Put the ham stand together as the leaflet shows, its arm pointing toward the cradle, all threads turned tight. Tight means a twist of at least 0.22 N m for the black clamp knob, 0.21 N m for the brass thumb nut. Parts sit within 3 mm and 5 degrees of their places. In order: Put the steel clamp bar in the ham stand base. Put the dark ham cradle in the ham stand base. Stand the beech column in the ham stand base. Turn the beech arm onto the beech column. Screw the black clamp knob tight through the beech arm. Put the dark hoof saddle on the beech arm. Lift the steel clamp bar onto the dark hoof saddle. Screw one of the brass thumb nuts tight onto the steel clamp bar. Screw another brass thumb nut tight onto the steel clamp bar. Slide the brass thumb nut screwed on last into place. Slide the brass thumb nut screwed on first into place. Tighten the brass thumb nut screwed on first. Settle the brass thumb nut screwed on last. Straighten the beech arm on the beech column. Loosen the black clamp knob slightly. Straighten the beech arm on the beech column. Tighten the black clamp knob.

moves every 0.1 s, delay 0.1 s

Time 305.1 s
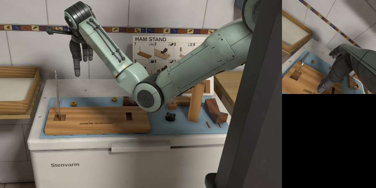C530 R446628512500600500495500600115t519487648i527625649m505626650r484626645e515614442

hold
Rm500498500
Ri497500500m500477498r500488501
Ri495500500m501448482r500451492
Ri493500499m502437455r502431465
Rm502456451r503443438
Rm502483467r504475447
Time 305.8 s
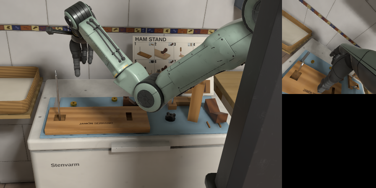C530 R446628512500600500495500600090t519487648i522623649m506570628r483573633e515614442

hold
Rm500499493r500500492
Rm500499494
B505500500
B516500500
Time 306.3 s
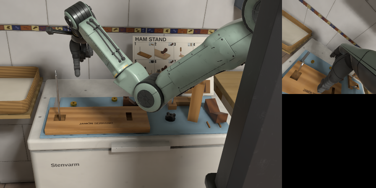C530 R446628512500600500495500600080t520487647i520621650m508552591r487548580e515614442

B527500500
B530500500
B523500500
B511500500
hold
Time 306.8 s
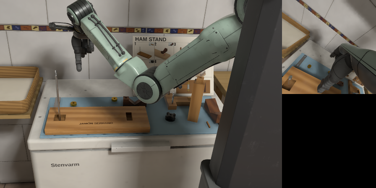C530 R446629525500600499495501600080t520487647i520621650m508552590r487548580e514614454

hold
hold
hold
hold
hold
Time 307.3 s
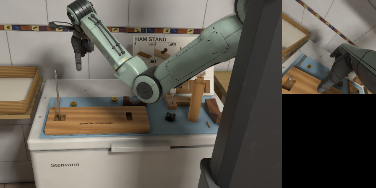C530 R446628524500600500495500600080t520487647i520621650m508552590r487548580e514614454

hold
hold
hold
R500495502500496500500t500502500i500499500
R499488501500492499500t500505501i500495500
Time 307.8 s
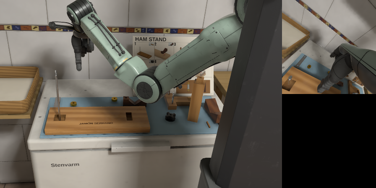C530 R446628524500600500495500600080t520487647i520621650m508552590r487548580e514614454

R496480501500488499500t500508501i500493500
R493475501500484499500t500509501i500495499
R490474503500483499500t500510500i500496498
R487476506500482499500t500510500i500495499
R484478507501482499500t500511500i500493500
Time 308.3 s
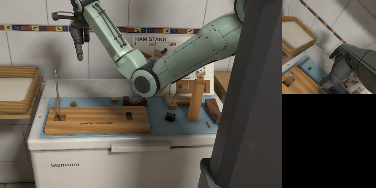C530 R443617525502600501471500596063t520499649i520609650m508552590r487548580e512611458

R482479506501482499500t500509498i500491495
R480482507501482499500t500510492i500490489
R478485508501483499500t501511485i501491485
R476491509501483499500t502510483i502492486
R475497510501482500500t502508488i502491492
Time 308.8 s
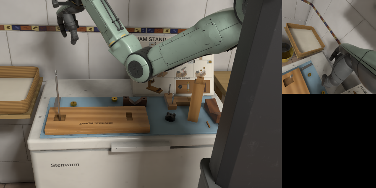C530 R432607529505600503440500580036t520517640i520594639m508552590r487548580e507601465

R475505509501482500500t501508495i501496497
R477511508501483500500t500504498i500497499
R480516507501483500500t500501500i500497500
R483521506501482501500t500499500
R487525505501482501500t500501500i500499500
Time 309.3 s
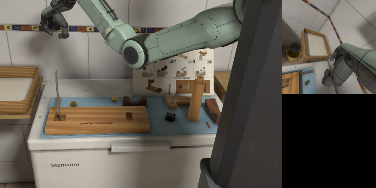C530 R419610534506600507417501555022t522527629i522585631m508552590r487548580e503593471

R490527504501482501500t500503499i500498499
R493528503502482501500t500502500i500500499
R495529502502483500500
R496530501501483500500i500501500
R497529501501482501500
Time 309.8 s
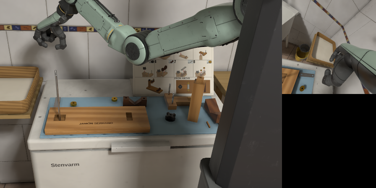C530 R414624536504599511403501524020t522529629i523584630m508552590r487548580e505591474

R499528501501483501500
R500526500501484501500
R500522500501487501500
R500516500501490500500
R500508500501495500500
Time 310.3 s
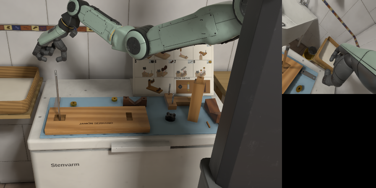C530 R412639537499599513400500493020t522529629i523584630m508552590r487548580e506588478

hold
hold
hold
R501502500
R500506500e500505501
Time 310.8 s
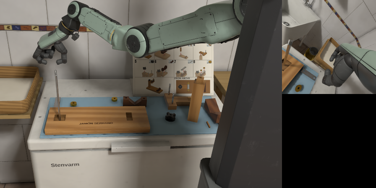C530 R412641537499599514401500488020t522529629i523584630m508552590r487548580e506587479

R500512500e500512501
R500517500e500518501
R500521500e500520500
R500526500e500520500
R500524500e500520500
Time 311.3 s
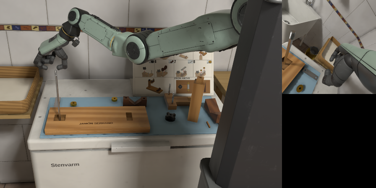C530 R412649537499599514401500488020t522529629i523584630m508552590r487548580e506594479

R501520500e500521500
R500519500e500520500
R500519500e500519501
R500519500e500520501
R500519500e500521500
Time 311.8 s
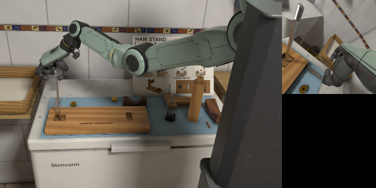C530 R412661537499599514401500488020t522529629i523584630m508552590r487548580e506605479

R501520500e500521500
R501519500e500520500
R500518500e500519501
R500520500e500519501
R500519500e500519500
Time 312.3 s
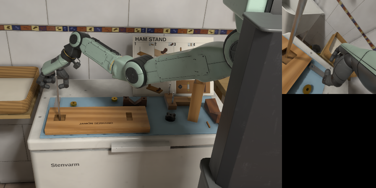C530 R412671537499599514401500488020t522529629i523584630m508552590r487548580e506616479

R500519500e500519500
R500519500e500519500
R500518499e500519500
R500514499e500519500
R500508500e500514501
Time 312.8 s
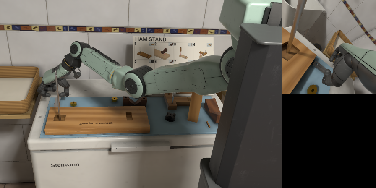C530 R412682537499599514401500488020t522529629i523584630m508552590r487548580e506627479

hold
hold
hold
hold
R501504499
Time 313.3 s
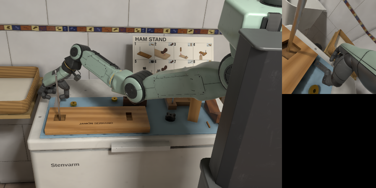C530 R412684537499599514401500488020t522529629i523584630m508552590r487548580e506630479

R502508498
R502513498
R501515499
R500516500
R500514500
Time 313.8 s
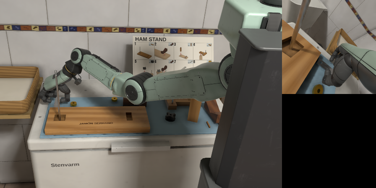C530 R413689536499599514401500489020t522529629i523584630m508552590r487548580e506632478

R500508500
hold
Ri500500501
Ri500500501
Rt500502500i500499501
Rt500505500i500496501
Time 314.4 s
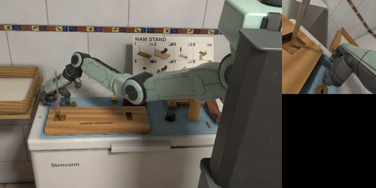C530 R413693536498599514401500489020t522529629i523584630m508552590r487548580e506632478

R501501500
Ri501495500
Ri501495500
Rt500499500i501495500
Rt500496500i500495500
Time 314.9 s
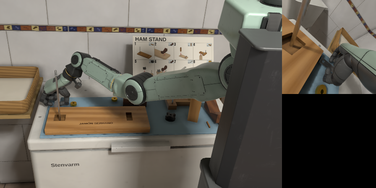C530 R413692536498599514401500489012t522534629i524578630m508552589r487548580e506632478

Ri500495500
Ri500495500
Ri500495500
R501501500i501495500
Rt500501500i500499500
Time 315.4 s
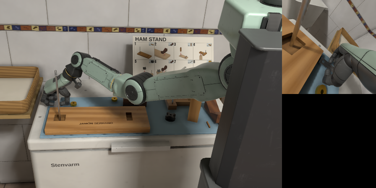C530 R413692536498599514401500489013t522530629i524573631m508552589r487548580e506632478

Rt500504499i500498499m500500498r500501498
Rm500500497r500500497
Rt500504499i500497499m500500496r500500497
Rm500500497r500500497
Ri500496499m500500497
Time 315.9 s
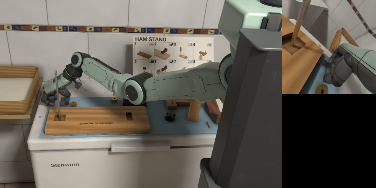C530 R413692536499599514401500488009t522534629i524572630m508552586r487548576e506632478

Rt500503499i501495498r500501498
Ri501494498m500501498r500501498
Rt500504498i501494497m500501498r500501497
Ri501493497m500501497
R499501500
Rt501505497i502491496m500500497r500501498
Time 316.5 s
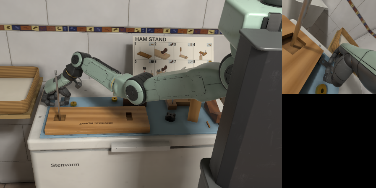C530 R413692536499599514401500488009t522535629i524572631m508553581r487550572e506632478

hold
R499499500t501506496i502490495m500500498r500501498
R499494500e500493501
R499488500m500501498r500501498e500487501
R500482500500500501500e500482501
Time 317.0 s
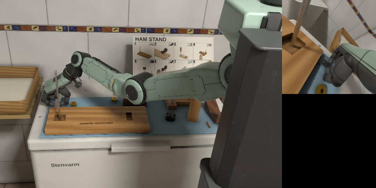C530 R413692536499599514401500488009t523535629i525572631m508553578r487551570e506631478

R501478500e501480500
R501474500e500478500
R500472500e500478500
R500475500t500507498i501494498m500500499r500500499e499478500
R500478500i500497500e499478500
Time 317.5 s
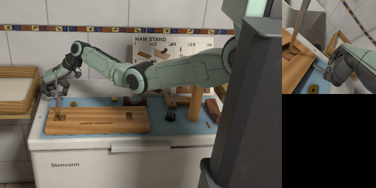C530 R413679536498599514401500488000t523540626i526563626m508554577r487552568e507620478

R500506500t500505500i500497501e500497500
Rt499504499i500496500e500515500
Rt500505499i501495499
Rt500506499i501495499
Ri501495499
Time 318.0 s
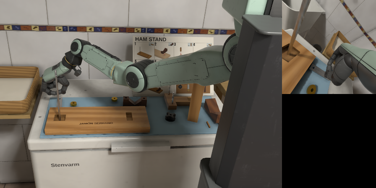C530 R413678536498599514401500488000t523545626i526560628m508554576r487552567e506619478

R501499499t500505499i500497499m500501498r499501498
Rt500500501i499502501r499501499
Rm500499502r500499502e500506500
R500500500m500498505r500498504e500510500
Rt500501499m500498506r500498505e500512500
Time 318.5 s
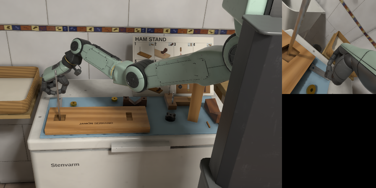C530 R413678536498599514401500488000t522545628i525561630m508555575r486552567e506620478

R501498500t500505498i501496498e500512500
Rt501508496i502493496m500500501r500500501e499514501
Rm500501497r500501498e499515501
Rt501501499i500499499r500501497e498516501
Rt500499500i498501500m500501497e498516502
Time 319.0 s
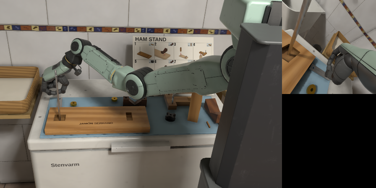C530 R413677536498599514401500488000t522547628i527560629m508553579r486551571e506628478

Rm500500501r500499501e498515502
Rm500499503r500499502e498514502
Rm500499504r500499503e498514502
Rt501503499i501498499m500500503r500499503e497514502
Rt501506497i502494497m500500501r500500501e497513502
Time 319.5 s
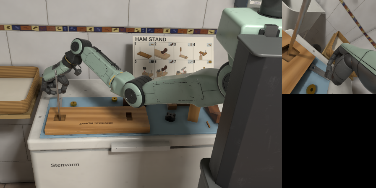C530 R413677536498599514401499488000t522545628i525562630m508553580r486550571e506636479

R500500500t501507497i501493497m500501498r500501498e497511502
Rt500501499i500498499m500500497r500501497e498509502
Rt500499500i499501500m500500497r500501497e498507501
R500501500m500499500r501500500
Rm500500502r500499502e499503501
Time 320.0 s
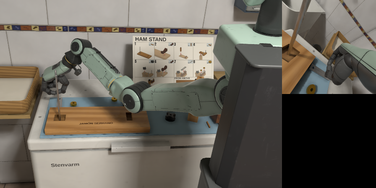C530 R413677536498599514401500488000t522545627i526561630m508553578r486551569e504643480

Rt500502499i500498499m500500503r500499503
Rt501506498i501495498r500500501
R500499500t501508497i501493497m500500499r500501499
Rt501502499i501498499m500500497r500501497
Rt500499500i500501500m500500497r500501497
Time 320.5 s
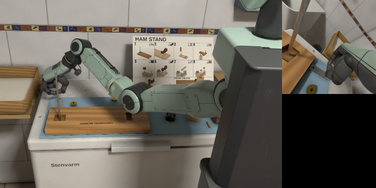C530 R413678536498599514401500488000t522546627i526561630m508553580r486550571e504643481

R500501500r500500499
R501504501498499500500t500495501i499506501m500500503r500499503
R502506503497499500500t500489501i498515501m500500507r500499506
R502507504497498499500t500486501i497519500m500501509r500499507
R501507503497498499500t500489501i498514500m500500507r500499507
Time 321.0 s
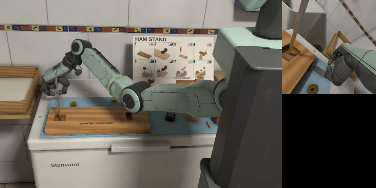C530 R413679537498599511401499488001t522540628i525569631m508553581r486550572e504642482

R501508503496498500500t500495500m500500505r500498505
R502508503496498500500r500499503
R502508504496499499500
R502508504497499499500
R501507504497498500500
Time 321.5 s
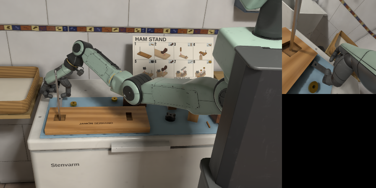C530 R414684538499600504401500484018t522530629i523582631m508553589r486548580e504635485

R501506503497498500500
hold
hold
R501501500
R502505502499500501500
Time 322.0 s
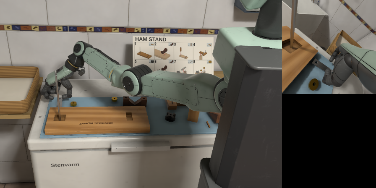C530 R414686539500600500402500482018t522530629i523582631m508553589r486548580e503629488

R502509503499500502500
R501510503500500502500
R501510501
R501508500
R500506499
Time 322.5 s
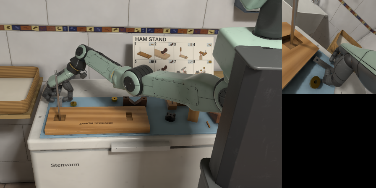C530 R415690540498600500402498482018t522530629i523582631m508553589r486548580e504629489

R501504496
R501502494
R501501493
R501500492
R502500493
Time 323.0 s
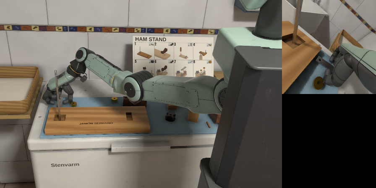C530 R415692538497600500402498482018t522530629i523582631m508553589r486548580e505635487

R502500495
R501501497
hold
hold
R500500500
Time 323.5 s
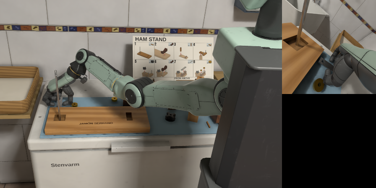C530 R416693536498600500402498482018t522530629i523582631m508553589r486548580e506640485

hold
hold
R500501500
R500502500
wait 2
R499501504
R499501507
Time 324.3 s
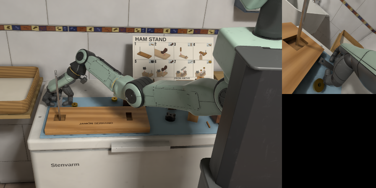C530 R416693536497600500402497482018t522530629i523582630m508553589r486548580e506640485

R500501506
R500502503
hold
hold
Rt500501500i500499500
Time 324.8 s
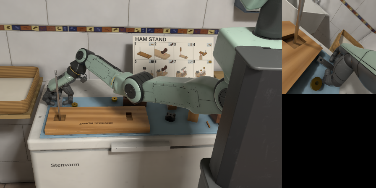C530 R415693538497600500402497482018t522530628i523582630m508553589r486548580e505635487

Rt500505500i500495500
R500503500
Ri501496500
Ri501496500
Rt500502500i500496500
R500502500t500503500i500496500
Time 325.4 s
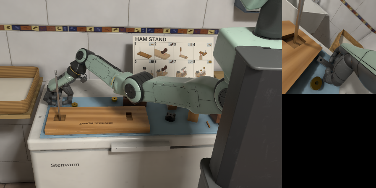C530 R416693538497600500402498482011t522534628i524576630m508553589r486548580e505635487

Rt500504501i500496501
Rt500499500i500500501
Rt500502499i500498499m500500499r500500499
Rt500503498m500499497r500500497
Rt500504499i500497499m500500496r500500496
Rm500500496r500500496
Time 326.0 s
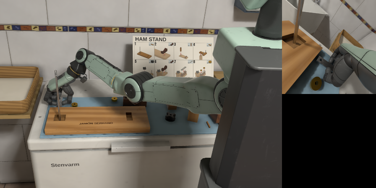C530 R415693538497600500402497482009t522536628i524574630m508553588r486548578e505635487

R500503499m500500497r500501497
Rm500500497
hold
hold
R500500500
R500498499
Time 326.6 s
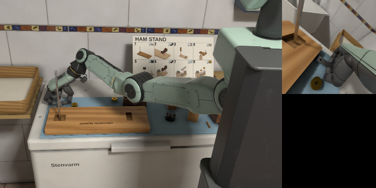C530 R416693538497600500402497482008t522536628i524574630m508553582r486549574e505635487

R500495499i501496499r500500499
R500492499t501504498
R500490500t501505498i501495498m500500499r500500498
R500490500
Rt500506498i501494497m500500497r500501498
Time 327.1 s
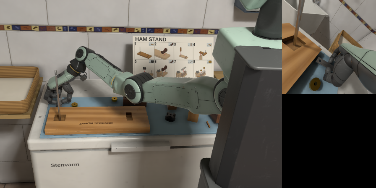C530 R415690538498600500402498482008t523536629i524574631m508553582r486549573e505636486

R500498500
Rt500508497i501492496m500501497r500501498
hold
Rm500501498r500501497
R500495500e500496500
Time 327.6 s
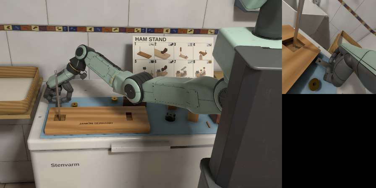C530 R415689538498600500402498482008t522536629i524573631m508554578r486551570e505636487

R500488500e500489500
R501481500e500483500
R501475500e500479500
R501474500e500478500
R500476500e500478500
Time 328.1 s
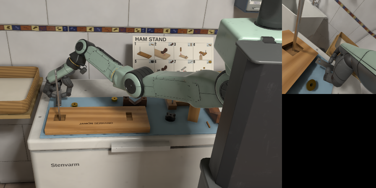C530 R416681538498600500402498482009t522536629i524573631m508554577r486552568e505629487

R500479500e500479500
R500480499e500480500
R500479499e500479500
R500479500e500479500
R501481500e500481500
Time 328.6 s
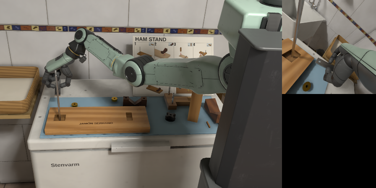C530 R415669538498600500402498482009t522536629i524573631m508554577r486552568e505617487

R501484500e501481500
R500489500e500483500
R500495500
hold
hold
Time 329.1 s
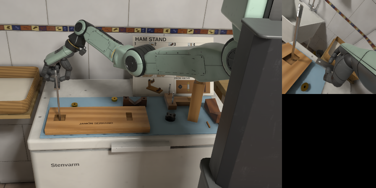C530 R415662538498600500402498482009t522536629i524573631m508554577r486552568e505608487

hold
hold
R506493497499500500500
R513488493498501500500
R520491490498501500500
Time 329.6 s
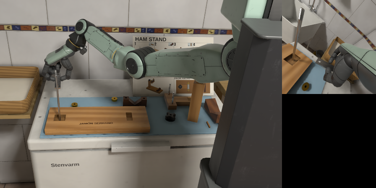C530 R417660537498600499402497482009t522536629i524573631m508554577r486552568e506610486

R525496487498501499500
R528498485497501499500
R533501482497501499500
R538504480496501498500
R541507478495501498500
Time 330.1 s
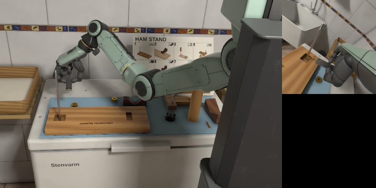C530 R432659528498600495401497485009t522536629i524573631m508554577r486552568e515629481

R543510478495501498500
R543513477496501498500
R542515478496501498500
R540518478495501498500
R539520480495501498500
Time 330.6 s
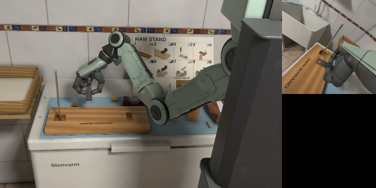C530 R455665516499599489401498487009t522536629i524573631m508554577r486552568e530648471

R535526482495501499500
R529531485495501499500
R518530491497501498500
R507524497
R501515499t502509496m500500499
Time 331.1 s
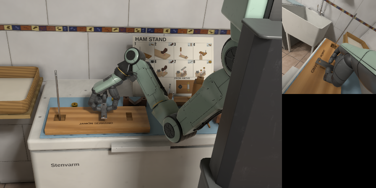C530 R470680508500598483401499490009t522536629i524573631m508554577r486552568e542659461

hold
R500500500500500500500
hold
hold
hold
R500499500500500499500
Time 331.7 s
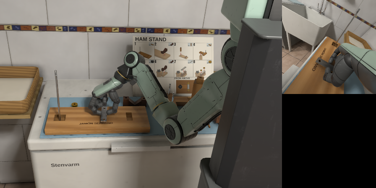C530 R470682508501598482401499490009t523536629i524573631m508554576r486552568e543660460

R500501500
R500503500
R500504500
R500504500
R500504499
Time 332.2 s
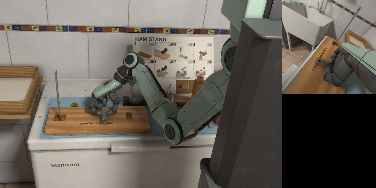C530 R470684508502598482401500490009t523536629i524573631m508554576r486552568e543660460

R500504499
R500502500
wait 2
R500501500t500505498i501495498
Rt500501500i500499500
Rt500499500i500501500
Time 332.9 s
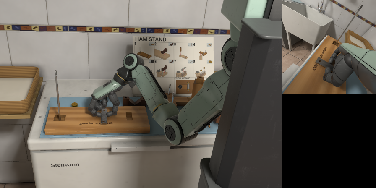C530 R470685508502598482401500490009t523536629i524574631m508554576r486552568e543660459

hold
Rt500498500i500502500
Rt500498500
Rt500496500i499506500m500499504r500498504
Rt500493501i499508499m500498508r500497507
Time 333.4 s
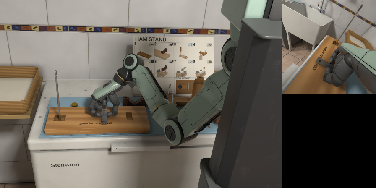C530 R470685508502598482401500490011t523534629i524575631m508554576r486552568e543660459

Rt499495500m500498509r500497508
Rt499498500m499500507r500499507
Ri500501500m499501505
R500499500r500500503
R500496500m500500502
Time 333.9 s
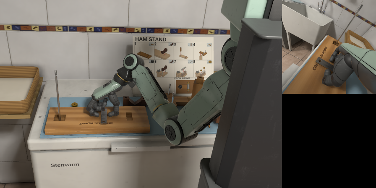C530 R470685508502598482401500490020t522528629i523583630m508552587r486548578e543660459

R500488500r500500501
R500482500
R500480500
R500483500
R500491500
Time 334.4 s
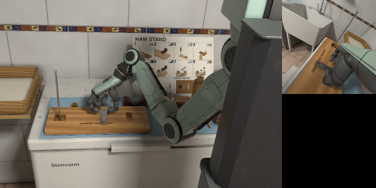C530 R470678508501598483401500490020t522529629i523583630m508552589r486548580e542659461

hold
hold
Ri500502501
Rt500490509i499515505m500503510r500500504
Rt500468516i499536506m498524534r499506524
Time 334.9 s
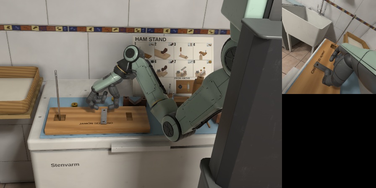C530 R470676508502598482401500490021t522528630i523585631m508552590r486548580e542658462

Rt499447508i503556499m497568544r497543552
Rt496445490i505551491m498590524r495588543
Rt495462483i505531489m500569502r498592516
Rt498482485i503513494m501533493r501561489
Rt501494493i501505498m500514494r502524489
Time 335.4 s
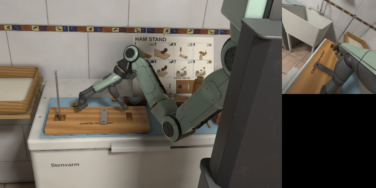C530 R470676508502598482401500490115t518460630i527652627m505646631r482640632e542658462

Rr501510494
hold
R501499500
R501496500e500495500
R500491500e500490500
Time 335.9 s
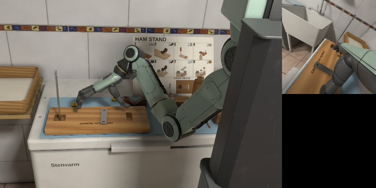C530 R470676508502598482401500490115t519457626i527656626m505655627r484656623e542658462

R500485500e500484500
R500480500e500481500
R500476500e499479501
R500476500e499479501
R500476500e499479501
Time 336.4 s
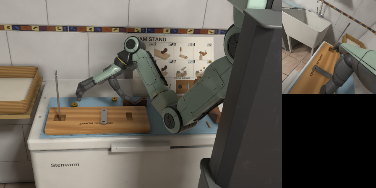C530 R470666508502598482401500490115t519457626i527656626m505655627r484656623e542650462

R500478500e500479501
R500479500e500479500
R500480500e500479500
R500481500e500480499
R500480500e500480500
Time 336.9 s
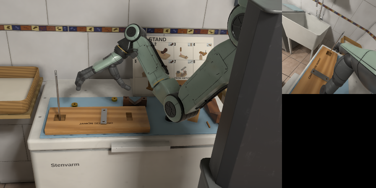C530 R470654508502598482401500490115t519457626i527656626m505655627r484656623e541638463

R500479500e500480500
R500480500e500480500
R500481500e500480500
R500481500e500480500
R500480500e500480500
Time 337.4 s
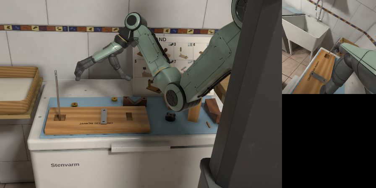C530 R470643508502598482401500490115t519457626i527656626m505655627r484656623e541627463

R501480500e500480500
R501480500e501480500
R500479500e500480500
R500480499e500480500
R500482499e501481499
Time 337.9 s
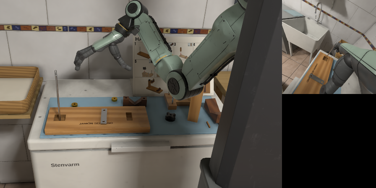C530 R470631508501598482401500490115t519457626i527656626m505655627r484656623e541616463

R500487500e501481498
R500492500e501488499
R500497500
hold
hold
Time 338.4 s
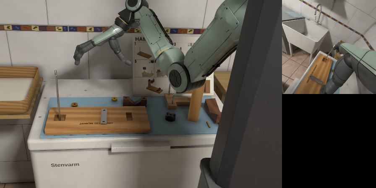C530 R470627508502598482401500490115t519457626i527656626m505655627r484656623e542608462

hold
hold
R510496501500503500500t500503502i500496503m500498503r500497503
R521493503501507500500t500506505i500493506m500495506r500493506
R535496506501511500500t500509509i500490509m500491509r500490509
R547501508501514500500t500511509i500490509m500490509r500490509
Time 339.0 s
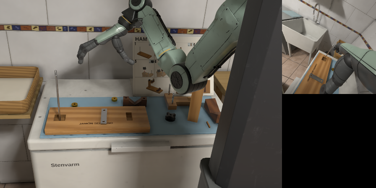C530 R474625508501599483400500495115t519459628i527652629m505653630r484653626e544610461

R552505508502515500500t500511508i500495505m500494505r500495504
R551508508502515499500t500502502i500495504m500494504r500495504
R551510508502516499500i500496503m500495503r500496503
R551511508502516499500t500498499
R550512508501515498500t500501500
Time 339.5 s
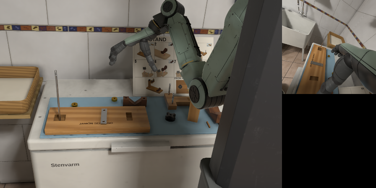C530 R501628513495599487403499524115t519469638i527641639m505641640r484642636e559618450

R550513508501515498500t500503501
R550514509502516498500t500501500i500498500
R550515509502516498500t500507503i500495502m500497501
R550515508502515498500t500501501i500501500m500501500
R550516508502515498500t500506502i500498501m500499500
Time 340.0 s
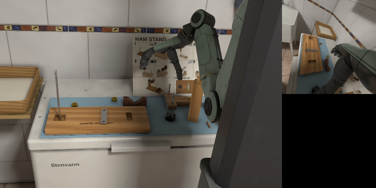C530 R529635517493599491414499552115t519473639i527637641m505639641r484640637e569622437

R549517508501516497500t500498499i500502499m500502500
R549517509501516497500m500501500
R549518509501516497500
R548520508502515497500
R547521508502515497500
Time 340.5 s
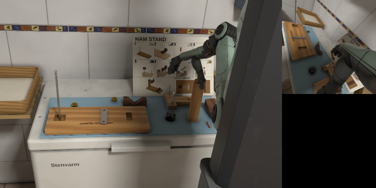C530 R556644522494600495434500575115t519473639i527639640m505640641r484640637e572623428

R547522508501516497500
R547524508501516497500
R545527508501516497500
R542531507501516497500
R537533506501515497500
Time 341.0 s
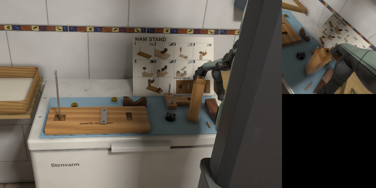C530 R582657526496600499459500591115t519473639i527639640m505640641r484640637e573623423

R525530505501512497500
R513524503501508498500
R505514501501504498500
hold
hold
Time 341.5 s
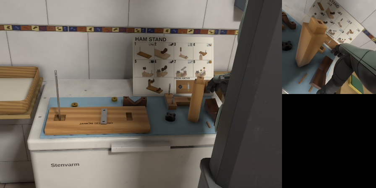C530 R594670528499600500477500597115t519473639i527639640m505640641r484640637e572623421

hold
R499506501
R499512501
R499518500
R500521500
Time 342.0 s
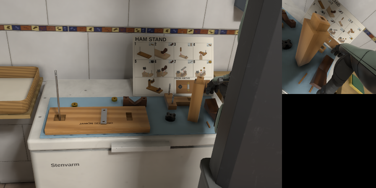C530 R593673528500600500477500597115t519473639i527639640m505640641r484640637e572623421

R500518500
R500513500
R500508500
hold
hold
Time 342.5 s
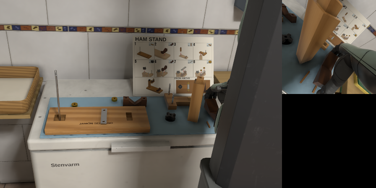C530 R593681528500600500477500597115t519473639i527639640m505640641r484640637e572623420

hold
Rt500503502i500498502m500497502r500497502
Rt500505503i500496503m500495503r500495504
Ri500495504m500495504
Rt500503502i500495503m500495503r500495503
Ri500494503m500495503r500494503
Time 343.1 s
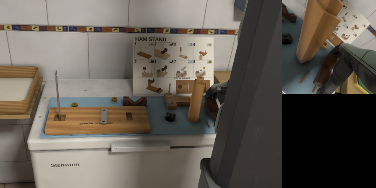C530 R593681528500600500477500597115t519477641i527635643m505635644r484636640e572623420

Rt500501501i500499501m500495503r500494503
Rt500502501m500496503r500495503
R500500499t500504502m500495503r500496503
Rt501500500m500495502r500496502
Rt501501500i500495502m500499500r500496501
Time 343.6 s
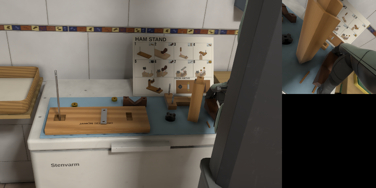C530 R593681528500600500477500597115t519480643i527634645m505629649r484628645e572623420

Rt500511503i500489504m500496500
Rt500524506i500484505m500493501
Rt500531506i500481505m500490501
Rt500529505i500481505m500489501
Ri499481505m500488501
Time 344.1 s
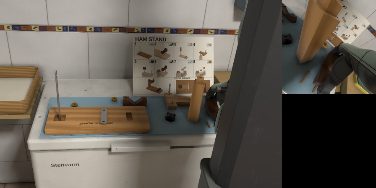C530 R593681528500600500477500597115t519484645i527632646m505628649r484624646e572623420

Rm500487501
Rt500526504i499480506
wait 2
R501490504
R502478506501501500500
R505466508t498523503i499477507m501484502
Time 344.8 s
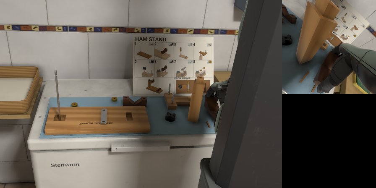C530 R594678528500600500477500597115t520486646i527634644m505631648r484624646e572623421

R506457508500501500500
R505451509
R502449510500501500500i499476506m500482502r500499500
R499448510
R495448509500501501500
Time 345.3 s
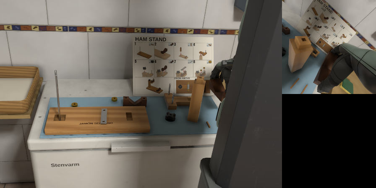C530 R596653533500600500479500598115t520487647i527633645m505631648r484624646e575623428

R488449506500501501500
R481452504499501500500t497522502i500478506
R473457501499501500500
R465463498
R457473495500501500500
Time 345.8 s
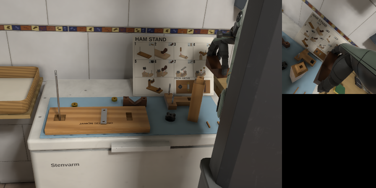C530 R586628535500600500481500598115t520488647i528634645m505632648r484623646e577621439

R452484492t497519502m501481502
R450493489
R450500487500501501500i499475507
R450506486
R451511486
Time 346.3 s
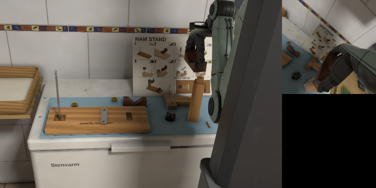C530 R559623530500600500483500599115t520488647i528634645m506632648r484623646e571622437

R453515487500501501500
R454518486
R455520486
R456522486499500501500
R457525486500501501500
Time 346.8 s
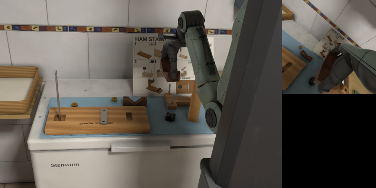C530 R533632523500600500485500599115t520488647i528634645m506632648r484623646e568623427

R458527486500501501500
R460529487t497518502m500480503
R461531487500501501500
R463533487
R465535488
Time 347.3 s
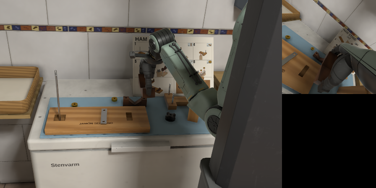C530 R510648515500600500487500599115t519487647i528634645m506631649r484623646e567623423

R469539489500501501500
R474540491
R484534494
R493525497
R498513499
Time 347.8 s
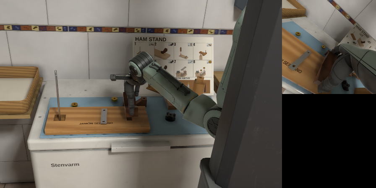C530 R497668511500600500488500599115t519487647i528633645m506631649r484623646e566623422

Rt497517502i499474507m500480502
hold
hold
R501500500500501503500
R502499499501501505500
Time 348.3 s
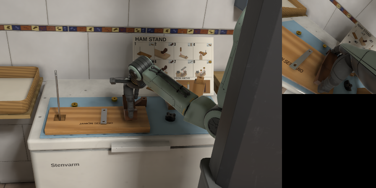C530 R496670510499600500488500599115t519487647i528633645m506631649r484623646e567623422

R502499499501501504500
hold
hold
hold
R500500500500499500500
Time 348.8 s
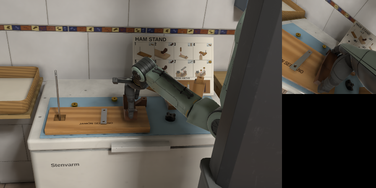C530 R497670510494600501490499599115t519487647i528633645m506631649r484623646e569623420

hold
R500500500
R500503500
R499505500
R500505500
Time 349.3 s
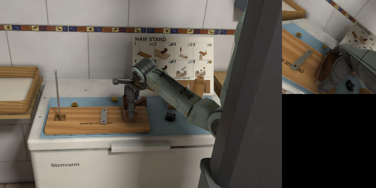C530 R497671510494600501489499599115t519487647i528633645m506631649r484623646e569623420

R500505500
R500505500
R500504500
R501505500
R501507500
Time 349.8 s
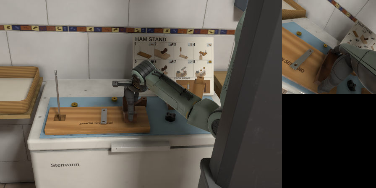C530 R496674510494600501489499599115t519487646i528633645m505631649r484623646e569623420

R499497501
hold
hold
Rt499518502i499474506m501480502
hold
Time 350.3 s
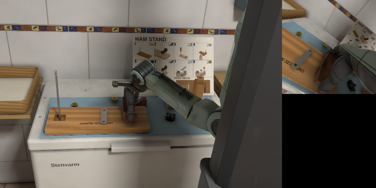C530 R496674510494600500489499599115t519486646i528633645m505631649r484623646e569623420

hold
R501496500
R501493500
R500492499
R500493499
R500495500
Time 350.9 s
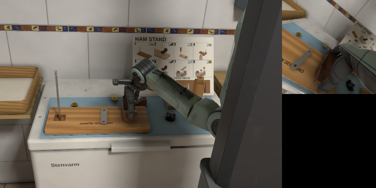C530 R496671510494600501489499599115t520486646i528632645m506631649r484623646e569623420

hold
hold
hold
R500499500500500499500
hold
R500501500500499499500
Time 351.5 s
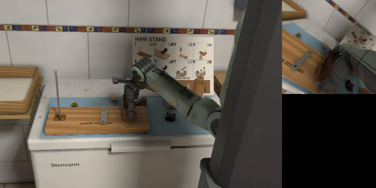C530 R497670510495600500489499599115t520486646i528632645m506631649r484623646e568623421

R500503500
R500504500500500500500
R500505500
R501506500
R501505500
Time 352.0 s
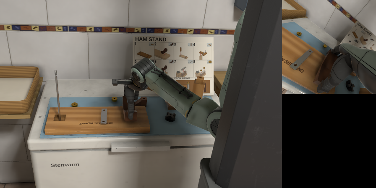C530 R496672510496600500488499599115t520486646i528632645m506631649r484623646e568623421

R500504500t497519502
R500505500
R500505500
R500505500
R500505500
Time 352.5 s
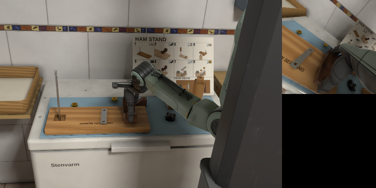C530 R497675510496600500488499599115t520486646i528632645m506631649r484623646e569623420

R500505500
R500503500
R500499500
hold
hold
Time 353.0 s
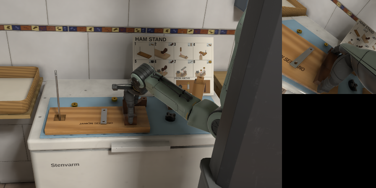C530 R497677510496600501488499599115t520486646i528632645m506631649r484623646e569623420

hold
hold
hold
R500500500t498511502i500485505m500488502
Rt500502500i500497501m500498500
Rt500499500i500500499m500501500r500501500
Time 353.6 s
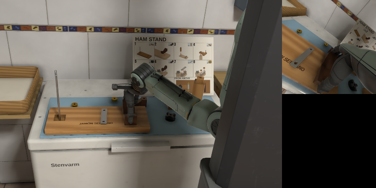C530 R496677510496600500488499599115t520486646i528633645m506631649r484623646e569623420

Ri500500499
Rm500501499r500502500
Rt500501501i500501500m500501499r500502500
Rt500499500i500504498m500504497r500504498
Rt500495498i499508495m500506495r500507496
Rt500490494i499510492m500507494r500510494
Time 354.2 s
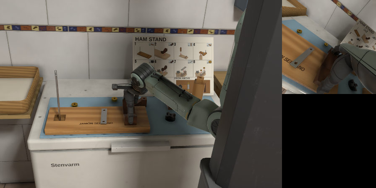C530 R496676510496600500488499599115t520481645i528636643m506634647r484627645e569623420

Rt499488492i500510491m499507493r500509494
Rt502493494r500509494
Rt498499498i500502498m500502498
Rt500502500i500499501m500499501
Ri500498502m500498502
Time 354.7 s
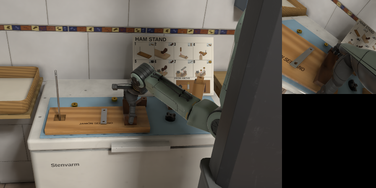C530 R496677510496600500488499599115t520470638i527648633m505643639r484641636e569623420

Ri500497502
Ri500497503
Ri500497503
hold
Ri500497502
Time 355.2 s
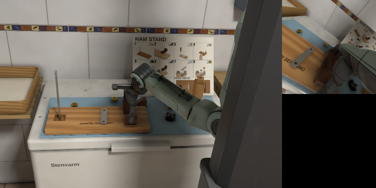C530 R496677510496600500488499599115t520472638i527643637m505641641r484641636e569623420

Ri500497502
hold
R500499500
hold
hold
R500496500
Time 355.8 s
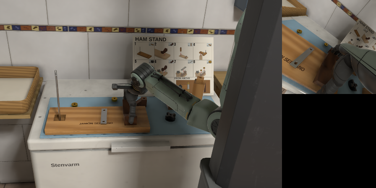C530 R496676510496600500488499599115t520472638i527640639m505641641r484641636e569623420

R500488500
R500481500
R501479500
R500483500
R500491500
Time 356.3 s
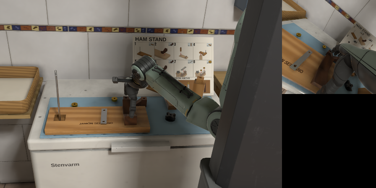C530 R497668510495600501488499599115t520472638i527640639m505641641r484641636e568623421

hold
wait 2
Rt500501500i500499501m500499500
Rt501504504i500495505m500496503r500498502
Rt500509507i500489508m500491506r500494505
Rt499513508i500487508m500488508r500492506
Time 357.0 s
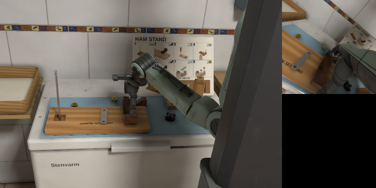C530 R497667510496600500488499599115t520473639i527639641m505640641r484641636e568623421

Rt503511505i500490505m500489506r500491506
Rt500506502r500490505
hold
hold
hold
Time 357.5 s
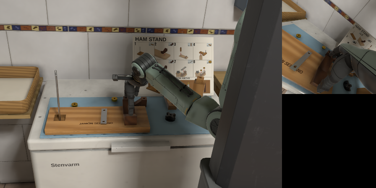C530 R497667510496600500488499599115t520487647i527625649m505626650r484627645e568623421

hold
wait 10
R500490500500497499500t500508502i500496501m500498500r500498500
R502479501500493498500t500511502i500492501m500494500r500494500
R508468502501489496500t500513501i500490501m500491500r500491500
R514460502501486495500t500511500i500490500m500490500r500490500
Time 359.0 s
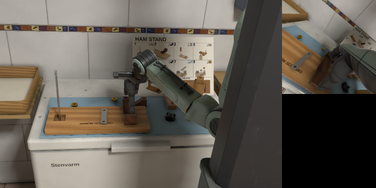C530 R497663510497600500483499599109t520494649i527620650m505623650r484623645e568623421

R521459503501484494500t500510500i500491500m500490500r500490500
R527462504502483494500t500510500i500490500m500490500r500490500
R533466505502483494500t500511500i500490500m500490500r500490500
R537469505502484494500t500509500i500490500m500490500r500490500
R539474506502484495500t500503500i500496500m500489500r500490500
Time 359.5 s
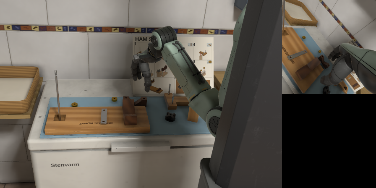C530 R510642512507600505454499589074t520511649i527603650m505606650r484607645e568623422

R541477506502484495500t500502500i500496500m500495500r500495500
R544480506503484495500t500498500i500500499m499500500r500496500
R545483507504484495500t500507500i500495500m500499500
R545487506503484495500t499500500i500499500r500499500
R545490506503485495500t500502500i500498500r500499500
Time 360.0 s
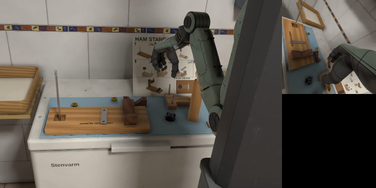C530 R533629516512598514429498570062t520516649i527597650m505598650r484597645e570623423

R546494507504485496500t500499500m500498500
R546497506504485496500
R546504506504485496500
R545511506504485496500
R533516505503488497500
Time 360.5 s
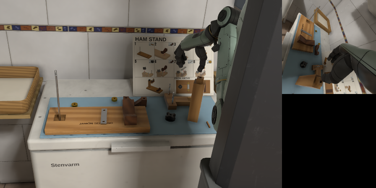C530 R558626519512596527411499545058t520517649i527595650m505595650r484596645e572623427

R518519503502491498500
R507514501501495498500
hold
hold
hold
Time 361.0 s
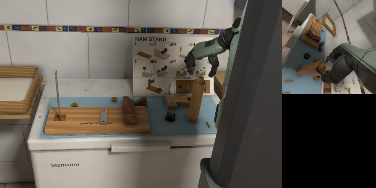C530 R568633521511594533405500532058t520517649i527595650m505595650r484596645e573623427

R500506500500500500500
R500513500
R500522499500499500500
R500529499
R500533500
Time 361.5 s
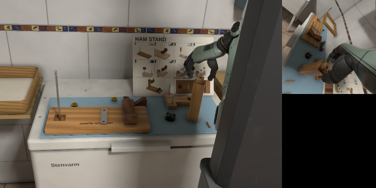C530 R568638521511594532405500531058t520517649i527595650m505595650r484596645e573623424

R500531500
R500524500
R500516500
R500507499
R500502499
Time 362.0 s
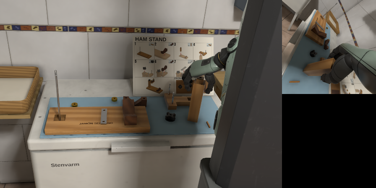C530 R568653521511594532405500531058t520517649i527595650m505595650r484596645e571623418

hold
hold
Rt500503500i500497500m500497500r500497500
Rt500505500i500495500m500495500r500495500
Rm500495500r500495500
Rt500505500i500495500m500495500r500495500
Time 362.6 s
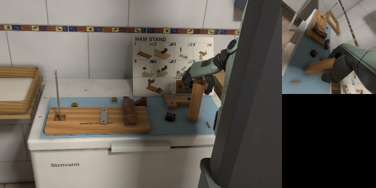C530 R568653520511594532405500531053t520520649i527592650m505592650r484593645e571623418

Rt500504500i500495500m500495500r500495500
Rt500504500i500495500m500495500r500495500
Rt500505500i500495500m500495500r500495500
Rt500506499i500498500m500499500r500495500
Rt501519495i500492498m500496498
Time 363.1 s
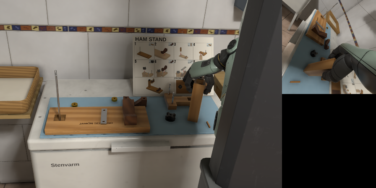C530 R568653520511594533405500531042t520524649i527586650m505586650r484585645e571623418

Rt502530491i500485496m500493497
Rt502532490i500482495m500490497
Rt502531491i500480495m500488497r500498500
Rr500497500
hold
Rr500499500
R499493500
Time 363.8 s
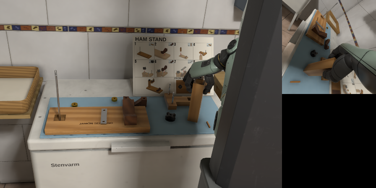C530 R568653520511594532405500531039t520528648i527586650m505586650r484580646e571623418

R497482500500499500500
R490471499500498500500
R478461497500497500500
R468459495500496500500
R461462494500496500500
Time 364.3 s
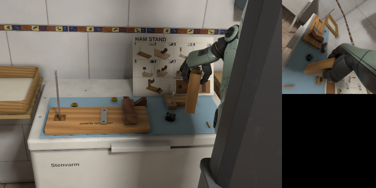C530 R561639520510594533404500528039t520528648i527586650m505586650r484581646e572623421

R457466494500496501500
R455468494499495501500
R455471494499495501500
R454472494500495501500
R452473493500496501500
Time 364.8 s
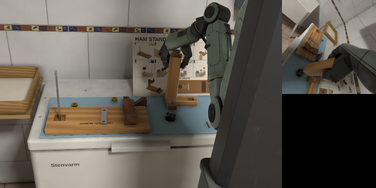C530 R537622516508594533402501519039t520528648i527586650m505586650r484581646e570623431

R451474493500496501500
R451476493500495501500
R451476493500495501500
R451477493500495501500
R450478494500495501500
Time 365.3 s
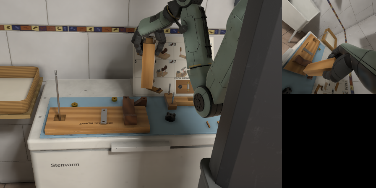C530 R510609513505594534401501511039t520528648i527586650m505586650r484581646e561620444

R450479493500496501500
R449479493500496502500
R450480493500495501500
R450481492500495501500
R449482492500496501500
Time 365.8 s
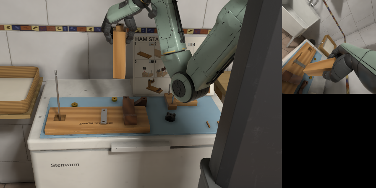C530 R482598509502594534400501503039t520528648i527586650m505586650r484581646e544613454

R449482493500496501500
R449483493500495501500
R448484493500495501500
R447486493500495501500
R448488493500495501500t501531491i499480495r500499499
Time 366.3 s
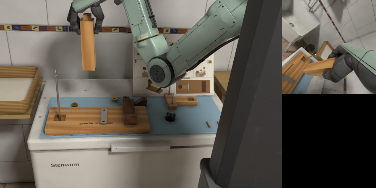C530 R453589505499594533400501495039t520528648i527586650m505586650r484581646e525602459

R448491493500496502500
R449495493501496502500
R458503494501496501500
R474510496500497501500
R488511499
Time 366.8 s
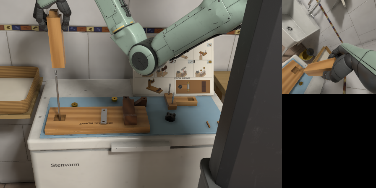C530 R427588502497594533401502487039t520528649i527586650m505586650r484580645e510592458

R498506501501499502500
hold
hold
R500499499
hold
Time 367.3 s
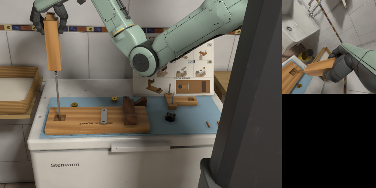C530 R425590502495594533401500486039t520528649i527586650m505586650r484580645e510593457

R500499500
hold
hold
R500499499
R500499499
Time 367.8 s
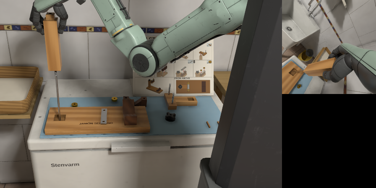C530 R425590502495594533401500486039t520528649i527586650m505586650r484580645e510593457

hold
hold
R501499499499500500500
hold
R501500500
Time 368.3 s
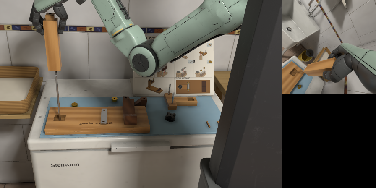C530 R425590501495594533401500486039t520528649i527586650m505586650r484580645e510593457

R501502500
R501504499t500531491m501488496
R501504499
R501504500
R500504500
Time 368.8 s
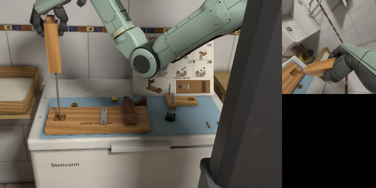C530 R425592501495594533401500486039t519528649i527585650m505586650r484580645e511594457

R500503500
R500503499
hold
hold
hold
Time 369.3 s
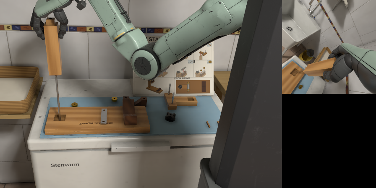C530 R425594501495594533401500486039t519528649i527585650m505586650r484580645e512595456

hold
R501499500
R502498501
hold
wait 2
R500506499
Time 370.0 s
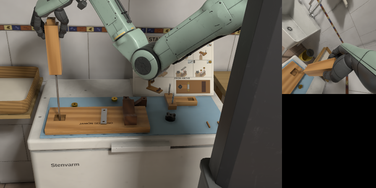C530 R425594502495594533401500486039t519528649i527585650m505586650r484580645e512595457

R500514499t502531491r501499500
R501524499500500499500
R501533500
R501539500
R501540500
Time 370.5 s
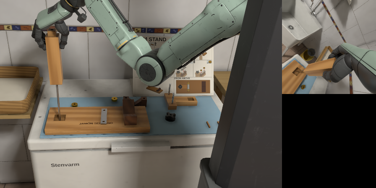C530 R425607501496595532401501486039t519527649i527585650m505586650r484580645e515599454

R501540500
R501540499
R501540499
R501540500
R501539500
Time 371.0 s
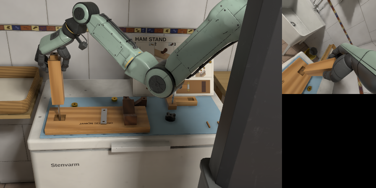C530 R425629501496595532401500486039t519527649i527585650m505586650r484580645e523606449

R501536500
R501527499
R501518500
R500508500
hold
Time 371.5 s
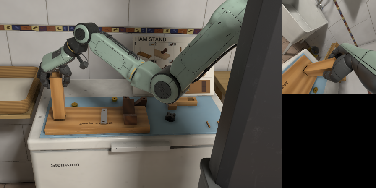C530 R425645502496595532401500486039t519527649i527585650m505586650r484580645e527609446

hold
hold
R501499499500501500500
R501499499500502500500
R500500499501502500500
R500501500
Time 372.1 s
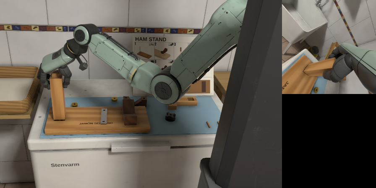C530 R425645501496594533401500488039t519527649i527585650m505586650r484580645e527609446

R500503500
R501504500t503531491
R501504500
R501504500
R500504500
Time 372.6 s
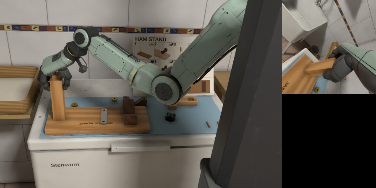C530 R425648501496594533401500489039t520527649i527585650m505585650r484580645e528610445

R500504500500498500500
R501504500
R501503500
R501502499
R500502499
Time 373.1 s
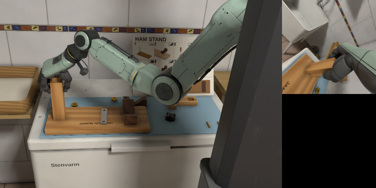C530 R425650502496594533401500487039t520527649i527585650m505585650r484580645e528610446

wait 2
R501502500t501526493i500486496m500491497
Rt501520496i500496498m500494497r500501500
Rt501490503i500525497m500512499r499514501
Rt500454496i500551489m500546492r499538497
Rt502437484i500559481m500562481r499557487
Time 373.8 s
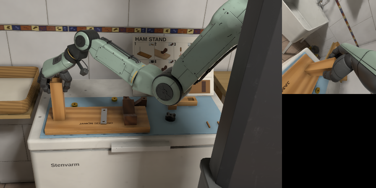C530 R425650501496594533401500487043t520528649i527591649m505589649r484584646e528610445

Rt500445476m500546482r501557478
Rt498472481m500520489
Rt498490490i501509493m500510493
Rt499496496r500505496
Rt500498498i500504497
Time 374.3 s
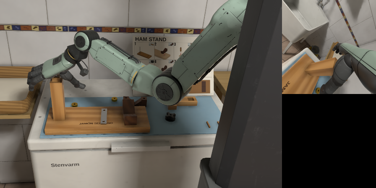C530 R425651501496594533401500487115t519458628i527652629m505652630r484654625e528610445

R500498500t500502501i500498502m500498502r500498502
R500489500t500505504i500495505m500495505r500494505
R500477500t500505504i500495505r500494505
R500464500t500504505i500495505m500495505r500495505
R500456500499503500500t500503505i500498502m500499502
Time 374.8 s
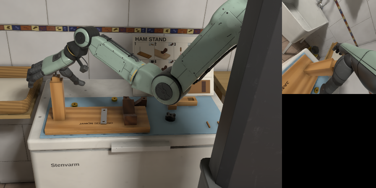C530 R425645501496594533401500487115t519461629i527651630m505651631r484651628e528609446

R501455501498509500500t500505503i500496502m500498501
R501459501498515500500t500501500i500498501m500498501
R503462502498518500500t500503501i500498502
R505462503498519499500t500509505i500495503m500497501
R509462504498519499500t501516509i500490505m500495502
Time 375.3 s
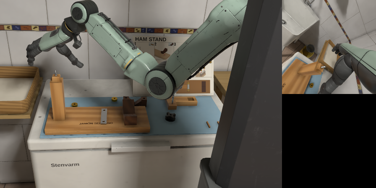C530 R426623502501595531400499507115t519465634i527646634m505647634r484648631e522606447

R512464506498518500500t500497499i500501500m500501500
R517467508498518500500t500491496i500506497
R521469510498518500500
R525474511498518500500
R528479513499519500500t500498499
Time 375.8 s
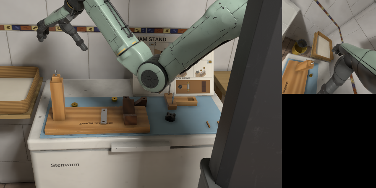C530 R435604505510596525409499541115t519466635i527646634m505647635r484648631e516601450

R532484514499519500500
R534489515498518500500
R535494516498518500500
R535498516499518500500
R535502515499518500500
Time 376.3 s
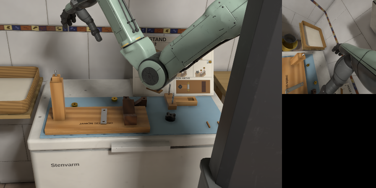C530 R452596512516597517428499570115t519464634i527647634m505648634r484648631e518601453

R536505515499519500500
R536507516499519501500
R535509516499518501500
R535511515499518501500
R535512515499518501500
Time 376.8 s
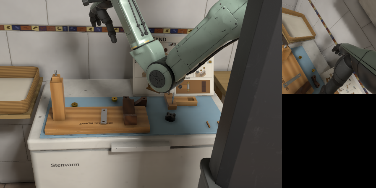C530 R472598520517598509457499590115t519464634i527647634m505648634r484648631e525605454

R534513514499518501500
R533514514500518501500
R533515514500518501500
R533516514500518501500
R532516514500518501500
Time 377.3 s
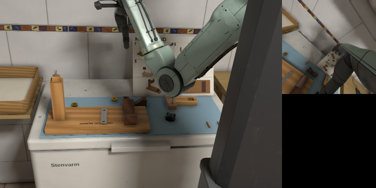C530 R490606528516599501491500600115t519464634i527647634m505648634r484648631e533609455

R532518513500518501500
R532518513501518501500
R531519513501518501500
R531519513501518501500
R530519513501518501500
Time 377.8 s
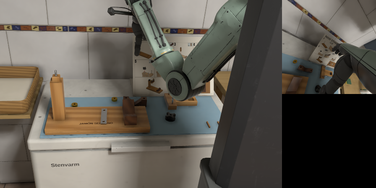C530 R508616535512599497526500597115t519464634i527647634m505648634r484648631e541612455

R530520512501518502500
R530521512501518502500
R530521512501518501500
R530522512501518501500
R529523511502518501500
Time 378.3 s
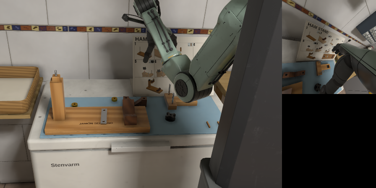C530 R525627542507600494557501582115t519464634i527647634m505648634r484648631e547613455

R529523511502518501500
R528523511502518500500
R528523511502518500500
R527524511502518501500
R527525511502518501500
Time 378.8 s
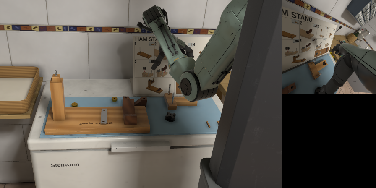C530 R540640548503600495582500557115t519464634i527647634m505648634r484648631e552613457

R526526510502518500500
R524527510502518500500
R523528509502517500500
R521528507502517500500
R514523505502514500500
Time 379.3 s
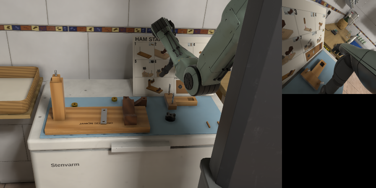C530 R554655553500600498597500526115t519464634i527647634m505648634r484648631e555612463

R507517503502509500500
R503510501501505500500
hold
hold
hold
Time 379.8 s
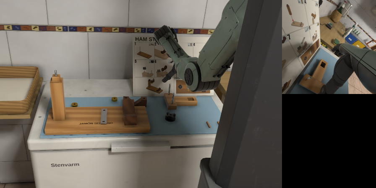C530 R559663555500600500600500510115t519464634i527647634m505648634r484648631e555610466

R500508500
R500517500
R500528500
R500536500
R500539500
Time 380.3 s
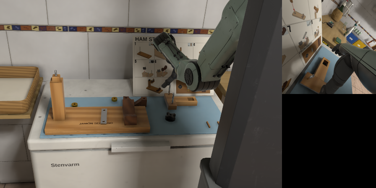C530 R559673555500600500600500510115t519464634i527647634m505648634r484648631e555610466

R500537500
R500529499
R500520499
R499510500
hold
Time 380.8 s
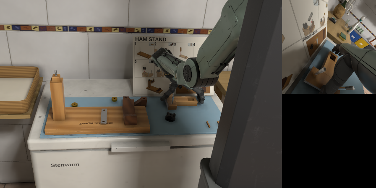C530 R559689555500600500600500510115t519464634i527647634m505648634r484648631e554608469

hold
hold
Rt500502501i500498501m500499501r500498502
Rt500506503i500495504m500495504r500494504
Rm500495504r500494504
Ri500496504m500495504r500495504
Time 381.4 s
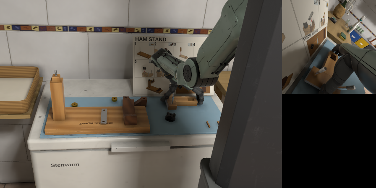C530 R558689555500600500600500510115t519468636i527644636m505645637r484644634e554608469

Rt500496498i500495504m500495504r500496504
R501500500i500495504m500495504r500496504
Ri500499501m500495504r499494504
Ri500500499m500495503r499493504
Rt500504502i500495502m500499500
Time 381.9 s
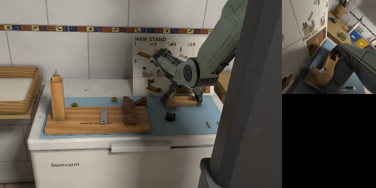C530 R559689555500600500600500510115t519464634i527640640m505638643r484636640e554608469

Rt500514507i500489505m500496500r500498501
Rt501522510i500484506m500492501
Rt501523509i500483505m500492501
Rt501522508i499479508m500488504r500499500
Rt501524508m500487504r500496502
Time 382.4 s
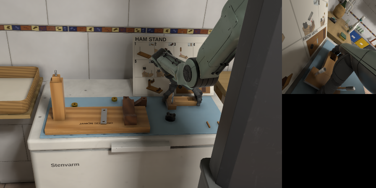C530 R559689555500600500599500510115t519473640i527636642m505636643r483633642e554608469

Rt501523507
Rt499523507i500478507
hold
R500500500500499501500
R500493500500497501500
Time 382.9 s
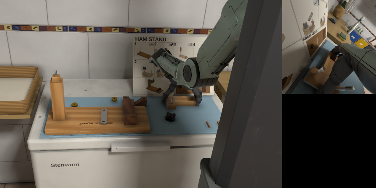C530 R559688555501600500599499510115t521473640i527637643m505636644r483629644e554608469

R498484500500494501500t497522506
R494476498500489500500
R490471494500485500500
R485470492500482500500
R482472492500481500500
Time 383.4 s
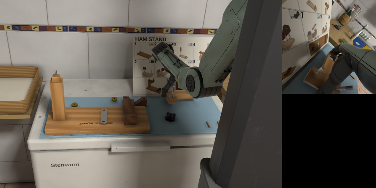C530 R555677553500600501596500529115t520474640i528637643m505636644r483629644e556613461

R481474492500482500500
R480475492499482500500
R479476491499482500500
R477477490500482501500
R477477490500482501500t497520506i499477507m501487503
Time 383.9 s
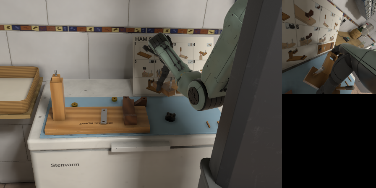C530 R544663549500600500579500561115t520474640i528637643m505636644r483629644e557617450

R476478490500482500500
R476479490500482500500
R475479489500482501500
R475479489499481501500
R475480489499481500500
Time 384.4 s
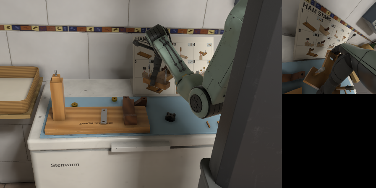C530 R530651543500600501553499585115t520473640i528637643m506636645r483629644e558619443

R476480490500482500500
R474481489500482501500
R474481489499482501500
R474481489499482501500
R474482489500482501500
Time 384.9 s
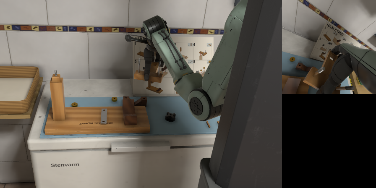C530 R516641537500600501520499598115t520473640i528637643m506636645r483629644e557620440

R474482489500482501500
R473482489499482500500t498519505i499476507
R473483489499482500500
R473483489499481501500
R473484488500481501500
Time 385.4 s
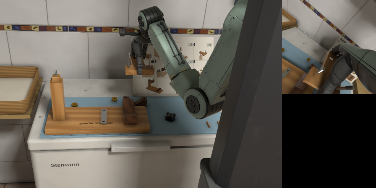C530 R501632531500600500485500599115t520474640i528637643m506636645r483629644e554619442

R473484488500482501500
R473484488499482501500
R472484488499482500500
R472485489499482500500
R471486488499482501500
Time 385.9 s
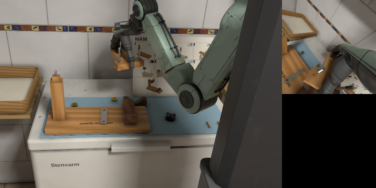C530 R486623524500600500451500587115t520474640i528637643m506636645r483629644e549617446

R471486488500482501500t498517505i498475507m500486502
R472487488500482501500
R472488487499482501500
R471489487499481500500
R471490488500481500500
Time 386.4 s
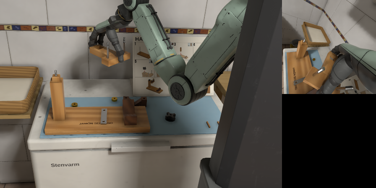C530 R469616517499600499424500565115t520474640i528637643m505636645r483629644e542613451

R470490488500482501500
R469491487499482501500
R470494487499482500500
R470496487500482500500
R470500487500482501500
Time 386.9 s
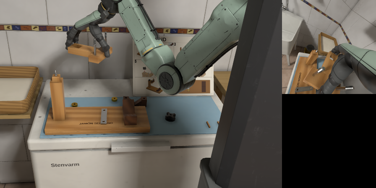C530 R453613511500600499406500534115t520474640i528637643m505636645r483629644e532607457

R470504487499482501500t497516505i499475507m501486503
R473511488499482501500
R476517490500482501500
R483524493500482501500
R490528495500484500500
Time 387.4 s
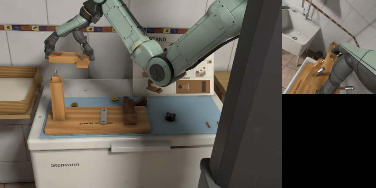C530 R437618504500600499400500499115t520473640i528636643m506635645r483629644e525602460

R497528498500490500500
R500524500
R502514500
hold
R501499500
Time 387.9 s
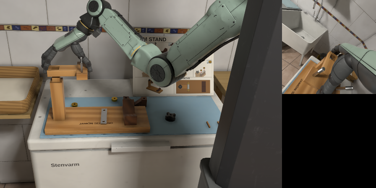C530 R436630504500600498401500486115t520473640i528636643m506635645r483629644e525602460

hold
R500500500t498515504i498474507
hold
R500500499500501501500
R500501499
R501503500i499475507
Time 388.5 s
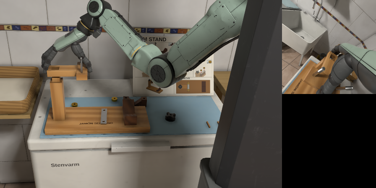C530 R436631503499600499401499487115t520473640i528636643m506635645r483629644e526603459

R500504500
R500504500
R500504500
R501504500
R501504500
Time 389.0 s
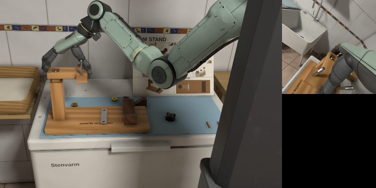C530 R436633504499600499401499487115t520473640i528637643m506635645r483629644e526604459

R500504500
R500504499
R500504499
R500504500
R501504500
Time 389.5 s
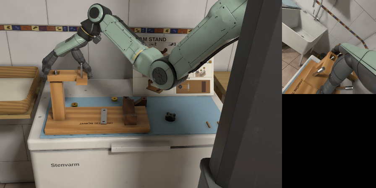C530 R436636503499600499401499487115t520473640i528637643m506635645r483629644e527604458

R501504500i499474508m500485503
R500503500
R500501500i499473508
hold
hold
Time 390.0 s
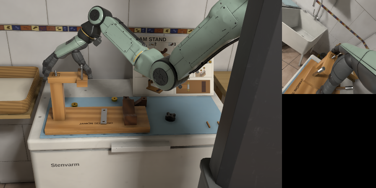C530 R436637503499600499401499487115t520473640i528637643m506635645r483629644e527604458

R500502500t500508504i499486505m500493502
Rt499500500i500500501m500500501
Rt499500500i500501500m500501500r500501500
Rt500500499i500500499m500501499r500501499
Rt499499499r500502499
R499501500t499499499i500499500m500500499r500502499
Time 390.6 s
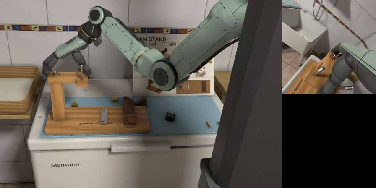C530 R436638503498600499401498487115t521472640i528640642m506638645r483629644e527605458

Rt499496497i500504497m500504496r500506497
Rt498493495i500507493m500508492r501508494
Rt498493494i499507493m500509492r501511492
Rt500497497i499504496m500505495r500508494
Rt501501501r500508494
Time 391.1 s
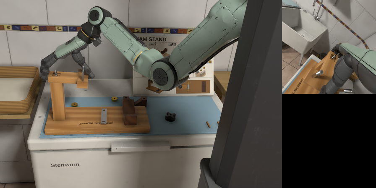C530 R436638503499600499401499487115t519463634i528646635m506645637r484639637e527604458

Ri500499500
hold
Rt500501500
hold
hold
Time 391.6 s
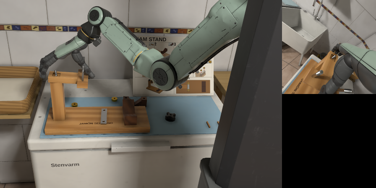C530 R436638503499600499401499487115t519465635i527646634m506647635r484647631e527604458

hold
R500499500
R500496500
R500490500
R501481500
R501472500
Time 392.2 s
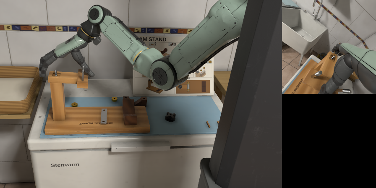C530 R436636504499600499401499487115t519465635i527646634m506647635r484647631e527604458

R500471500
R500477500
R500487500
R500495500
hold
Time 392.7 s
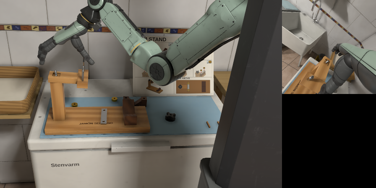C530 R436623503499600499401499487115t519465635i527646634m506647635r484647631e524602460

hold
hold
Rt500500501i500499502m500499501
Rt500504504i497495506m499477505r499490504
Rt503511508i495487511m500436495r499453507
Rt502517510i494479512m501420471r501413479
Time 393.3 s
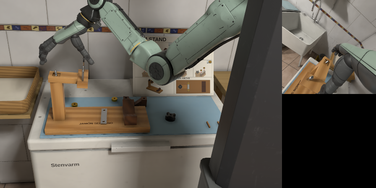C530 R436623503499600499401499487115t520468637i525643639m505630639r483639634e524601461

Rt501517509i495484508m503439456r503421452
Rt501511505r502458447
Rt498505502m501492485
Rm500498492
Rm500499494r501500496
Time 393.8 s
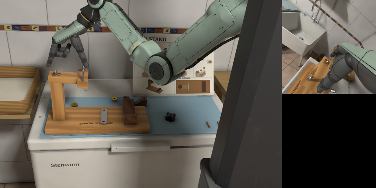C530 R436623503499600499401499487083t520487647i519623649m508554595r486549582e524601461

R502496500t500503501i500496501
R507488501500501500500t500506501i500493501r500500499
R518485503500502500500t500509501i500492500
R534490505500504500500t500510500i500494499
R545498507500504500500t500510500i500495499
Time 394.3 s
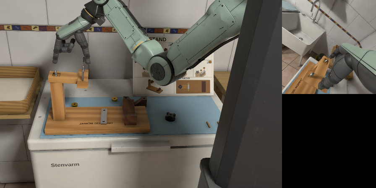C530 R441619504499600499401499490068t520496649i519612651m508553590r487549580e525602461

R549505508500504500500t500510500i500494499
R549511508500505499500t500511500i500492500
R548516508500505499500t500511500i500491500
R547518508500504499500t500511500i500490500
R547519508499504499500t500510500i500490500
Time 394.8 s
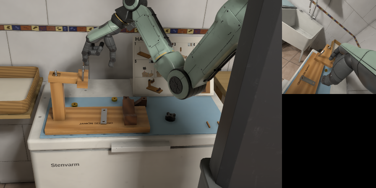C530 R468623509498600500400498499045t520512649i520601650m508553590r486549580e541611456

R547520508499505499500t500510500i500489500
R546522507500505499500t500508500i500495500
R545523507500504499500t500502500i500495500
R544524507500504499500t500503500
R544525507500505498500t500501499i500495499r500500499
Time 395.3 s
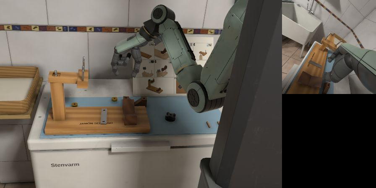C530 R493635512498600499400498507028t520524649i520589650m508553590r486549580e556618448

R544526507500505498500t500501500i500498500r500499500
R542526507500505499500t500501500i500498500r500499500
R542527507500504499500t500506499i500494499m500500498r500500498
R541529507501504499500t500501500i500499500m500499500r500501500
R540531507501505499500t500499500i500502500m500500501
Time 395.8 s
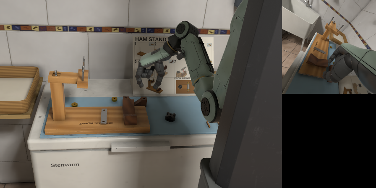C530 R517650516499600499401499516021t520528648i520583649m508553588r486548578e566621439

R539532506500505499500
R537533506500505499500i499502500
R534536506500505499500
R529539505500504499500
R522536504501504499500
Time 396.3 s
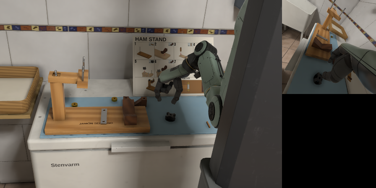C530 R538668519499600499403499525025t520526648i520587650m508553590r486549580e571622432

R512529502501503499500
R505519500
R501508500501501499500
hold
hold
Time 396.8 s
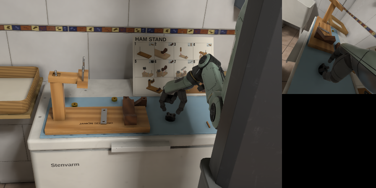C530 R542680520500600500404500529025t520526648i520587650m508553590r486549580e571623430

hold
R500506500
R500513500500499500500
R500516500
R500514500
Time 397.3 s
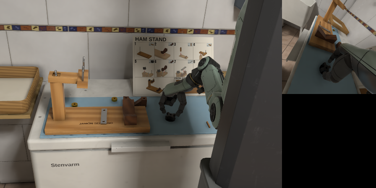C530 R542683520500600500404500528025t520526648i520587650m508553590r486549580e571623430

R500508499
hold
R500500500
hold
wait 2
Rt500503500i500497500
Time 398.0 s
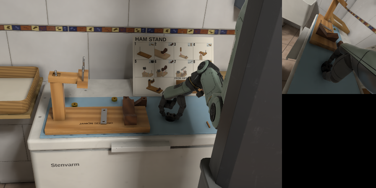C530 R542686520500600500404500528025t520526648i520587650m508553590r486549580e571623431

Rt500504500i500496500
Rt500504500i501495500
Rt500503500i501495500
Rt500503500i501495500
Rt500503500i500496500
Rt500503500i500496500
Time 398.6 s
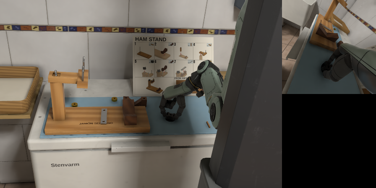C530 R542686520500600500404500528016t520531648i521580650m508553590r486549580e571623431

Rt500503500i500496500
Rt499503500i500495500
Rt500501500i499500500
Rt500503499i500497499m500500499
Rt501506498i501493498m500499496r500500496
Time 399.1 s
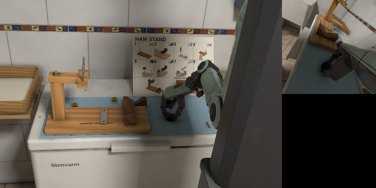C530 R542686520500600500404500528011t520534649i521576650m508553590r486549580e571623431

hold
Rt500506499i501492498m500500496
Rt500506499m500500496r500500497
Rm500500496r500500497
Rt501507499m500500496r500500497
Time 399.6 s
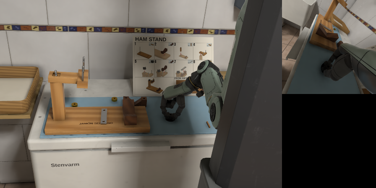C530 R542686520500600500404500528009t520535648i521575650m508552584r486549575e571623431

Rm500500496r500501497
Ri501492498m500500496r500501497
R500501500
Rt501508498m500501497r500501497
Rt501509498i501492498
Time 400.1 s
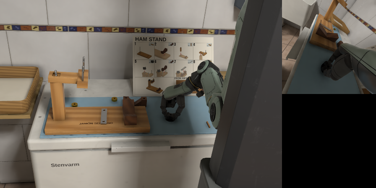C530 R542686520500600500404500528009t520535649i521575650m508552578r486550570e571623431

Rt501510497i501491497m500501498r500501498
Rt501511497i502489497r500501499
R500499500t501512497i502488497
R499490500
R498477500500501500500
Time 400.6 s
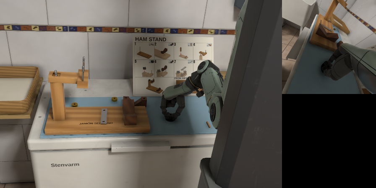C530 R542686520500600500404500528009t520536648i521574650m508554575r486551567e571623431

R494463499500503500500
R489453498499504500500
R483450497499503500500
R478451497500503501500
R472454497500503501500
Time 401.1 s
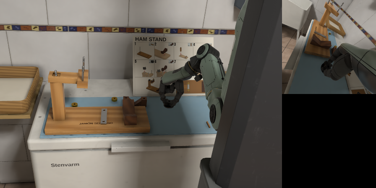C530 R538666519500600500406500533009t520536648i521574650m508554575r486552567e571623429

R469457496499504501500
R465458495499504501500
R463460494500503501500
R461463495500503501500
R460466494500503501500
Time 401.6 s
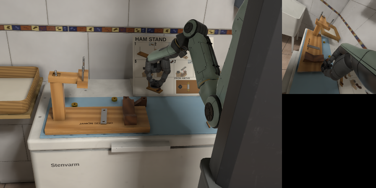C530 R520642517499600501408499540009t520536648i521574650m508554575r486552567e568622434

R458467494500503501500
R456469493500504501500
R455470493500504502500
R454472493500503502500
R453475493500503501500
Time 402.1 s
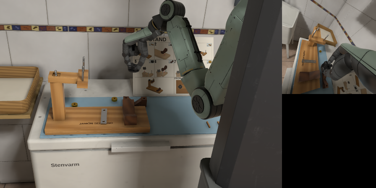C530 R496624513498600501411498546009t520536648i521574650m508554575r486552567e558619443

R452477493500503501500
R451478492500503501500
R451480492500504501500
R450483492500504501500
R449486492500503501500
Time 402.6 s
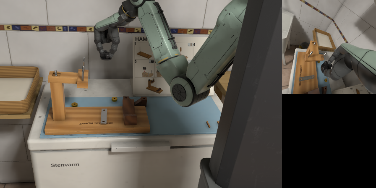C530 R469611510498600501414498552009t520536648i521574650m508554575r486552567e541613451

R448490491501503502500
R448494492501503502500
R448501492501504501500
R450510492501504501500t502511497
R456523493501503502500
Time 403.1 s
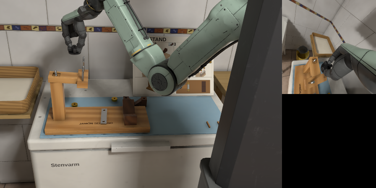C530 R441607505497600501418497558009t520536648i521574650m508554575r486552567e524605452

R466533495501503502500
R481534497501503502500
R493528499
R500516500
R502506501
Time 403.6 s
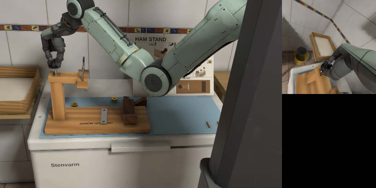C530 R424622503496600502421496562009t520536648i521574650m508554575r486552567e520604448

hold
hold
hold
hold
R502500501
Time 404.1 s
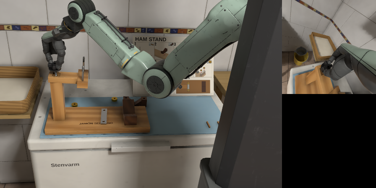C530 R425623503495600502421495562009t520536648i521574650m508554575r486552567e521605447

R502502501
R501504500
R500504500
R500504500
R500505500
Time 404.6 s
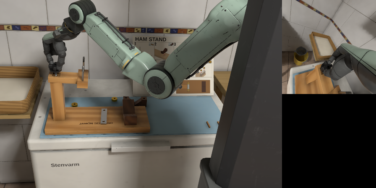C530 R425625503495600502421495562009t520536648i521574650m508554575r486552567e522606447

R500505500
R500505500
R500504500
R500505500
R500504500
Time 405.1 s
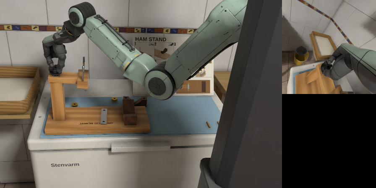C530 R425627503495600502421495562009t520536648i521574650m508554575r486552567e522606447

R500502500
R500500501
hold
hold
hold
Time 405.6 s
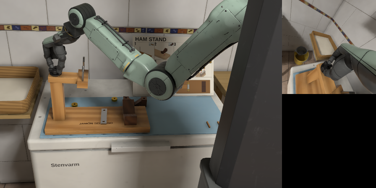C530 R425628503495600502421495562009t520536648i521574650m508554575r486552567e522606447

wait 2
R500500501498508498500t501507499i501492498
R500500501497517495500t501509498i501491497
R500500501498526496500t501510498i501489497
R500500500500533499500t501507498i501493498
R501500500501537500500t501509498i501493498
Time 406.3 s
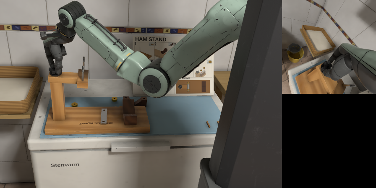C530 R425628503500600499443500582010t520535649i521573650m508554575r486552567e518604446

R501500500500538499500t501511497i501492497
R500500500500529499500t501512497i501490497
R500499500501514499500t501513497i501489497
hold
R501499500500500500500
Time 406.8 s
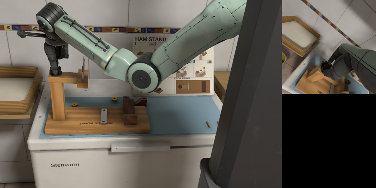C530 R425628503500600501489499599009t520535649i521573650m508554575r486552567e509598443

Rt502512497
R500500500t501506499i501494499
R500500498499500500500t499500500i500499500
R500500497t500499500i500501500
R500500496
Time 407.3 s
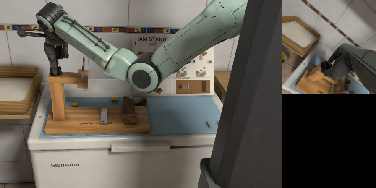C530 R425628503500600500489500599010t520535649i521575651m508554575r486552567e509598443

R500500495t500499500i500500499
R500500495t500498500i500499499
R500501494t500495500i500502499m500500501r500500501
R500500494t500492500i499506499m500499506r500498506
R503500495t500490500i499509499m500498509r500497508
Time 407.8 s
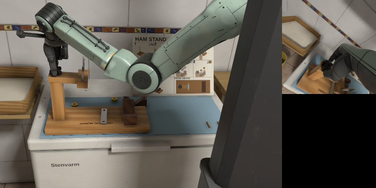C530 R425628501500600500489500599018t520531649i520583650m508554576r486551568e509599442

R509500497t500489500i499511499m500498509r500498508
R515500495t500491500i500511499m500500507r500499506
R519500488t500495500i500508499m500501505
R515500480r500500502
R506500475
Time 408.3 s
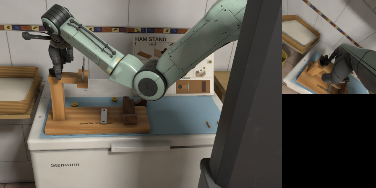C530 R431628496500600500488500599039t519518649i519600649m508552589r487548579e513603440

R494500476i500497501r500500501
R482501480i500494501
R476500490i501493501
R472500501i502495501
R477501513i502496501
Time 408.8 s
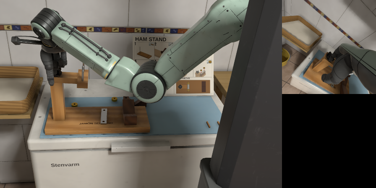C530 R425628487500600500489500599037t520517649i519595650m508552589r487548580e511602435

R485501522i501499500
R497500526
R509499525i500503500
R518500519i499504500
R524500509i499504500
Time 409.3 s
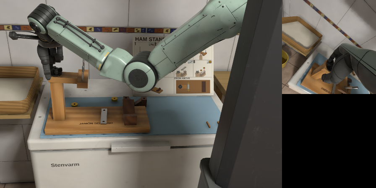C530 R422628498500600499488501599035t519518649i521592650m508552589r487548580e506597441

R526500498
R522500486i499502500
R514501478
R503500474
R492500476i500497500
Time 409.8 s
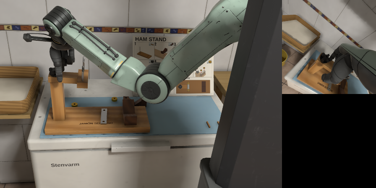C530 R432628493499600500488500599038t520518649i519598650m508552589r487548580e515604438

R481500482i500496500
R475501492i500495500
R473501504i501496500
R478500515
R488500523
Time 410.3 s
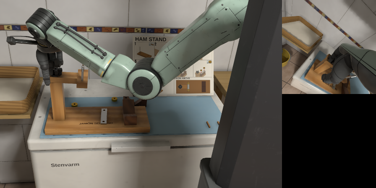C530 R421628488500600500489500599035t520517649i519591650m508552589r487548580e508600436

R499500526i501503501
R511500524
R520500517i500504500
R526500507i499504500
R526500496
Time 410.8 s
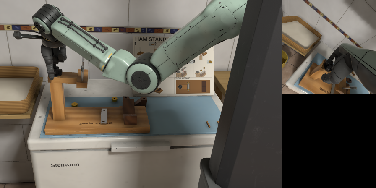C530 R425629499500600499488501599036t519518649i521593650m508552589r487548580e508598441

R521500485i499502500
R512501477
R501501474i499498499
R490500477i499496499
R479500483i500494500
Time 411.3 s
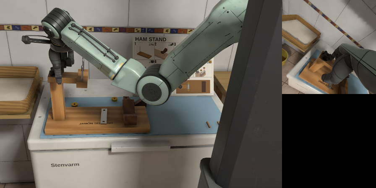C530 R431629490500600500488500599039t520518649i518599650m508552589r487548580e515605437

R474500494i501494500
R473500505i501496500
R479500516
R489501524i501501500
R501500526i501503500
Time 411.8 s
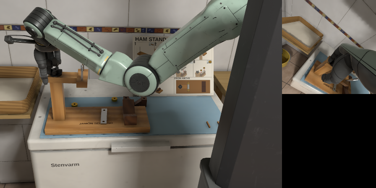C530 R420629491501600500489500599034t519517649i519590649m508552589r487548580e506598437

R513500524i500504501
R521500516i500505501
R526500505i499504500
R525500493i499503500
R520500483i499502500
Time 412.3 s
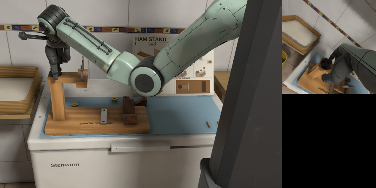C530 R428629499500600500488500599037t519518649i520595650m508552589r487548580e511600441

R510500476i499500500
R498501474i499497500
R487501478
R478500485i500494500
R474500496i501494500
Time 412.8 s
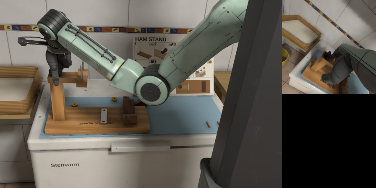C530 R429629488500600500489500599038t520517649i518597650m508552589r487548580e514604435

R474500508i501496499
R481501518
R491501525i501502500
R501500524i501504501
R507499518i500505501
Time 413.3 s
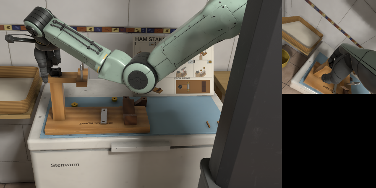C530 R419629495501600499488501599034t519518649i520590649m508552589r487548580e506597439

R504499511i500505500
R493500506i499505500
R492500507
R501500511i499500500
R511500511
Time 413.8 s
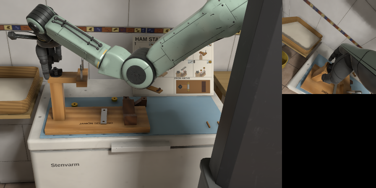C530 R419629500500600500488501599037t519518649i520596650m508552589r487548580e504595442

R517499506i500498500
R516500501
hold
hold
R499500500
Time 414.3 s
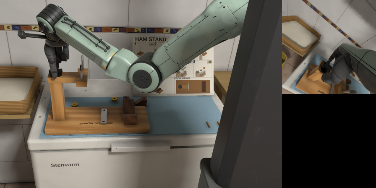C530 R425629503500600500488500599036t520518649i519594650m508552589r487548580e509598443

hold
R501500500500496500500
R501499500500488500500
R500499500500478500500
R500500500500469500500
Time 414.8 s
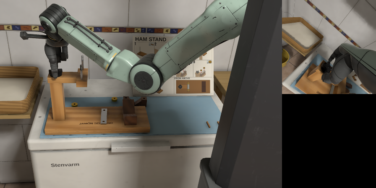C530 R425629503500600500476500597036t520518649i519594650m508552589r487548580e510599443

R501501501500465500500
R500500501500463501500
R500499500499463501500
R501500500499464501500
R500500500500471501500
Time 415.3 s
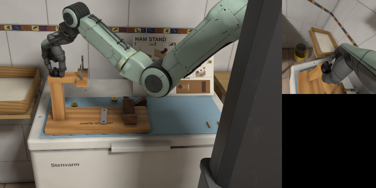C530 R425629503501600500421501561036t520518649i519594650m508552589r487548580e519604447

R500500500500485501500
hold
hold
Rt500501500i500499500
Rt500505500i500495500
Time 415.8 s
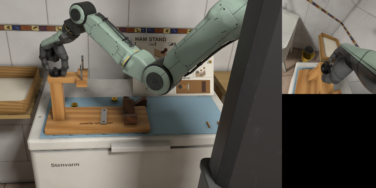C530 R424629503500600500410500544036t520518649i519594650m508552589r487548580e521604450

hold
Rt500504500i500495500
Rt500504500i500495500
Rt500504500i500495500
Rt500504500i500495500
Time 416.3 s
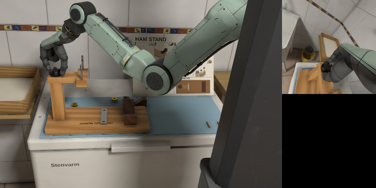C530 R424629503500600500410500544026t520524649i520587650m508552589r487548580e521604450

Rt500504500i501495500
Rt500504500i501495500
Rt500505500i501495500
Rt500505500i500495500
Rt500505500i500495500
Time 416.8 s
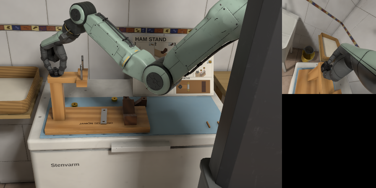C530 R424629503500600500410500544016t520530649i521579650m508552589r487548580e521604450

Rt499505500i500495500
Rt500505500i501495500
Rt500504499i500496499
Rt501511496i502489496m500500497r500500497
Rt502518494i503482493m500500496r500500496
hold
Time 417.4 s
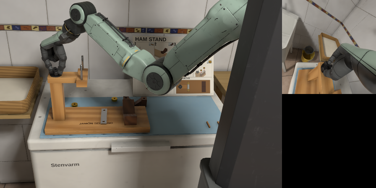C530 R424629503500600500410500544010t520535648i521575650m508553587r487548578e521604450

Rt501513497i502489497m500500496r500500497
Rt501511497i502490497m500500496r500500497
Rm500500496r500500497
Rt501514496i502487496m500500496r500501497
Rt501517495i502484495m500500496r500501497
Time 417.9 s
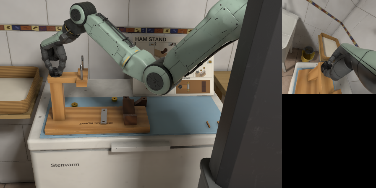C530 R425629503500600500410499544009t520535648i521574649m508553581r487548573e521604450

Rt502520494i503482494m500500497r500501497
Rt502513496i502488496m500500497r500501497
Rt502512497i502489497m500501498
Rm500501498r500501498
R500500500499507499500t501511497i501490497r500502499
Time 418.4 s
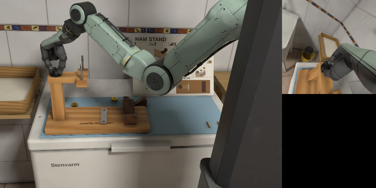C530 R425629503499600500410499544009t520535648i521574650m508553576r486550568e521604450

R500500500499516499500
R500500500500523500500t502511497
R500500500501528500500t503513497i502489497
R500500499500530499500t504516496i502486496
R500500499500531499500t504519495i503484495
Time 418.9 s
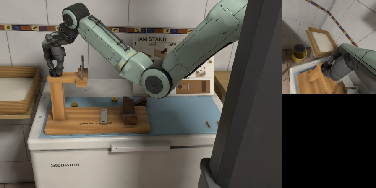C530 R425629503499600500433500574009t518535648i521574650m508554575r486552568e519605447

R500500500500531499500t504521494i503481493
R500500500500531499500t505524493i504478492
R500500499500531499500t505526491i504476490
R500500499500531499500
R499500500500531499500t506525491
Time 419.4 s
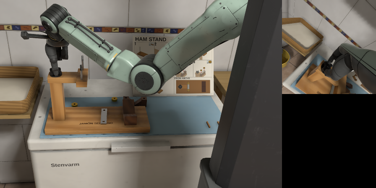C530 R425629503499600500486500599008t518536648i523573650m508554575r486552568e511600443

R499500500500531499500t507526491
R499499499500531499500
R499499500500531499500
R499499500500529499500
R500499500500528500500t511526491
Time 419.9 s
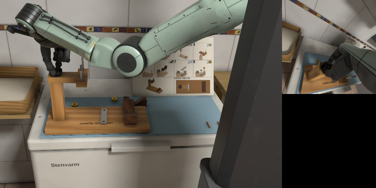C530 R425629503500600500543500590007t515537648i523573649m508554575r486552568e497587444

R500499500499524500500
R500499500499520500500t514526491i502477491
R500499500499517500500
R500499499499516500500t516526491
R500499499499512499500
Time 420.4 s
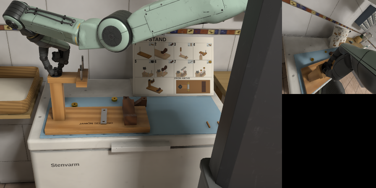C530 R425629503499600501574500568007t513537648i521573649m508554575r486552568e487570449

R500499498499507499500t517528490i504476491
hold
Rt519528490
Rt515527491i504477492
R501499499500499501500t509513497i501488497
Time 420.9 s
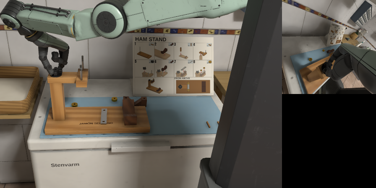C530 R425629503500600500579500562007t513537647i521573649m508554575r486552568e483561451

R500499499500495501500t499500500i499500500
R500499499499492500500t499499500
R501499499499492500500t500499500i500500499
R501500499499492500500i500500499
R501499499500491500500t500499500i500501500
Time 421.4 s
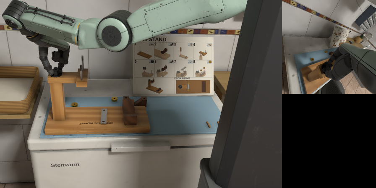C530 R425629503499600500571500571011t513535648i521576650m508554575r486552568e487570449

R501495499500493500500t501495500i500504500m500500501r500499501
R501491499t504490500i499509500m500499506r500498505
R501487500t506490500i499510500m500498509r500497508
R500486500t504496500i499506500m500498509r500497508
R500490500m499500507r500499506
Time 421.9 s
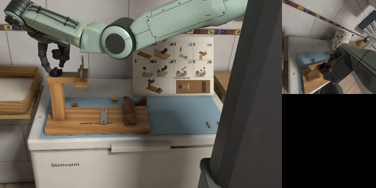C530 R425625503499600500565501576025t518525648i520586650m509552583r487549574e489575447

Rt501501501m499501505r500500504
Rt501501501
Ri500499500
hold
Rt500499500i500502501m500500502
Rt500490502i501512503m499501515
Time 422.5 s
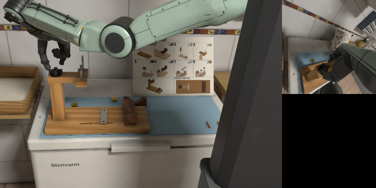C530 R425623503500600500565501576024t519526649i520587650m508552589r487549579e489574447

Rt500476502i502524502m498520543
Rt501471500i506529499m498555555
Rt501473497i508523497m500567540
Ri508513497m502543514
Rt500492498m503523501
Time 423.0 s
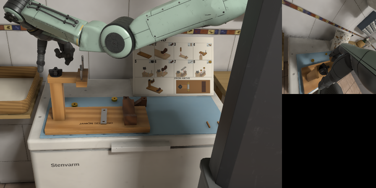C530 R425623503500600500565501576106t520492649i527622650m506612651r487549579e489574448

hold
hold
R500499502i501500500
R501494509t500504501i500497500m500496500
R502488518t500507502i500494500m500493500
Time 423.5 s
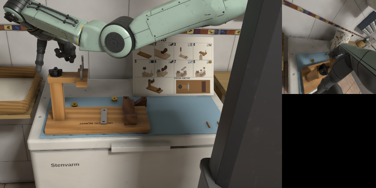C530 R425623503500600500565500576115t520487648i531622650m508625650r487549579e489574448

R508484529t500509501i500493499m500490500
R515483537t500510500i500494498m500490499
R524486539t499510499i500494499m500490499
R532492537t499509500i500492500m500490500
R538500532t500509500i500490500m500490500
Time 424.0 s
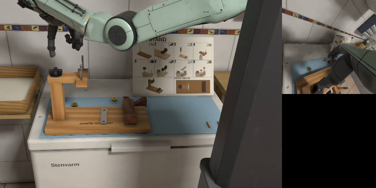C530 R433615521499600499565501576088t519502649i530609650m508609649r487549579e491572456

R541505527t500510500i500490500m500489500
R542511523501499499500t500510500i500490500m500489500
R543516521501498499500t500510500i500490500m500489500
R543520518500493500500t500510500i500489500m500490500
R542523516500488500500t500509500i500495500m500495500
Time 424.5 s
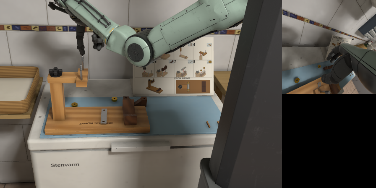C530 R456620535499600500562500578055t519518649i530593650m508592650r487549579e506587462

R541527513500486499500t500502500i500496500m500497500
R539530511501486499500t500503500
R536533509501486500500
R534536508500485500500t501509498i500495499m500495499r500500498
R531538507500485500500t500501500i501500500m500500501r500500501
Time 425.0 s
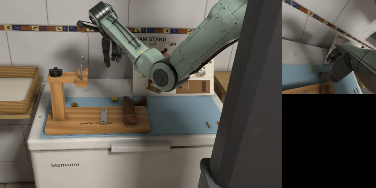C530 R477636541500600500539500592043t519525649i530587650m508587650r487549579e527605457

R528541506501486500500m500501500r500500501
R524543505501486500500
R520546503501485500500t500499500
R515547502501485501500
R511546502501487501500
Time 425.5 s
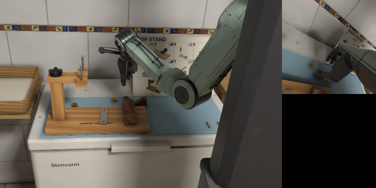C530 R491660544501600500511500599042t519525649i531587650m508587649r487549580e545615449

R506538501501490500500
R502527500500492500500
R500514500
hold
hold
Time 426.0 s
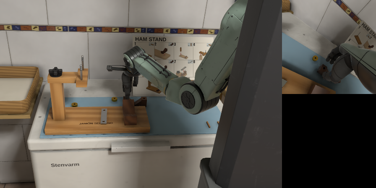C530 R493675544500600500496500600042t519525649i531587650m508587649r487549580e550617446

hold
R500505499
R500511499500499500500
R500516500
R500518500
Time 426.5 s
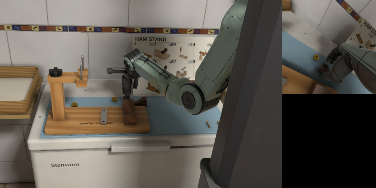C530 R493678544500600500495500600042t519525649i531587650m508587649r487549580e551618445

R500517500
R500513500
R500506500
hold
hold
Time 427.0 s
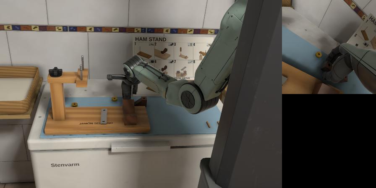C530 R493685544500600500495500600042t519525649i531587650m508587649r487549580e550617446

Rt500504500i499496500m500497500
Rt500505500i499495500m500496500
Rt500505500i500495500m500496500
Rt500504500i500495500m500496500
Rt500504500i500495500m500496500
Rt500504500i500495500m500496500
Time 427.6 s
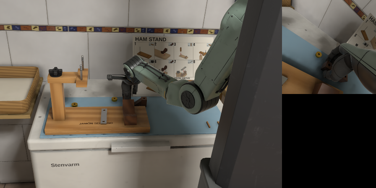C530 R493685544500600500495500600031t520531649i531581650m508582649r487549580e550617446

Rt500504500i500495500m500496500
Rt500499500i500500499m500496501
Ri500501500m500499501
Rt500509498i499495499m500498499r500500499
Rt501517496i499491498m499495497r500500496
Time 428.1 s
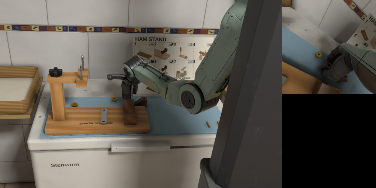C530 R493685544500600500495500600027t520532649i531578650m508577651r487549580e550617446

Rt502522494i499488497m499492496
Rr500500496
Rm500491496r500500497
R500500500r500500497
Rr500501497
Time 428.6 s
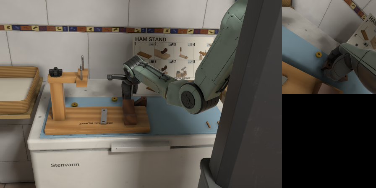C530 R493685544500600500495500600023t519535649i531576650m508577649r487549574e550617446

hold
R500494500500499500500r500501497
R500484500500496500500
R500472500500492500500r500501497
R500462499500488500500
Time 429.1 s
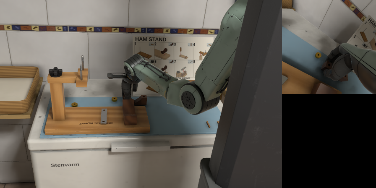C530 R493682544500600500493500600022t519535649i531576650m508577649r486550570e551618445

R499455498500485500500
R497452497500483500500
R496451496499482500500t503520494r500501499
R495451495499482500500
R493451493499482500500
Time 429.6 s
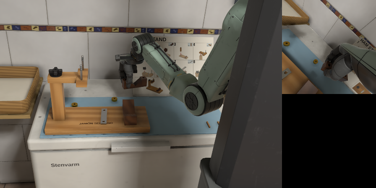C530 R492658543500600501465499594022t519535649i531576650m508577649r486551568e553618445

R492451492499482500500
R491452490499482500500
R489453488499482500500
R486454485499482500500
R484456483499482500500
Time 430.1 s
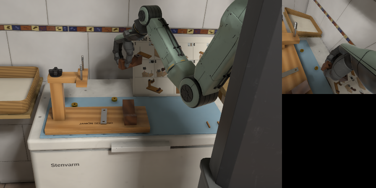C530 R487632537499600501435499576022t519535648i531576650m508577649r486552567e550615452

R481458480499482500500
R479460477499482500500
R477464474499482500500
R474468472499482500500
R471474469498482500500
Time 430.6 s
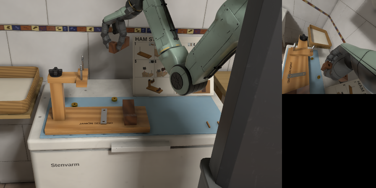C530 R477609526499600501414499550022t519535648i531576650m508577649r486552567e542609461

R470479466498482500500
R469487464499482500500
R467494463499482500500
R468504464499482500500
R471515467499482500500t504520494i498488496
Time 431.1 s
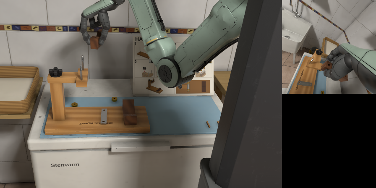C530 R460600507500600499402500518022t519535648i531576650m508577649r486552567e531604462

R478522476499485501500
R488523487499489501500
R496517495500494501500
R500508499
R500502500
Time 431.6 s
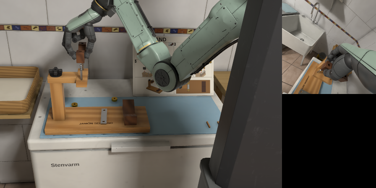C530 R450610496500600499400500494022t520535649i531576650m508577649r486552567e529606458

hold
hold
R500500500500499500500
R501500500500498500500
R501501500500498499500
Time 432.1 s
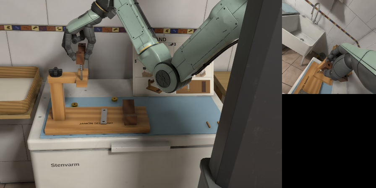C530 R450611496500600499400500493022t520535649i531576650m508577649r486552567e530606457

R500503499
R500505499
R500505500
R500505500
R501505500
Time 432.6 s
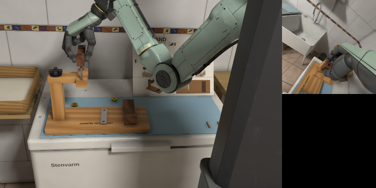C530 R450613496501600498400501491022t520535649i531576650m508577649r486552567e530606457

R501504500
hold
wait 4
R500499500
hold
hold
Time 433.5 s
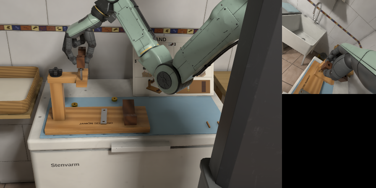C530 R450614496501600499400500491022t520535649i531576650m508577649r486552567e531607456

hold
R500505500
R500511500
R500515500
R500517500
R500518500
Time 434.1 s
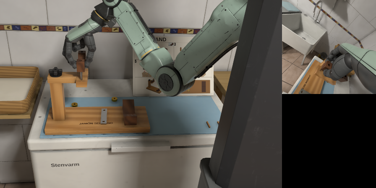C530 R450619496501600498400501491022t520535649i531576650m508577649r486552567e532608455

R501518500
R501516500
R500513500
R500507500501500501500
hold
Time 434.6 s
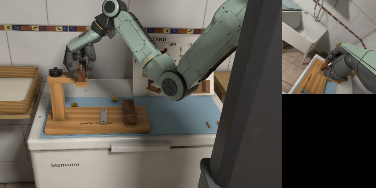C530 R450628496501600499400500491022t520535649i531576650m508577649r486552567e535610452

hold
Rt502515496i498491497m500494498
Rt501505499i499497499m500498499
Rt500499500i501500500m500501500
Ri501500500
Ri500501500m500501500
Rt500499500
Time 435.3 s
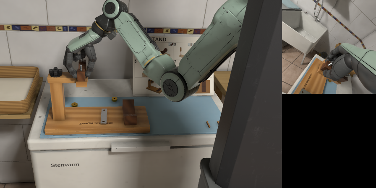C530 R450628496500600499400500491026t520533649i532578650m509579649r486552567e535611452

Rt500497500i499503500m500503500
Rt500493500i500508500m500506500r500499503
Ri500508500m500507500r500499506
Rt500497500i500505500r500499506
Rr500499507
Rr500499506
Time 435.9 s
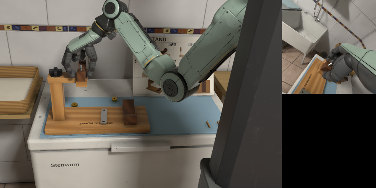C530 R450628496500600499400500491041t520526649i531586650m509586649r487550573e535611452

R500499500r500498505
hold
R500498500
R500490500
R500482500
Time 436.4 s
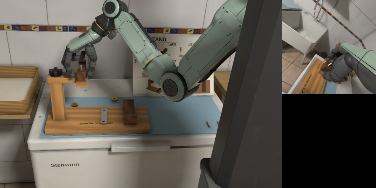C530 R450627496500600499400500491041t520526649i531586650m509586649r487548580e535611452

R500478500
R500480500
R500488500
R500496500
hold
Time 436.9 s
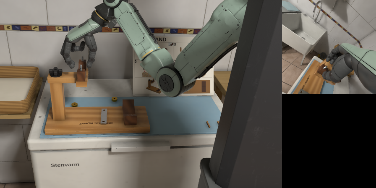C530 R450618496500600499400500491041t520526649i531586650m509586649r487548580e532608455

hold
Rt500499500i500502500m499499500
Rt500491501i498511502m499490496
Rt499477502i495522502m498474476
Rt500468500i492527500m499468452
Rt500473498i491524497m501480453
Rt501484497i494516496
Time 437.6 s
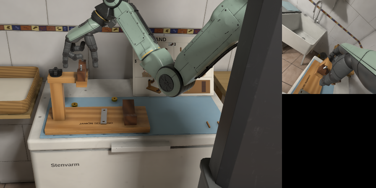C530 R450618496500600499400500491067t519498650i524614652m507554610r487548580e532608455

Rt500493498m501498491
Rm500501494
Rm500501496
R502498500t500503501i500497501
R504495501t500507501i499493501
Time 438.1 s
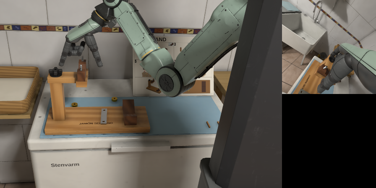C530 R450618496500600499400500491083t519487647i520625648m508553590r487548580e532608455

R509492502t500510501i499490501
R515490504499500500500t500511500i500490500
R522490506t500510500i500491500
R527492508t500510500i500491500
R529496508499500499500t500509500i500490500
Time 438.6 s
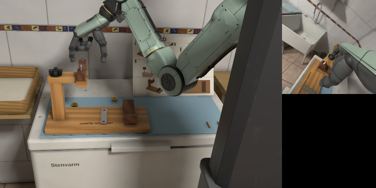C530 R458613498500600499400499491059t520503649i519609650m508552590r487548580e534608457

R530500508t500509495i500490493
R529506509499500499500t501511488i501490488
R527512509t501510484i502491484
R523517509499500500500t501506488i502492488
R519522508498500500500t501506491i502491493
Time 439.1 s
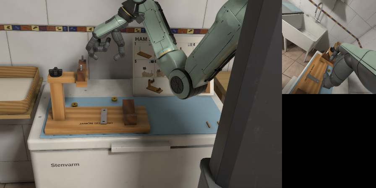C530 R474617503500600497400500491033t521520635i521591634m508552590r487548580e543611457

R515525506t501506496i501496498
R510528505t501504498i501497500
R506530504500501499500i500499500
R503531504499501499500
R500531503t500503500
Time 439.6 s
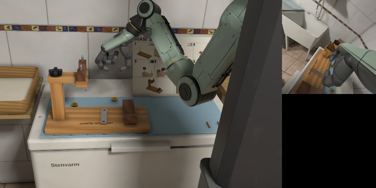C530 R480631506500600495400500492023t522526629i523585630m508552590r487548580e549615452

R498531502t500502499i500498499m500500499
R497530502500500500500t500501500i500499500
R495530501t500501500
R494530501
R493530501500500501500m500500501
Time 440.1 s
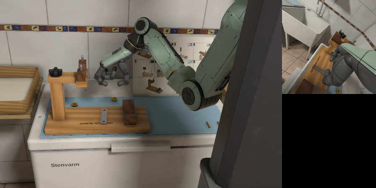C530 R478649507501600493400501492020t522529629i523584630m508552589r487548580e552617449

R492529501499500501500
R492529500
R491529500500501500500
R490529499
R491525499500500500500
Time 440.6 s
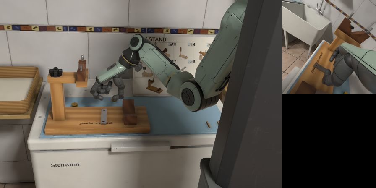C530 R474665507501600492400500492020t522529629i523584630m508552590r487548580e551617448

R493521500
R494517500500500501500
R494515500
R496511500
R498505499
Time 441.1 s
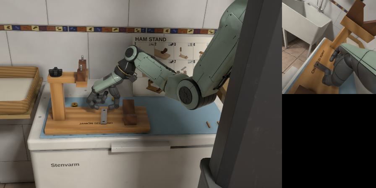C530 R470676507501600491400500492020t522529629i523584630m508552590r487548580e549616449

hold
hold
hold
R500504500
R500510500
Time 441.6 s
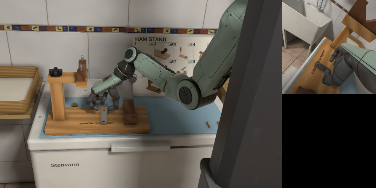C530 R470677507500600491400500492020t522529629i523584630m508552590r487548580e549616449

R500516500
R500518501500501500500
R501516500
R501512500
R500507500
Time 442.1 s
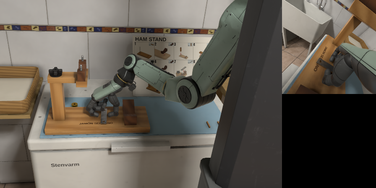C530 R470685507501600491400500493020t522529629i523584630m508552590r487548580e549616450

hold
Rt500499500i500501500
hold
Rt500501500i500499501
Rt499504500i500496501
hold
Rt500504500i501495500
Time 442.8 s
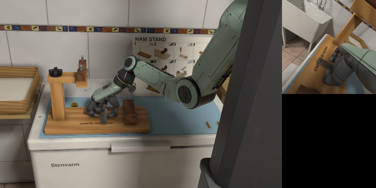C530 R469686507500600491400500493016t522531628i523581630m508552590r487548580e548616450

Ri500495500
Rt500502500i500495500
Rt500497500i500496500
Ri500496500
Ri500496500
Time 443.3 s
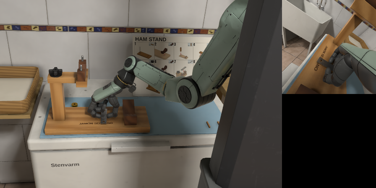C530 R470686507500600491400500493012t522533628i524574630m508552590r487548580e548616450

R501502500t500501500i500500501
Rt500504499i500498499m500500498r500501498
R501501500t501507499i501496498m500499496r500500496
hold
Rt500503499i500497499m500500496r500500497
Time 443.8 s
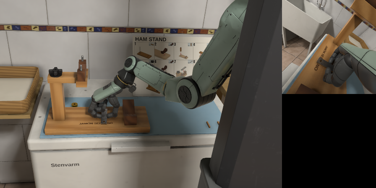C530 R470686507500600491400500493009t522535628i524573630m508552587r487548577e548616450

Ri500496498m500500496r500500497
Rt500503498i501495497m500500496r500500497
Rt500503498i501494497m500500496r500501497
Rm500500496r500501497
hold
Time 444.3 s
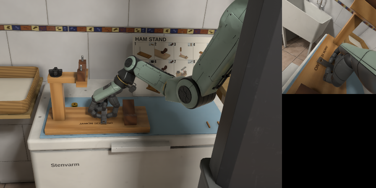C530 R470686507500600491400500493008t523536628i524574630m508552581r487549572e548616450

R500500500t500503498m500501497r500501497
R500499500
R499497500
R499494500m500501498r500502499
R501490500
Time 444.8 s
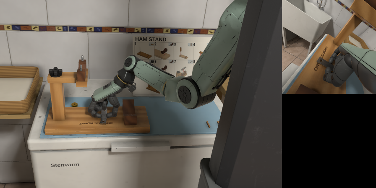C530 R470685507501600491400500493008t523536629i524574630m508553577r487550568e549616450

R504484500
R508478500
R514468501499499500500
R518460501
R518454502499499499500
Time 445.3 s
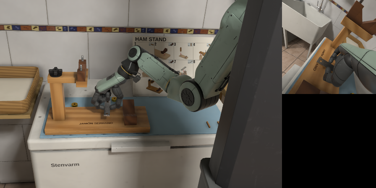C530 R474673507500600491400500492009t523536629i524574630m508554575r487552568e551617448

R515452501498499499500
R509450500
R503449500498499499500
R495449500
R488450499498499499500
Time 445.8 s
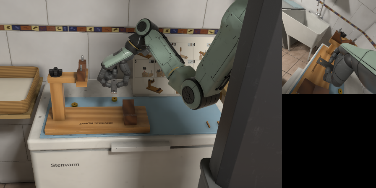C530 R480646507501599490400500491009t523536629i524574630m508554575r487552568e552616450

R480454498
R472457497498499499500
R465462497
R461467497499499500500
R458475496499499500500
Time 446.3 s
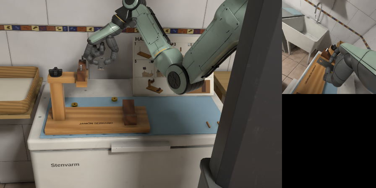C530 R465622506502599487401501490009t523536629i524574630m508554575r487552568e540609460

R459482496499499500500
R470493497
R482501499
R493503500
R499501500
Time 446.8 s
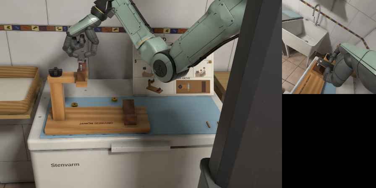C530 R449617504503599486401502489009t523536629i524574630m508554575r487552568e528601465

hold
hold
R501501500
R501503500501499501500
R501504500
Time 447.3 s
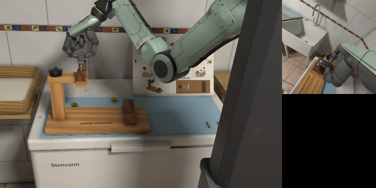C530 R449618504502599487401501489009t523536629i524574630m508554575r487552568e529601465

R501504500
R500504500
R500504500
R500504499
R500504500
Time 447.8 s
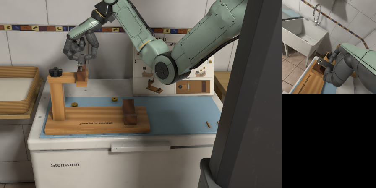C530 R449620504502599487401500488009t523536629i524574630m508554575r487552568e529602464

R500502500
Rt498503497
hold
hold
R500503500
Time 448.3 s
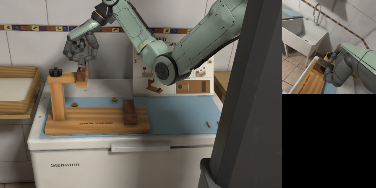C530 R449621504502599487401500488009t522536628i524574630m508554575r487552568e530603463

R500505500
R500507500
R500507500
R500506500
R500505500
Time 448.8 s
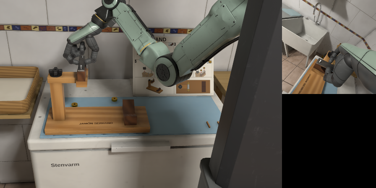C530 R449625504502599487401500488009t522536628i524574630m508554575r487552568e530604463

R500504499
hold
hold
Rt500501499i501496498
Rt500500501i500499500
R500500500t500499500i500501500
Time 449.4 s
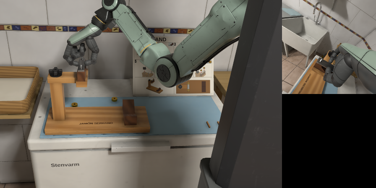C530 R449626504502599487401500488009t522536628i524574630m508554575r487552568e531604462

hold
Rt500498500i500502500
Rt500498500
Rt500495500i499506500m500499502r500499502
Rt500493501i499508500m500499507r500498506
Rt500495501i499507500m500498509r500499506
Rt500498500m500499509r500499506
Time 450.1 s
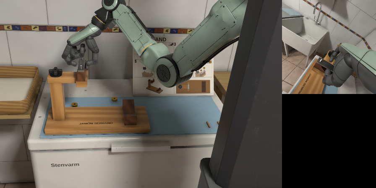C530 R449626504502599487401500488020t522528629i523582630m508553580r487550572e531604462

Rm500500506r500499505
Rm500501504r500498505
hold
hold
R500495500m500500501
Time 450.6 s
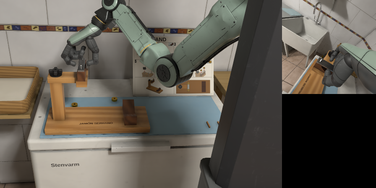C530 R449626504502599487401500488022t522528628i523584631m508552589r487548579e531604462

R500486500
R500480500
R500479500
R501484500
R500492500
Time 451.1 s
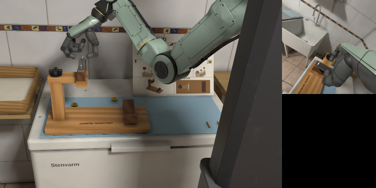C530 R449617504502599487401500488021t522528628i523584631m508552590r487548579e529602464

hold
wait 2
Rt501500502i500502502m500500501
Rt501494510i500510512m499501514
Rt501479519i501525519m498512537
Rt501467516i506533514m499546553
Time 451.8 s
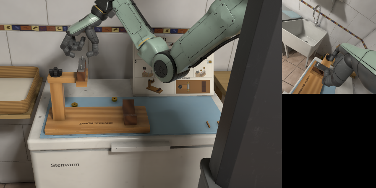C530 R449616504502599487401500488025t523526632i522589636m508552594r487548579e528601465

Rt500469507i507523505m501562542
Rt497483501i506509501m502550518
Ri503505499m502528502
Rt497497499m501514499
Rm500508500
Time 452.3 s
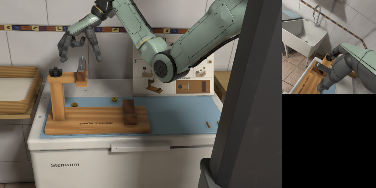C530 R449617504502599487401500488112t521489648i530622650m508618650r487548579e528601465

hold
Rt500499500
hold
hold
hold
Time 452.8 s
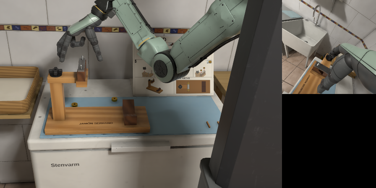C530 R449616504502599487401500488115t520487647i530625649m508626650r487548579e528601465

R498493505501500500500t500503501i500494501m500496500
R494487513t500507501i500490501m500493500
R487489526502499500500t500510501i500489500m500490500
R481498537503499500500t500510500i500490500m500490500
R479509542504499501500t500510500i501490500m500490500
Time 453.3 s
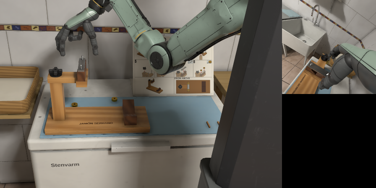C530 R445613512502599489401501487099t520496649i530613650m508617650r487548579e525597469

R480518540504499501500t500510500i501490500m500490500
R483528535504499501500t500510500i500490500m500489500
R486535529505500502500t500511500i500490500m500489500
R490542521505500502500t500511500i500489500m500489500
R493544514505499502500t500510500i500489500m500490500
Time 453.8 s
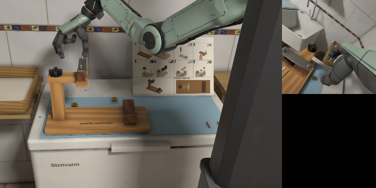C530 R435627532502600495401501485066t520512649i531596650m508599650r487548579e519584479

R497538507t500510500i500490500m500490500
R499527503503500501500t500509500i500495500m500490500
R500514501t500508500i500497500m500495500
Rt500503500m500497500
Rt500499500
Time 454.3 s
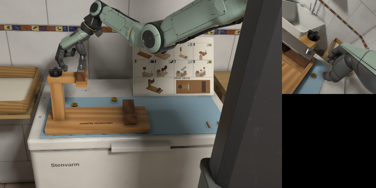C530 R434641535501600499401500484039t520527649i531585650m508586650r487548579e519583480

Rt500503499i500497499m500497499r500500499
Rt500502500i500499500m500499500r500500501
R500504499t500503500i500499500m500499500r500501500e501505499
R500509499t500500501i500501500m500501500r500500501e501511499
R501515500i500501500e500516500
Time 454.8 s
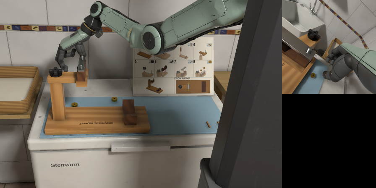C530 R434643535500600500401500484035t520529649i531583650m508584650r487549580e519585479

R500520501t500499500m500501500e500520500
R500525500e500522500
R500528500e500522500
R500524500e500522500
R500521500e500522500
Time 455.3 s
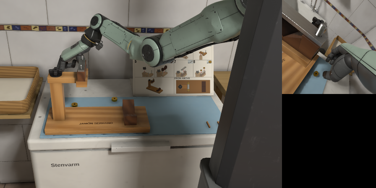C530 R434656535500600500401500484037t520528649i531584650m508584649r487548580e519595479

R500521500e501522499
R500521500e501522499
R500521500e501522499
R500521500e501522499
R500522500e500522500
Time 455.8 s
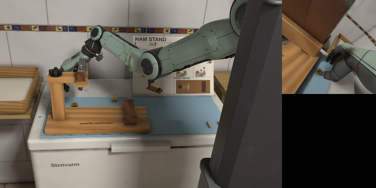C530 R434668535500600500401500484037t520528649i531584650m508584649r487548580e519607479

R500522500e500522500
R500522500e501523499
R500520500e501523499
R501516500e501523499
R501510500e501517500
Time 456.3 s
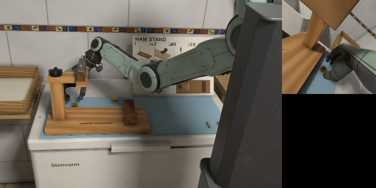C530 R434679535500600500401500484037t520528649i531584650m508584649r487548580e519620479

R500505500
hold
hold
hold
hold
R501507500
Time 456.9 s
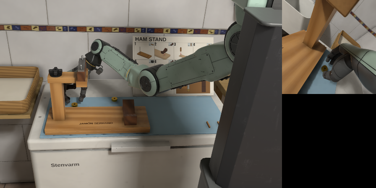C530 R434681535500600500401500484037t520528649i531584650m508584649r487548580e519624480

R501513500
R500515499
R500513500
R500508500
hold
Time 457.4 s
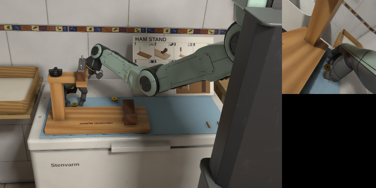C530 R434687535500600500401500484037t520528649i531584650m508584649r487548580e519623480

hold
Rt499502500i500499500m500499500
Rt500506500i500496500m500496500
hold
Rt500506499i500496500m500496500
Rt500506499i500496500m500496500
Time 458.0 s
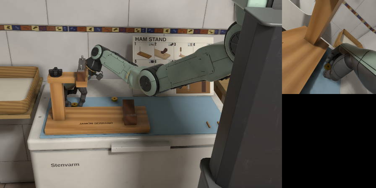C530 R434687535500600500401500484029t520532649i531580650m508581649r487548580e519623480

Rt500504500i500496500m500496500
Rt500498500i500495500m500496500
Ri500498500m500496500
Ri500501500m500496500
Rm500496500
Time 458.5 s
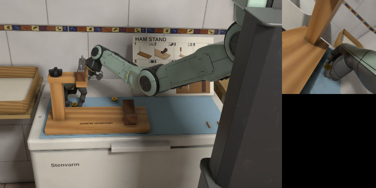C530 R434688535500600500401500484024t520532648i531576650m508575650r487548580e519623480

Rt500503500i499498500m500500499r500500499
Rt500507499i499495499m500499499r500500497
Rt500506499r500500496
Rt500506499m500498499r500500496
Rt501507499m500497499r500500496
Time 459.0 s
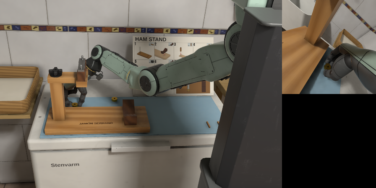C530 R434688535500600500401500484021t519534648i530575650m508574649r487548577e519623480

Rr500500497
Rt501507498i500495499m500496499r500500497
Rr500501497
R500497500e501498499
R500491500t500508499r500501497e501492499
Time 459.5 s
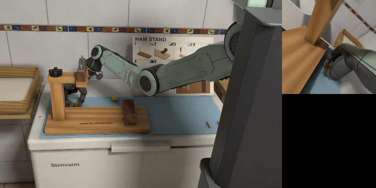C530 R434688535500600500401500484020t520534648i531574650m508573649r487549571e519623480

R500484500e501485499
R500479500e501482499
R500476500t501508498r500502498e501482499
R500478500e501483499
R500482500500500500500e501483499
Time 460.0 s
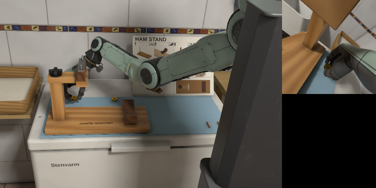C530 R434677535500600500401500484020t519535649i531574650m508573649r487551568e519616480

R501484499e501482499
R501481499e501480500
R500478500e500479500
R500480500e500479500
R500479500e500479500
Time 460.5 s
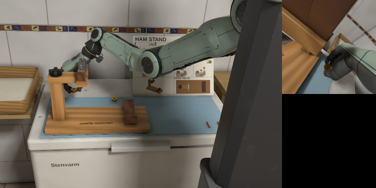C530 R434667535500600500401500484020t519535649i531574650m508573649r487552567e519606479

R500479500e500479500
R500479500t502508498e500479500
R500480500e500480500
R500481500e500481500
R500481500e500481500
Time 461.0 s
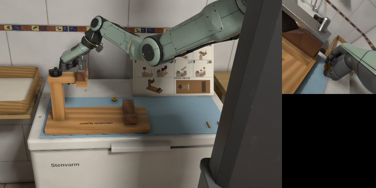C530 R434655535500600500401500484020t520535649i531574650m508573649r487552567e519594479

R500481500e500481500
R500484500e500481500
R501491500e500483500
hold
R500499500
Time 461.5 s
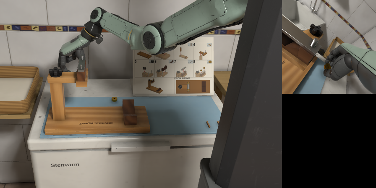C530 R434648535500600500401500484020t520535649i531574650m508573649r487552567e519584479

hold
hold
hold
R501488499
R501475499500501500500
R503462497499501500500
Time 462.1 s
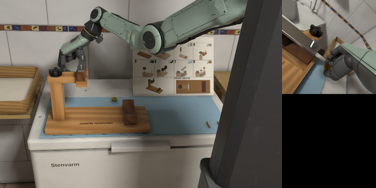C530 R434646535500600500401500484020t520535649i531574650m508573649r487552567e519584479

R505453493t502510497i499494498
R509448489498501499500t502508498i499495498m500497499
R512450485t502509498i499494498
R516454480498501499500t502511498m500496499
R519459476498501499500
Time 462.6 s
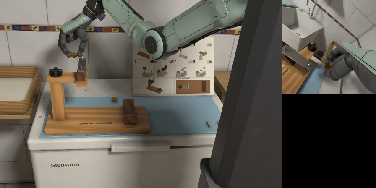C530 R438621530500600499401500486020t520535648i531574650m508573649r487552567e521588477

R521472473498501499500t502511497
R520487473498501499500i498493498
R514505481
R506515491
R502513497498500499500t501509498i499494499
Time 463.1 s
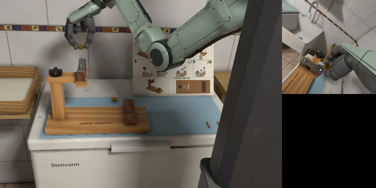C530 R448610517500600497401500488019t520535648i531574650m508573650r487552567e526596471

Rt501507499i499495499m500497499
hold
Rt501508498
hold
hold
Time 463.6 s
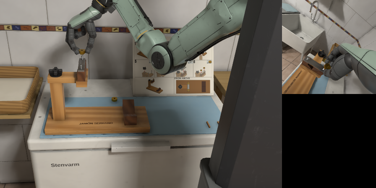C530 R448613516501600496401500488020t520535649i531574650m508573650r487552567e527597470

hold
R499500500
R499501500
R500503500
R501505500
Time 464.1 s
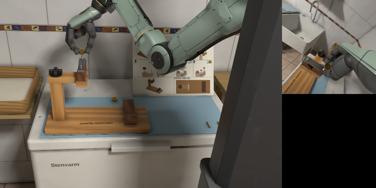C530 R448613516501600496401500488020t520535648i531575650m508573650r487552567e526597470

R501505500
R500505500
R500505500
R500506500
R500506500
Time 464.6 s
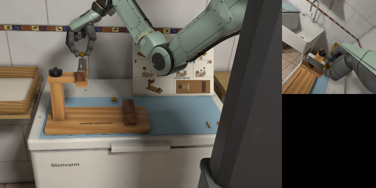C530 R448616516501600496401500488020t520535648i531574650m508573650r487552567e527598469

R500504500
hold
hold
R500500500503508500500m500498499
R500500499505517501500
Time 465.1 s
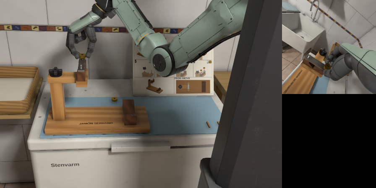C530 R448618516501600496401500488020t520534649i531574650m508573650r487552567e528598469

R499500499504528501500t501510497i499494498
R499500499501537500500t501511497m499497499
R499500499500540500500t501512497
R499500500500538500500
R499500500501524500500t503512498
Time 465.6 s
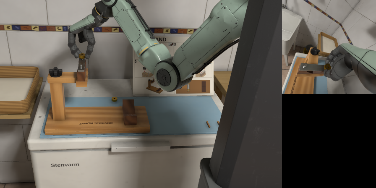C530 R448618516500600500409500542019t518535648i531573650m508573650r487552567e530606457

R499500500501509500500
hold
hold
R498501501t503509498i500496499
Rt501503500i500499500m500499500
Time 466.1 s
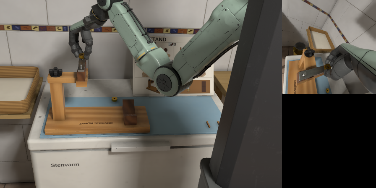C530 R448618516500600500421500561019t518535649i531573650m507573650r487552567e530607454

R498502501t499500500i500501500m500501500
R498503501t500500499
R498503501t500500499i500502500m500502500
R497503501m500502500
R491502499t501499500i500504500m500504500
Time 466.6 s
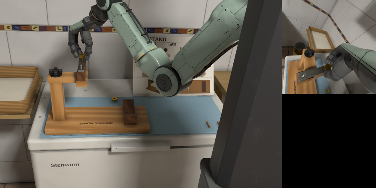C530 R448619516500600500421500561024t518531649i531574650m507574650r487552567e530607454

R483501497t501496500i500507500m500508500r500499503
R480500500t502498500i500507500m500508500r500499506
R481500505t504502499i500505500r500499506
R486500511t503506499m501502500r500499507
R491500514500500500500t501508499r500499506
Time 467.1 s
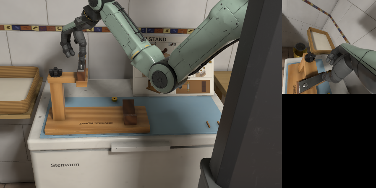C530 R440619516500600500421500561043t520521649i531583650m507583650r487550573e525605455

R498499517t499508499r500498505
R504499517t497505499
R510500514t494502500
R515500510t492499500
R518501504t492494501
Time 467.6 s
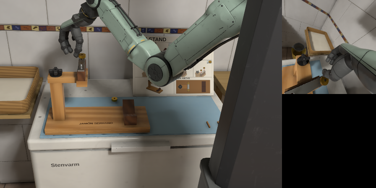C530 R439619523500600500421500561030t525535647i531583650m508584650r487548580e523601459

R519502498t493490502
R516502491t496487502
R510501485t499487502
R503500484t502492501
R496500485t503496501
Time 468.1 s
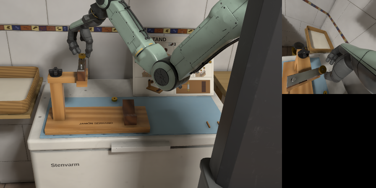C530 R447619522500600500421500561038t515526648i531583650m508584650r487548580e528605457

R491501488t503500500
R488500493t503503500
R486499498t503505499
R485499502t504507499
R486499508t507512499
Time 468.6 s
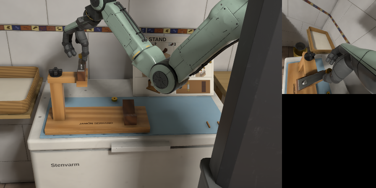C530 R442619517501600500421500561047t514517649i531583650m508584650r487548580e526605455

R487499512t509517499
R493500516t505520498
R501500518t500516498
R510500516t497507499
R516500511t495501500
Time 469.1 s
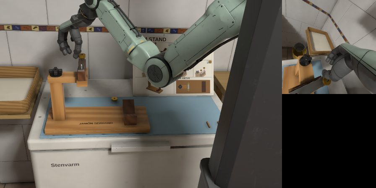C530 R438619522500600500421500561031t525534647i531583650m508584650r487548580e523602459

R518500503t494495501
R517501497t494491502
R514502491t496487503
R511502486t499483503
R505502483t502483503
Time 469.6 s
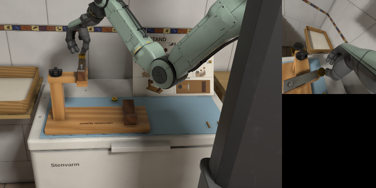C530 R445618524500600500421500561025t516539646i531583650m508584650r487548580e527604458

R498500482t505488502
R491500486t505494501
R487501492t503501500
R486501498t501506499
R487500503t500507499
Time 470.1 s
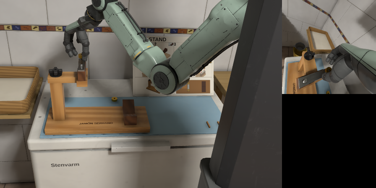C530 R443619516500600500421500561043t520521649i531583650m508584650r487548580e527606455

R489500508t499507499
R491500513t499508499
R497500516t497509499
R503500518
R510500516t493505499
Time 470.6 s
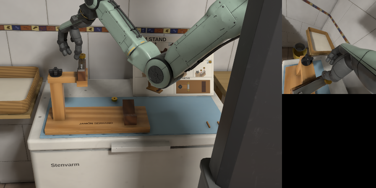C530 R437619520500600500421501561036t524528649i531583650m508584650r487548580e523602458

R516500511t492500500
R519501504t492495501
R519501498t494491501
R515502491t497489502
R509501486t501489502
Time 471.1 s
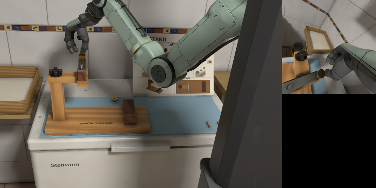C530 R444619525500600500421500561028t515537647i531583650m508584650r487548580e526603459

R503500484t503493501
R497500485t505496500
R492501488t505499500
R488500492t504501500
R485499497t503503500
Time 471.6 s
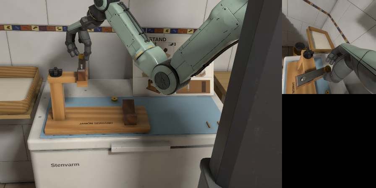C530 R445619517500600500421500561041t517524649i531583650m508584650r487548580e528606455

R484499502t505506500
R487500509t503507500
R491500513t500507499
R498500515
R505500516t496504499
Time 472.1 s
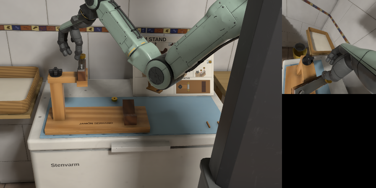C530 R438619519501600500421501561037t524527649i531583650m508584650r487548580e523602457

R511501514t494501500
R515501511t492498500
R518501504t491493501
R519502498t493490502
R516502490t496487502
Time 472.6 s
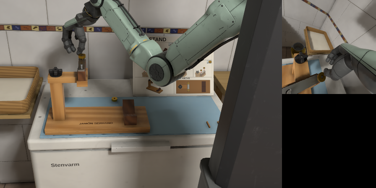C530 R442618525500600500421500561026t520539647i531583650m508584650r487548580e525602460

R511501484t500487502
R507501480t502492501
R504500480t503496501
R502501488t503501500
Rt503504499
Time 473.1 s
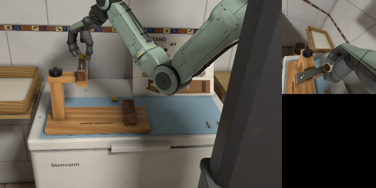C530 R447619517500600500421500561041t517524649i531583650m508584650r487548580e529607454

Rt502505499
hold
hold
R499500501
R497500501
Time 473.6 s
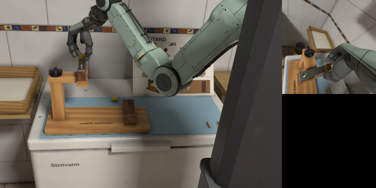C530 R448619517500600500421500561036t519528648i531583650m508584650r487548580e530607454

R491500499
R484499497
R481499500
R482500504t504505500
R486500510t501507500
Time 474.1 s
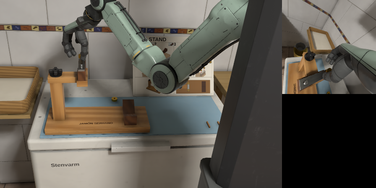C530 R442619516500600500421501561041t519524649i531583650m508584650r487548580e526605455

R491500515
R498500517t498505499
R504499517
R511500514t494501499
R515500509t494498500
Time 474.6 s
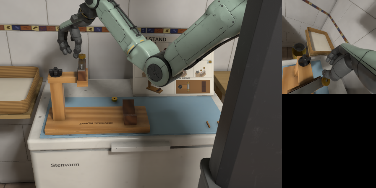C530 R438619523500600500421500561031t524533648i531583650m508584650r487548580e523601459

R517501503t494494501
R518502497t495492501
R515502491t497490502
R510501486t500489502
R503500483t503492501
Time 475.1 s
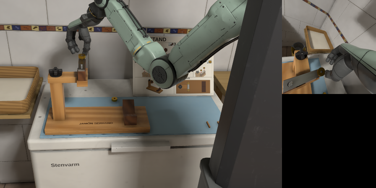C530 R445619524500600500421500561033t515532648i531583650m508584650r487548580e527604459

R497500484
R491501487t505499500
R487501491t505502500
R485500497t504504500
R485499502t505507500
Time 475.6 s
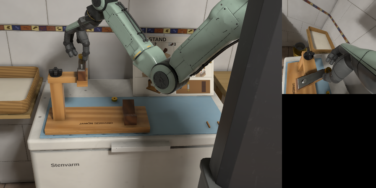C530 R443619517500600500421500561044t516520649i531583650m508584650r487548580e527605455

R485499507t509513500
R487499512t508517499
R495500516t502516498
R503500518t498510498
R511500514t497505499
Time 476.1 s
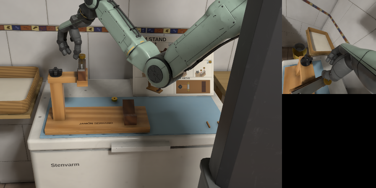C530 R437619521501600500421500561033t525531649i531583650m508584650r487548580e523602458

R515499509t496500500
R516500502t496496501
R515501496t496493502
R513502491t497489502
R510502486t499485503
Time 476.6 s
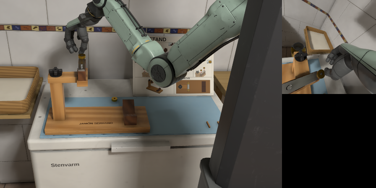C530 R444619525500600500421500561023t519541646i531583650m508584650r487548580e526603459

R505502482t501484503
R498501481t505487502
R490500485t506493501
R486500490t505498500
R485500498t501504499
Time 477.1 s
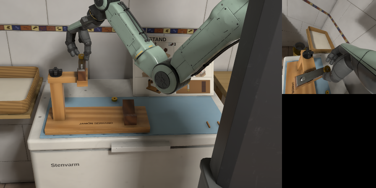C530 R445619518500600500421500561042t519522649i531583650m508584650r487548580e528606455

R486500504t500506499
R489500509t499507499
R492500512t498507499
R497500515t497508499
R503500517t496506499
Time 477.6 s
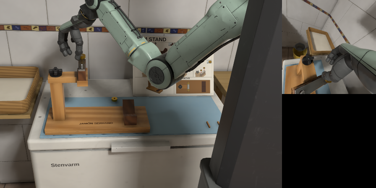C530 R438619519500600500421501561038t523526649i531583650m508584650r487548580e523602457

R510500516t493505499
R515500512t492501500
R518501504t492496501
R518501497t495493501
R515501490t497491502
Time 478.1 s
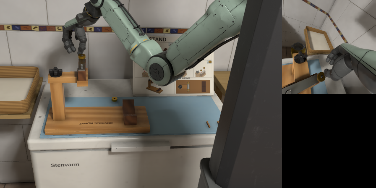C530 R442619526500600500421500561027t518537647i531583650m508584650r487548580e525602460

R510501486t501489502
R507501482t503492501
R504500480t505495501
R502500487t504499500
R501500495t503502500
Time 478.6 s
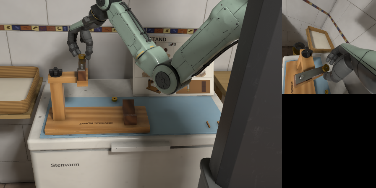C530 R447619518500600500421500561039t517525649i531583650m508584650r487548580e529607455

R501500500t502503499
Rt501503500
hold
Rt500501500
R501500500500496500500t500503500i500498500m500498500
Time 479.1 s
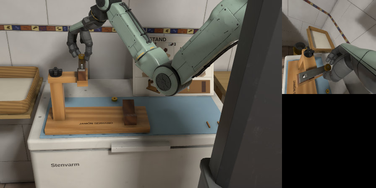C530 R447619517500600500421500561036t520528649i531583650m508584650r487548580e529607454

R502499501500488500500t500504499i500499500m500499500
R502499502500478500500t500501500
R501500502500467500500t500501500m500499500
R501500502500461500500t500505499i500498499m500497499r500501498
R500500501499458500500t500501500i499500500m499500500r500501500
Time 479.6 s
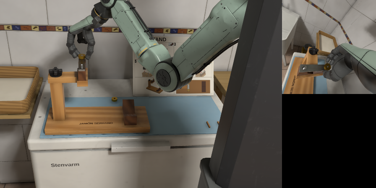C530 R448619517500600501405500532032t520531649i531582650m508582650r487548580e530605459

R499500500499457500500t500499500i500499500m500500501r500500501
R500500500499458501500i500500501
R500499501499459500500
R500499501499463500500
R500499500499478500500
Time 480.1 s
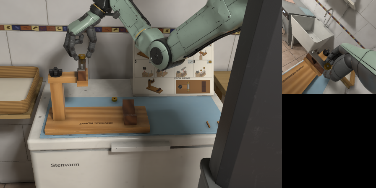C530 R448619518500600501411500455031t520532648i531581650m508581650r487548580e524592474

hold
R500499499500499500500
hold
hold
Rt500501501i500497500m500497500
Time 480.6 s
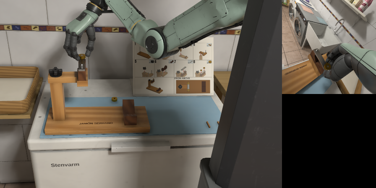C530 R448619517500600500422500438031t520532648i531581650m508581650r487548580e521587478

Rt500504501i500494500m500494500
Rt500505500i500494500m500494500
Rt500506500i500494500m500494500
Rt500501499i500499499m500494499
Rt500503499i500497499m500498499
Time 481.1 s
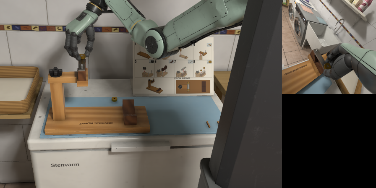C530 R448619517500600500422500438022t519535649i531577651m508575651r487548580e521587478

Rt501509497i499494498m500497498r500500498
Rt501514496i499491498m499495497r500500496
R501499500500502500500t501512497i499492498
R501499500500509500500r500500496
R501499499500518500500r500500497
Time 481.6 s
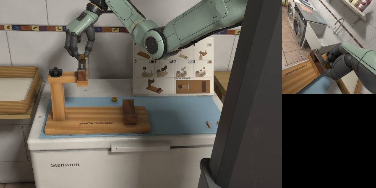C530 R448619518500600500420500440019t519536648i531576650m508573649r487548576e521588478

R501500499500528500500m500496499r500500497
R501499499501534500500t503512497i498492498r500501497
R501499499501537500500t503514496i498491497m500495498r500501497
R500500499500538500500t503515496i498490497r500501497
R500500498500538500500r500501497
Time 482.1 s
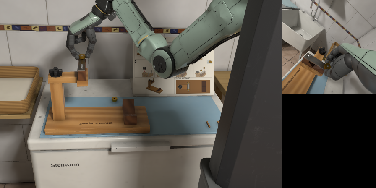C530 R448619518500600500400500496018t518537648i531576650m508573649r487549571e528599468

R500499498501538500500t504516496
R500499498501538500500r500501498
R499499498501538500500
R499500498501538499500
R499499498500538499500
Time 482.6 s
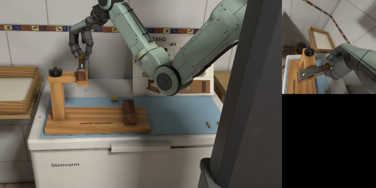C530 R448619517500600500423500564018t518537648i531575650m508572649r487551568e530607455

R498499499500538500500
R498500499501538499500
R498499498501538499500
R498499499501534499500
R498499499500520499500
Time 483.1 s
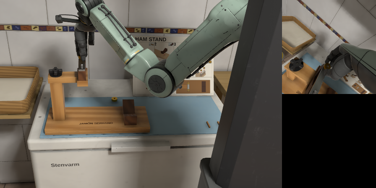C530 R448619517499600500484500599018t518537649i531575650m508573649r487551567e522605449

hold
hold
R499499499500500499500
Rt505515496m500496499r500501500
Rt505512497i498492497m500497499
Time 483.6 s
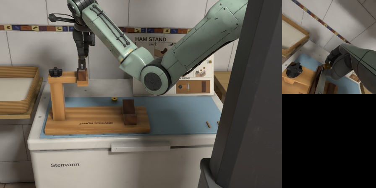C530 R448619517500600500496500600018t518537649i531575650m508573649r487551567e519603449

R500499498t505513496i498491497
R500499497t505515496i498490497m500495498
R501500496i498488497
hold
Ri498487496
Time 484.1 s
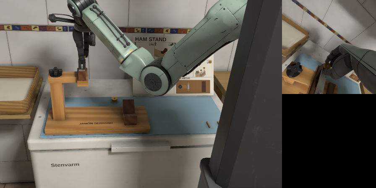C530 R448619517500600500496500600018t520538648i531577651m508573650r487552567e519604448

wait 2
R501499496
R502499495
R502500495
R502500495
hold
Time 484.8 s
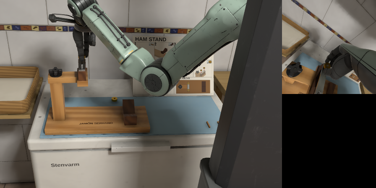C530 R449619516500600500496500600018t521538648i531578651m508573650r487552567e519604448

Rt501513496i498487496
hold
hold
R499500501t501506498i499493498m500497499
R496500504499498500500t501500500i500499500m500499500
R496500503500491500500t500499500i500501500m500501500
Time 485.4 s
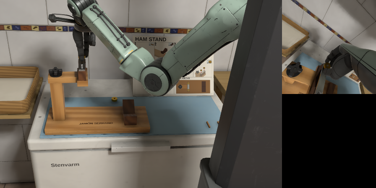C530 R448619517500600500496500600019t520537648i531578651m508573650r487552567e519604448

R498499501500483500500
R498500500500472500500t501501500i500502500m500502500
R499500501500463500500i500502500
R501500501500459500500t501497500i500505500m500504500r500500501
R501500501499459500500t499496499i500503499m500506499r500498505
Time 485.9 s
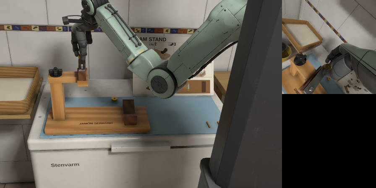C530 R448619517501600500450500587025t521534649i531580651m508576650r487552567e525606450

R501500501499460501500t498496499i500501499r500497508
R501501501499460501500i499499500m500502500r500497508
R500501501500459500500t499500500r500499506
R500500501499459500500i500499500r500500504
R501500501499458500500
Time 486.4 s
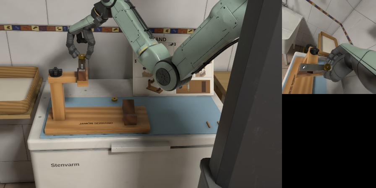C530 R448619517501600501404500527032t520531648i530582650m508582650r487548578e530605459

R501500501499457501500
R500500501499457500500
R500500501499458500500
R500499500499462500500
R500499500499477500500
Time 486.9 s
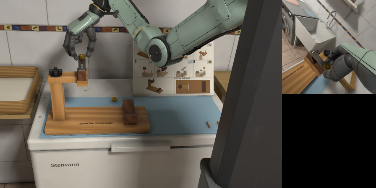C530 R448619518500600501414500449031t519531648i531581650m508581650r487549579e524593474

R500499500499492500500
hold
hold
Ri500498500m500499500
Rt500504500i500495500m500495500
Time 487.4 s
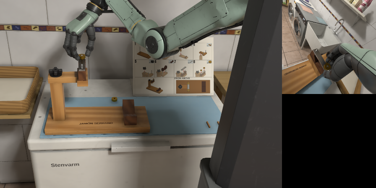C530 R448619518499600500421500438031t519531648i531581650m508581650r487549579e521587478

Ri500495500
Ri500495500m500495500
Rt500503500i499500500m500495500
Rt500499500m501495500
Rm501495500
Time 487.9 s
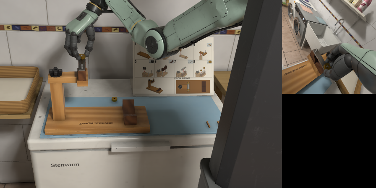C530 R447619518499600500421500438022t519535648i531577650m508574650r487549579e521587478

Rt500504499i500495499m500498499
Rt501509498i500493498m499497497r500500497
Rt501513497i499492498m499495497
R501500500500501500500t501510498i499494499m500496498r500500496
R501500499500508499500t501509498r500500497
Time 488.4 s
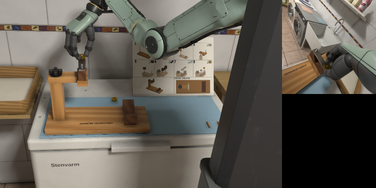C530 R447619518499600500421500438019t519536648i531576650m508573649r487549576e521587478

R501500499500517499500r500500497
R502500499500526500500t502510498i499493498r500500497
R502500499500534500500t503511497m500495498r500501497
R501500499500538500500t503513496i499492497r500501497
R501500498501538500500r500501497
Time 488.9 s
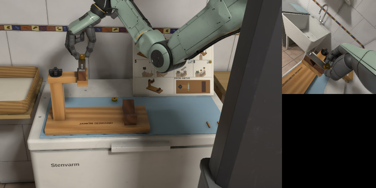C530 R448619518500600500402500479019t518536648i531576650m508573649r487549571e526596471

R501500498501538500500r500501497
R500500498500538500500t504513497
R500500498500538500500r500502499
R500500498501538500500
R499500498501538500500
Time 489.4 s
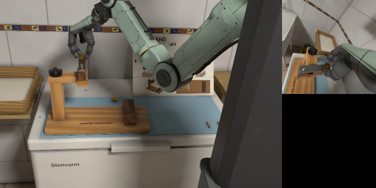C530 R448619517500600499413500550018t518537648i531576650m508573649r487551568e530606458

R499499498501538499500
R499500498501538499500
R498500499501539499500
R498499499500538500500t506513497i498492498
R498499499501535500500
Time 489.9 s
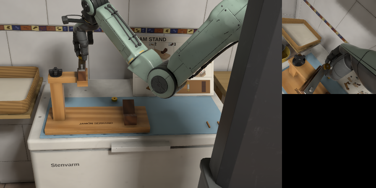C530 R448619517500600499469501595018t517537648i531575650m508573649r487552568e525606450

R498499499501522499500
R498499499500508499500t508514497
hold
hold
R498499500500494500500t505507498i499496499m500497499
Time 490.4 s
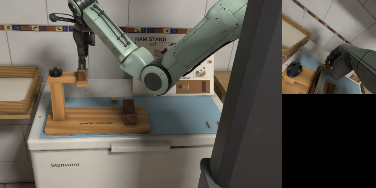C530 R448619517500600500495500600018t516537648i531575650m508573649r487552568e519603449

R498499500500488500500t500499500i500499500m500499500
R499499500501491500500i500501500m500501500
hold
R498500499500499500500t500500499i500501500m500502500
Rt500499500i500501500
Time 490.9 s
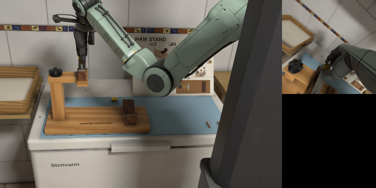C530 R448619517500600500483500599022t516534648i531576650m508574649r487552568e521605449

Rt501495500i500505500m500505500r500500501
Rt502492501i500507500m500510500r500498505
Rt503494500i500506500m500510500r500497508
Rt502498500m500505500r500497508
R501498500t502500500m499500500r500499506
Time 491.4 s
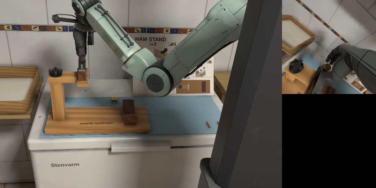C530 R448619517500600500483500599038t518527648i531584650m508585650r487549574e521605449

R501491500m500499500
R502486502r500500502
R508493509500498500500
R516506518500497500500
R523521526499496500500
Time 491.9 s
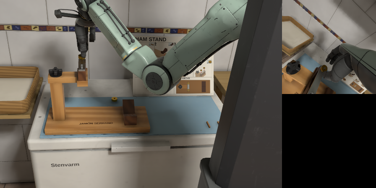C530 R450616519500600500481500598038t519527649i531584650m508585650r487548579e521604450

R526532529500495500500
R526538529500495500500
R524540528500495500500
R522541526501495500500
R522544525501495500500
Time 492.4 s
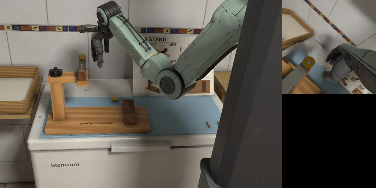C530 R463634535501600499472501596038t519527649i531584650m508585650r487548579e533609453

R522545523501494501500
R520546522501494501500
R518547520501495501500
R516549518501495500500
R514550515501495500500
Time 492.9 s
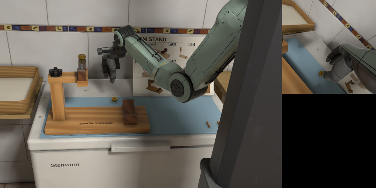C530 R474659547500600499462501592038t519527649i531584650m508585650r487548579e542612454

R511549512501495501500
R507541507501496501500
R503530503501497500500
R501516501
hold
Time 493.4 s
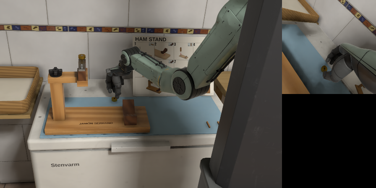C530 R478681551501600500455501589038t519527649i531584650m508585650r487548579e544612456

hold
hold
R500506500
R499512500
R499515499
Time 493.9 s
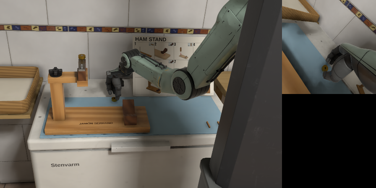C530 R478683551500600500455500589038t519527649i531584650m508585650r487548579e544612457

R500513500500500501500
R500508500
hold
R500500500500500500500
hold
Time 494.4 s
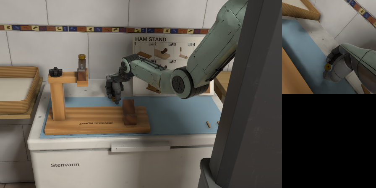C530 R478688551500600500455500589038t519527649i531584650m508585650r487548579e544611457

Rt500502500i500498500m500499500
Rt500505500i500495500m500495500
Ri500495500
Rt500505500i500494500m500495500
Rt500504500i500495500m500495500
Rt500504500i500494500m500495500
Rt500505500i500494500m500495500
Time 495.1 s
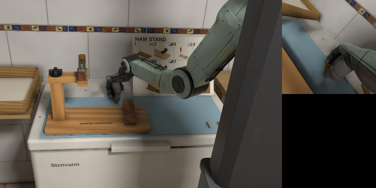C530 R478687551500600500455500589025t519533649i531576650m508578650r487548579e544611458

Rt500505500i500499500m500495500
Rt500503499i499498499m500499500
Rt501507498i499496499m500498499r500500499
Rt501511497i499494498m499496498r500500496
hold
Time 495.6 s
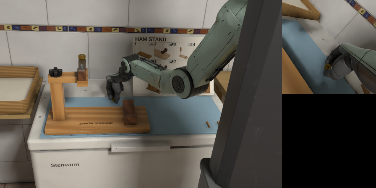C530 R478687551500600500455500589020t520534649i531573650m508575650r487548579e544611458

Rt501511497i499493498m500495498r500500496
Rt501511497r500500497
Rr500500497
Rt501512497r500501497
Rr500501497
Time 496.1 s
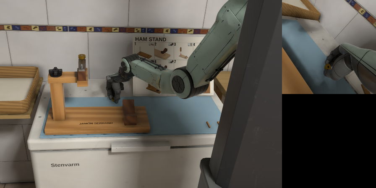C530 R478688551500600500455500589019t519535648i531573650m508574650r487549573e544611458

R500498500r500501497
R500490500500498500500m499495498r500501497
R500479500500495500500
R500467498500490500500
R499458496500485500500r500501499
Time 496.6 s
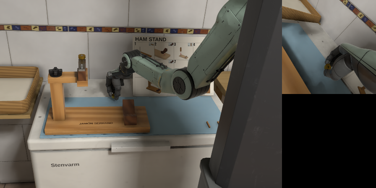C530 R478681551500600500450500587019t519535648i531573650m508574650r487550568e545612457

R497453494499483500500
R495452492499482500500
R494453489499482500500
R493455486499482500500
R492455484499482500500
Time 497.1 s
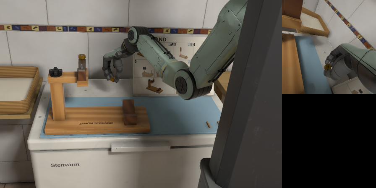C530 R476656547500600501425499566019t519535648i531573650m508574650r487551567e547612457

R491456481499482499500
R489457479499482500500
R488459477499482500500
R487461474499482499500
R486462472499482500500
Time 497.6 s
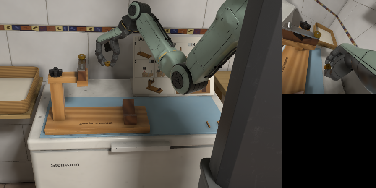C530 R470632535500600501407499537019t519535648i531573650m508574650r487551567e544610461

R485465469498482500500
R484467467498482500500
R483470466499482499500
R481472464499482499500
R480476461499482500500
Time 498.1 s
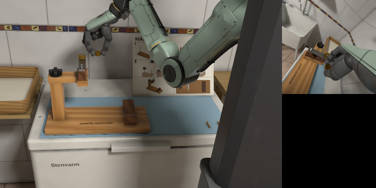C530 R462614518500600501400500504019t519535648i531573650m508574650r487551567e537605464

R480481460499482500500
R481492460499483500500
R483501464499484500500
R488510476499488500500
R494515489499492500500
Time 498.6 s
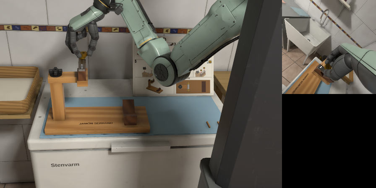C530 R452609498500600501404500473019t519535648i531573650m508574650r487551567e529603462

R498511496
hold
R501500500
hold
hold
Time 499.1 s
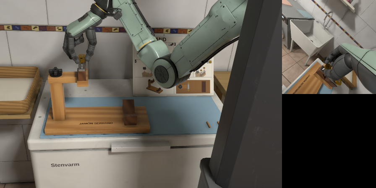C530 R451613496500600500405500468019t519535648i531573650m508574650r487551567e529604460

hold
R500500499
R500502499
R500504499
R500505500
R500504500
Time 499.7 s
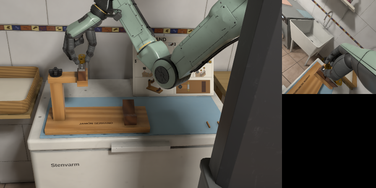C530 R451614496500600500405500469019t519535648i531573650m508574650r487551567e529604460

R500504500
R500504500
R501505500
R500505500
R500504500
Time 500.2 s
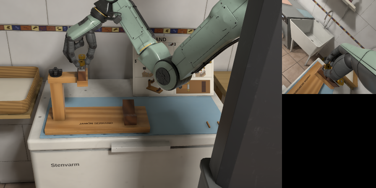C530 R451617496500600500405500469019t519535648i531573650m508574650r487551567e530605459

R500504500
hold
hold
R499502500500508500500
R499502500500517499500
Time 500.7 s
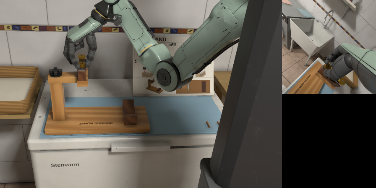C530 R451618496500600500405500469019t519535649i531572650m508573649r487551567e530605459

R500501500500528499500
R500502499500536500500
R500502499500540500500
R500501499500538500500t504512497i499493498
R500501499501524500500
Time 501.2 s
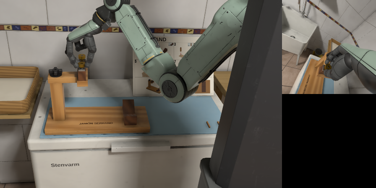C530 R451618496500600499403500522019t518535648i531572650m508574649r487551567e534611449

hold
hold
hold
R499502499t503509498i498495498m500496498
Rt501503500i499498500m500499500
R499502500t500499500i500501500m500501500
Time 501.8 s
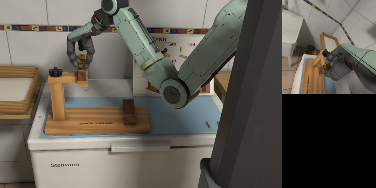C530 R451618496500600500409500542019t518535648i531572650m508574649r487551567e535613446

R498503500
Ri501501500m500501500
R497501500t501500500i500502500m500502500
R491500496t501498500i500504500m500503500
R485500492t501495499i500508500m500507500r500499503
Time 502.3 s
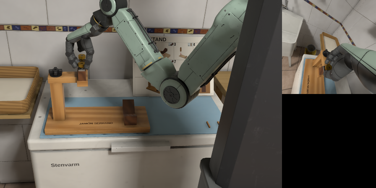C530 R450619496500600500409500542025t518530649i531574650m508576649r487551567e535612446

R481500495t502496499i500509500m500507500r500498507
R481500502r500497508
R485500508t501500500r500499507
R490500512r500500505
R496499515t499502500r500500503
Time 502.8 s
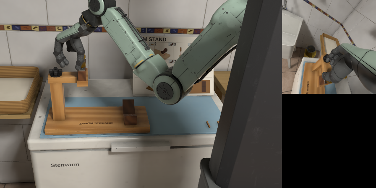C530 R441619496501600500409501542040t522524648i531584650m508583649r487549577e529610447

R500500516t497502500r500500502
R506500515t494502500
R512501514t491500500
R518501510t489496501
R521502504t489490501
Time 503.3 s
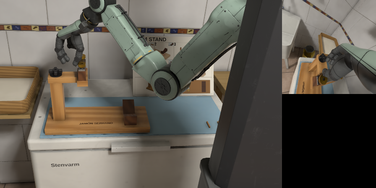C530 R441619502500600500410500543028t524537647i531584650m508584649r487549580e528608450

R520502495t492485502
R515502487t497484502
R506500484t501491501
R500500484t504499500
R494501487t505505500
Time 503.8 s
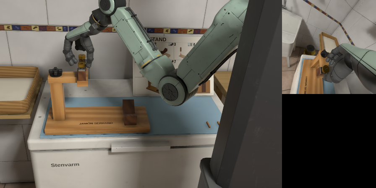C530 R448619498500600500409500542043t514521649i531584650m508584649r487549580e533611448

R490500490t505507500
R487499494t504508500
R485499500t503508499
R485500506t501508499
R488501511t499507499
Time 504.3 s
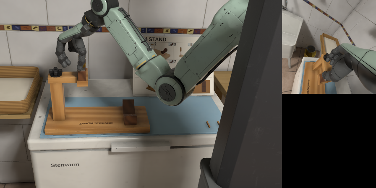C530 R442619495500600500409500542037t522527649i531584650m508584649r487549580e530611446

R495500515
R501500516t497501500
R507500514t496499500
R512500512t495496500
R516501508t494493501
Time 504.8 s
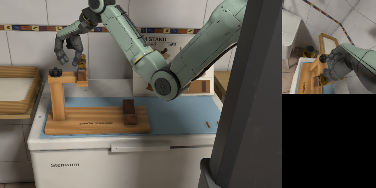C530 R441619502500600500409500542027t523537648i531584650m508584649r487549580e528608450

R518502501t494489501
R518502494t496486502
R515502488t499484502
R508501483t503487502
R501500482t505492501
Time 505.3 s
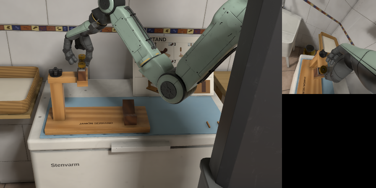C530 R448619501500600500409500542039t514526648i531584650m508584649r487549580e533611449

R494501485t506498501
R490501489t504501500
R487500494t502506500
R486499500t500507500
R487499505t499507500
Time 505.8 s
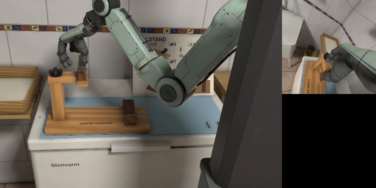C530 R444619494500600500409500542042t521523649i531584650m508584649r487549580e532611446

R489500510t498507499
R494501515t497506499
R500501517t497504499
R507500516t495501499
R513500513t495498500
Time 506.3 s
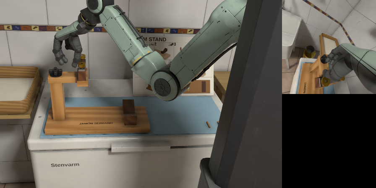C530 R439619500500600500409500542031t523534648i531584650m508584649r487549580e528608449

R517501507t494495501
R518501501t496491501
R517502494t498488502
R514502488t501487502
R508501484t503488502
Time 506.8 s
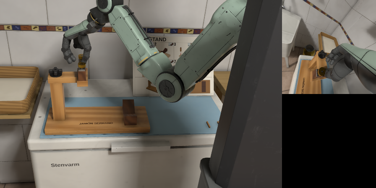C530 R447619502500600500409500542032t514532648i531584650m508584649r487549580e532610450

R501501482t506492501
R494501484t507497501
R490500488t506502500
R487500494t503504500
R486500500t501505500
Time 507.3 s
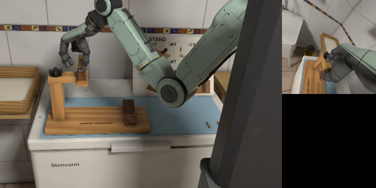C530 R445619494500600500409500542042t521522649i531584650m508584649r487549580e532612446

R487500505t499506500
R489500510t498506499
R494500514t497505499
R500500516
R507500516t494502499
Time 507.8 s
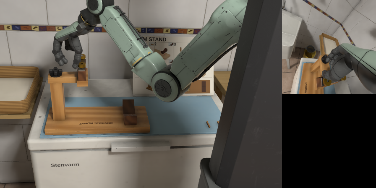C530 R439619498500600500409500542034t524531649i531584650m508584649r487549580e528609448

R513501513
R517501507t493495501
R518501501t494491502
R517501494t497488502
R515502488t500487502
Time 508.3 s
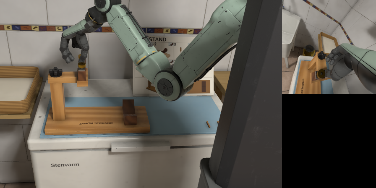C530 R446619503500600500409500542029t515535647i531584650m508584649r487549580e530609450

R512501482t503489502
R509501480t505493501
R505501487t505498500
Rt503504500
Rt501505500
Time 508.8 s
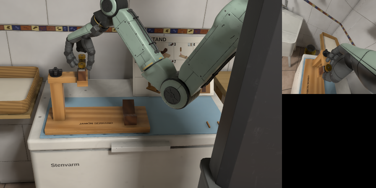C530 R450619496500600500409500542041t519523649i531584650m508584649r487549580e535613445

hold
R500499500
Rt500501500
R498500499
R491500496
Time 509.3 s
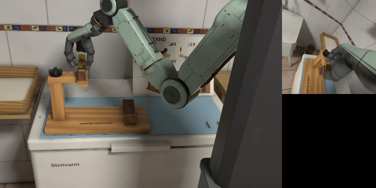C530 R450619496500600500409500542037t519528649i531584650m508584649r487549580e535613446

R485500493
R483500496
R483500502t500502499
R485499507t500504499
R489500511
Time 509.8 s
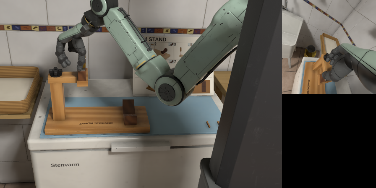C530 R442619494500600500409500542038t521526649i531584650m508584649r487549580e530611446

R494500515t498503499
R500500517t497502499
R507500516t495501500
R513501513t494498500
R517501507t493495501
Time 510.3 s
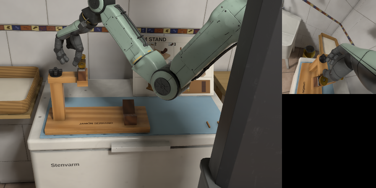C530 R441619502500600500409500542029t522535647i531584650m508584649r487549580e528608450

R518502501t494491501
R517502494t497488502
R514502488t500487502
R508501484t503489502
R501501482t506494501
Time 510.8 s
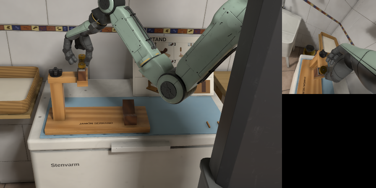C530 R448619501500600500409500542038t513526648i531584650m508584649r487549580e533611449

R494500485t506499501
R490500489t505502500
R487500494t504504500
R486500500t502505500
R487500505t501506499
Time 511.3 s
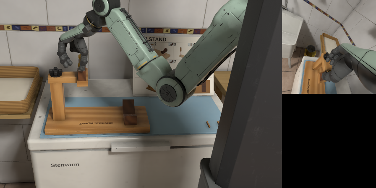C530 R444619494500600500409500542042t521523649i531584650m508584649r487549580e532611446

R489500510t499506499
R494500514t498505499
R500500516t496503499
R507500516
R512501513t494499500
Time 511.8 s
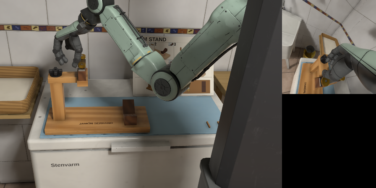C530 R440619500500600500409500542032t524532648i531584650m508584649r487549580e528608449

R516501508t493496501
R519501501t493492502
R518501494t496489502
R514502488t499487502
R508502484t503488502
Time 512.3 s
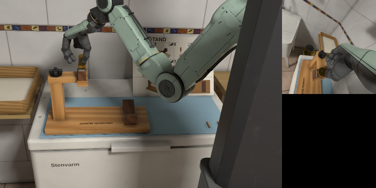C530 R447619502500600500409500542032t514533648i531584650m508584649r487549580e532610450

R501501482t505492501
R494500484t507497501
R490500488t506501500
R487500494t504504500
R486500500t502505500
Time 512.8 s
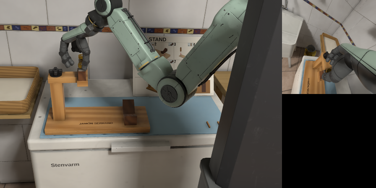C530 R445619494500600500409500542043t520522649i531584650m508584649r487549580e532612446

R487500505t501506500
R489500510t499506499
R494500514t498505499
R500500516t497504499
R507501515t495502499
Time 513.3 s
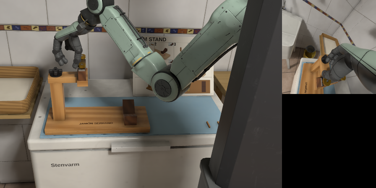C530 R439619498500600500409500542035t524530649i531584650m508584649r487549580e528609448

R512501513t494499500
R516501508t493496500
R518501501t494492501
R518501494t496489502
R515502488t499487503
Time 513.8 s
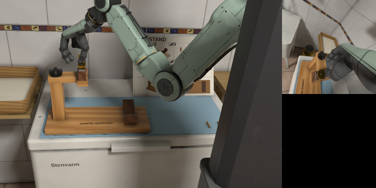C530 R445619503500600500409500542027t516537646i531584650m508584649r487549580e530609450

R512502482t502487502
R509501479t505491502
R505500486t506496501
Rt503503500
Rt502506499
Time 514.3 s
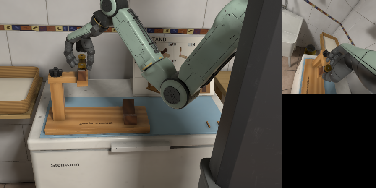C530 R450619496500600501409500542042t519522650i531584650m508584649r487549580e535613446

hold
hold
Rt500501500
hold
R500500499
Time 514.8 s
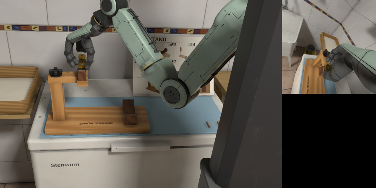C530 R450619496500600500409500542036t520528649i531584650m508584649r487549580e535613446

hold
hold
hold
R502499500500492500500t500502500i500498500m501499501
R504499501500483500500i499499500m500500501
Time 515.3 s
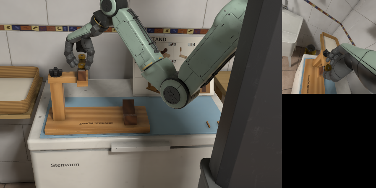C530 R450619495500600500409500541036t520528649i531584650m508584649r487549580e535613445

R503499502500473500500t500506499i499497499m500498499r500500499
R501500502499465500500t500501500i500499500m500499500r500499500
R500500502499461500500t500504499i500498499m500497499r500500499
R499500501500461500500t499499500i500500501m500500501r500500501
R499500500500461500500m500499500
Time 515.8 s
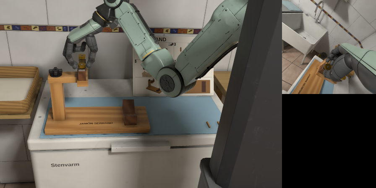C530 R451619496500600500402500482029t520533648i531581649m508581649r487548579e533608455

R500499500499463500500
R500499501499477500500
Ri500500499
hold
hold
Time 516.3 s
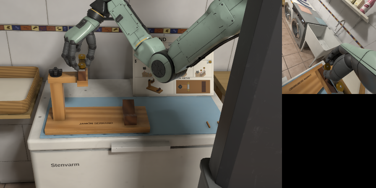C530 R451619496500600500418500442030t519532648i530581650m508581650r487548580e526601464

Rt500501500i500499500m500499500
Rt500504500i500496500m500495500
R500500500
Rt500504500i500496500m500495500
Rt500498500i500496500m500495500
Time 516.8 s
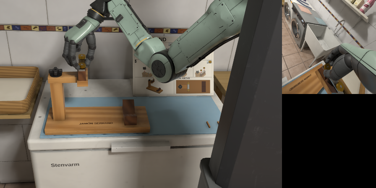C530 R451619496500600500418500443024t519534649i530578650m508576650r487548580e526601464

Ri500496500m500495500
Rt500501500i500501500m500499500
Rt501508498i500499499m500498498r500500498
Rt501514497i499496498m500496497r500500496
Rt501516496i499494498m500493497
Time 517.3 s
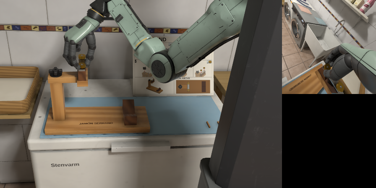C530 R451619496500600500418500443021t519534648i531575649m508574650r487548579e526601464

R500499499500501500500r500500496
R500499499500508500500r500500497
R500500498500517500500t502513497r500500497
R501499498500527500500r500501497
R501499498500535500500r500501497
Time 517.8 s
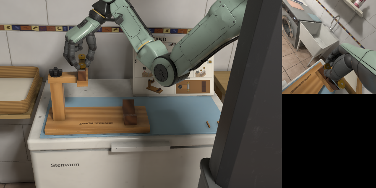C530 R451619496500600500409500459020t519535648i530575649m508574649r487549573e528603461

R501500498500539500500
R501500498500540500500r500501497
R500500498501540500500
R500499497501540500500
R500499497500540500500r500501498
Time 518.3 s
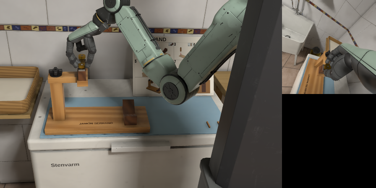C530 R451619496500600499405500531019t518536648i530575649m508574650r487550569e535611449

R500500497500540500500
R500500497501540500500
R500499497501540499500
R499499497501540499500
R499500497501539499500
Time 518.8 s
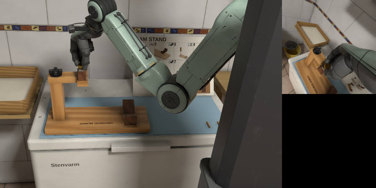C530 R451619496500600499453500588019t518537648i531576649m508575650r487551567e532613440

R499499497500539500500
R499499498500537500500
R499499498500523499500
R499499498500508499500
R499499498
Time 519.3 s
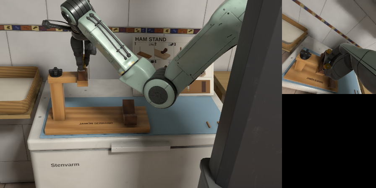C530 R451619496499600500508500600019t519537648i531576649m508575650r487551567e521608438

hold
R500500499500500500500
Rt503512497i499492498m499491496
hold
hold
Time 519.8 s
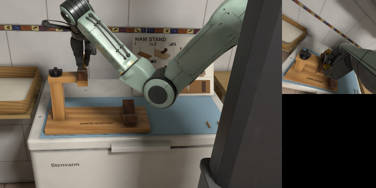C530 R451619496499600500509500600019t519537648i531576649m508575650r487551567e521608438

Rt502510497i499493498m500493497
Rt501504499i499497499m500497499
Rt499500500i500501500m500501500
Rt500499500
Ri500501500m500501500
Rt500499500
Rt500498500i500502500m500502500
Rt500497500i500503500m500503500
hold
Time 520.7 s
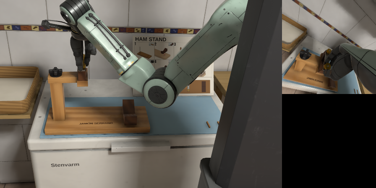C530 R451619495499600500509500600025t519534648i531579650m508578650r487551567e521608438

Ri500501500r500500501
Rt500499500i500499500m500501500r500498506
R500499500500494500500t500499500i500499500m500501500
R499499500500485500500r500499507
R500500500500473500500t500499500i500501500r500499507
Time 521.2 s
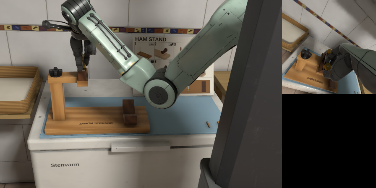C530 R451619495500600500502500600029t519532648i531580650m508581650r487549573e521608438

R500500500500462500500
R501500501500458500500
R501500501500458501500r500500501
R501500501500458501500r500500501
R501500501500457501500
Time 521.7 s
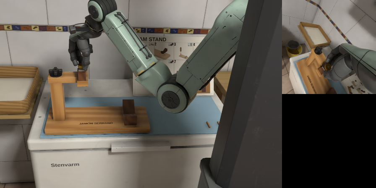C530 R451619496501600500435500576030t519532648i531581650m508581650r487548579e532613440

R500500501499458501500
R500500501499458500500
R500499501499458500500
R500500501499457501500
R500500501499456501500
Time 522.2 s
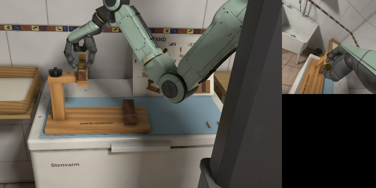C530 R451619496501600501400501506030t519532648i531581650m508581650r487548580e534611450

R500499501499455500500
R499499501499457500500
R500499501499473500500
hold
hold
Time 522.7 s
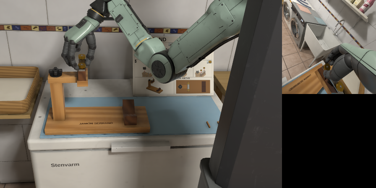C530 R451619496500600500418500443030t519532648i531581650m508581650r487548580e527601463

hold
R500500499t500501500i500499500m501498500
Rt500504500i500496500m501495500
Rm500495500
Rt500499500i500495500m500494499
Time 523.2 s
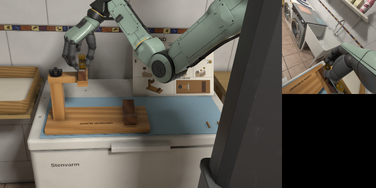C530 R451619496500600500418500443026t519533648i531579650m508577650r487548580e526601463

Rt500498500i500495500m500494500
Ri500495500m500495500
Ri500495500m500501500
Ri499495500
Rt500503500i499499500m500497499
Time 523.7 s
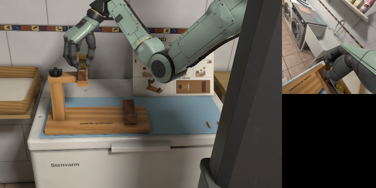C530 R451619496500600500418500443022t519531649i531572650m508573650r487548580e526601463

Rt501508499i499498499m500494499r500500498
Rt501512498i499495498m499492498r500500496
Rt501510498
R501500501500501500500r500500496
R501500500500508500500r500500497
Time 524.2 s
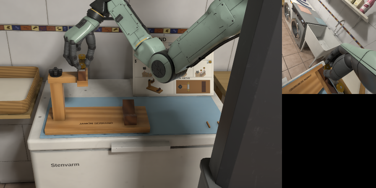C530 R451619496500600500418500443019t519533649i531572650m508572650r487548576e526601463

R501500499500517500500t501510497i499494498m500494497r500500497
R501500499500527500500t501512497m500493497r500501497
R501500499500535500500t501513497i499493498m500492497r500501497
R501500499500539500500t502514497r500501497
R501500499500540500500m500492496r500501497
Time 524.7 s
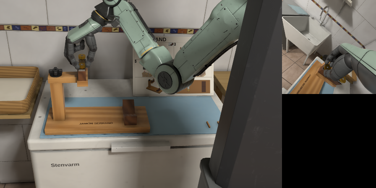C530 R451619496500600499401500486019t518534648i531572650m508572650r487549571e531607457

R501500498501540500500
R501500498501540500500
R501500497500540500500m499491496r500502499
R501500497500540500500
R501500497501540499500
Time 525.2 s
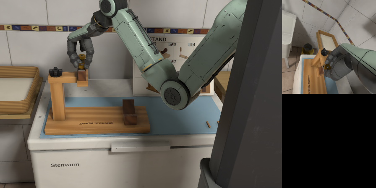C530 R451619496499600499419500558018t518535648i531572650m508573650r487552568e535613444

R501500497501540499500
R500500496500540499500
R500500497500539499500
R500500497500539499500
R500499497500537499500
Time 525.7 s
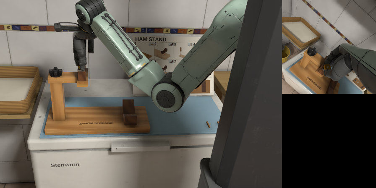C530 R451619496499600500481500598018t519535648i531572650m508573650r487552567e527611438

R499499497500523499500
R499499497500508499500
R500499497
hold
R500499499500500500500t504511497i498492497m500489496
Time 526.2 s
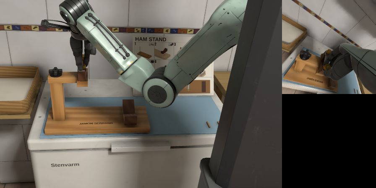C530 R451619496500600500509500600018t518535648i531572650m508573650r487552567e520607438

hold
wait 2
Rt503511497i499494498m499491496
Rt501505499i499497499m500496499
Rt499500500i500501500m500501500
Rt500499500
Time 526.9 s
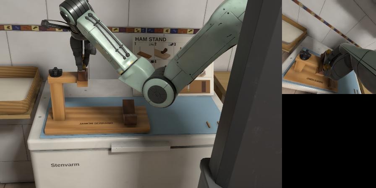C530 R451619496500600500509500600020t519534648i531573650m509573651r487552567e520607438

hold
R500500499t500499500i500500499m500500499
Rt500497500i500502499m500501499
Rt500495500i500506500m500506499r500499502
Rt501497500i499508500m500507499r500497507
Rt501500500i499505500r500497508
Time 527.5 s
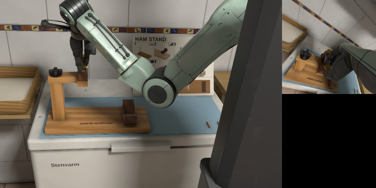C530 R451619495500600500509500600028t518531648i531577650m509578650r487552568e520607438

Ri500501500m500501500r500498508
R500500500500493500500r500499505
R500500500500485500500r500500503
R501500500500473500500r500500502
R501500500500462500500
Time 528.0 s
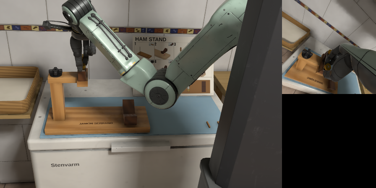C530 R451619495500600500498500600032t519531648i531581650m509582650r487548578e522609438

R501500500500457500500
R501500501500456501500
R500500501499457501500
R500500501499457501500
R500499501500458501500
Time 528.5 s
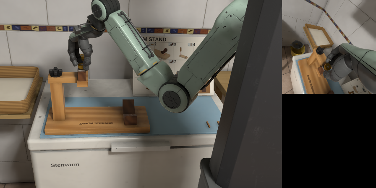C530 R451619496501600500428501569032t519531648i531581650m509582650r487548580e534613442

R500499501500470501500
hold
hold
R500500499499500500500
Rt500503500i500496500m499496500
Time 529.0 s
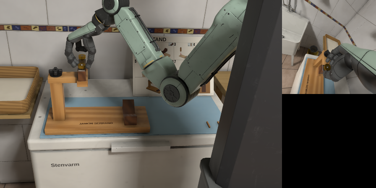C530 R451619496500600500406500533032t519531648i531581650m509582650r487548580e535612447

Rt500504500
Rt500504500i500495500m500495500
Rt500499500i500495500m500496500
Ri500495500m500495500
R500500500i500495500m500495500
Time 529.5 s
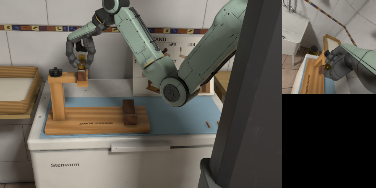C530 R451619496500600499406500533024t520533649i531576650m508576650r487548580e535612447

Rt501508499i499497499m500497499
Rt502520495i498492497m500493496r500500497
Rt503531490i497487495m499488494r500500496
Rt502527491i498487495
Rt501520494i498490496m500491496r500500497
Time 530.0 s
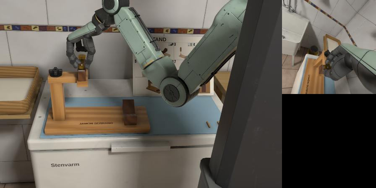C530 R451619496500600499406500533018t520536648i531573650m508574649r487548577e535612447

Rt501519494r500500497
Rm500491496r500500497
Rr500501497
R500500499500505500500r500501497
R500500498500513500500
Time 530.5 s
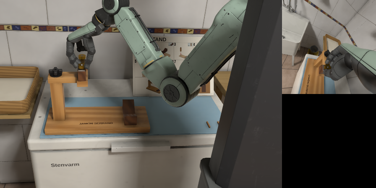C530 R451619496500600499406500533019t520536648i530573649m508574649r487549572e535612447

R500500498500520500500r500501497
R500500498500524500500t503522493i499489496m499489495
R501499499501518500500t505525491i498487496m499487494r500501498
R501499499501508500500t507528490i498486495m499485493r499502499
Rm500484493
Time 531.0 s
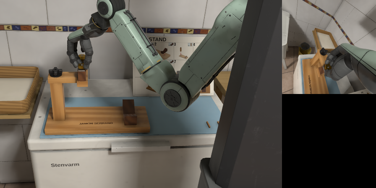C530 R451619495500600500421500562017t516537648i531572649m507575649r487550568e535613442

hold
Rt508528490
R500499499500506500500
R500499499500514500500
R500500499500518500500
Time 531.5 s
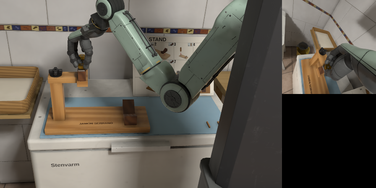C530 R451619495500600500425500566017t516537648i532572649m509575649r486552568e535613442

R500500499500520500500
R501499499500515500500t509528490
hold
hold
R501499498500508500500t511528490
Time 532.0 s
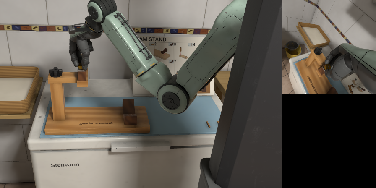C530 R451619495499600500444500583017t516537648i532572649m509575649r486552568e532613439

R500499498500516500500
R500499498500520499500
R500499498500519499500
R501499498500512500500
hold
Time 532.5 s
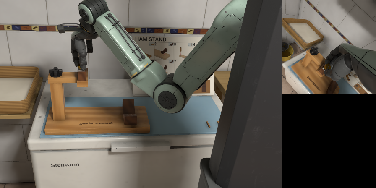C530 R451619495500600500467500594017t517538648i532572649m509576650r486552568e528612438

hold
R501500499499509500500t511528490m498482492
R501500499499516500500
R500499498500515499500
R501499498500511499500
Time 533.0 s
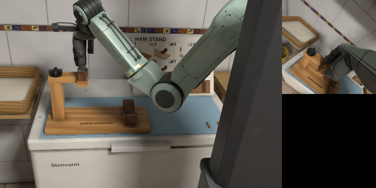C530 R451619495499600500481500598017t517538648i532572649m508576650r486552568e526611438

R501499498500506500500t512527490i496486495
R501499498500503500500
hold
hold
R501500498500509500500
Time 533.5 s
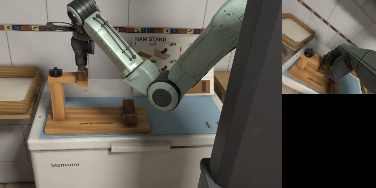C530 R451619495499600500491500600017t517538648i531572649m507576650r486552568e524610438

R501499498500516500500
R501499498499516499500t513527490
R502500498499513499500
R503500498500508500500t502524490m499481491
Rt491519492i499489496m500484493
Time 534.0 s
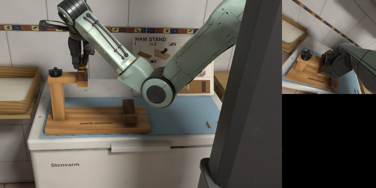C530 R450619495499600500511500599003t532548645i529567648m507574649r486552568e520607438

Rt490513495m500489496
hold
R501499499500500500500t490515494i498488496m500488495
Rm500487495
Rt491516493i498487495
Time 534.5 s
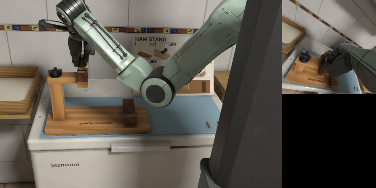C530 R450619495499600501514499599000t533554643i530566648m507568648r486552568e519607438

Rt491517493i497486495m499487494
Rm499487494
Rt495515494i497487495m499488494
Rt493503498i500495497m500496497r501498503
Rt490485503i501508500m501511501r501497508
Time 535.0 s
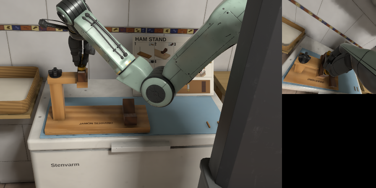C530 R450618496499600501514499599000t532555644i529567649m507563648r486552568e519607438

Rt488475504i501514501m501518502r500499507
Rt488474505i501514502m500517503r500498508
Rt488475505m500508502
Rt488477504i501508501
Rt487478503i501508501r500500501
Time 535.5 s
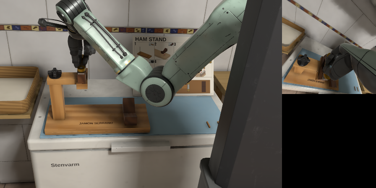C530 R450618496498600501514499599019t527541646i530577649m508581650r487548579e519607438

Rt486479502i501508501
R502505497t484478502i501507501m500502500
Rt483477502i501508501m500503500
Rt483476501
Rt482475501i502509502m501504501
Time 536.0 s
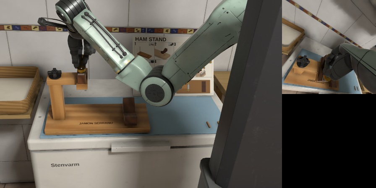C530 R449617496498600501515499599022t524537647i530578649m507579649r487548579e518606438

Rt481474501i502510502
Rt480473501i502511502m501505501
Rt479473500i502511501
R504506498498498498500t479472500i502512501m502506501
R505506500497498498500t478471500i502513502
R505506502497498498500t477471499
R505506502497498498500t476470499i502514502m502507502
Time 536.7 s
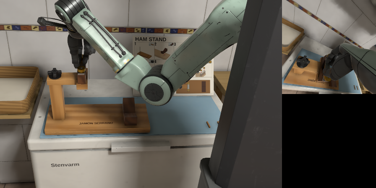C530 R449617496498600500516500599023t524537647i531578649m508580649r487548579e518606439

R505506503496497498500t475469499i502514502
R505506503496497498500t474468499i502515502m502507502
R505506503496498498500t473467498
R505506504496498499500t473467498i502516502
R505505504497497499500t475467498
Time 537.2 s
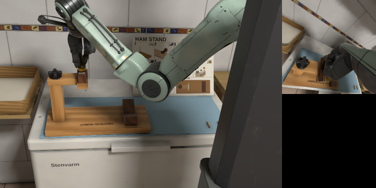C530 R449618499500600496516504599025t521536647i531579649m508581650r487548579e517604441

R505504505497498499500i502518502
R504505506496498499500t479470498i502520503m501507502
R504506507496498499500t479471497i502521503
R504506507t480472497i502523503m502509502
R504507507497498499500i503525503m502511503
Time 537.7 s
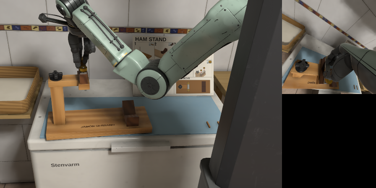C530 R449618500500600493516507599028t517529649i530575649m508578649r487548579e516603443

R504507508496498499500t481474498i503527503m502512503
R505508509t483480497i503528502m502512503
R505510509t489494498m502509502
R504511508t510515502i501520501
R503509507t517523503i500517501m500499500
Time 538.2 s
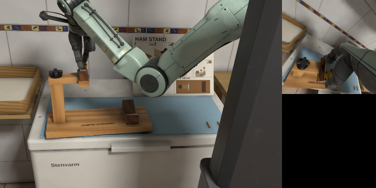C530 R449617501500600491514508599064t500504646i533586650m510590652r487548579e515602445

R502508506t516521501i499515501m500497500
R501507506t511518499i499512500m499494499
R501506506t506515498i499509500m499494499
Rt503510498i499508500m499495499
Rt501506499i499506501m499496499
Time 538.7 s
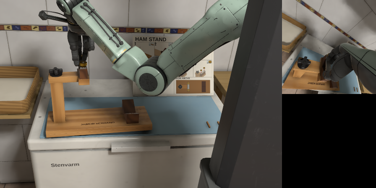C530 R448617503500600491513508599038t521531648i531590651m509585651r487548579e514602445

Rt499500500i499505501
Rt498496501i500505501
Rt498495501i500507501
Ri501508501
R502505504498501499500i501508501
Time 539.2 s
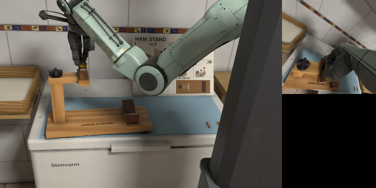C530 R448617503500600491513509599030t521532648i530582650m508582650r487548579e514602446

R502505504t499499500
hold
R502505502
R502505501i502510501
R502505500m500501500
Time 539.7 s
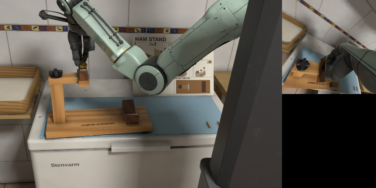C530 R448617502500600490514510599031t520531649i530581650m508581650r487548579e514601446

R502505500i502511501
R502505499
R502504499
R502504499m500501501
R502504499i502512502
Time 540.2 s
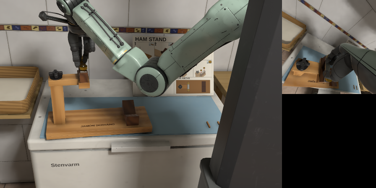C530 R449618500501599490514510599031t520531649i531581650m508582649r487548579e515602444

R502503500
R501503501
R501503501i501511501m500499500
R501503501
hold
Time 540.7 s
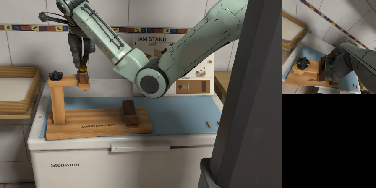C530 R449618498501599490514510599033t520531648i531583651m508583650r487548579e515603444

Ri500508500
hold
Ri500507501
Ri500506501
R501503502500500500500
R501501501504500501500
R501498499509499501500
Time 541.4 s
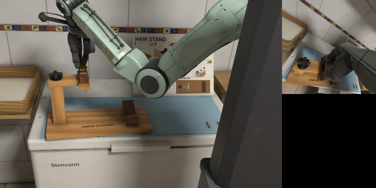C530 R449618498501600490513510599033t520531648i531584650m508582650r487548579e515603443

R501493499509495501500i501505501
R501491500504489500500i501502501
R501493506501485500500i500499500
R501497514500483500500i499494499
R500499520499482500500
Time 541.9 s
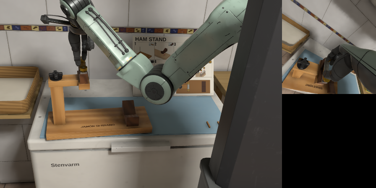C530 R449615499500600501499499600035t520531648i531588651m508582650r487548579e519606440

R499500523499482501500
R500500523500482501500i500498500
R500500520501482501500i500499500
R500500513500475501500
R500500506500465500500
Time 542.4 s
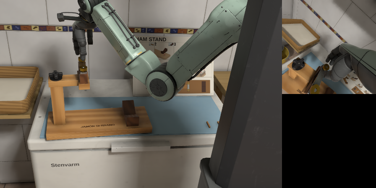C530 R449615511500600500465500594032t519530649i531582650m508582650r487548579e524607447

R501500502500460501500
R501500500500458501500
R500500500499458501500
R500500501499458501500
R500500501499457500500
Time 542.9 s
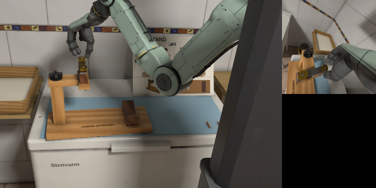C530 R449615512500600500411500545032t519530649i531582650m508582650r487548579e530607456

R500500500499456500500
R499499500499456501500
R500499501499459501500
R500499500499473500500
hold
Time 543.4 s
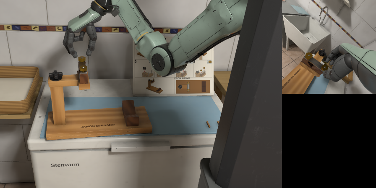C530 R449615512500600500406500466032t519530649i531582650m508582650r487548579e526596470

hold
R501500499500500500500
hold
hold
hold
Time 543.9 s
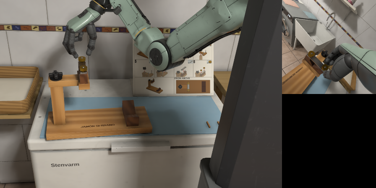C530 R449615512500600500409500458032t519530649i531582650m508582650r487548579e525595472

hold
hold
R500500500
hold
hold
R499504499
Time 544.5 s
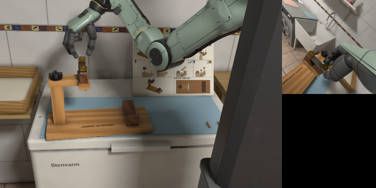C530 R449615512500600500409500458032t519530649i531582650m508582650r487548579e525595472

R499507497
R500509498
R501509499
R501506500
hold
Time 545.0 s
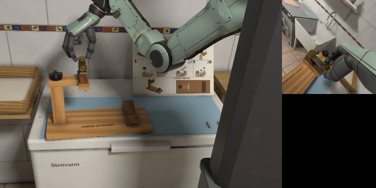C530 R448618512500600500409500458032t519530649i531582650m508582650r487548579e525596470

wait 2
Rt500501500i500498500m500497499
Rt500504500i500495500m500494499
Ri500495500
Rt500504500i500494500m500495500
Rt500504500i500494500m500496500
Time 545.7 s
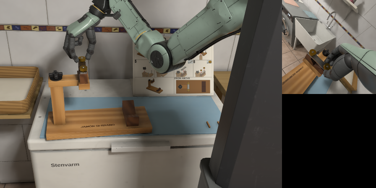C530 R448619512500600500409500458025t520533649i531578650m508577649r487548579e526596470

Rt500499500i500499500m500496500
Rm500495500
Rt501508498i499494498m500498499
Rt502522494i499488496m500493496r500501497
Rt503528491i498485495m499490495r500500496
hold
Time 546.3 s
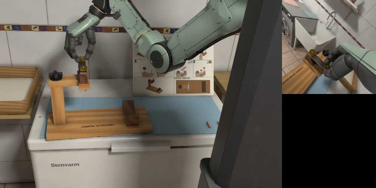C530 R448619512500600500409500458018t519536648i531574650m508572649r487549578e526596470

Rt503525492r500500497
Rr500500497
Rt503526491i497485495r500500497
Rt503527491m500491496r500501497
Ri497484495r500501497
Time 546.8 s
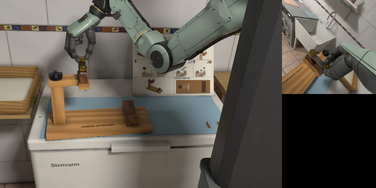C530 R448619512500600500409500458017t519536648i531575650m507571649r487548573e526596470

R500500500500501500500t504528490m500490495r500501497
R500500499500508500500i497483494r500501497
R500499499500516500500t504529489m500489495
R500499499501522500500t505530489i497482494r500502498
R500500499501523500500t507533487i497481493m499488494
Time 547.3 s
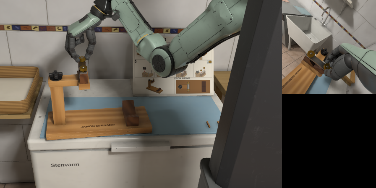C530 R449619512500600499404500473017t517537648i531574650m508571649r487550568e527599468

R500499499500515500500t508535486i497481493m499487493
R500499499500506500500t510535486
Rm500486493
hold
R500499499500501500500
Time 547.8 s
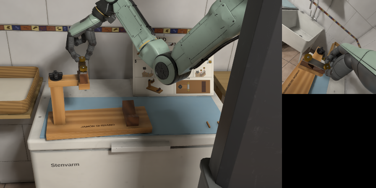C530 R449619512500600500400500492016t515537648i532573650m508571649r486552567e530603464

R500499499500508500500t512534486i496481493
R500499499500515500500
R500499499500515500500
R500499499500512500500t513535486
R500499499501507500500
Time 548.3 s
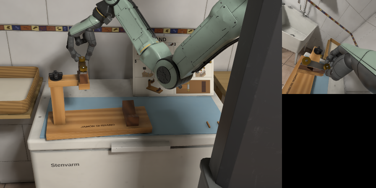C530 R449619512500600499400500510016t515537648i532573650m508571649r486552567e531605461

hold
Rt514535486
hold
R500500499500502500500
R500500498500509500500
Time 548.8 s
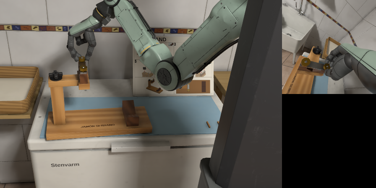C530 R449619512500600500401500514016t516537648i532573650m508571648r486552567e531605459

R500499498500515499500t515535485i496480492
R499499498500514499500
R499500498500511500500
hold
hold
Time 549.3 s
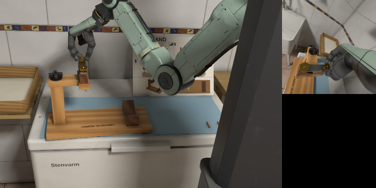C530 R449619512500600500406500533016t516537648i532573650m508571648r486552567e532607456

R499499499500509500500t516535485i495480492
R500499499500516500500
R499499498500514500500
R499499498500508500500t517535485i495478491m499489495
hold
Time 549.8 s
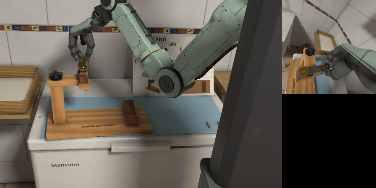C530 R449619512500600500413500548015t516538648i532574650m508569648r486552567e532608454

hold
R500500499500500500500
Rt518535485m499491496
hold
hold
Rt515531488i495480492m500493497
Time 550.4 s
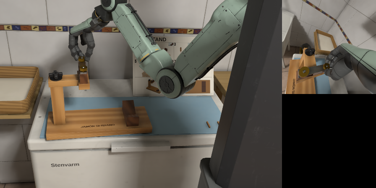C530 R449619512499600500413499548014t517538648i532575650m507568647r486552567e532609453

Rt507513497i498491498m500497499
Rt499500500i501500500m500501500
Rt500499500i501500500
Ri500501500m500501500
Rt502500500m500501500
Rt502499500i499502500m500502500
Rt502495500i499506499m500508500r500499502
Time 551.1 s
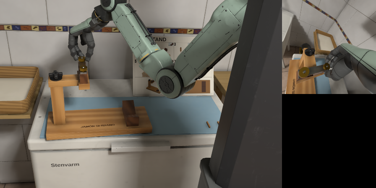C530 R449619512499600500413499549019t515535648i533577651m507570648r486552567e532609453

Rt503493500i499507499m501512501r500498507
R500500500t503496500i499504499m502511501r500497508
Rt502499500i499500500m501505501r500498508
Rm500500501r500499505
Rm500499501r500500503
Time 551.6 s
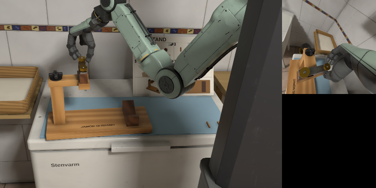C530 R449619512499600500413500549034t519529648i531583650m508583649r487548576e532609453

Rr500500502
hold
R500499500
R499493500
R499485499500499499500
R499479497500493499500
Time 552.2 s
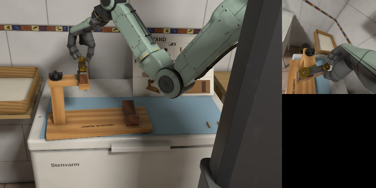C530 R449618512499600500413500549033t519530648i531582650m508582650r487548579e531608454

R500476496500487500500
R502476494500484500500
R503476490500483500500
R504479486500482500500
R504482482499482500500
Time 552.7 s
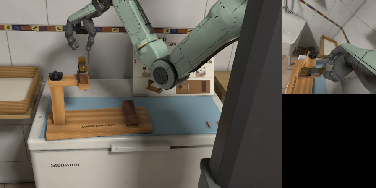C530 R449605509500600501404500528033t519530648i531582650m508582650r487548579e527604460

R504488479499482500500
R505495476499483499500
R505504476499483499500
R504512478499482500500
R504519483499482500500
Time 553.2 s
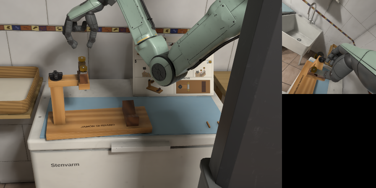C530 R452601497500600501400500495033t519530648i531582650m508582650r487548579e527603461

R503523488499483500500
R502525493499483500500
R501525496500483500500
R500523498500489500500
R500521499500495500500
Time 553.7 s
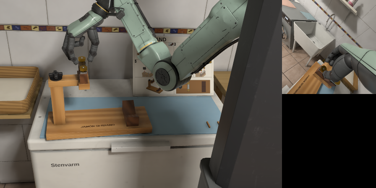C530 R453613491500600501407500462033t519530648i531582650m508582650r487548579e529605458

R501514500
R501505500
hold
hold
Rm500499500
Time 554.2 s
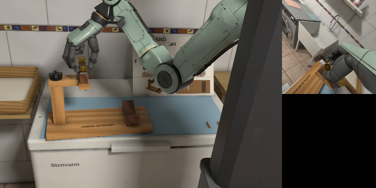C530 R453619491500600501409500458033t519530648i531582650m508582650r487548579e531607457

Rt500503500i500496500m500496500
Rm500495500
Rt500503501i500495500m500495500
Rt500503500i500495500m500495500
Rt500504500i500495500m500495500
Rt500499500i500495500m500495500
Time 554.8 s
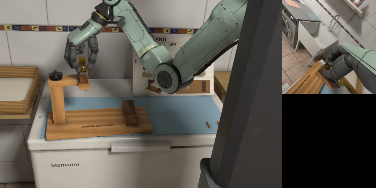C530 R453619491500600501409500458023t519533649i531575650m508574650r487548579e531607457

Rt500499500i500500499m500495500
Rt501512497i499495498m500496498r500500499
Rt502526492i498489496m499491495r500500497
Rt503528491i498488496m499490494r500500496
Rt502526492r500500496
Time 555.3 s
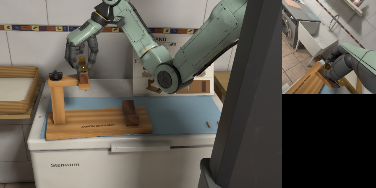C530 R453619491500600500409500458018t520535648i531573649m508571649r487548577e531607457

Ri498488496r500500497
Rr500500497
Rr500501497
hold
Rr500501497
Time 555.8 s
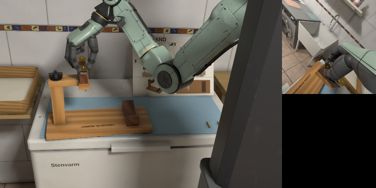C530 R453619491500600500409500458018t520535648i531573649m508571649r487549572e531607457

R499499500500506500500
R500499500499514500500t502526491i498487496m500489495r500501497
R500499500500517500500t503530489i498485495m500487494r500501498
R500499500500517500500t505531489r500501498
R500499500500516500500i497486495m499485493r500501499
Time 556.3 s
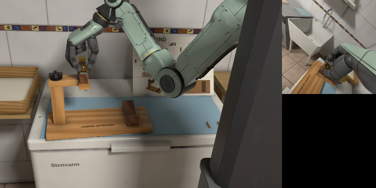C530 R453619491500600500403500477017t517536648i531572649m509572649r487551568e533609454

R500500500500515500500t508535486i496485494m498483492
R500499500501510500500t510535486
R500499500501505500500
Rt513534487
hold
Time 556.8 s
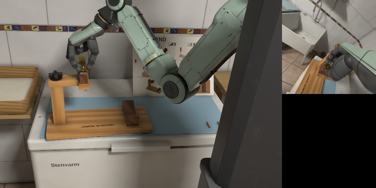C530 R453619491500600500400500495016t513537648i531571649m507572649r487551567e535611450

hold
R499499500500507500500
R500499500500514500500t514535486i497484494
R500499500500513500500
R500500500500508500500
R500499500500504500500t517534486
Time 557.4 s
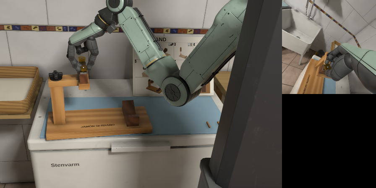C530 R453619491500600500400500508015t513537647i532571649m507571649r487551567e536612448

hold
hold
R499499500500509499500t518534486i495483493
R499499499500517499500
R500499497500513500500
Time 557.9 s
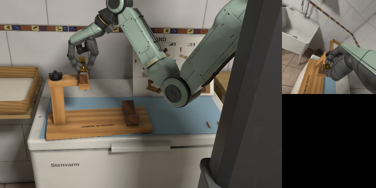C530 R453619491500600499401500516014t515537647i531573650m507569648r487551567e537613447

R500499496501507500500t517534486i497479492m500492496
hold
Rt515534486i497478491m500499499
R497500497i495476490m500503502
hold
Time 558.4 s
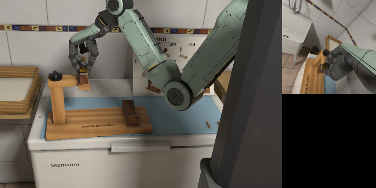C530 R454619492500600500404500529009t518539647i532575650m507559644r487551567e537614445

hold
hold
R499500499
R499500499500500500500
hold
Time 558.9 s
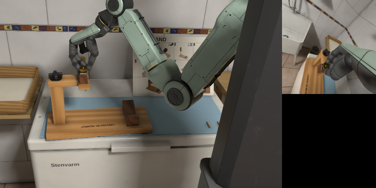C530 R454619492500600500404500529010t518539647i529576650m507562645r487551567e537614445

hold
Rt512528489i498479492
Rt505512496i499491497
Rt500499500i499500500
Ri499500500m500501500
Rt501500500i500501500
Rt502500500m500502500
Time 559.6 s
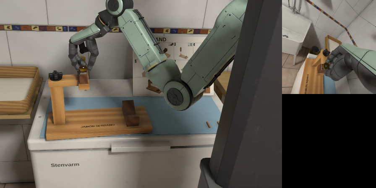C530 R454619492500600501404500529014t516536648i529577651m507562645r487551567e538614445

Rt502499500i500502500m500504501
Rt502495500i500505500m500511502r500499502
Rt503492500i501508499m501520503r500499506
Rt502493501i501505500m502522504r500497508
Rt501498501i501501500m501512503r500498508
Ri501498500m500502501r500499506
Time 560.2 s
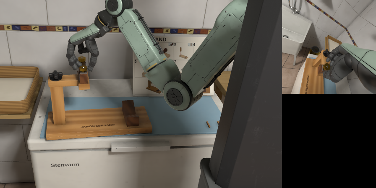C530 R453619491500600500404500529035t519529648i530585650m508582649r487549573e537614445

R501500501m500497500
Rr500500502
Ri500499500
R500500499
hold
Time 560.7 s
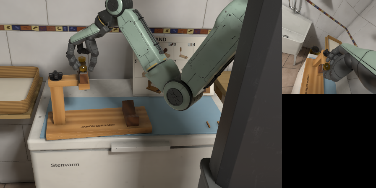C530 R454619491500600500404500529034t520529649i531583650m508583650r487548579e537614445

hold
hold
hold
R500500501
hold
hold
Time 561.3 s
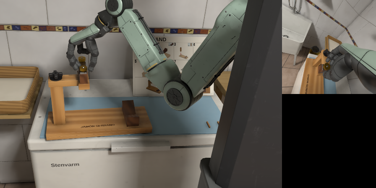C530 R454619492500600500404500529034t520529649i531583650m508583650r487548579e537614445

hold
R499499497499492500500i500499500
R497499494499483500500t500505499i500497499m500498499r500500499
R498500497500474500500t500501500i500499500m500499500r500500501
R499500500500466500500t500504500i500498500m500498500r500501500
R500499501499462500500t501509498i499495499m500496499r500501497
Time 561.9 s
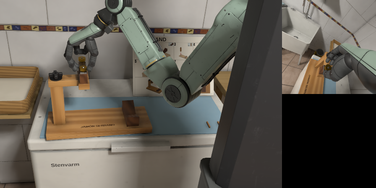C530 R453619490500600500400500506030t520532648i531581650m508582649r487548579e536612448

R500499501499464500500t500499500i500501500m500500501r500499500
R499499501499478500500r500499501
Rt498497501m500502501
R499500500500499500500t498499500i500501500
hold
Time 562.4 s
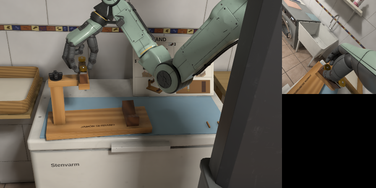C530 R453619490501600499409500458032t520530649i531581650m508581650r487548579e531606457

R501499500
hold
R501501501t500501500
R502501502500500501500t501501500
R502500502
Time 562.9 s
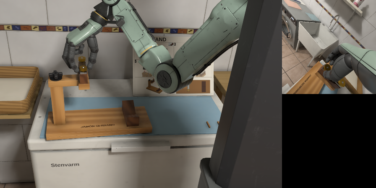C530 R453619490500600500409500458032t519530649i531581650m508581650r487548579e531606457

hold
hold
hold
Rt500502500i500499500m500497500
Rt500505500i500496500m500494500
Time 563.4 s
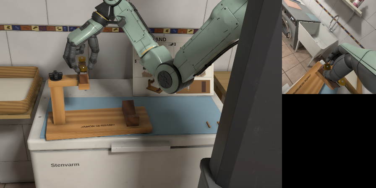C530 R453619491499600500409499458031t519531649i531581650m508581650r487548579e531607457

hold
Rt500504500i500496500m500494499
Rt500499500i500496500m500494500
Ri500496500m500499500
Rt500507498i500498499m500497498
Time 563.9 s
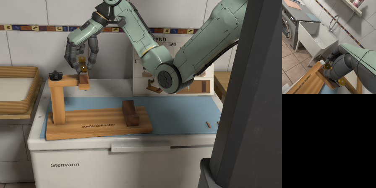C530 R453619491499600500409499458022t519534649i531577650m508574650r487548579e531607457

Rt502522494i499493498m499492496r500501497
Rt503534488i498488495m499486493r500500496
Rt502526491i498490496m499489495
Ri498489497m500488495r500500497
Rt502524492r500500497
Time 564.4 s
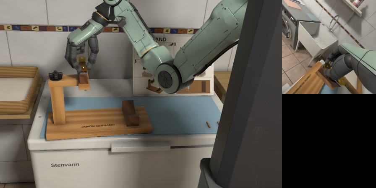C530 R454619491500600500409499458018t520537648i531575649m508573649r487548576e531607457

Rt502528490i498487496m499487494r500500497
Rt503531488i498485495m499485493r500501497
Rt503535486i498483494m499483492r500501497
Rt503532488i498485495m499485494r500501497
R500500499500501500500t502526491i498488496m499488495r500501497
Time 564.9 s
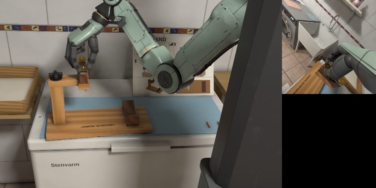C530 R453619491499600500409499458017t520537648i531575650m508573649r487549571e531607457

R500500499500508500500t502530489i497487495m500487494
R500500500501515499500t502529489r500501498
R500500500501521499500t503525491i498490496m500489495r500502499
R500500500500523500500m499488495
R500500501500516501500t507526491i499490497m499486494
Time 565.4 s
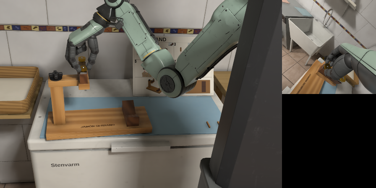C530 R453619491501600500403501478018t516537648i530574649m509574650r487551567e533609454

Rt509530489i498489496m499483492
Rt511533488i498487496m499482492
Rt511534486i497486495m498481491
R499499500500501500500
R499500500500508499500t512534486
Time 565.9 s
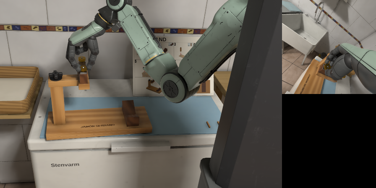C530 R453619491500600500400500491017t515538648i532573649m509574650r487552567e535611451

R499500500500515500500
R500499500500512500500t512534486i496485495m500484493
hold
R499500500500502500500
Rt514534486i497483494m499486493
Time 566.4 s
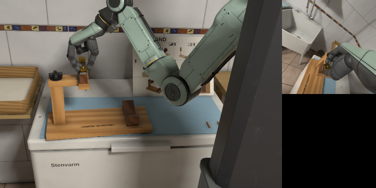C530 R453619491500600500400500506015t515538648i531575650m508571649r487552567e536612449

hold
hold
R500500498500503499500
R500499497500505499500
R499499496500505500500t513534486i497481493m500490495
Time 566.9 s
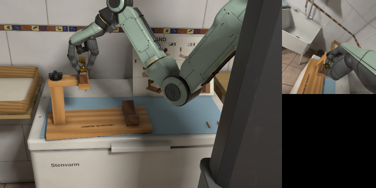C530 R454619492500600500400500509014t516539648i531575650m507569648r487552567e536612448

R499499496500505500500
R499499496500504500500
hold
hold
Rt515534485i496480492m501492496
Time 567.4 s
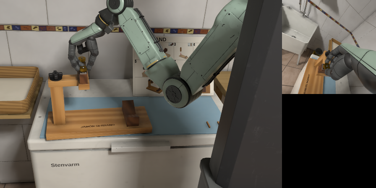C530 R454619491500600500401500516013t516539648i532575650m507568647r487552567e537613447

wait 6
Rt515534486i496479492m499492497
hold
hold
R500500499
Rt516534485i495478491m500493497
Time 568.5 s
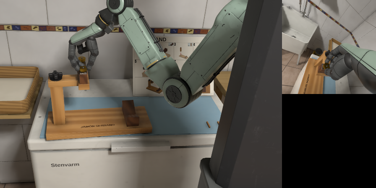C530 R454619491500600500401500516013t517539648i532576650m507567648r487552567e537613447

hold
hold
R500500499500500500500
hold
hold
hold
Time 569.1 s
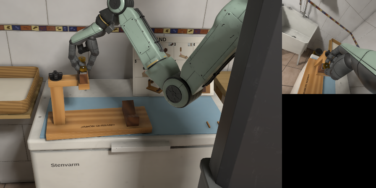C530 R454619492499600500401500515013t518540648i531577650m508567648r487552567e537613447

Rt513525491i497482494m500495498
Rt505509497i499494498m500498499
Rt500499500i500501500m500501500
hold
Rt501500500m500501500
Rt501500500i500501500m500501500
Rt501498500i500503500m500503500
Rt502493500i499507500m500511501r500498503
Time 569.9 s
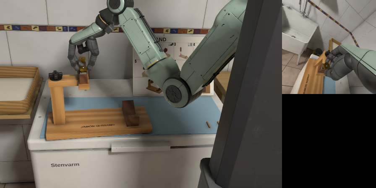C530 R454619492500600500401500516018t517537648i531579650m507569648r487552567e537613447

Rt503490500i499508499m500516501r500497507
Rt502494501i500504500m501514501r500497508
Rm501505501r500499507
Ri500498501m500499501r500500505
Ri500497500
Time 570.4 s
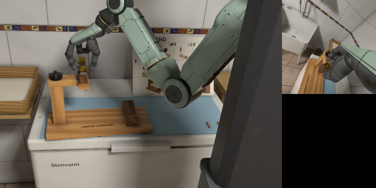C530 R454619491500600500401500516039t519528649i531587650m508586649r487549576e537613447

Rm500499500r500500502
hold
hold
R499493498500503500500t500497500i500503500m500503500
R498487497500506500500t500493500i500506500m500507500
R496484498500509500500t500490500i500509500m500510500
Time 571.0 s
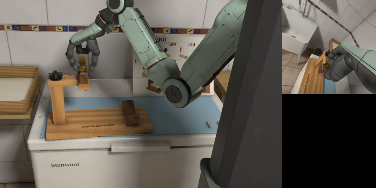C530 R454618491500600500402500518038t519528649i531585650m508585650r487549579e537613447

R493484501500513500500t500490500i500510500m500510500
R489490503500516499500t500489500i500511500m500510500
R485497504500517499500t500489500i500511500m500510500
R484501505501518500500t500491500i500508500m500509500
R484502505501518500500i500505500m500505500
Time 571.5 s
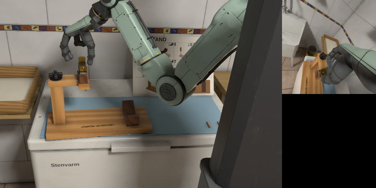C530 R449612492500600499409501542070t519512649i531601650m508601650r487549579e531611447

R483501504501518500500
R483501504501518501500
R484503505501517501500
R485504505500517500500
R486505504500518500500
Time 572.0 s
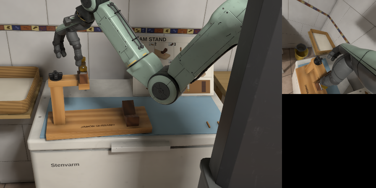C530 R440613495500600500429500570080t519506649i531606650m508605650r487549579e524608444

R487508504501518500500
R489513503501517500500
R492518502501517500500
R496524501500516500500
R499526500500515500500
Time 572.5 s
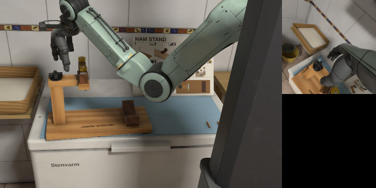C530 R433619497500600500457500590080t519506649i531606650m508605650r487549579e518605442

R501521500501511500500
R501513500501507500500
R501506499
hold
R500500500
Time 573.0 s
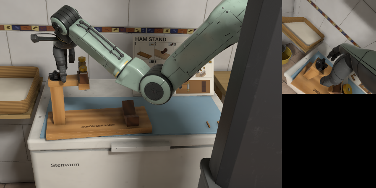C530 R433629497501600500474500597080t519506649i531606650m508605650r487549579e518606439

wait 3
Ri500501500
Rt500496500i499506501m500504500r500498506
Rt500489500i498513500m499510500r499501528
Rt500484499i497512500m498516500r497532558
Rt500486498i497511498m497515500r497563556
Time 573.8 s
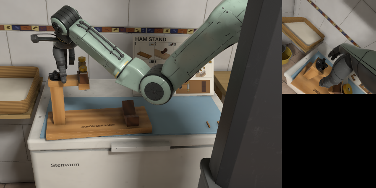C530 R433629497501600500473500596097t519498649i529616651m508613650r486547601e518606439

Ri498507499m498510500r498572530
Rr500538507
Ri500501500r501517498
Rr500508499
Rr500507499
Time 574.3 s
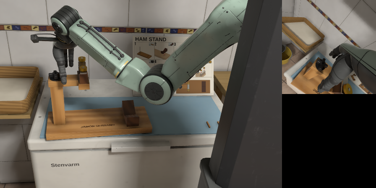C530 R433629497501600500473500596115t519487647i527625649m505626650r484621646e518606439

hold
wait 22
R500501500t500502501i500498501
R500505500500501501500t500509502i500494501m500496500r500496500
R500509500500502501500t500512502i500491501m500493500r500493500
R501513500500503500500t500513501i500491500m500490500r500491500
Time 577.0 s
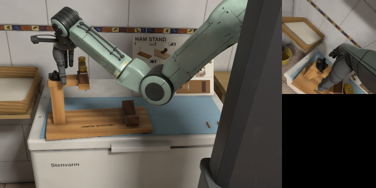C530 R433630497500600500474500597109t519493649i527618651m505623650r484623645e518606439

R500516500500503500500t500510500m500490500r500490500
R500514500500502500500t500508499i500494499m500489500r500490500
R500511500500502500500t500508499i500492499m500489499r500489500
R500506500t500509500i500490500m500489500r500490500
Rt500504500i500490500m500490500r500490500
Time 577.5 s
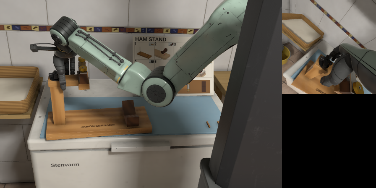C530 R433637497500600500479500598077t519509649i527605650m505606650r484607645e520607438

Rt500503500i500495500m500495500r500495500
Rt500502500i500496500m500495500r500495500
Rt500503500i500497500r500496500
Rt500501500i500499500m499500500
Rt501511499i500494499m500498499
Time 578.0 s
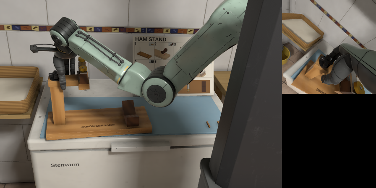C530 R433637497500600500479500598062t519515649i527596650m505596650r484597645e520607438

Rt500501500i500498500m500498500r500499500
Rt500502500i500496500m500495500r500495500
Rt499502500i500496500
Rt500504500i500495500m500495500r500495500
Rt500504500i501495500m500495500r500495500
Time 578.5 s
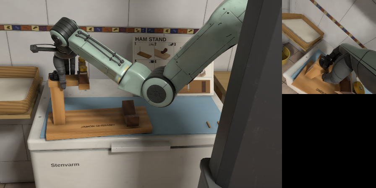C530 R433637497500600500479500598051t519521648i527590650m505592650r484592646e520607438

Rt500504500i501496500m500496500r500495500
Rt500499500i500501500m500499500r500495500
Rt501512498i500494499m500498499r500498500
Rt502525494i499487497m500494498r500497499
Rt503533491i499482496m500491498r500495499
hold
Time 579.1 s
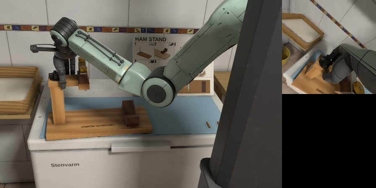C530 R433637497500600500479500598045t520524648i527587650m505588649r484588646e520607438

Rt503532492i500481496m501490498
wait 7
R500500499500502500500
R501500499500503500500
R501500499500504500500
R501500499500504500500
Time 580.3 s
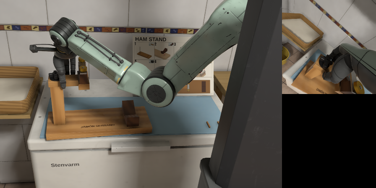C530 R433637497500600500481500598044t519524648i528587650m506588650r484588646e519607438

hold
R501500499
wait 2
R501500498500503500500
R501500498500504500500
hold
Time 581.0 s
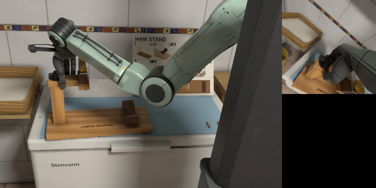C530 R433637497500600500484500599044t518524648i528586650m506588650r484589646e519607438

hold
R502500498499504500500t507532491i499483496m499490497r500493498
R502500498499505500500
R501500498500504500500
hold
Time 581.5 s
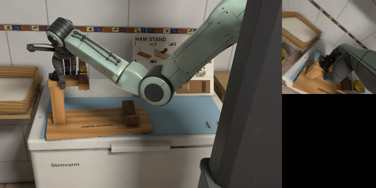C530 R433637497500600500488500599044t517524648i528586650m505588650r484590646e518606438

Rt509532492r500493499
R502500498
R501499499500500500500
hold
hold
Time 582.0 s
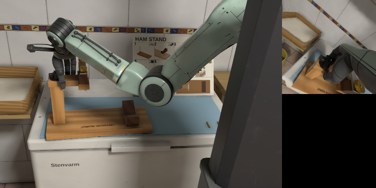C530 R433637497500600500486500599044t517524648i527586650m505588650r484590646e518606438

hold
R500500500500500500500t510532491
hold
hold
hold
Rt509531492
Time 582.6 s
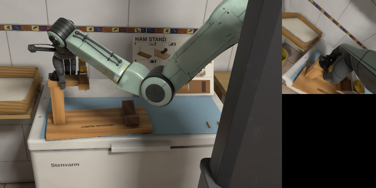C530 R433637497500600500485500599044t518524648i527586650m505588650r484589646e518606438

R501500499t504515498i500492499m500495499r500497499
R501500498t501500500i500501500m500500501r500501500
R501500499499500500500t500499500m500501500
R501500499499498499500
R501500500500497499500t500499500i500500499m500500499r500501500
R500500500500497500500t500499500i500501500m500501500r500502500
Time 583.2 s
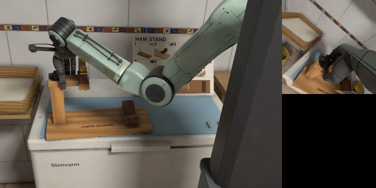C530 R433637497500600500482500598048t518522648i528589650m505590650r484591646e519607438

R500500500500498501500t500494500i500504500m500505500r500505500
R501499500t501492500i500509500m500508500r500507500
R501493501500500500500t501491500i500510500m500510500r500509500
R500486501t501491500i500510500m500510500r500510500
R500476500t501490500i500510500m500510500r500510500
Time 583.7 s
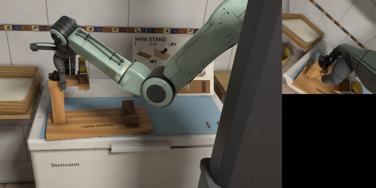C530 R433635497500600500480500598068t519513649i528599650m505600650r484601646e519607438

R500467500t501490500i500510500m500510500r500510500
R501462499
R502461499501500500500m500502500r500502499
R504461497502500503500
R508461494503500505500
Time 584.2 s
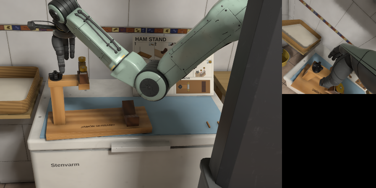C530 R433616496498600501480499598090t520502649i528611650m505611650r484611645e514603440

R512462492504500506500
R513463491505500507500
R513465491506500508500
R512468491505500507500
R509476493504500505500
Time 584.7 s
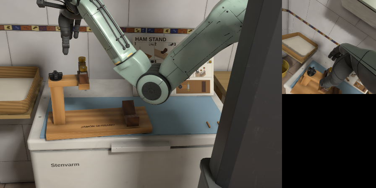C530 R439596492484598511481486597090t520502649i528611650m505611650r484611645e516605438

R506485496503500503500
R503493498
hold
hold
hold
hold
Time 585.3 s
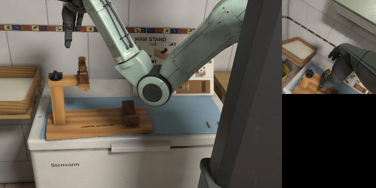C530 R441590491481597514481482597090t520502649i528611650m505611650r484611645e516605436

Rt500498500i499502500m500493499r500499500
Rt500494500i496507500m501473490r500481497
Rt500489500i494511499m502449465r501448476
Rt500489499i494511498m503454448r502445453
Rt500493499m502475459r503465442
hold
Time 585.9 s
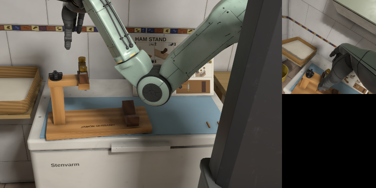C530 R441590491481597514481483597081t520490648i522622649m507559614r485559618e516605436

Rm500498492
Rm500500494r500500496
hold
hold
hold
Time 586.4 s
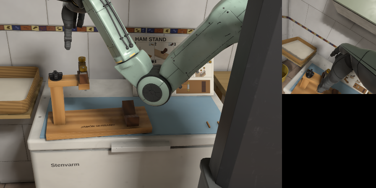C530 R441590491481597514481483597082t519487648i520625648m508552589r486548580e516605436

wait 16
R498498501500501500500t500501500i499492502
R495496502499503500500t500504501i499488502
R490499503499506499500t500507501i500487501
R485504504498508498500t500510501i500489500
R483510504498509497500t500511500i500490500
R484514504498510497500t500510500i500490500
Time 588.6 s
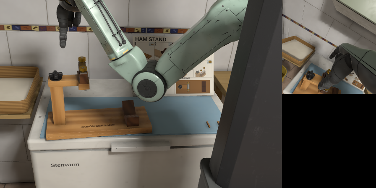C530 R437590492483598513489485598066t520495649i520609650m508552589r486548580e511601437

R487517504498511497500t500510500i500490500
R489518504497511498500t500510500i500490500
R490519503497510498500t500511500i500489500
R491521503497510498500t500510500i500495500
R493521502497510498500t500510500i500495500
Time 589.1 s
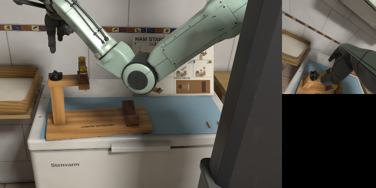C530 R430600494491599511509490599041t520512649i520593650m508552589r486548580e504596438

R494521502497510498500t500499500i500499500
R495521502497510498500t500506499i501490499m500500499r500500499
R496522502497511498500t500501500i500499500m500500501r501500500
R497522501497511499500t500504500i499500500m500500501
R498521501497510499500t500505500i500497500
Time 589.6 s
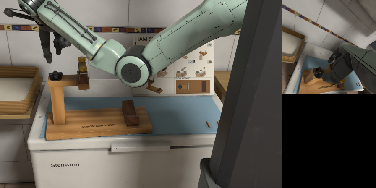C530 R427612495497600506528495596028t520521649i520585650m508552589r487548579e500591439

R499520501497509499500t501516497i502485497m500500497r499500497
R499517501497508499500t500502500i500501500m500501500r499500500
R500513500497506499500i499507501m500500501
R500509500498504500500m500500502
hold
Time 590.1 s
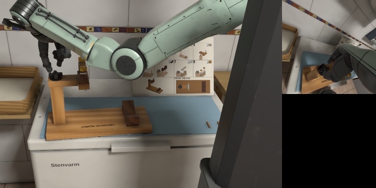C530 R426622495500600501544499590022t520527648i520585650m508553589r486548579e496587441

R500501500500501500500t500499500
hold
hold
hold
hold
R501505500
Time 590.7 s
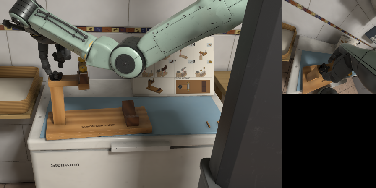C530 R426623495500600500546500589026t520525649i520587650m508552590r486548579e496586441

R501511500
R500514500500501500500
R500512500
R500507500
hold
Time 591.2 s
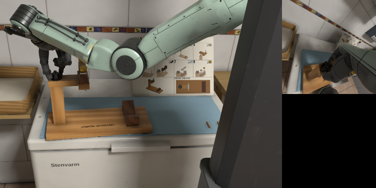C530 R427629495500600500547500589026t520525649i520587650m508552590r486548579e497587441

hold
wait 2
Rt500504500i500496500
Rt500505500i500495500
Rt500505500i500495500
Rt500504500i500494500
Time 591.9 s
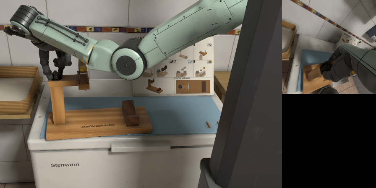C530 R426629496500600500546500589020t520529649i520584650m508552590r486548579e497587441

Rt500504500i501494500
Rt500504500i501494500
Rt500504500i501494500
Rt500504500i500499500
Rt500504499i500494498
Rt501511497i502487496m500500497r500500497
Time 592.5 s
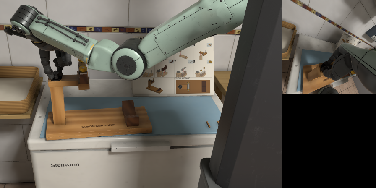C530 R427629495500600500547500589011t519535649i521577650m508552590r486548579e497587441

Rt502518495i503481494m500499496r500500496
Rt501511497i502488497m500500496
Rt501513496i502486496m500500496r500500497
Rt502516495i503484495m500500496r500500497
Rt502518494i503481493m500500496r500500497
Rt502515496i503483495m500500496r500501497
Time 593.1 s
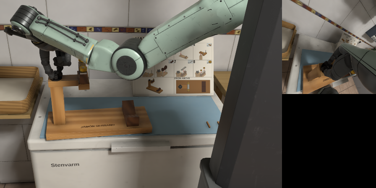C530 R427629496500600500547500588008t520536648i521575650m508552583r486549574e497587441

Rt502518494i503481493m500500496r500501497
Rt502521493i503479492m500500496r500501497
R499500500500496500500t503523492i504476491m500501497r500501497
R499499500500488500500t503524491i505475490m500501498r500501498
R499499500500479501500m500501499r500502498
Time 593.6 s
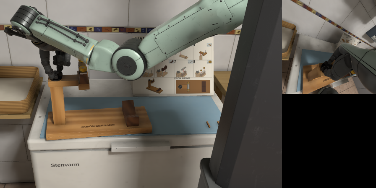C530 R427629496500600500545500589007t520537648i521574650m508553577r486550569e497588441

R499500501500472501500i504475490m500501499
R497500501500469501500t497524492
R497500501500467500500
R497500501500467500500
R498500500499467501500
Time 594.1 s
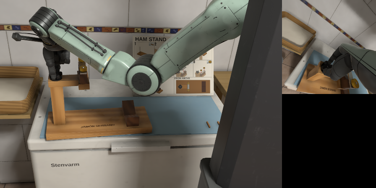C530 R427629496500600500497500600008t522537648i521574650m508554576r486552567e509600439

R499499500500474501500
R500499500500488501500t501518495i503482494
R500500500500497500500t501515496i503485495
Rt500511497i502488497m500500499
Rt500514496i502486496
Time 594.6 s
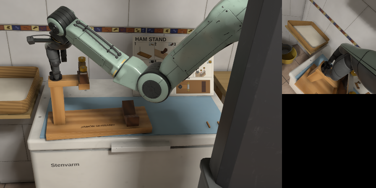C530 R427629496500600500462500593009t520536648i521574649m508554576r486552567e516604440

Rt500507498i501492498m500500501
Rt501500500i500499500m500500501
R500500500t500499500i500500499
Ri500501500
Rt500499500
Ri500501500
Rt500495500i499504500r500500501
Rt500491500i499510500m500501504r500498505
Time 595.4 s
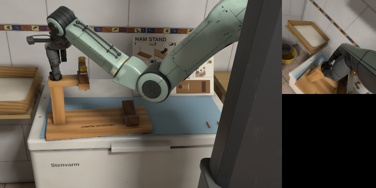C530 R426629496500600500462500593013t519533648i521577650m508554576r486552567e516604440

Rt500489500i499512500m500499508r500499506
Rt500490500i499512500m500496507r500499506
Rt500490500i499511500m500498508r500499506
Rt500492500i500508500m500500506r500498505
Rr500498504
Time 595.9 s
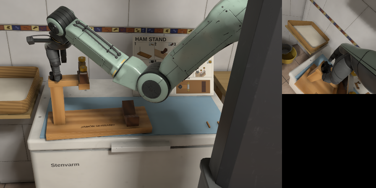C530 R426629496500600500462500593036t519518648i519595650m508551586r486550576e516604440

hold
Rm500500501
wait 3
R500500500500508500500
R500500500500515500500
R499499500500512500500
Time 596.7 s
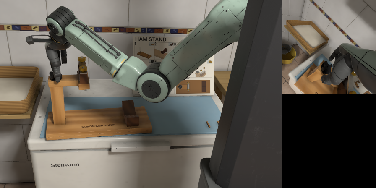C530 R427629496500600500467500594041t519514648i519597650m508552589r486548579e515604440

R500501499500506500500
R500505500
R501511500
R501513500
R500512500
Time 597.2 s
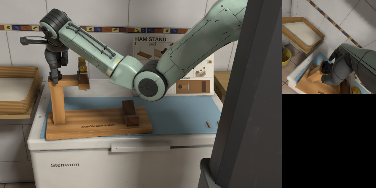C530 R426632496500600500479500598041t519514648i519597650m508552589r486548579e514603439

R500507500
hold
hold
Rt500502500i500498500
Rt500505500i500495500
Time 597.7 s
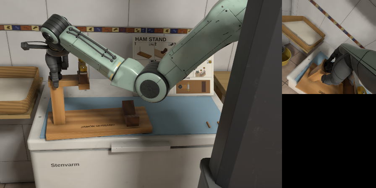C530 R427635496500600500478500598041t519514648i519597650m508552589r486548579e514604439

Rt500505500i500495500
Rt500505500i500495500
Rt500504500i500495500
Rt500504500i500495500
Ri500495500
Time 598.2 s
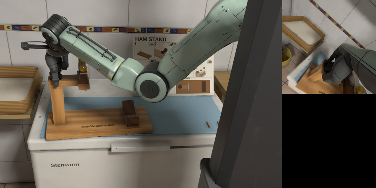C530 R426635496500600500478500598031t519521648i520589650m508552589r486548579e514604439

R500500500t500498500i500495500
Rt500502500i500497500
Rt501508499i501493499m500500497r500501498
Rt501513498i502488497m500499496r500500496
Rm500500496
Rt501513498i502486497m500500496r500500497
Rm500500496r500500497
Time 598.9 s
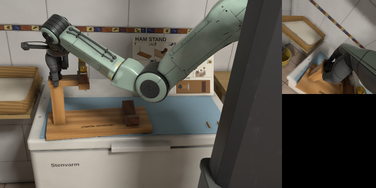C530 R427635496500600500478500598027t519522648i520586650m508552586r486548576e514604439

Rm500500496r500501497
Rm500500496r500501497
Rm500500496r500501497
hold
Rm500501498r500501497
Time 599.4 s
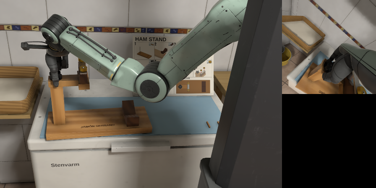C530 R427635496500600500478500598027t519522648i520586650m508552579r486549571e514604439

hold
Rm500501498r500501498
R500500500500501500500
R500500500500503500500
R500499499500503500500
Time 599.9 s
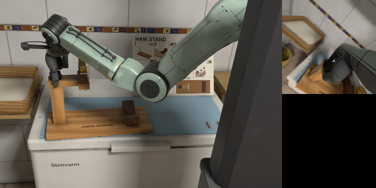C530 R427635496500600500479500598028t519522648i520586650m508553576r486551568e514603439

R500499500500503500500
R500500500
hold
hold
R500499500500502500500t504520497i502481496r500501500
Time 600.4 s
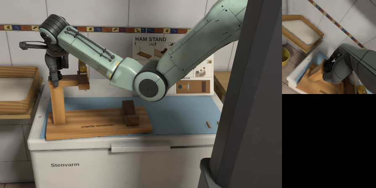C530 R426635496500600500483500599028t518522648i520586650m508553576r486551568e513603439

R500499500500503500500t504523496i502478495m500501500
Rt505524495i503477494
R501500500500501500500
hold
R500500500500501500500
hold
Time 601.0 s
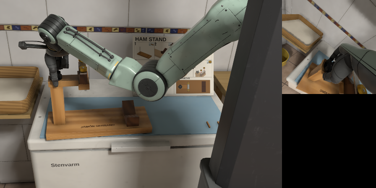C530 R426635496500600500485500599028t518523648i520586650m508554576r486552567e513603439

hold
R500500500500501500500
R500500500500502500500
hold
hold
R500500500500501500500t507524495
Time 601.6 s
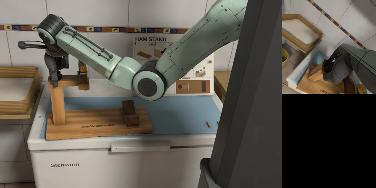C530 R426635496500600500487500599028t517523648i520586650m508554576r486552567e513602439

R500500500500502500500
hold
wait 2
R500500500500502500500
hold
hold
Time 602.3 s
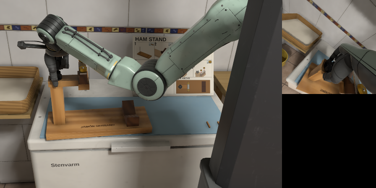C530 R426635496500600500489500599028t517523648i521586650m508554576r486552567e512602439

R500500500500502500500t509524495
hold
R500500500500502500500
hold
Ri502478495
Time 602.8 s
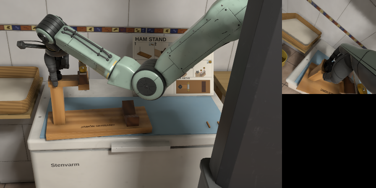C530 R426635496500600500490500600028t517523648i521586650m508554576r486552567e512602439

hold
Rt507518497i501483497
Rt502506499i500494499
Rt500499500i500500499
Ri500501500
hold
Rt501500500i501501500
Rt501497500i501502500
Rt501494500i500507500m500499504r500499503
Rt502495500i499507500m500498508r500499506
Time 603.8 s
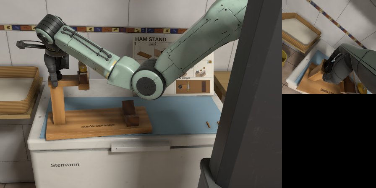C530 R426635496500600500491500600032t517520648i521589650m508554576r486552567e512602439

Rt502498500m500498509r500499506
Rm500500507r500499506
Ri499500500m500500505r500499505
Rt500501500m500500504r500498505
hold
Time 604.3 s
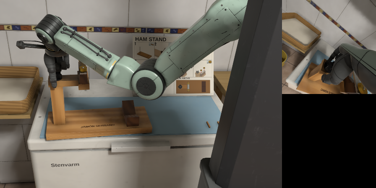C530 R426635496500600500491500600039t519516648i520596650m508552587r486550576e512602439

hold
R501494500
R501488499
R500486500
R500488500500499500500
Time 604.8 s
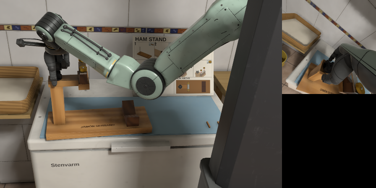C530 R427633496500600500491500600038t519517648i519595650m508552589r486548580e511601439

R500492500500492500500
R500497500500485500500
R500500500500482500500
R501500501500483500500
R500499500500490501500
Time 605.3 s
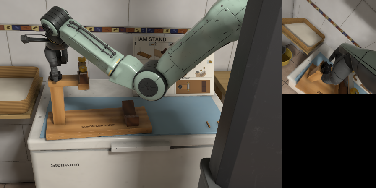C530 R426629496500600500473500596038t519517648i519595650m508552589r486548580e514603439

R500500500
R500501500500500500500
hold
Rt500502500i500498500
Rt500505500i500495500
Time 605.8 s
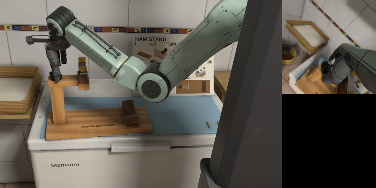C530 R426629496500600500464500593038t519517648i519595650m508552589r486548580e516604440

Ri500495500
Rt500504500i500495500
Rt500503500i500495500
Rt500503500i500495500
Rt500503500i500495500
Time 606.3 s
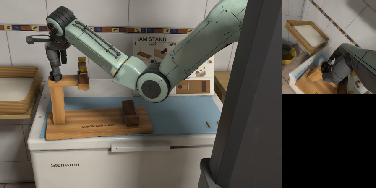C530 R426629496500600500464500593028t519523648i519588650m508552589r486548580e516604440

Rt500504500i500495500
Rt500504500i501495500
Rt500504500i501495500
Rt500504500i501495500
Rt500504500i500495500
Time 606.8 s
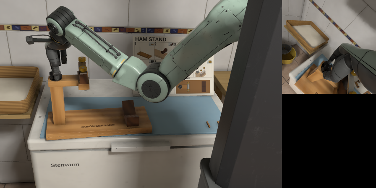C530 R426629496500600500464500593019t519528648i521580650m508552589r486548580e516604440

Rt500504500i500495500
Rt500504500i500495500
Rt500504500i501494500
Rt500504500i500499500
Rt500505499i501493498
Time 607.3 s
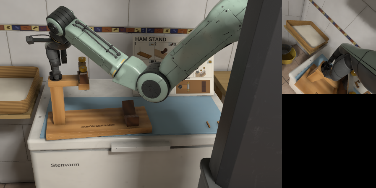C530 R426629496500600500464500593011t519533649i521575651m508552589r486548580e516604440

Rt502515496i503483494m500500497r500501497
Rt503524492i505473490m500499496r500500496
Rm500500496
Rt502526491i504473489m500500496r500500497
Rt502525491m500500496r500500497
Rm500500496r500500497
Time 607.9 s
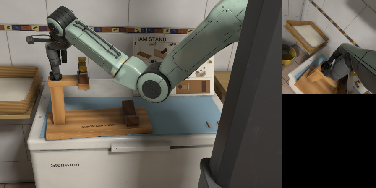C530 R426629496500600500464500593007t519536648i521573650m508552584r486548575e516604440

Rm500500496r500501497
Rm500500496r500501497
Rt503518495i504480493m500500496r500501497
Rt502514496i503484495m500501497r500501497
Rt502517495i503482493
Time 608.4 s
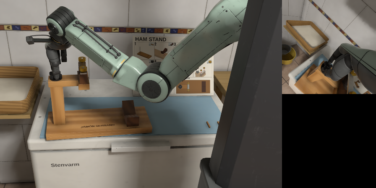C530 R426629496500600500464500593008t519536648i521573650m509552578r486549570e516604440

Rt502520494i503479492m500502499r500502498
Rt503523493i504476491
Rt504525491i505474489
hold
R499500499500501500500
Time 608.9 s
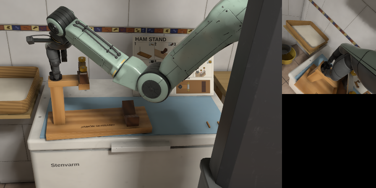C530 R427629496500600500464500593008t520536648i524573650m509554576r486552567e516604440

R499500499500507500500
R498500499499515500500
R498500499499523500500
R499500499500529500500t507525492
R499500499500531499500
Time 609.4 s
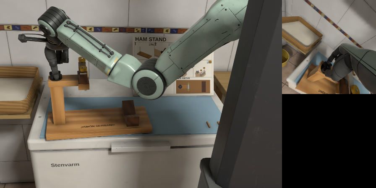C530 R427629496499600500491500600008t516536648i525572650m509554576r486552567e512602439

R499499499500531499500t510525492
R499499499500531500500
R499500500500531500500
R498499500500531499500t512525492
R498499500499529499500
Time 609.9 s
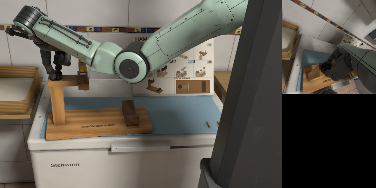C530 R427629496499600501547500588008t515536647i526572650m509554576r486552567e499590441

R499499500499519500500t514525492
hold
R499499500500502500500t517526491
hold
Rt518526491
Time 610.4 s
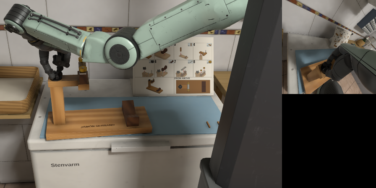C530 R427629496500600500565500576007t514536647i526572650m509554576r486552567e492581443

Rt513520495i499479492
Rt505507499i499493498
Rt500499500i501500500
Ri501500500
Ri501501500
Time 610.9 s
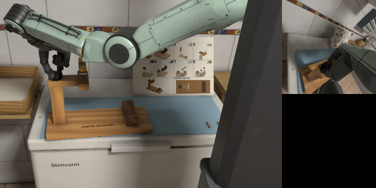C530 R427629496500600500565500576009t512535648i526573650m509554576r486552567e492580443

Rt501499500
Rt502497500i501502500
Rt504492501i499508500m500499504r500499503
Rt507488501i496514499m500498508r500497507
Rt507485501i495514500m500498509r500497508
Rt507484500i495512500m499500507r500498508
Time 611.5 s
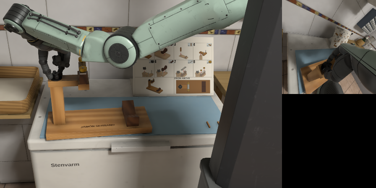C530 R427629496500600500565500576021t515527648i525582650m509553580r486550571e491580443

Rt503490500m499500505
Rt499499500m500500504r500500503
Rt498504500
Rr500500501
hold
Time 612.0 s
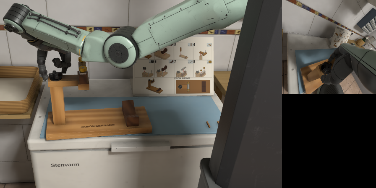C530 R427629496500600500565500576039t520515648i520594650m508552589r486548579e491580443

hold
R500497500500497500500t500497500i500504500
R500493500500494500500t500493500i500508500
R500488500500490500500t500490500i500510500
R501484499500486500500
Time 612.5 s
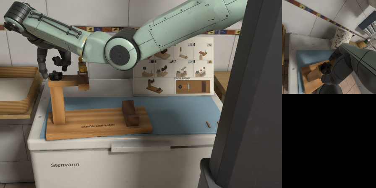C530 R426627496500600500560500580044t520512648i520600650m508552589r486548579e492581443

R502481499500483501500
R503478498501483501500
R506474496503485502500i500501500
R510471493505486504500
R513469490506487505500
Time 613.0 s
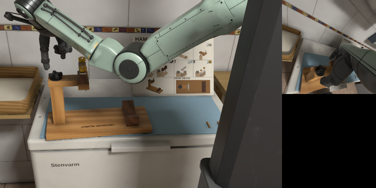C530 R428615495497600503534499594053t520507648i520605650m508552589r486548579e499590440

R515467489506487506500
R515466490506487506500
R515466491506487506500
R512472492506489505500
R508480494504493504500
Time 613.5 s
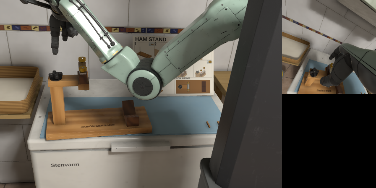C530 R435596489483598512510489599053t520507648i520606650m508552589r486548579e508600435

R504489497502496502500
R501496499
hold
hold
hold
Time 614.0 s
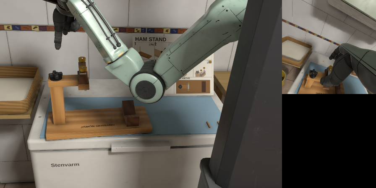C530 R437592488480597514505487599053t520507648i520606650m508552589r486548579e510602434

hold
hold
hold
hold
hold
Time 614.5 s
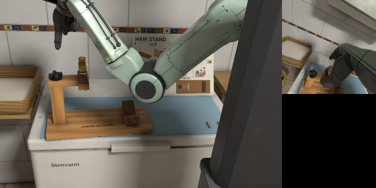C530 R437592488480597514505487599053t520507648i520606650m508552589r486548579e510602434

hold
hold
hold
hold
hold
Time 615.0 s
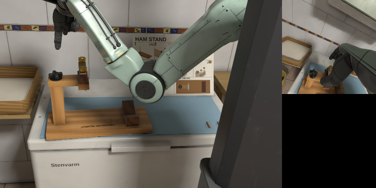C530 R437592488480597514505487599053t520507648i520606650m508552589r486548579e510602434

done
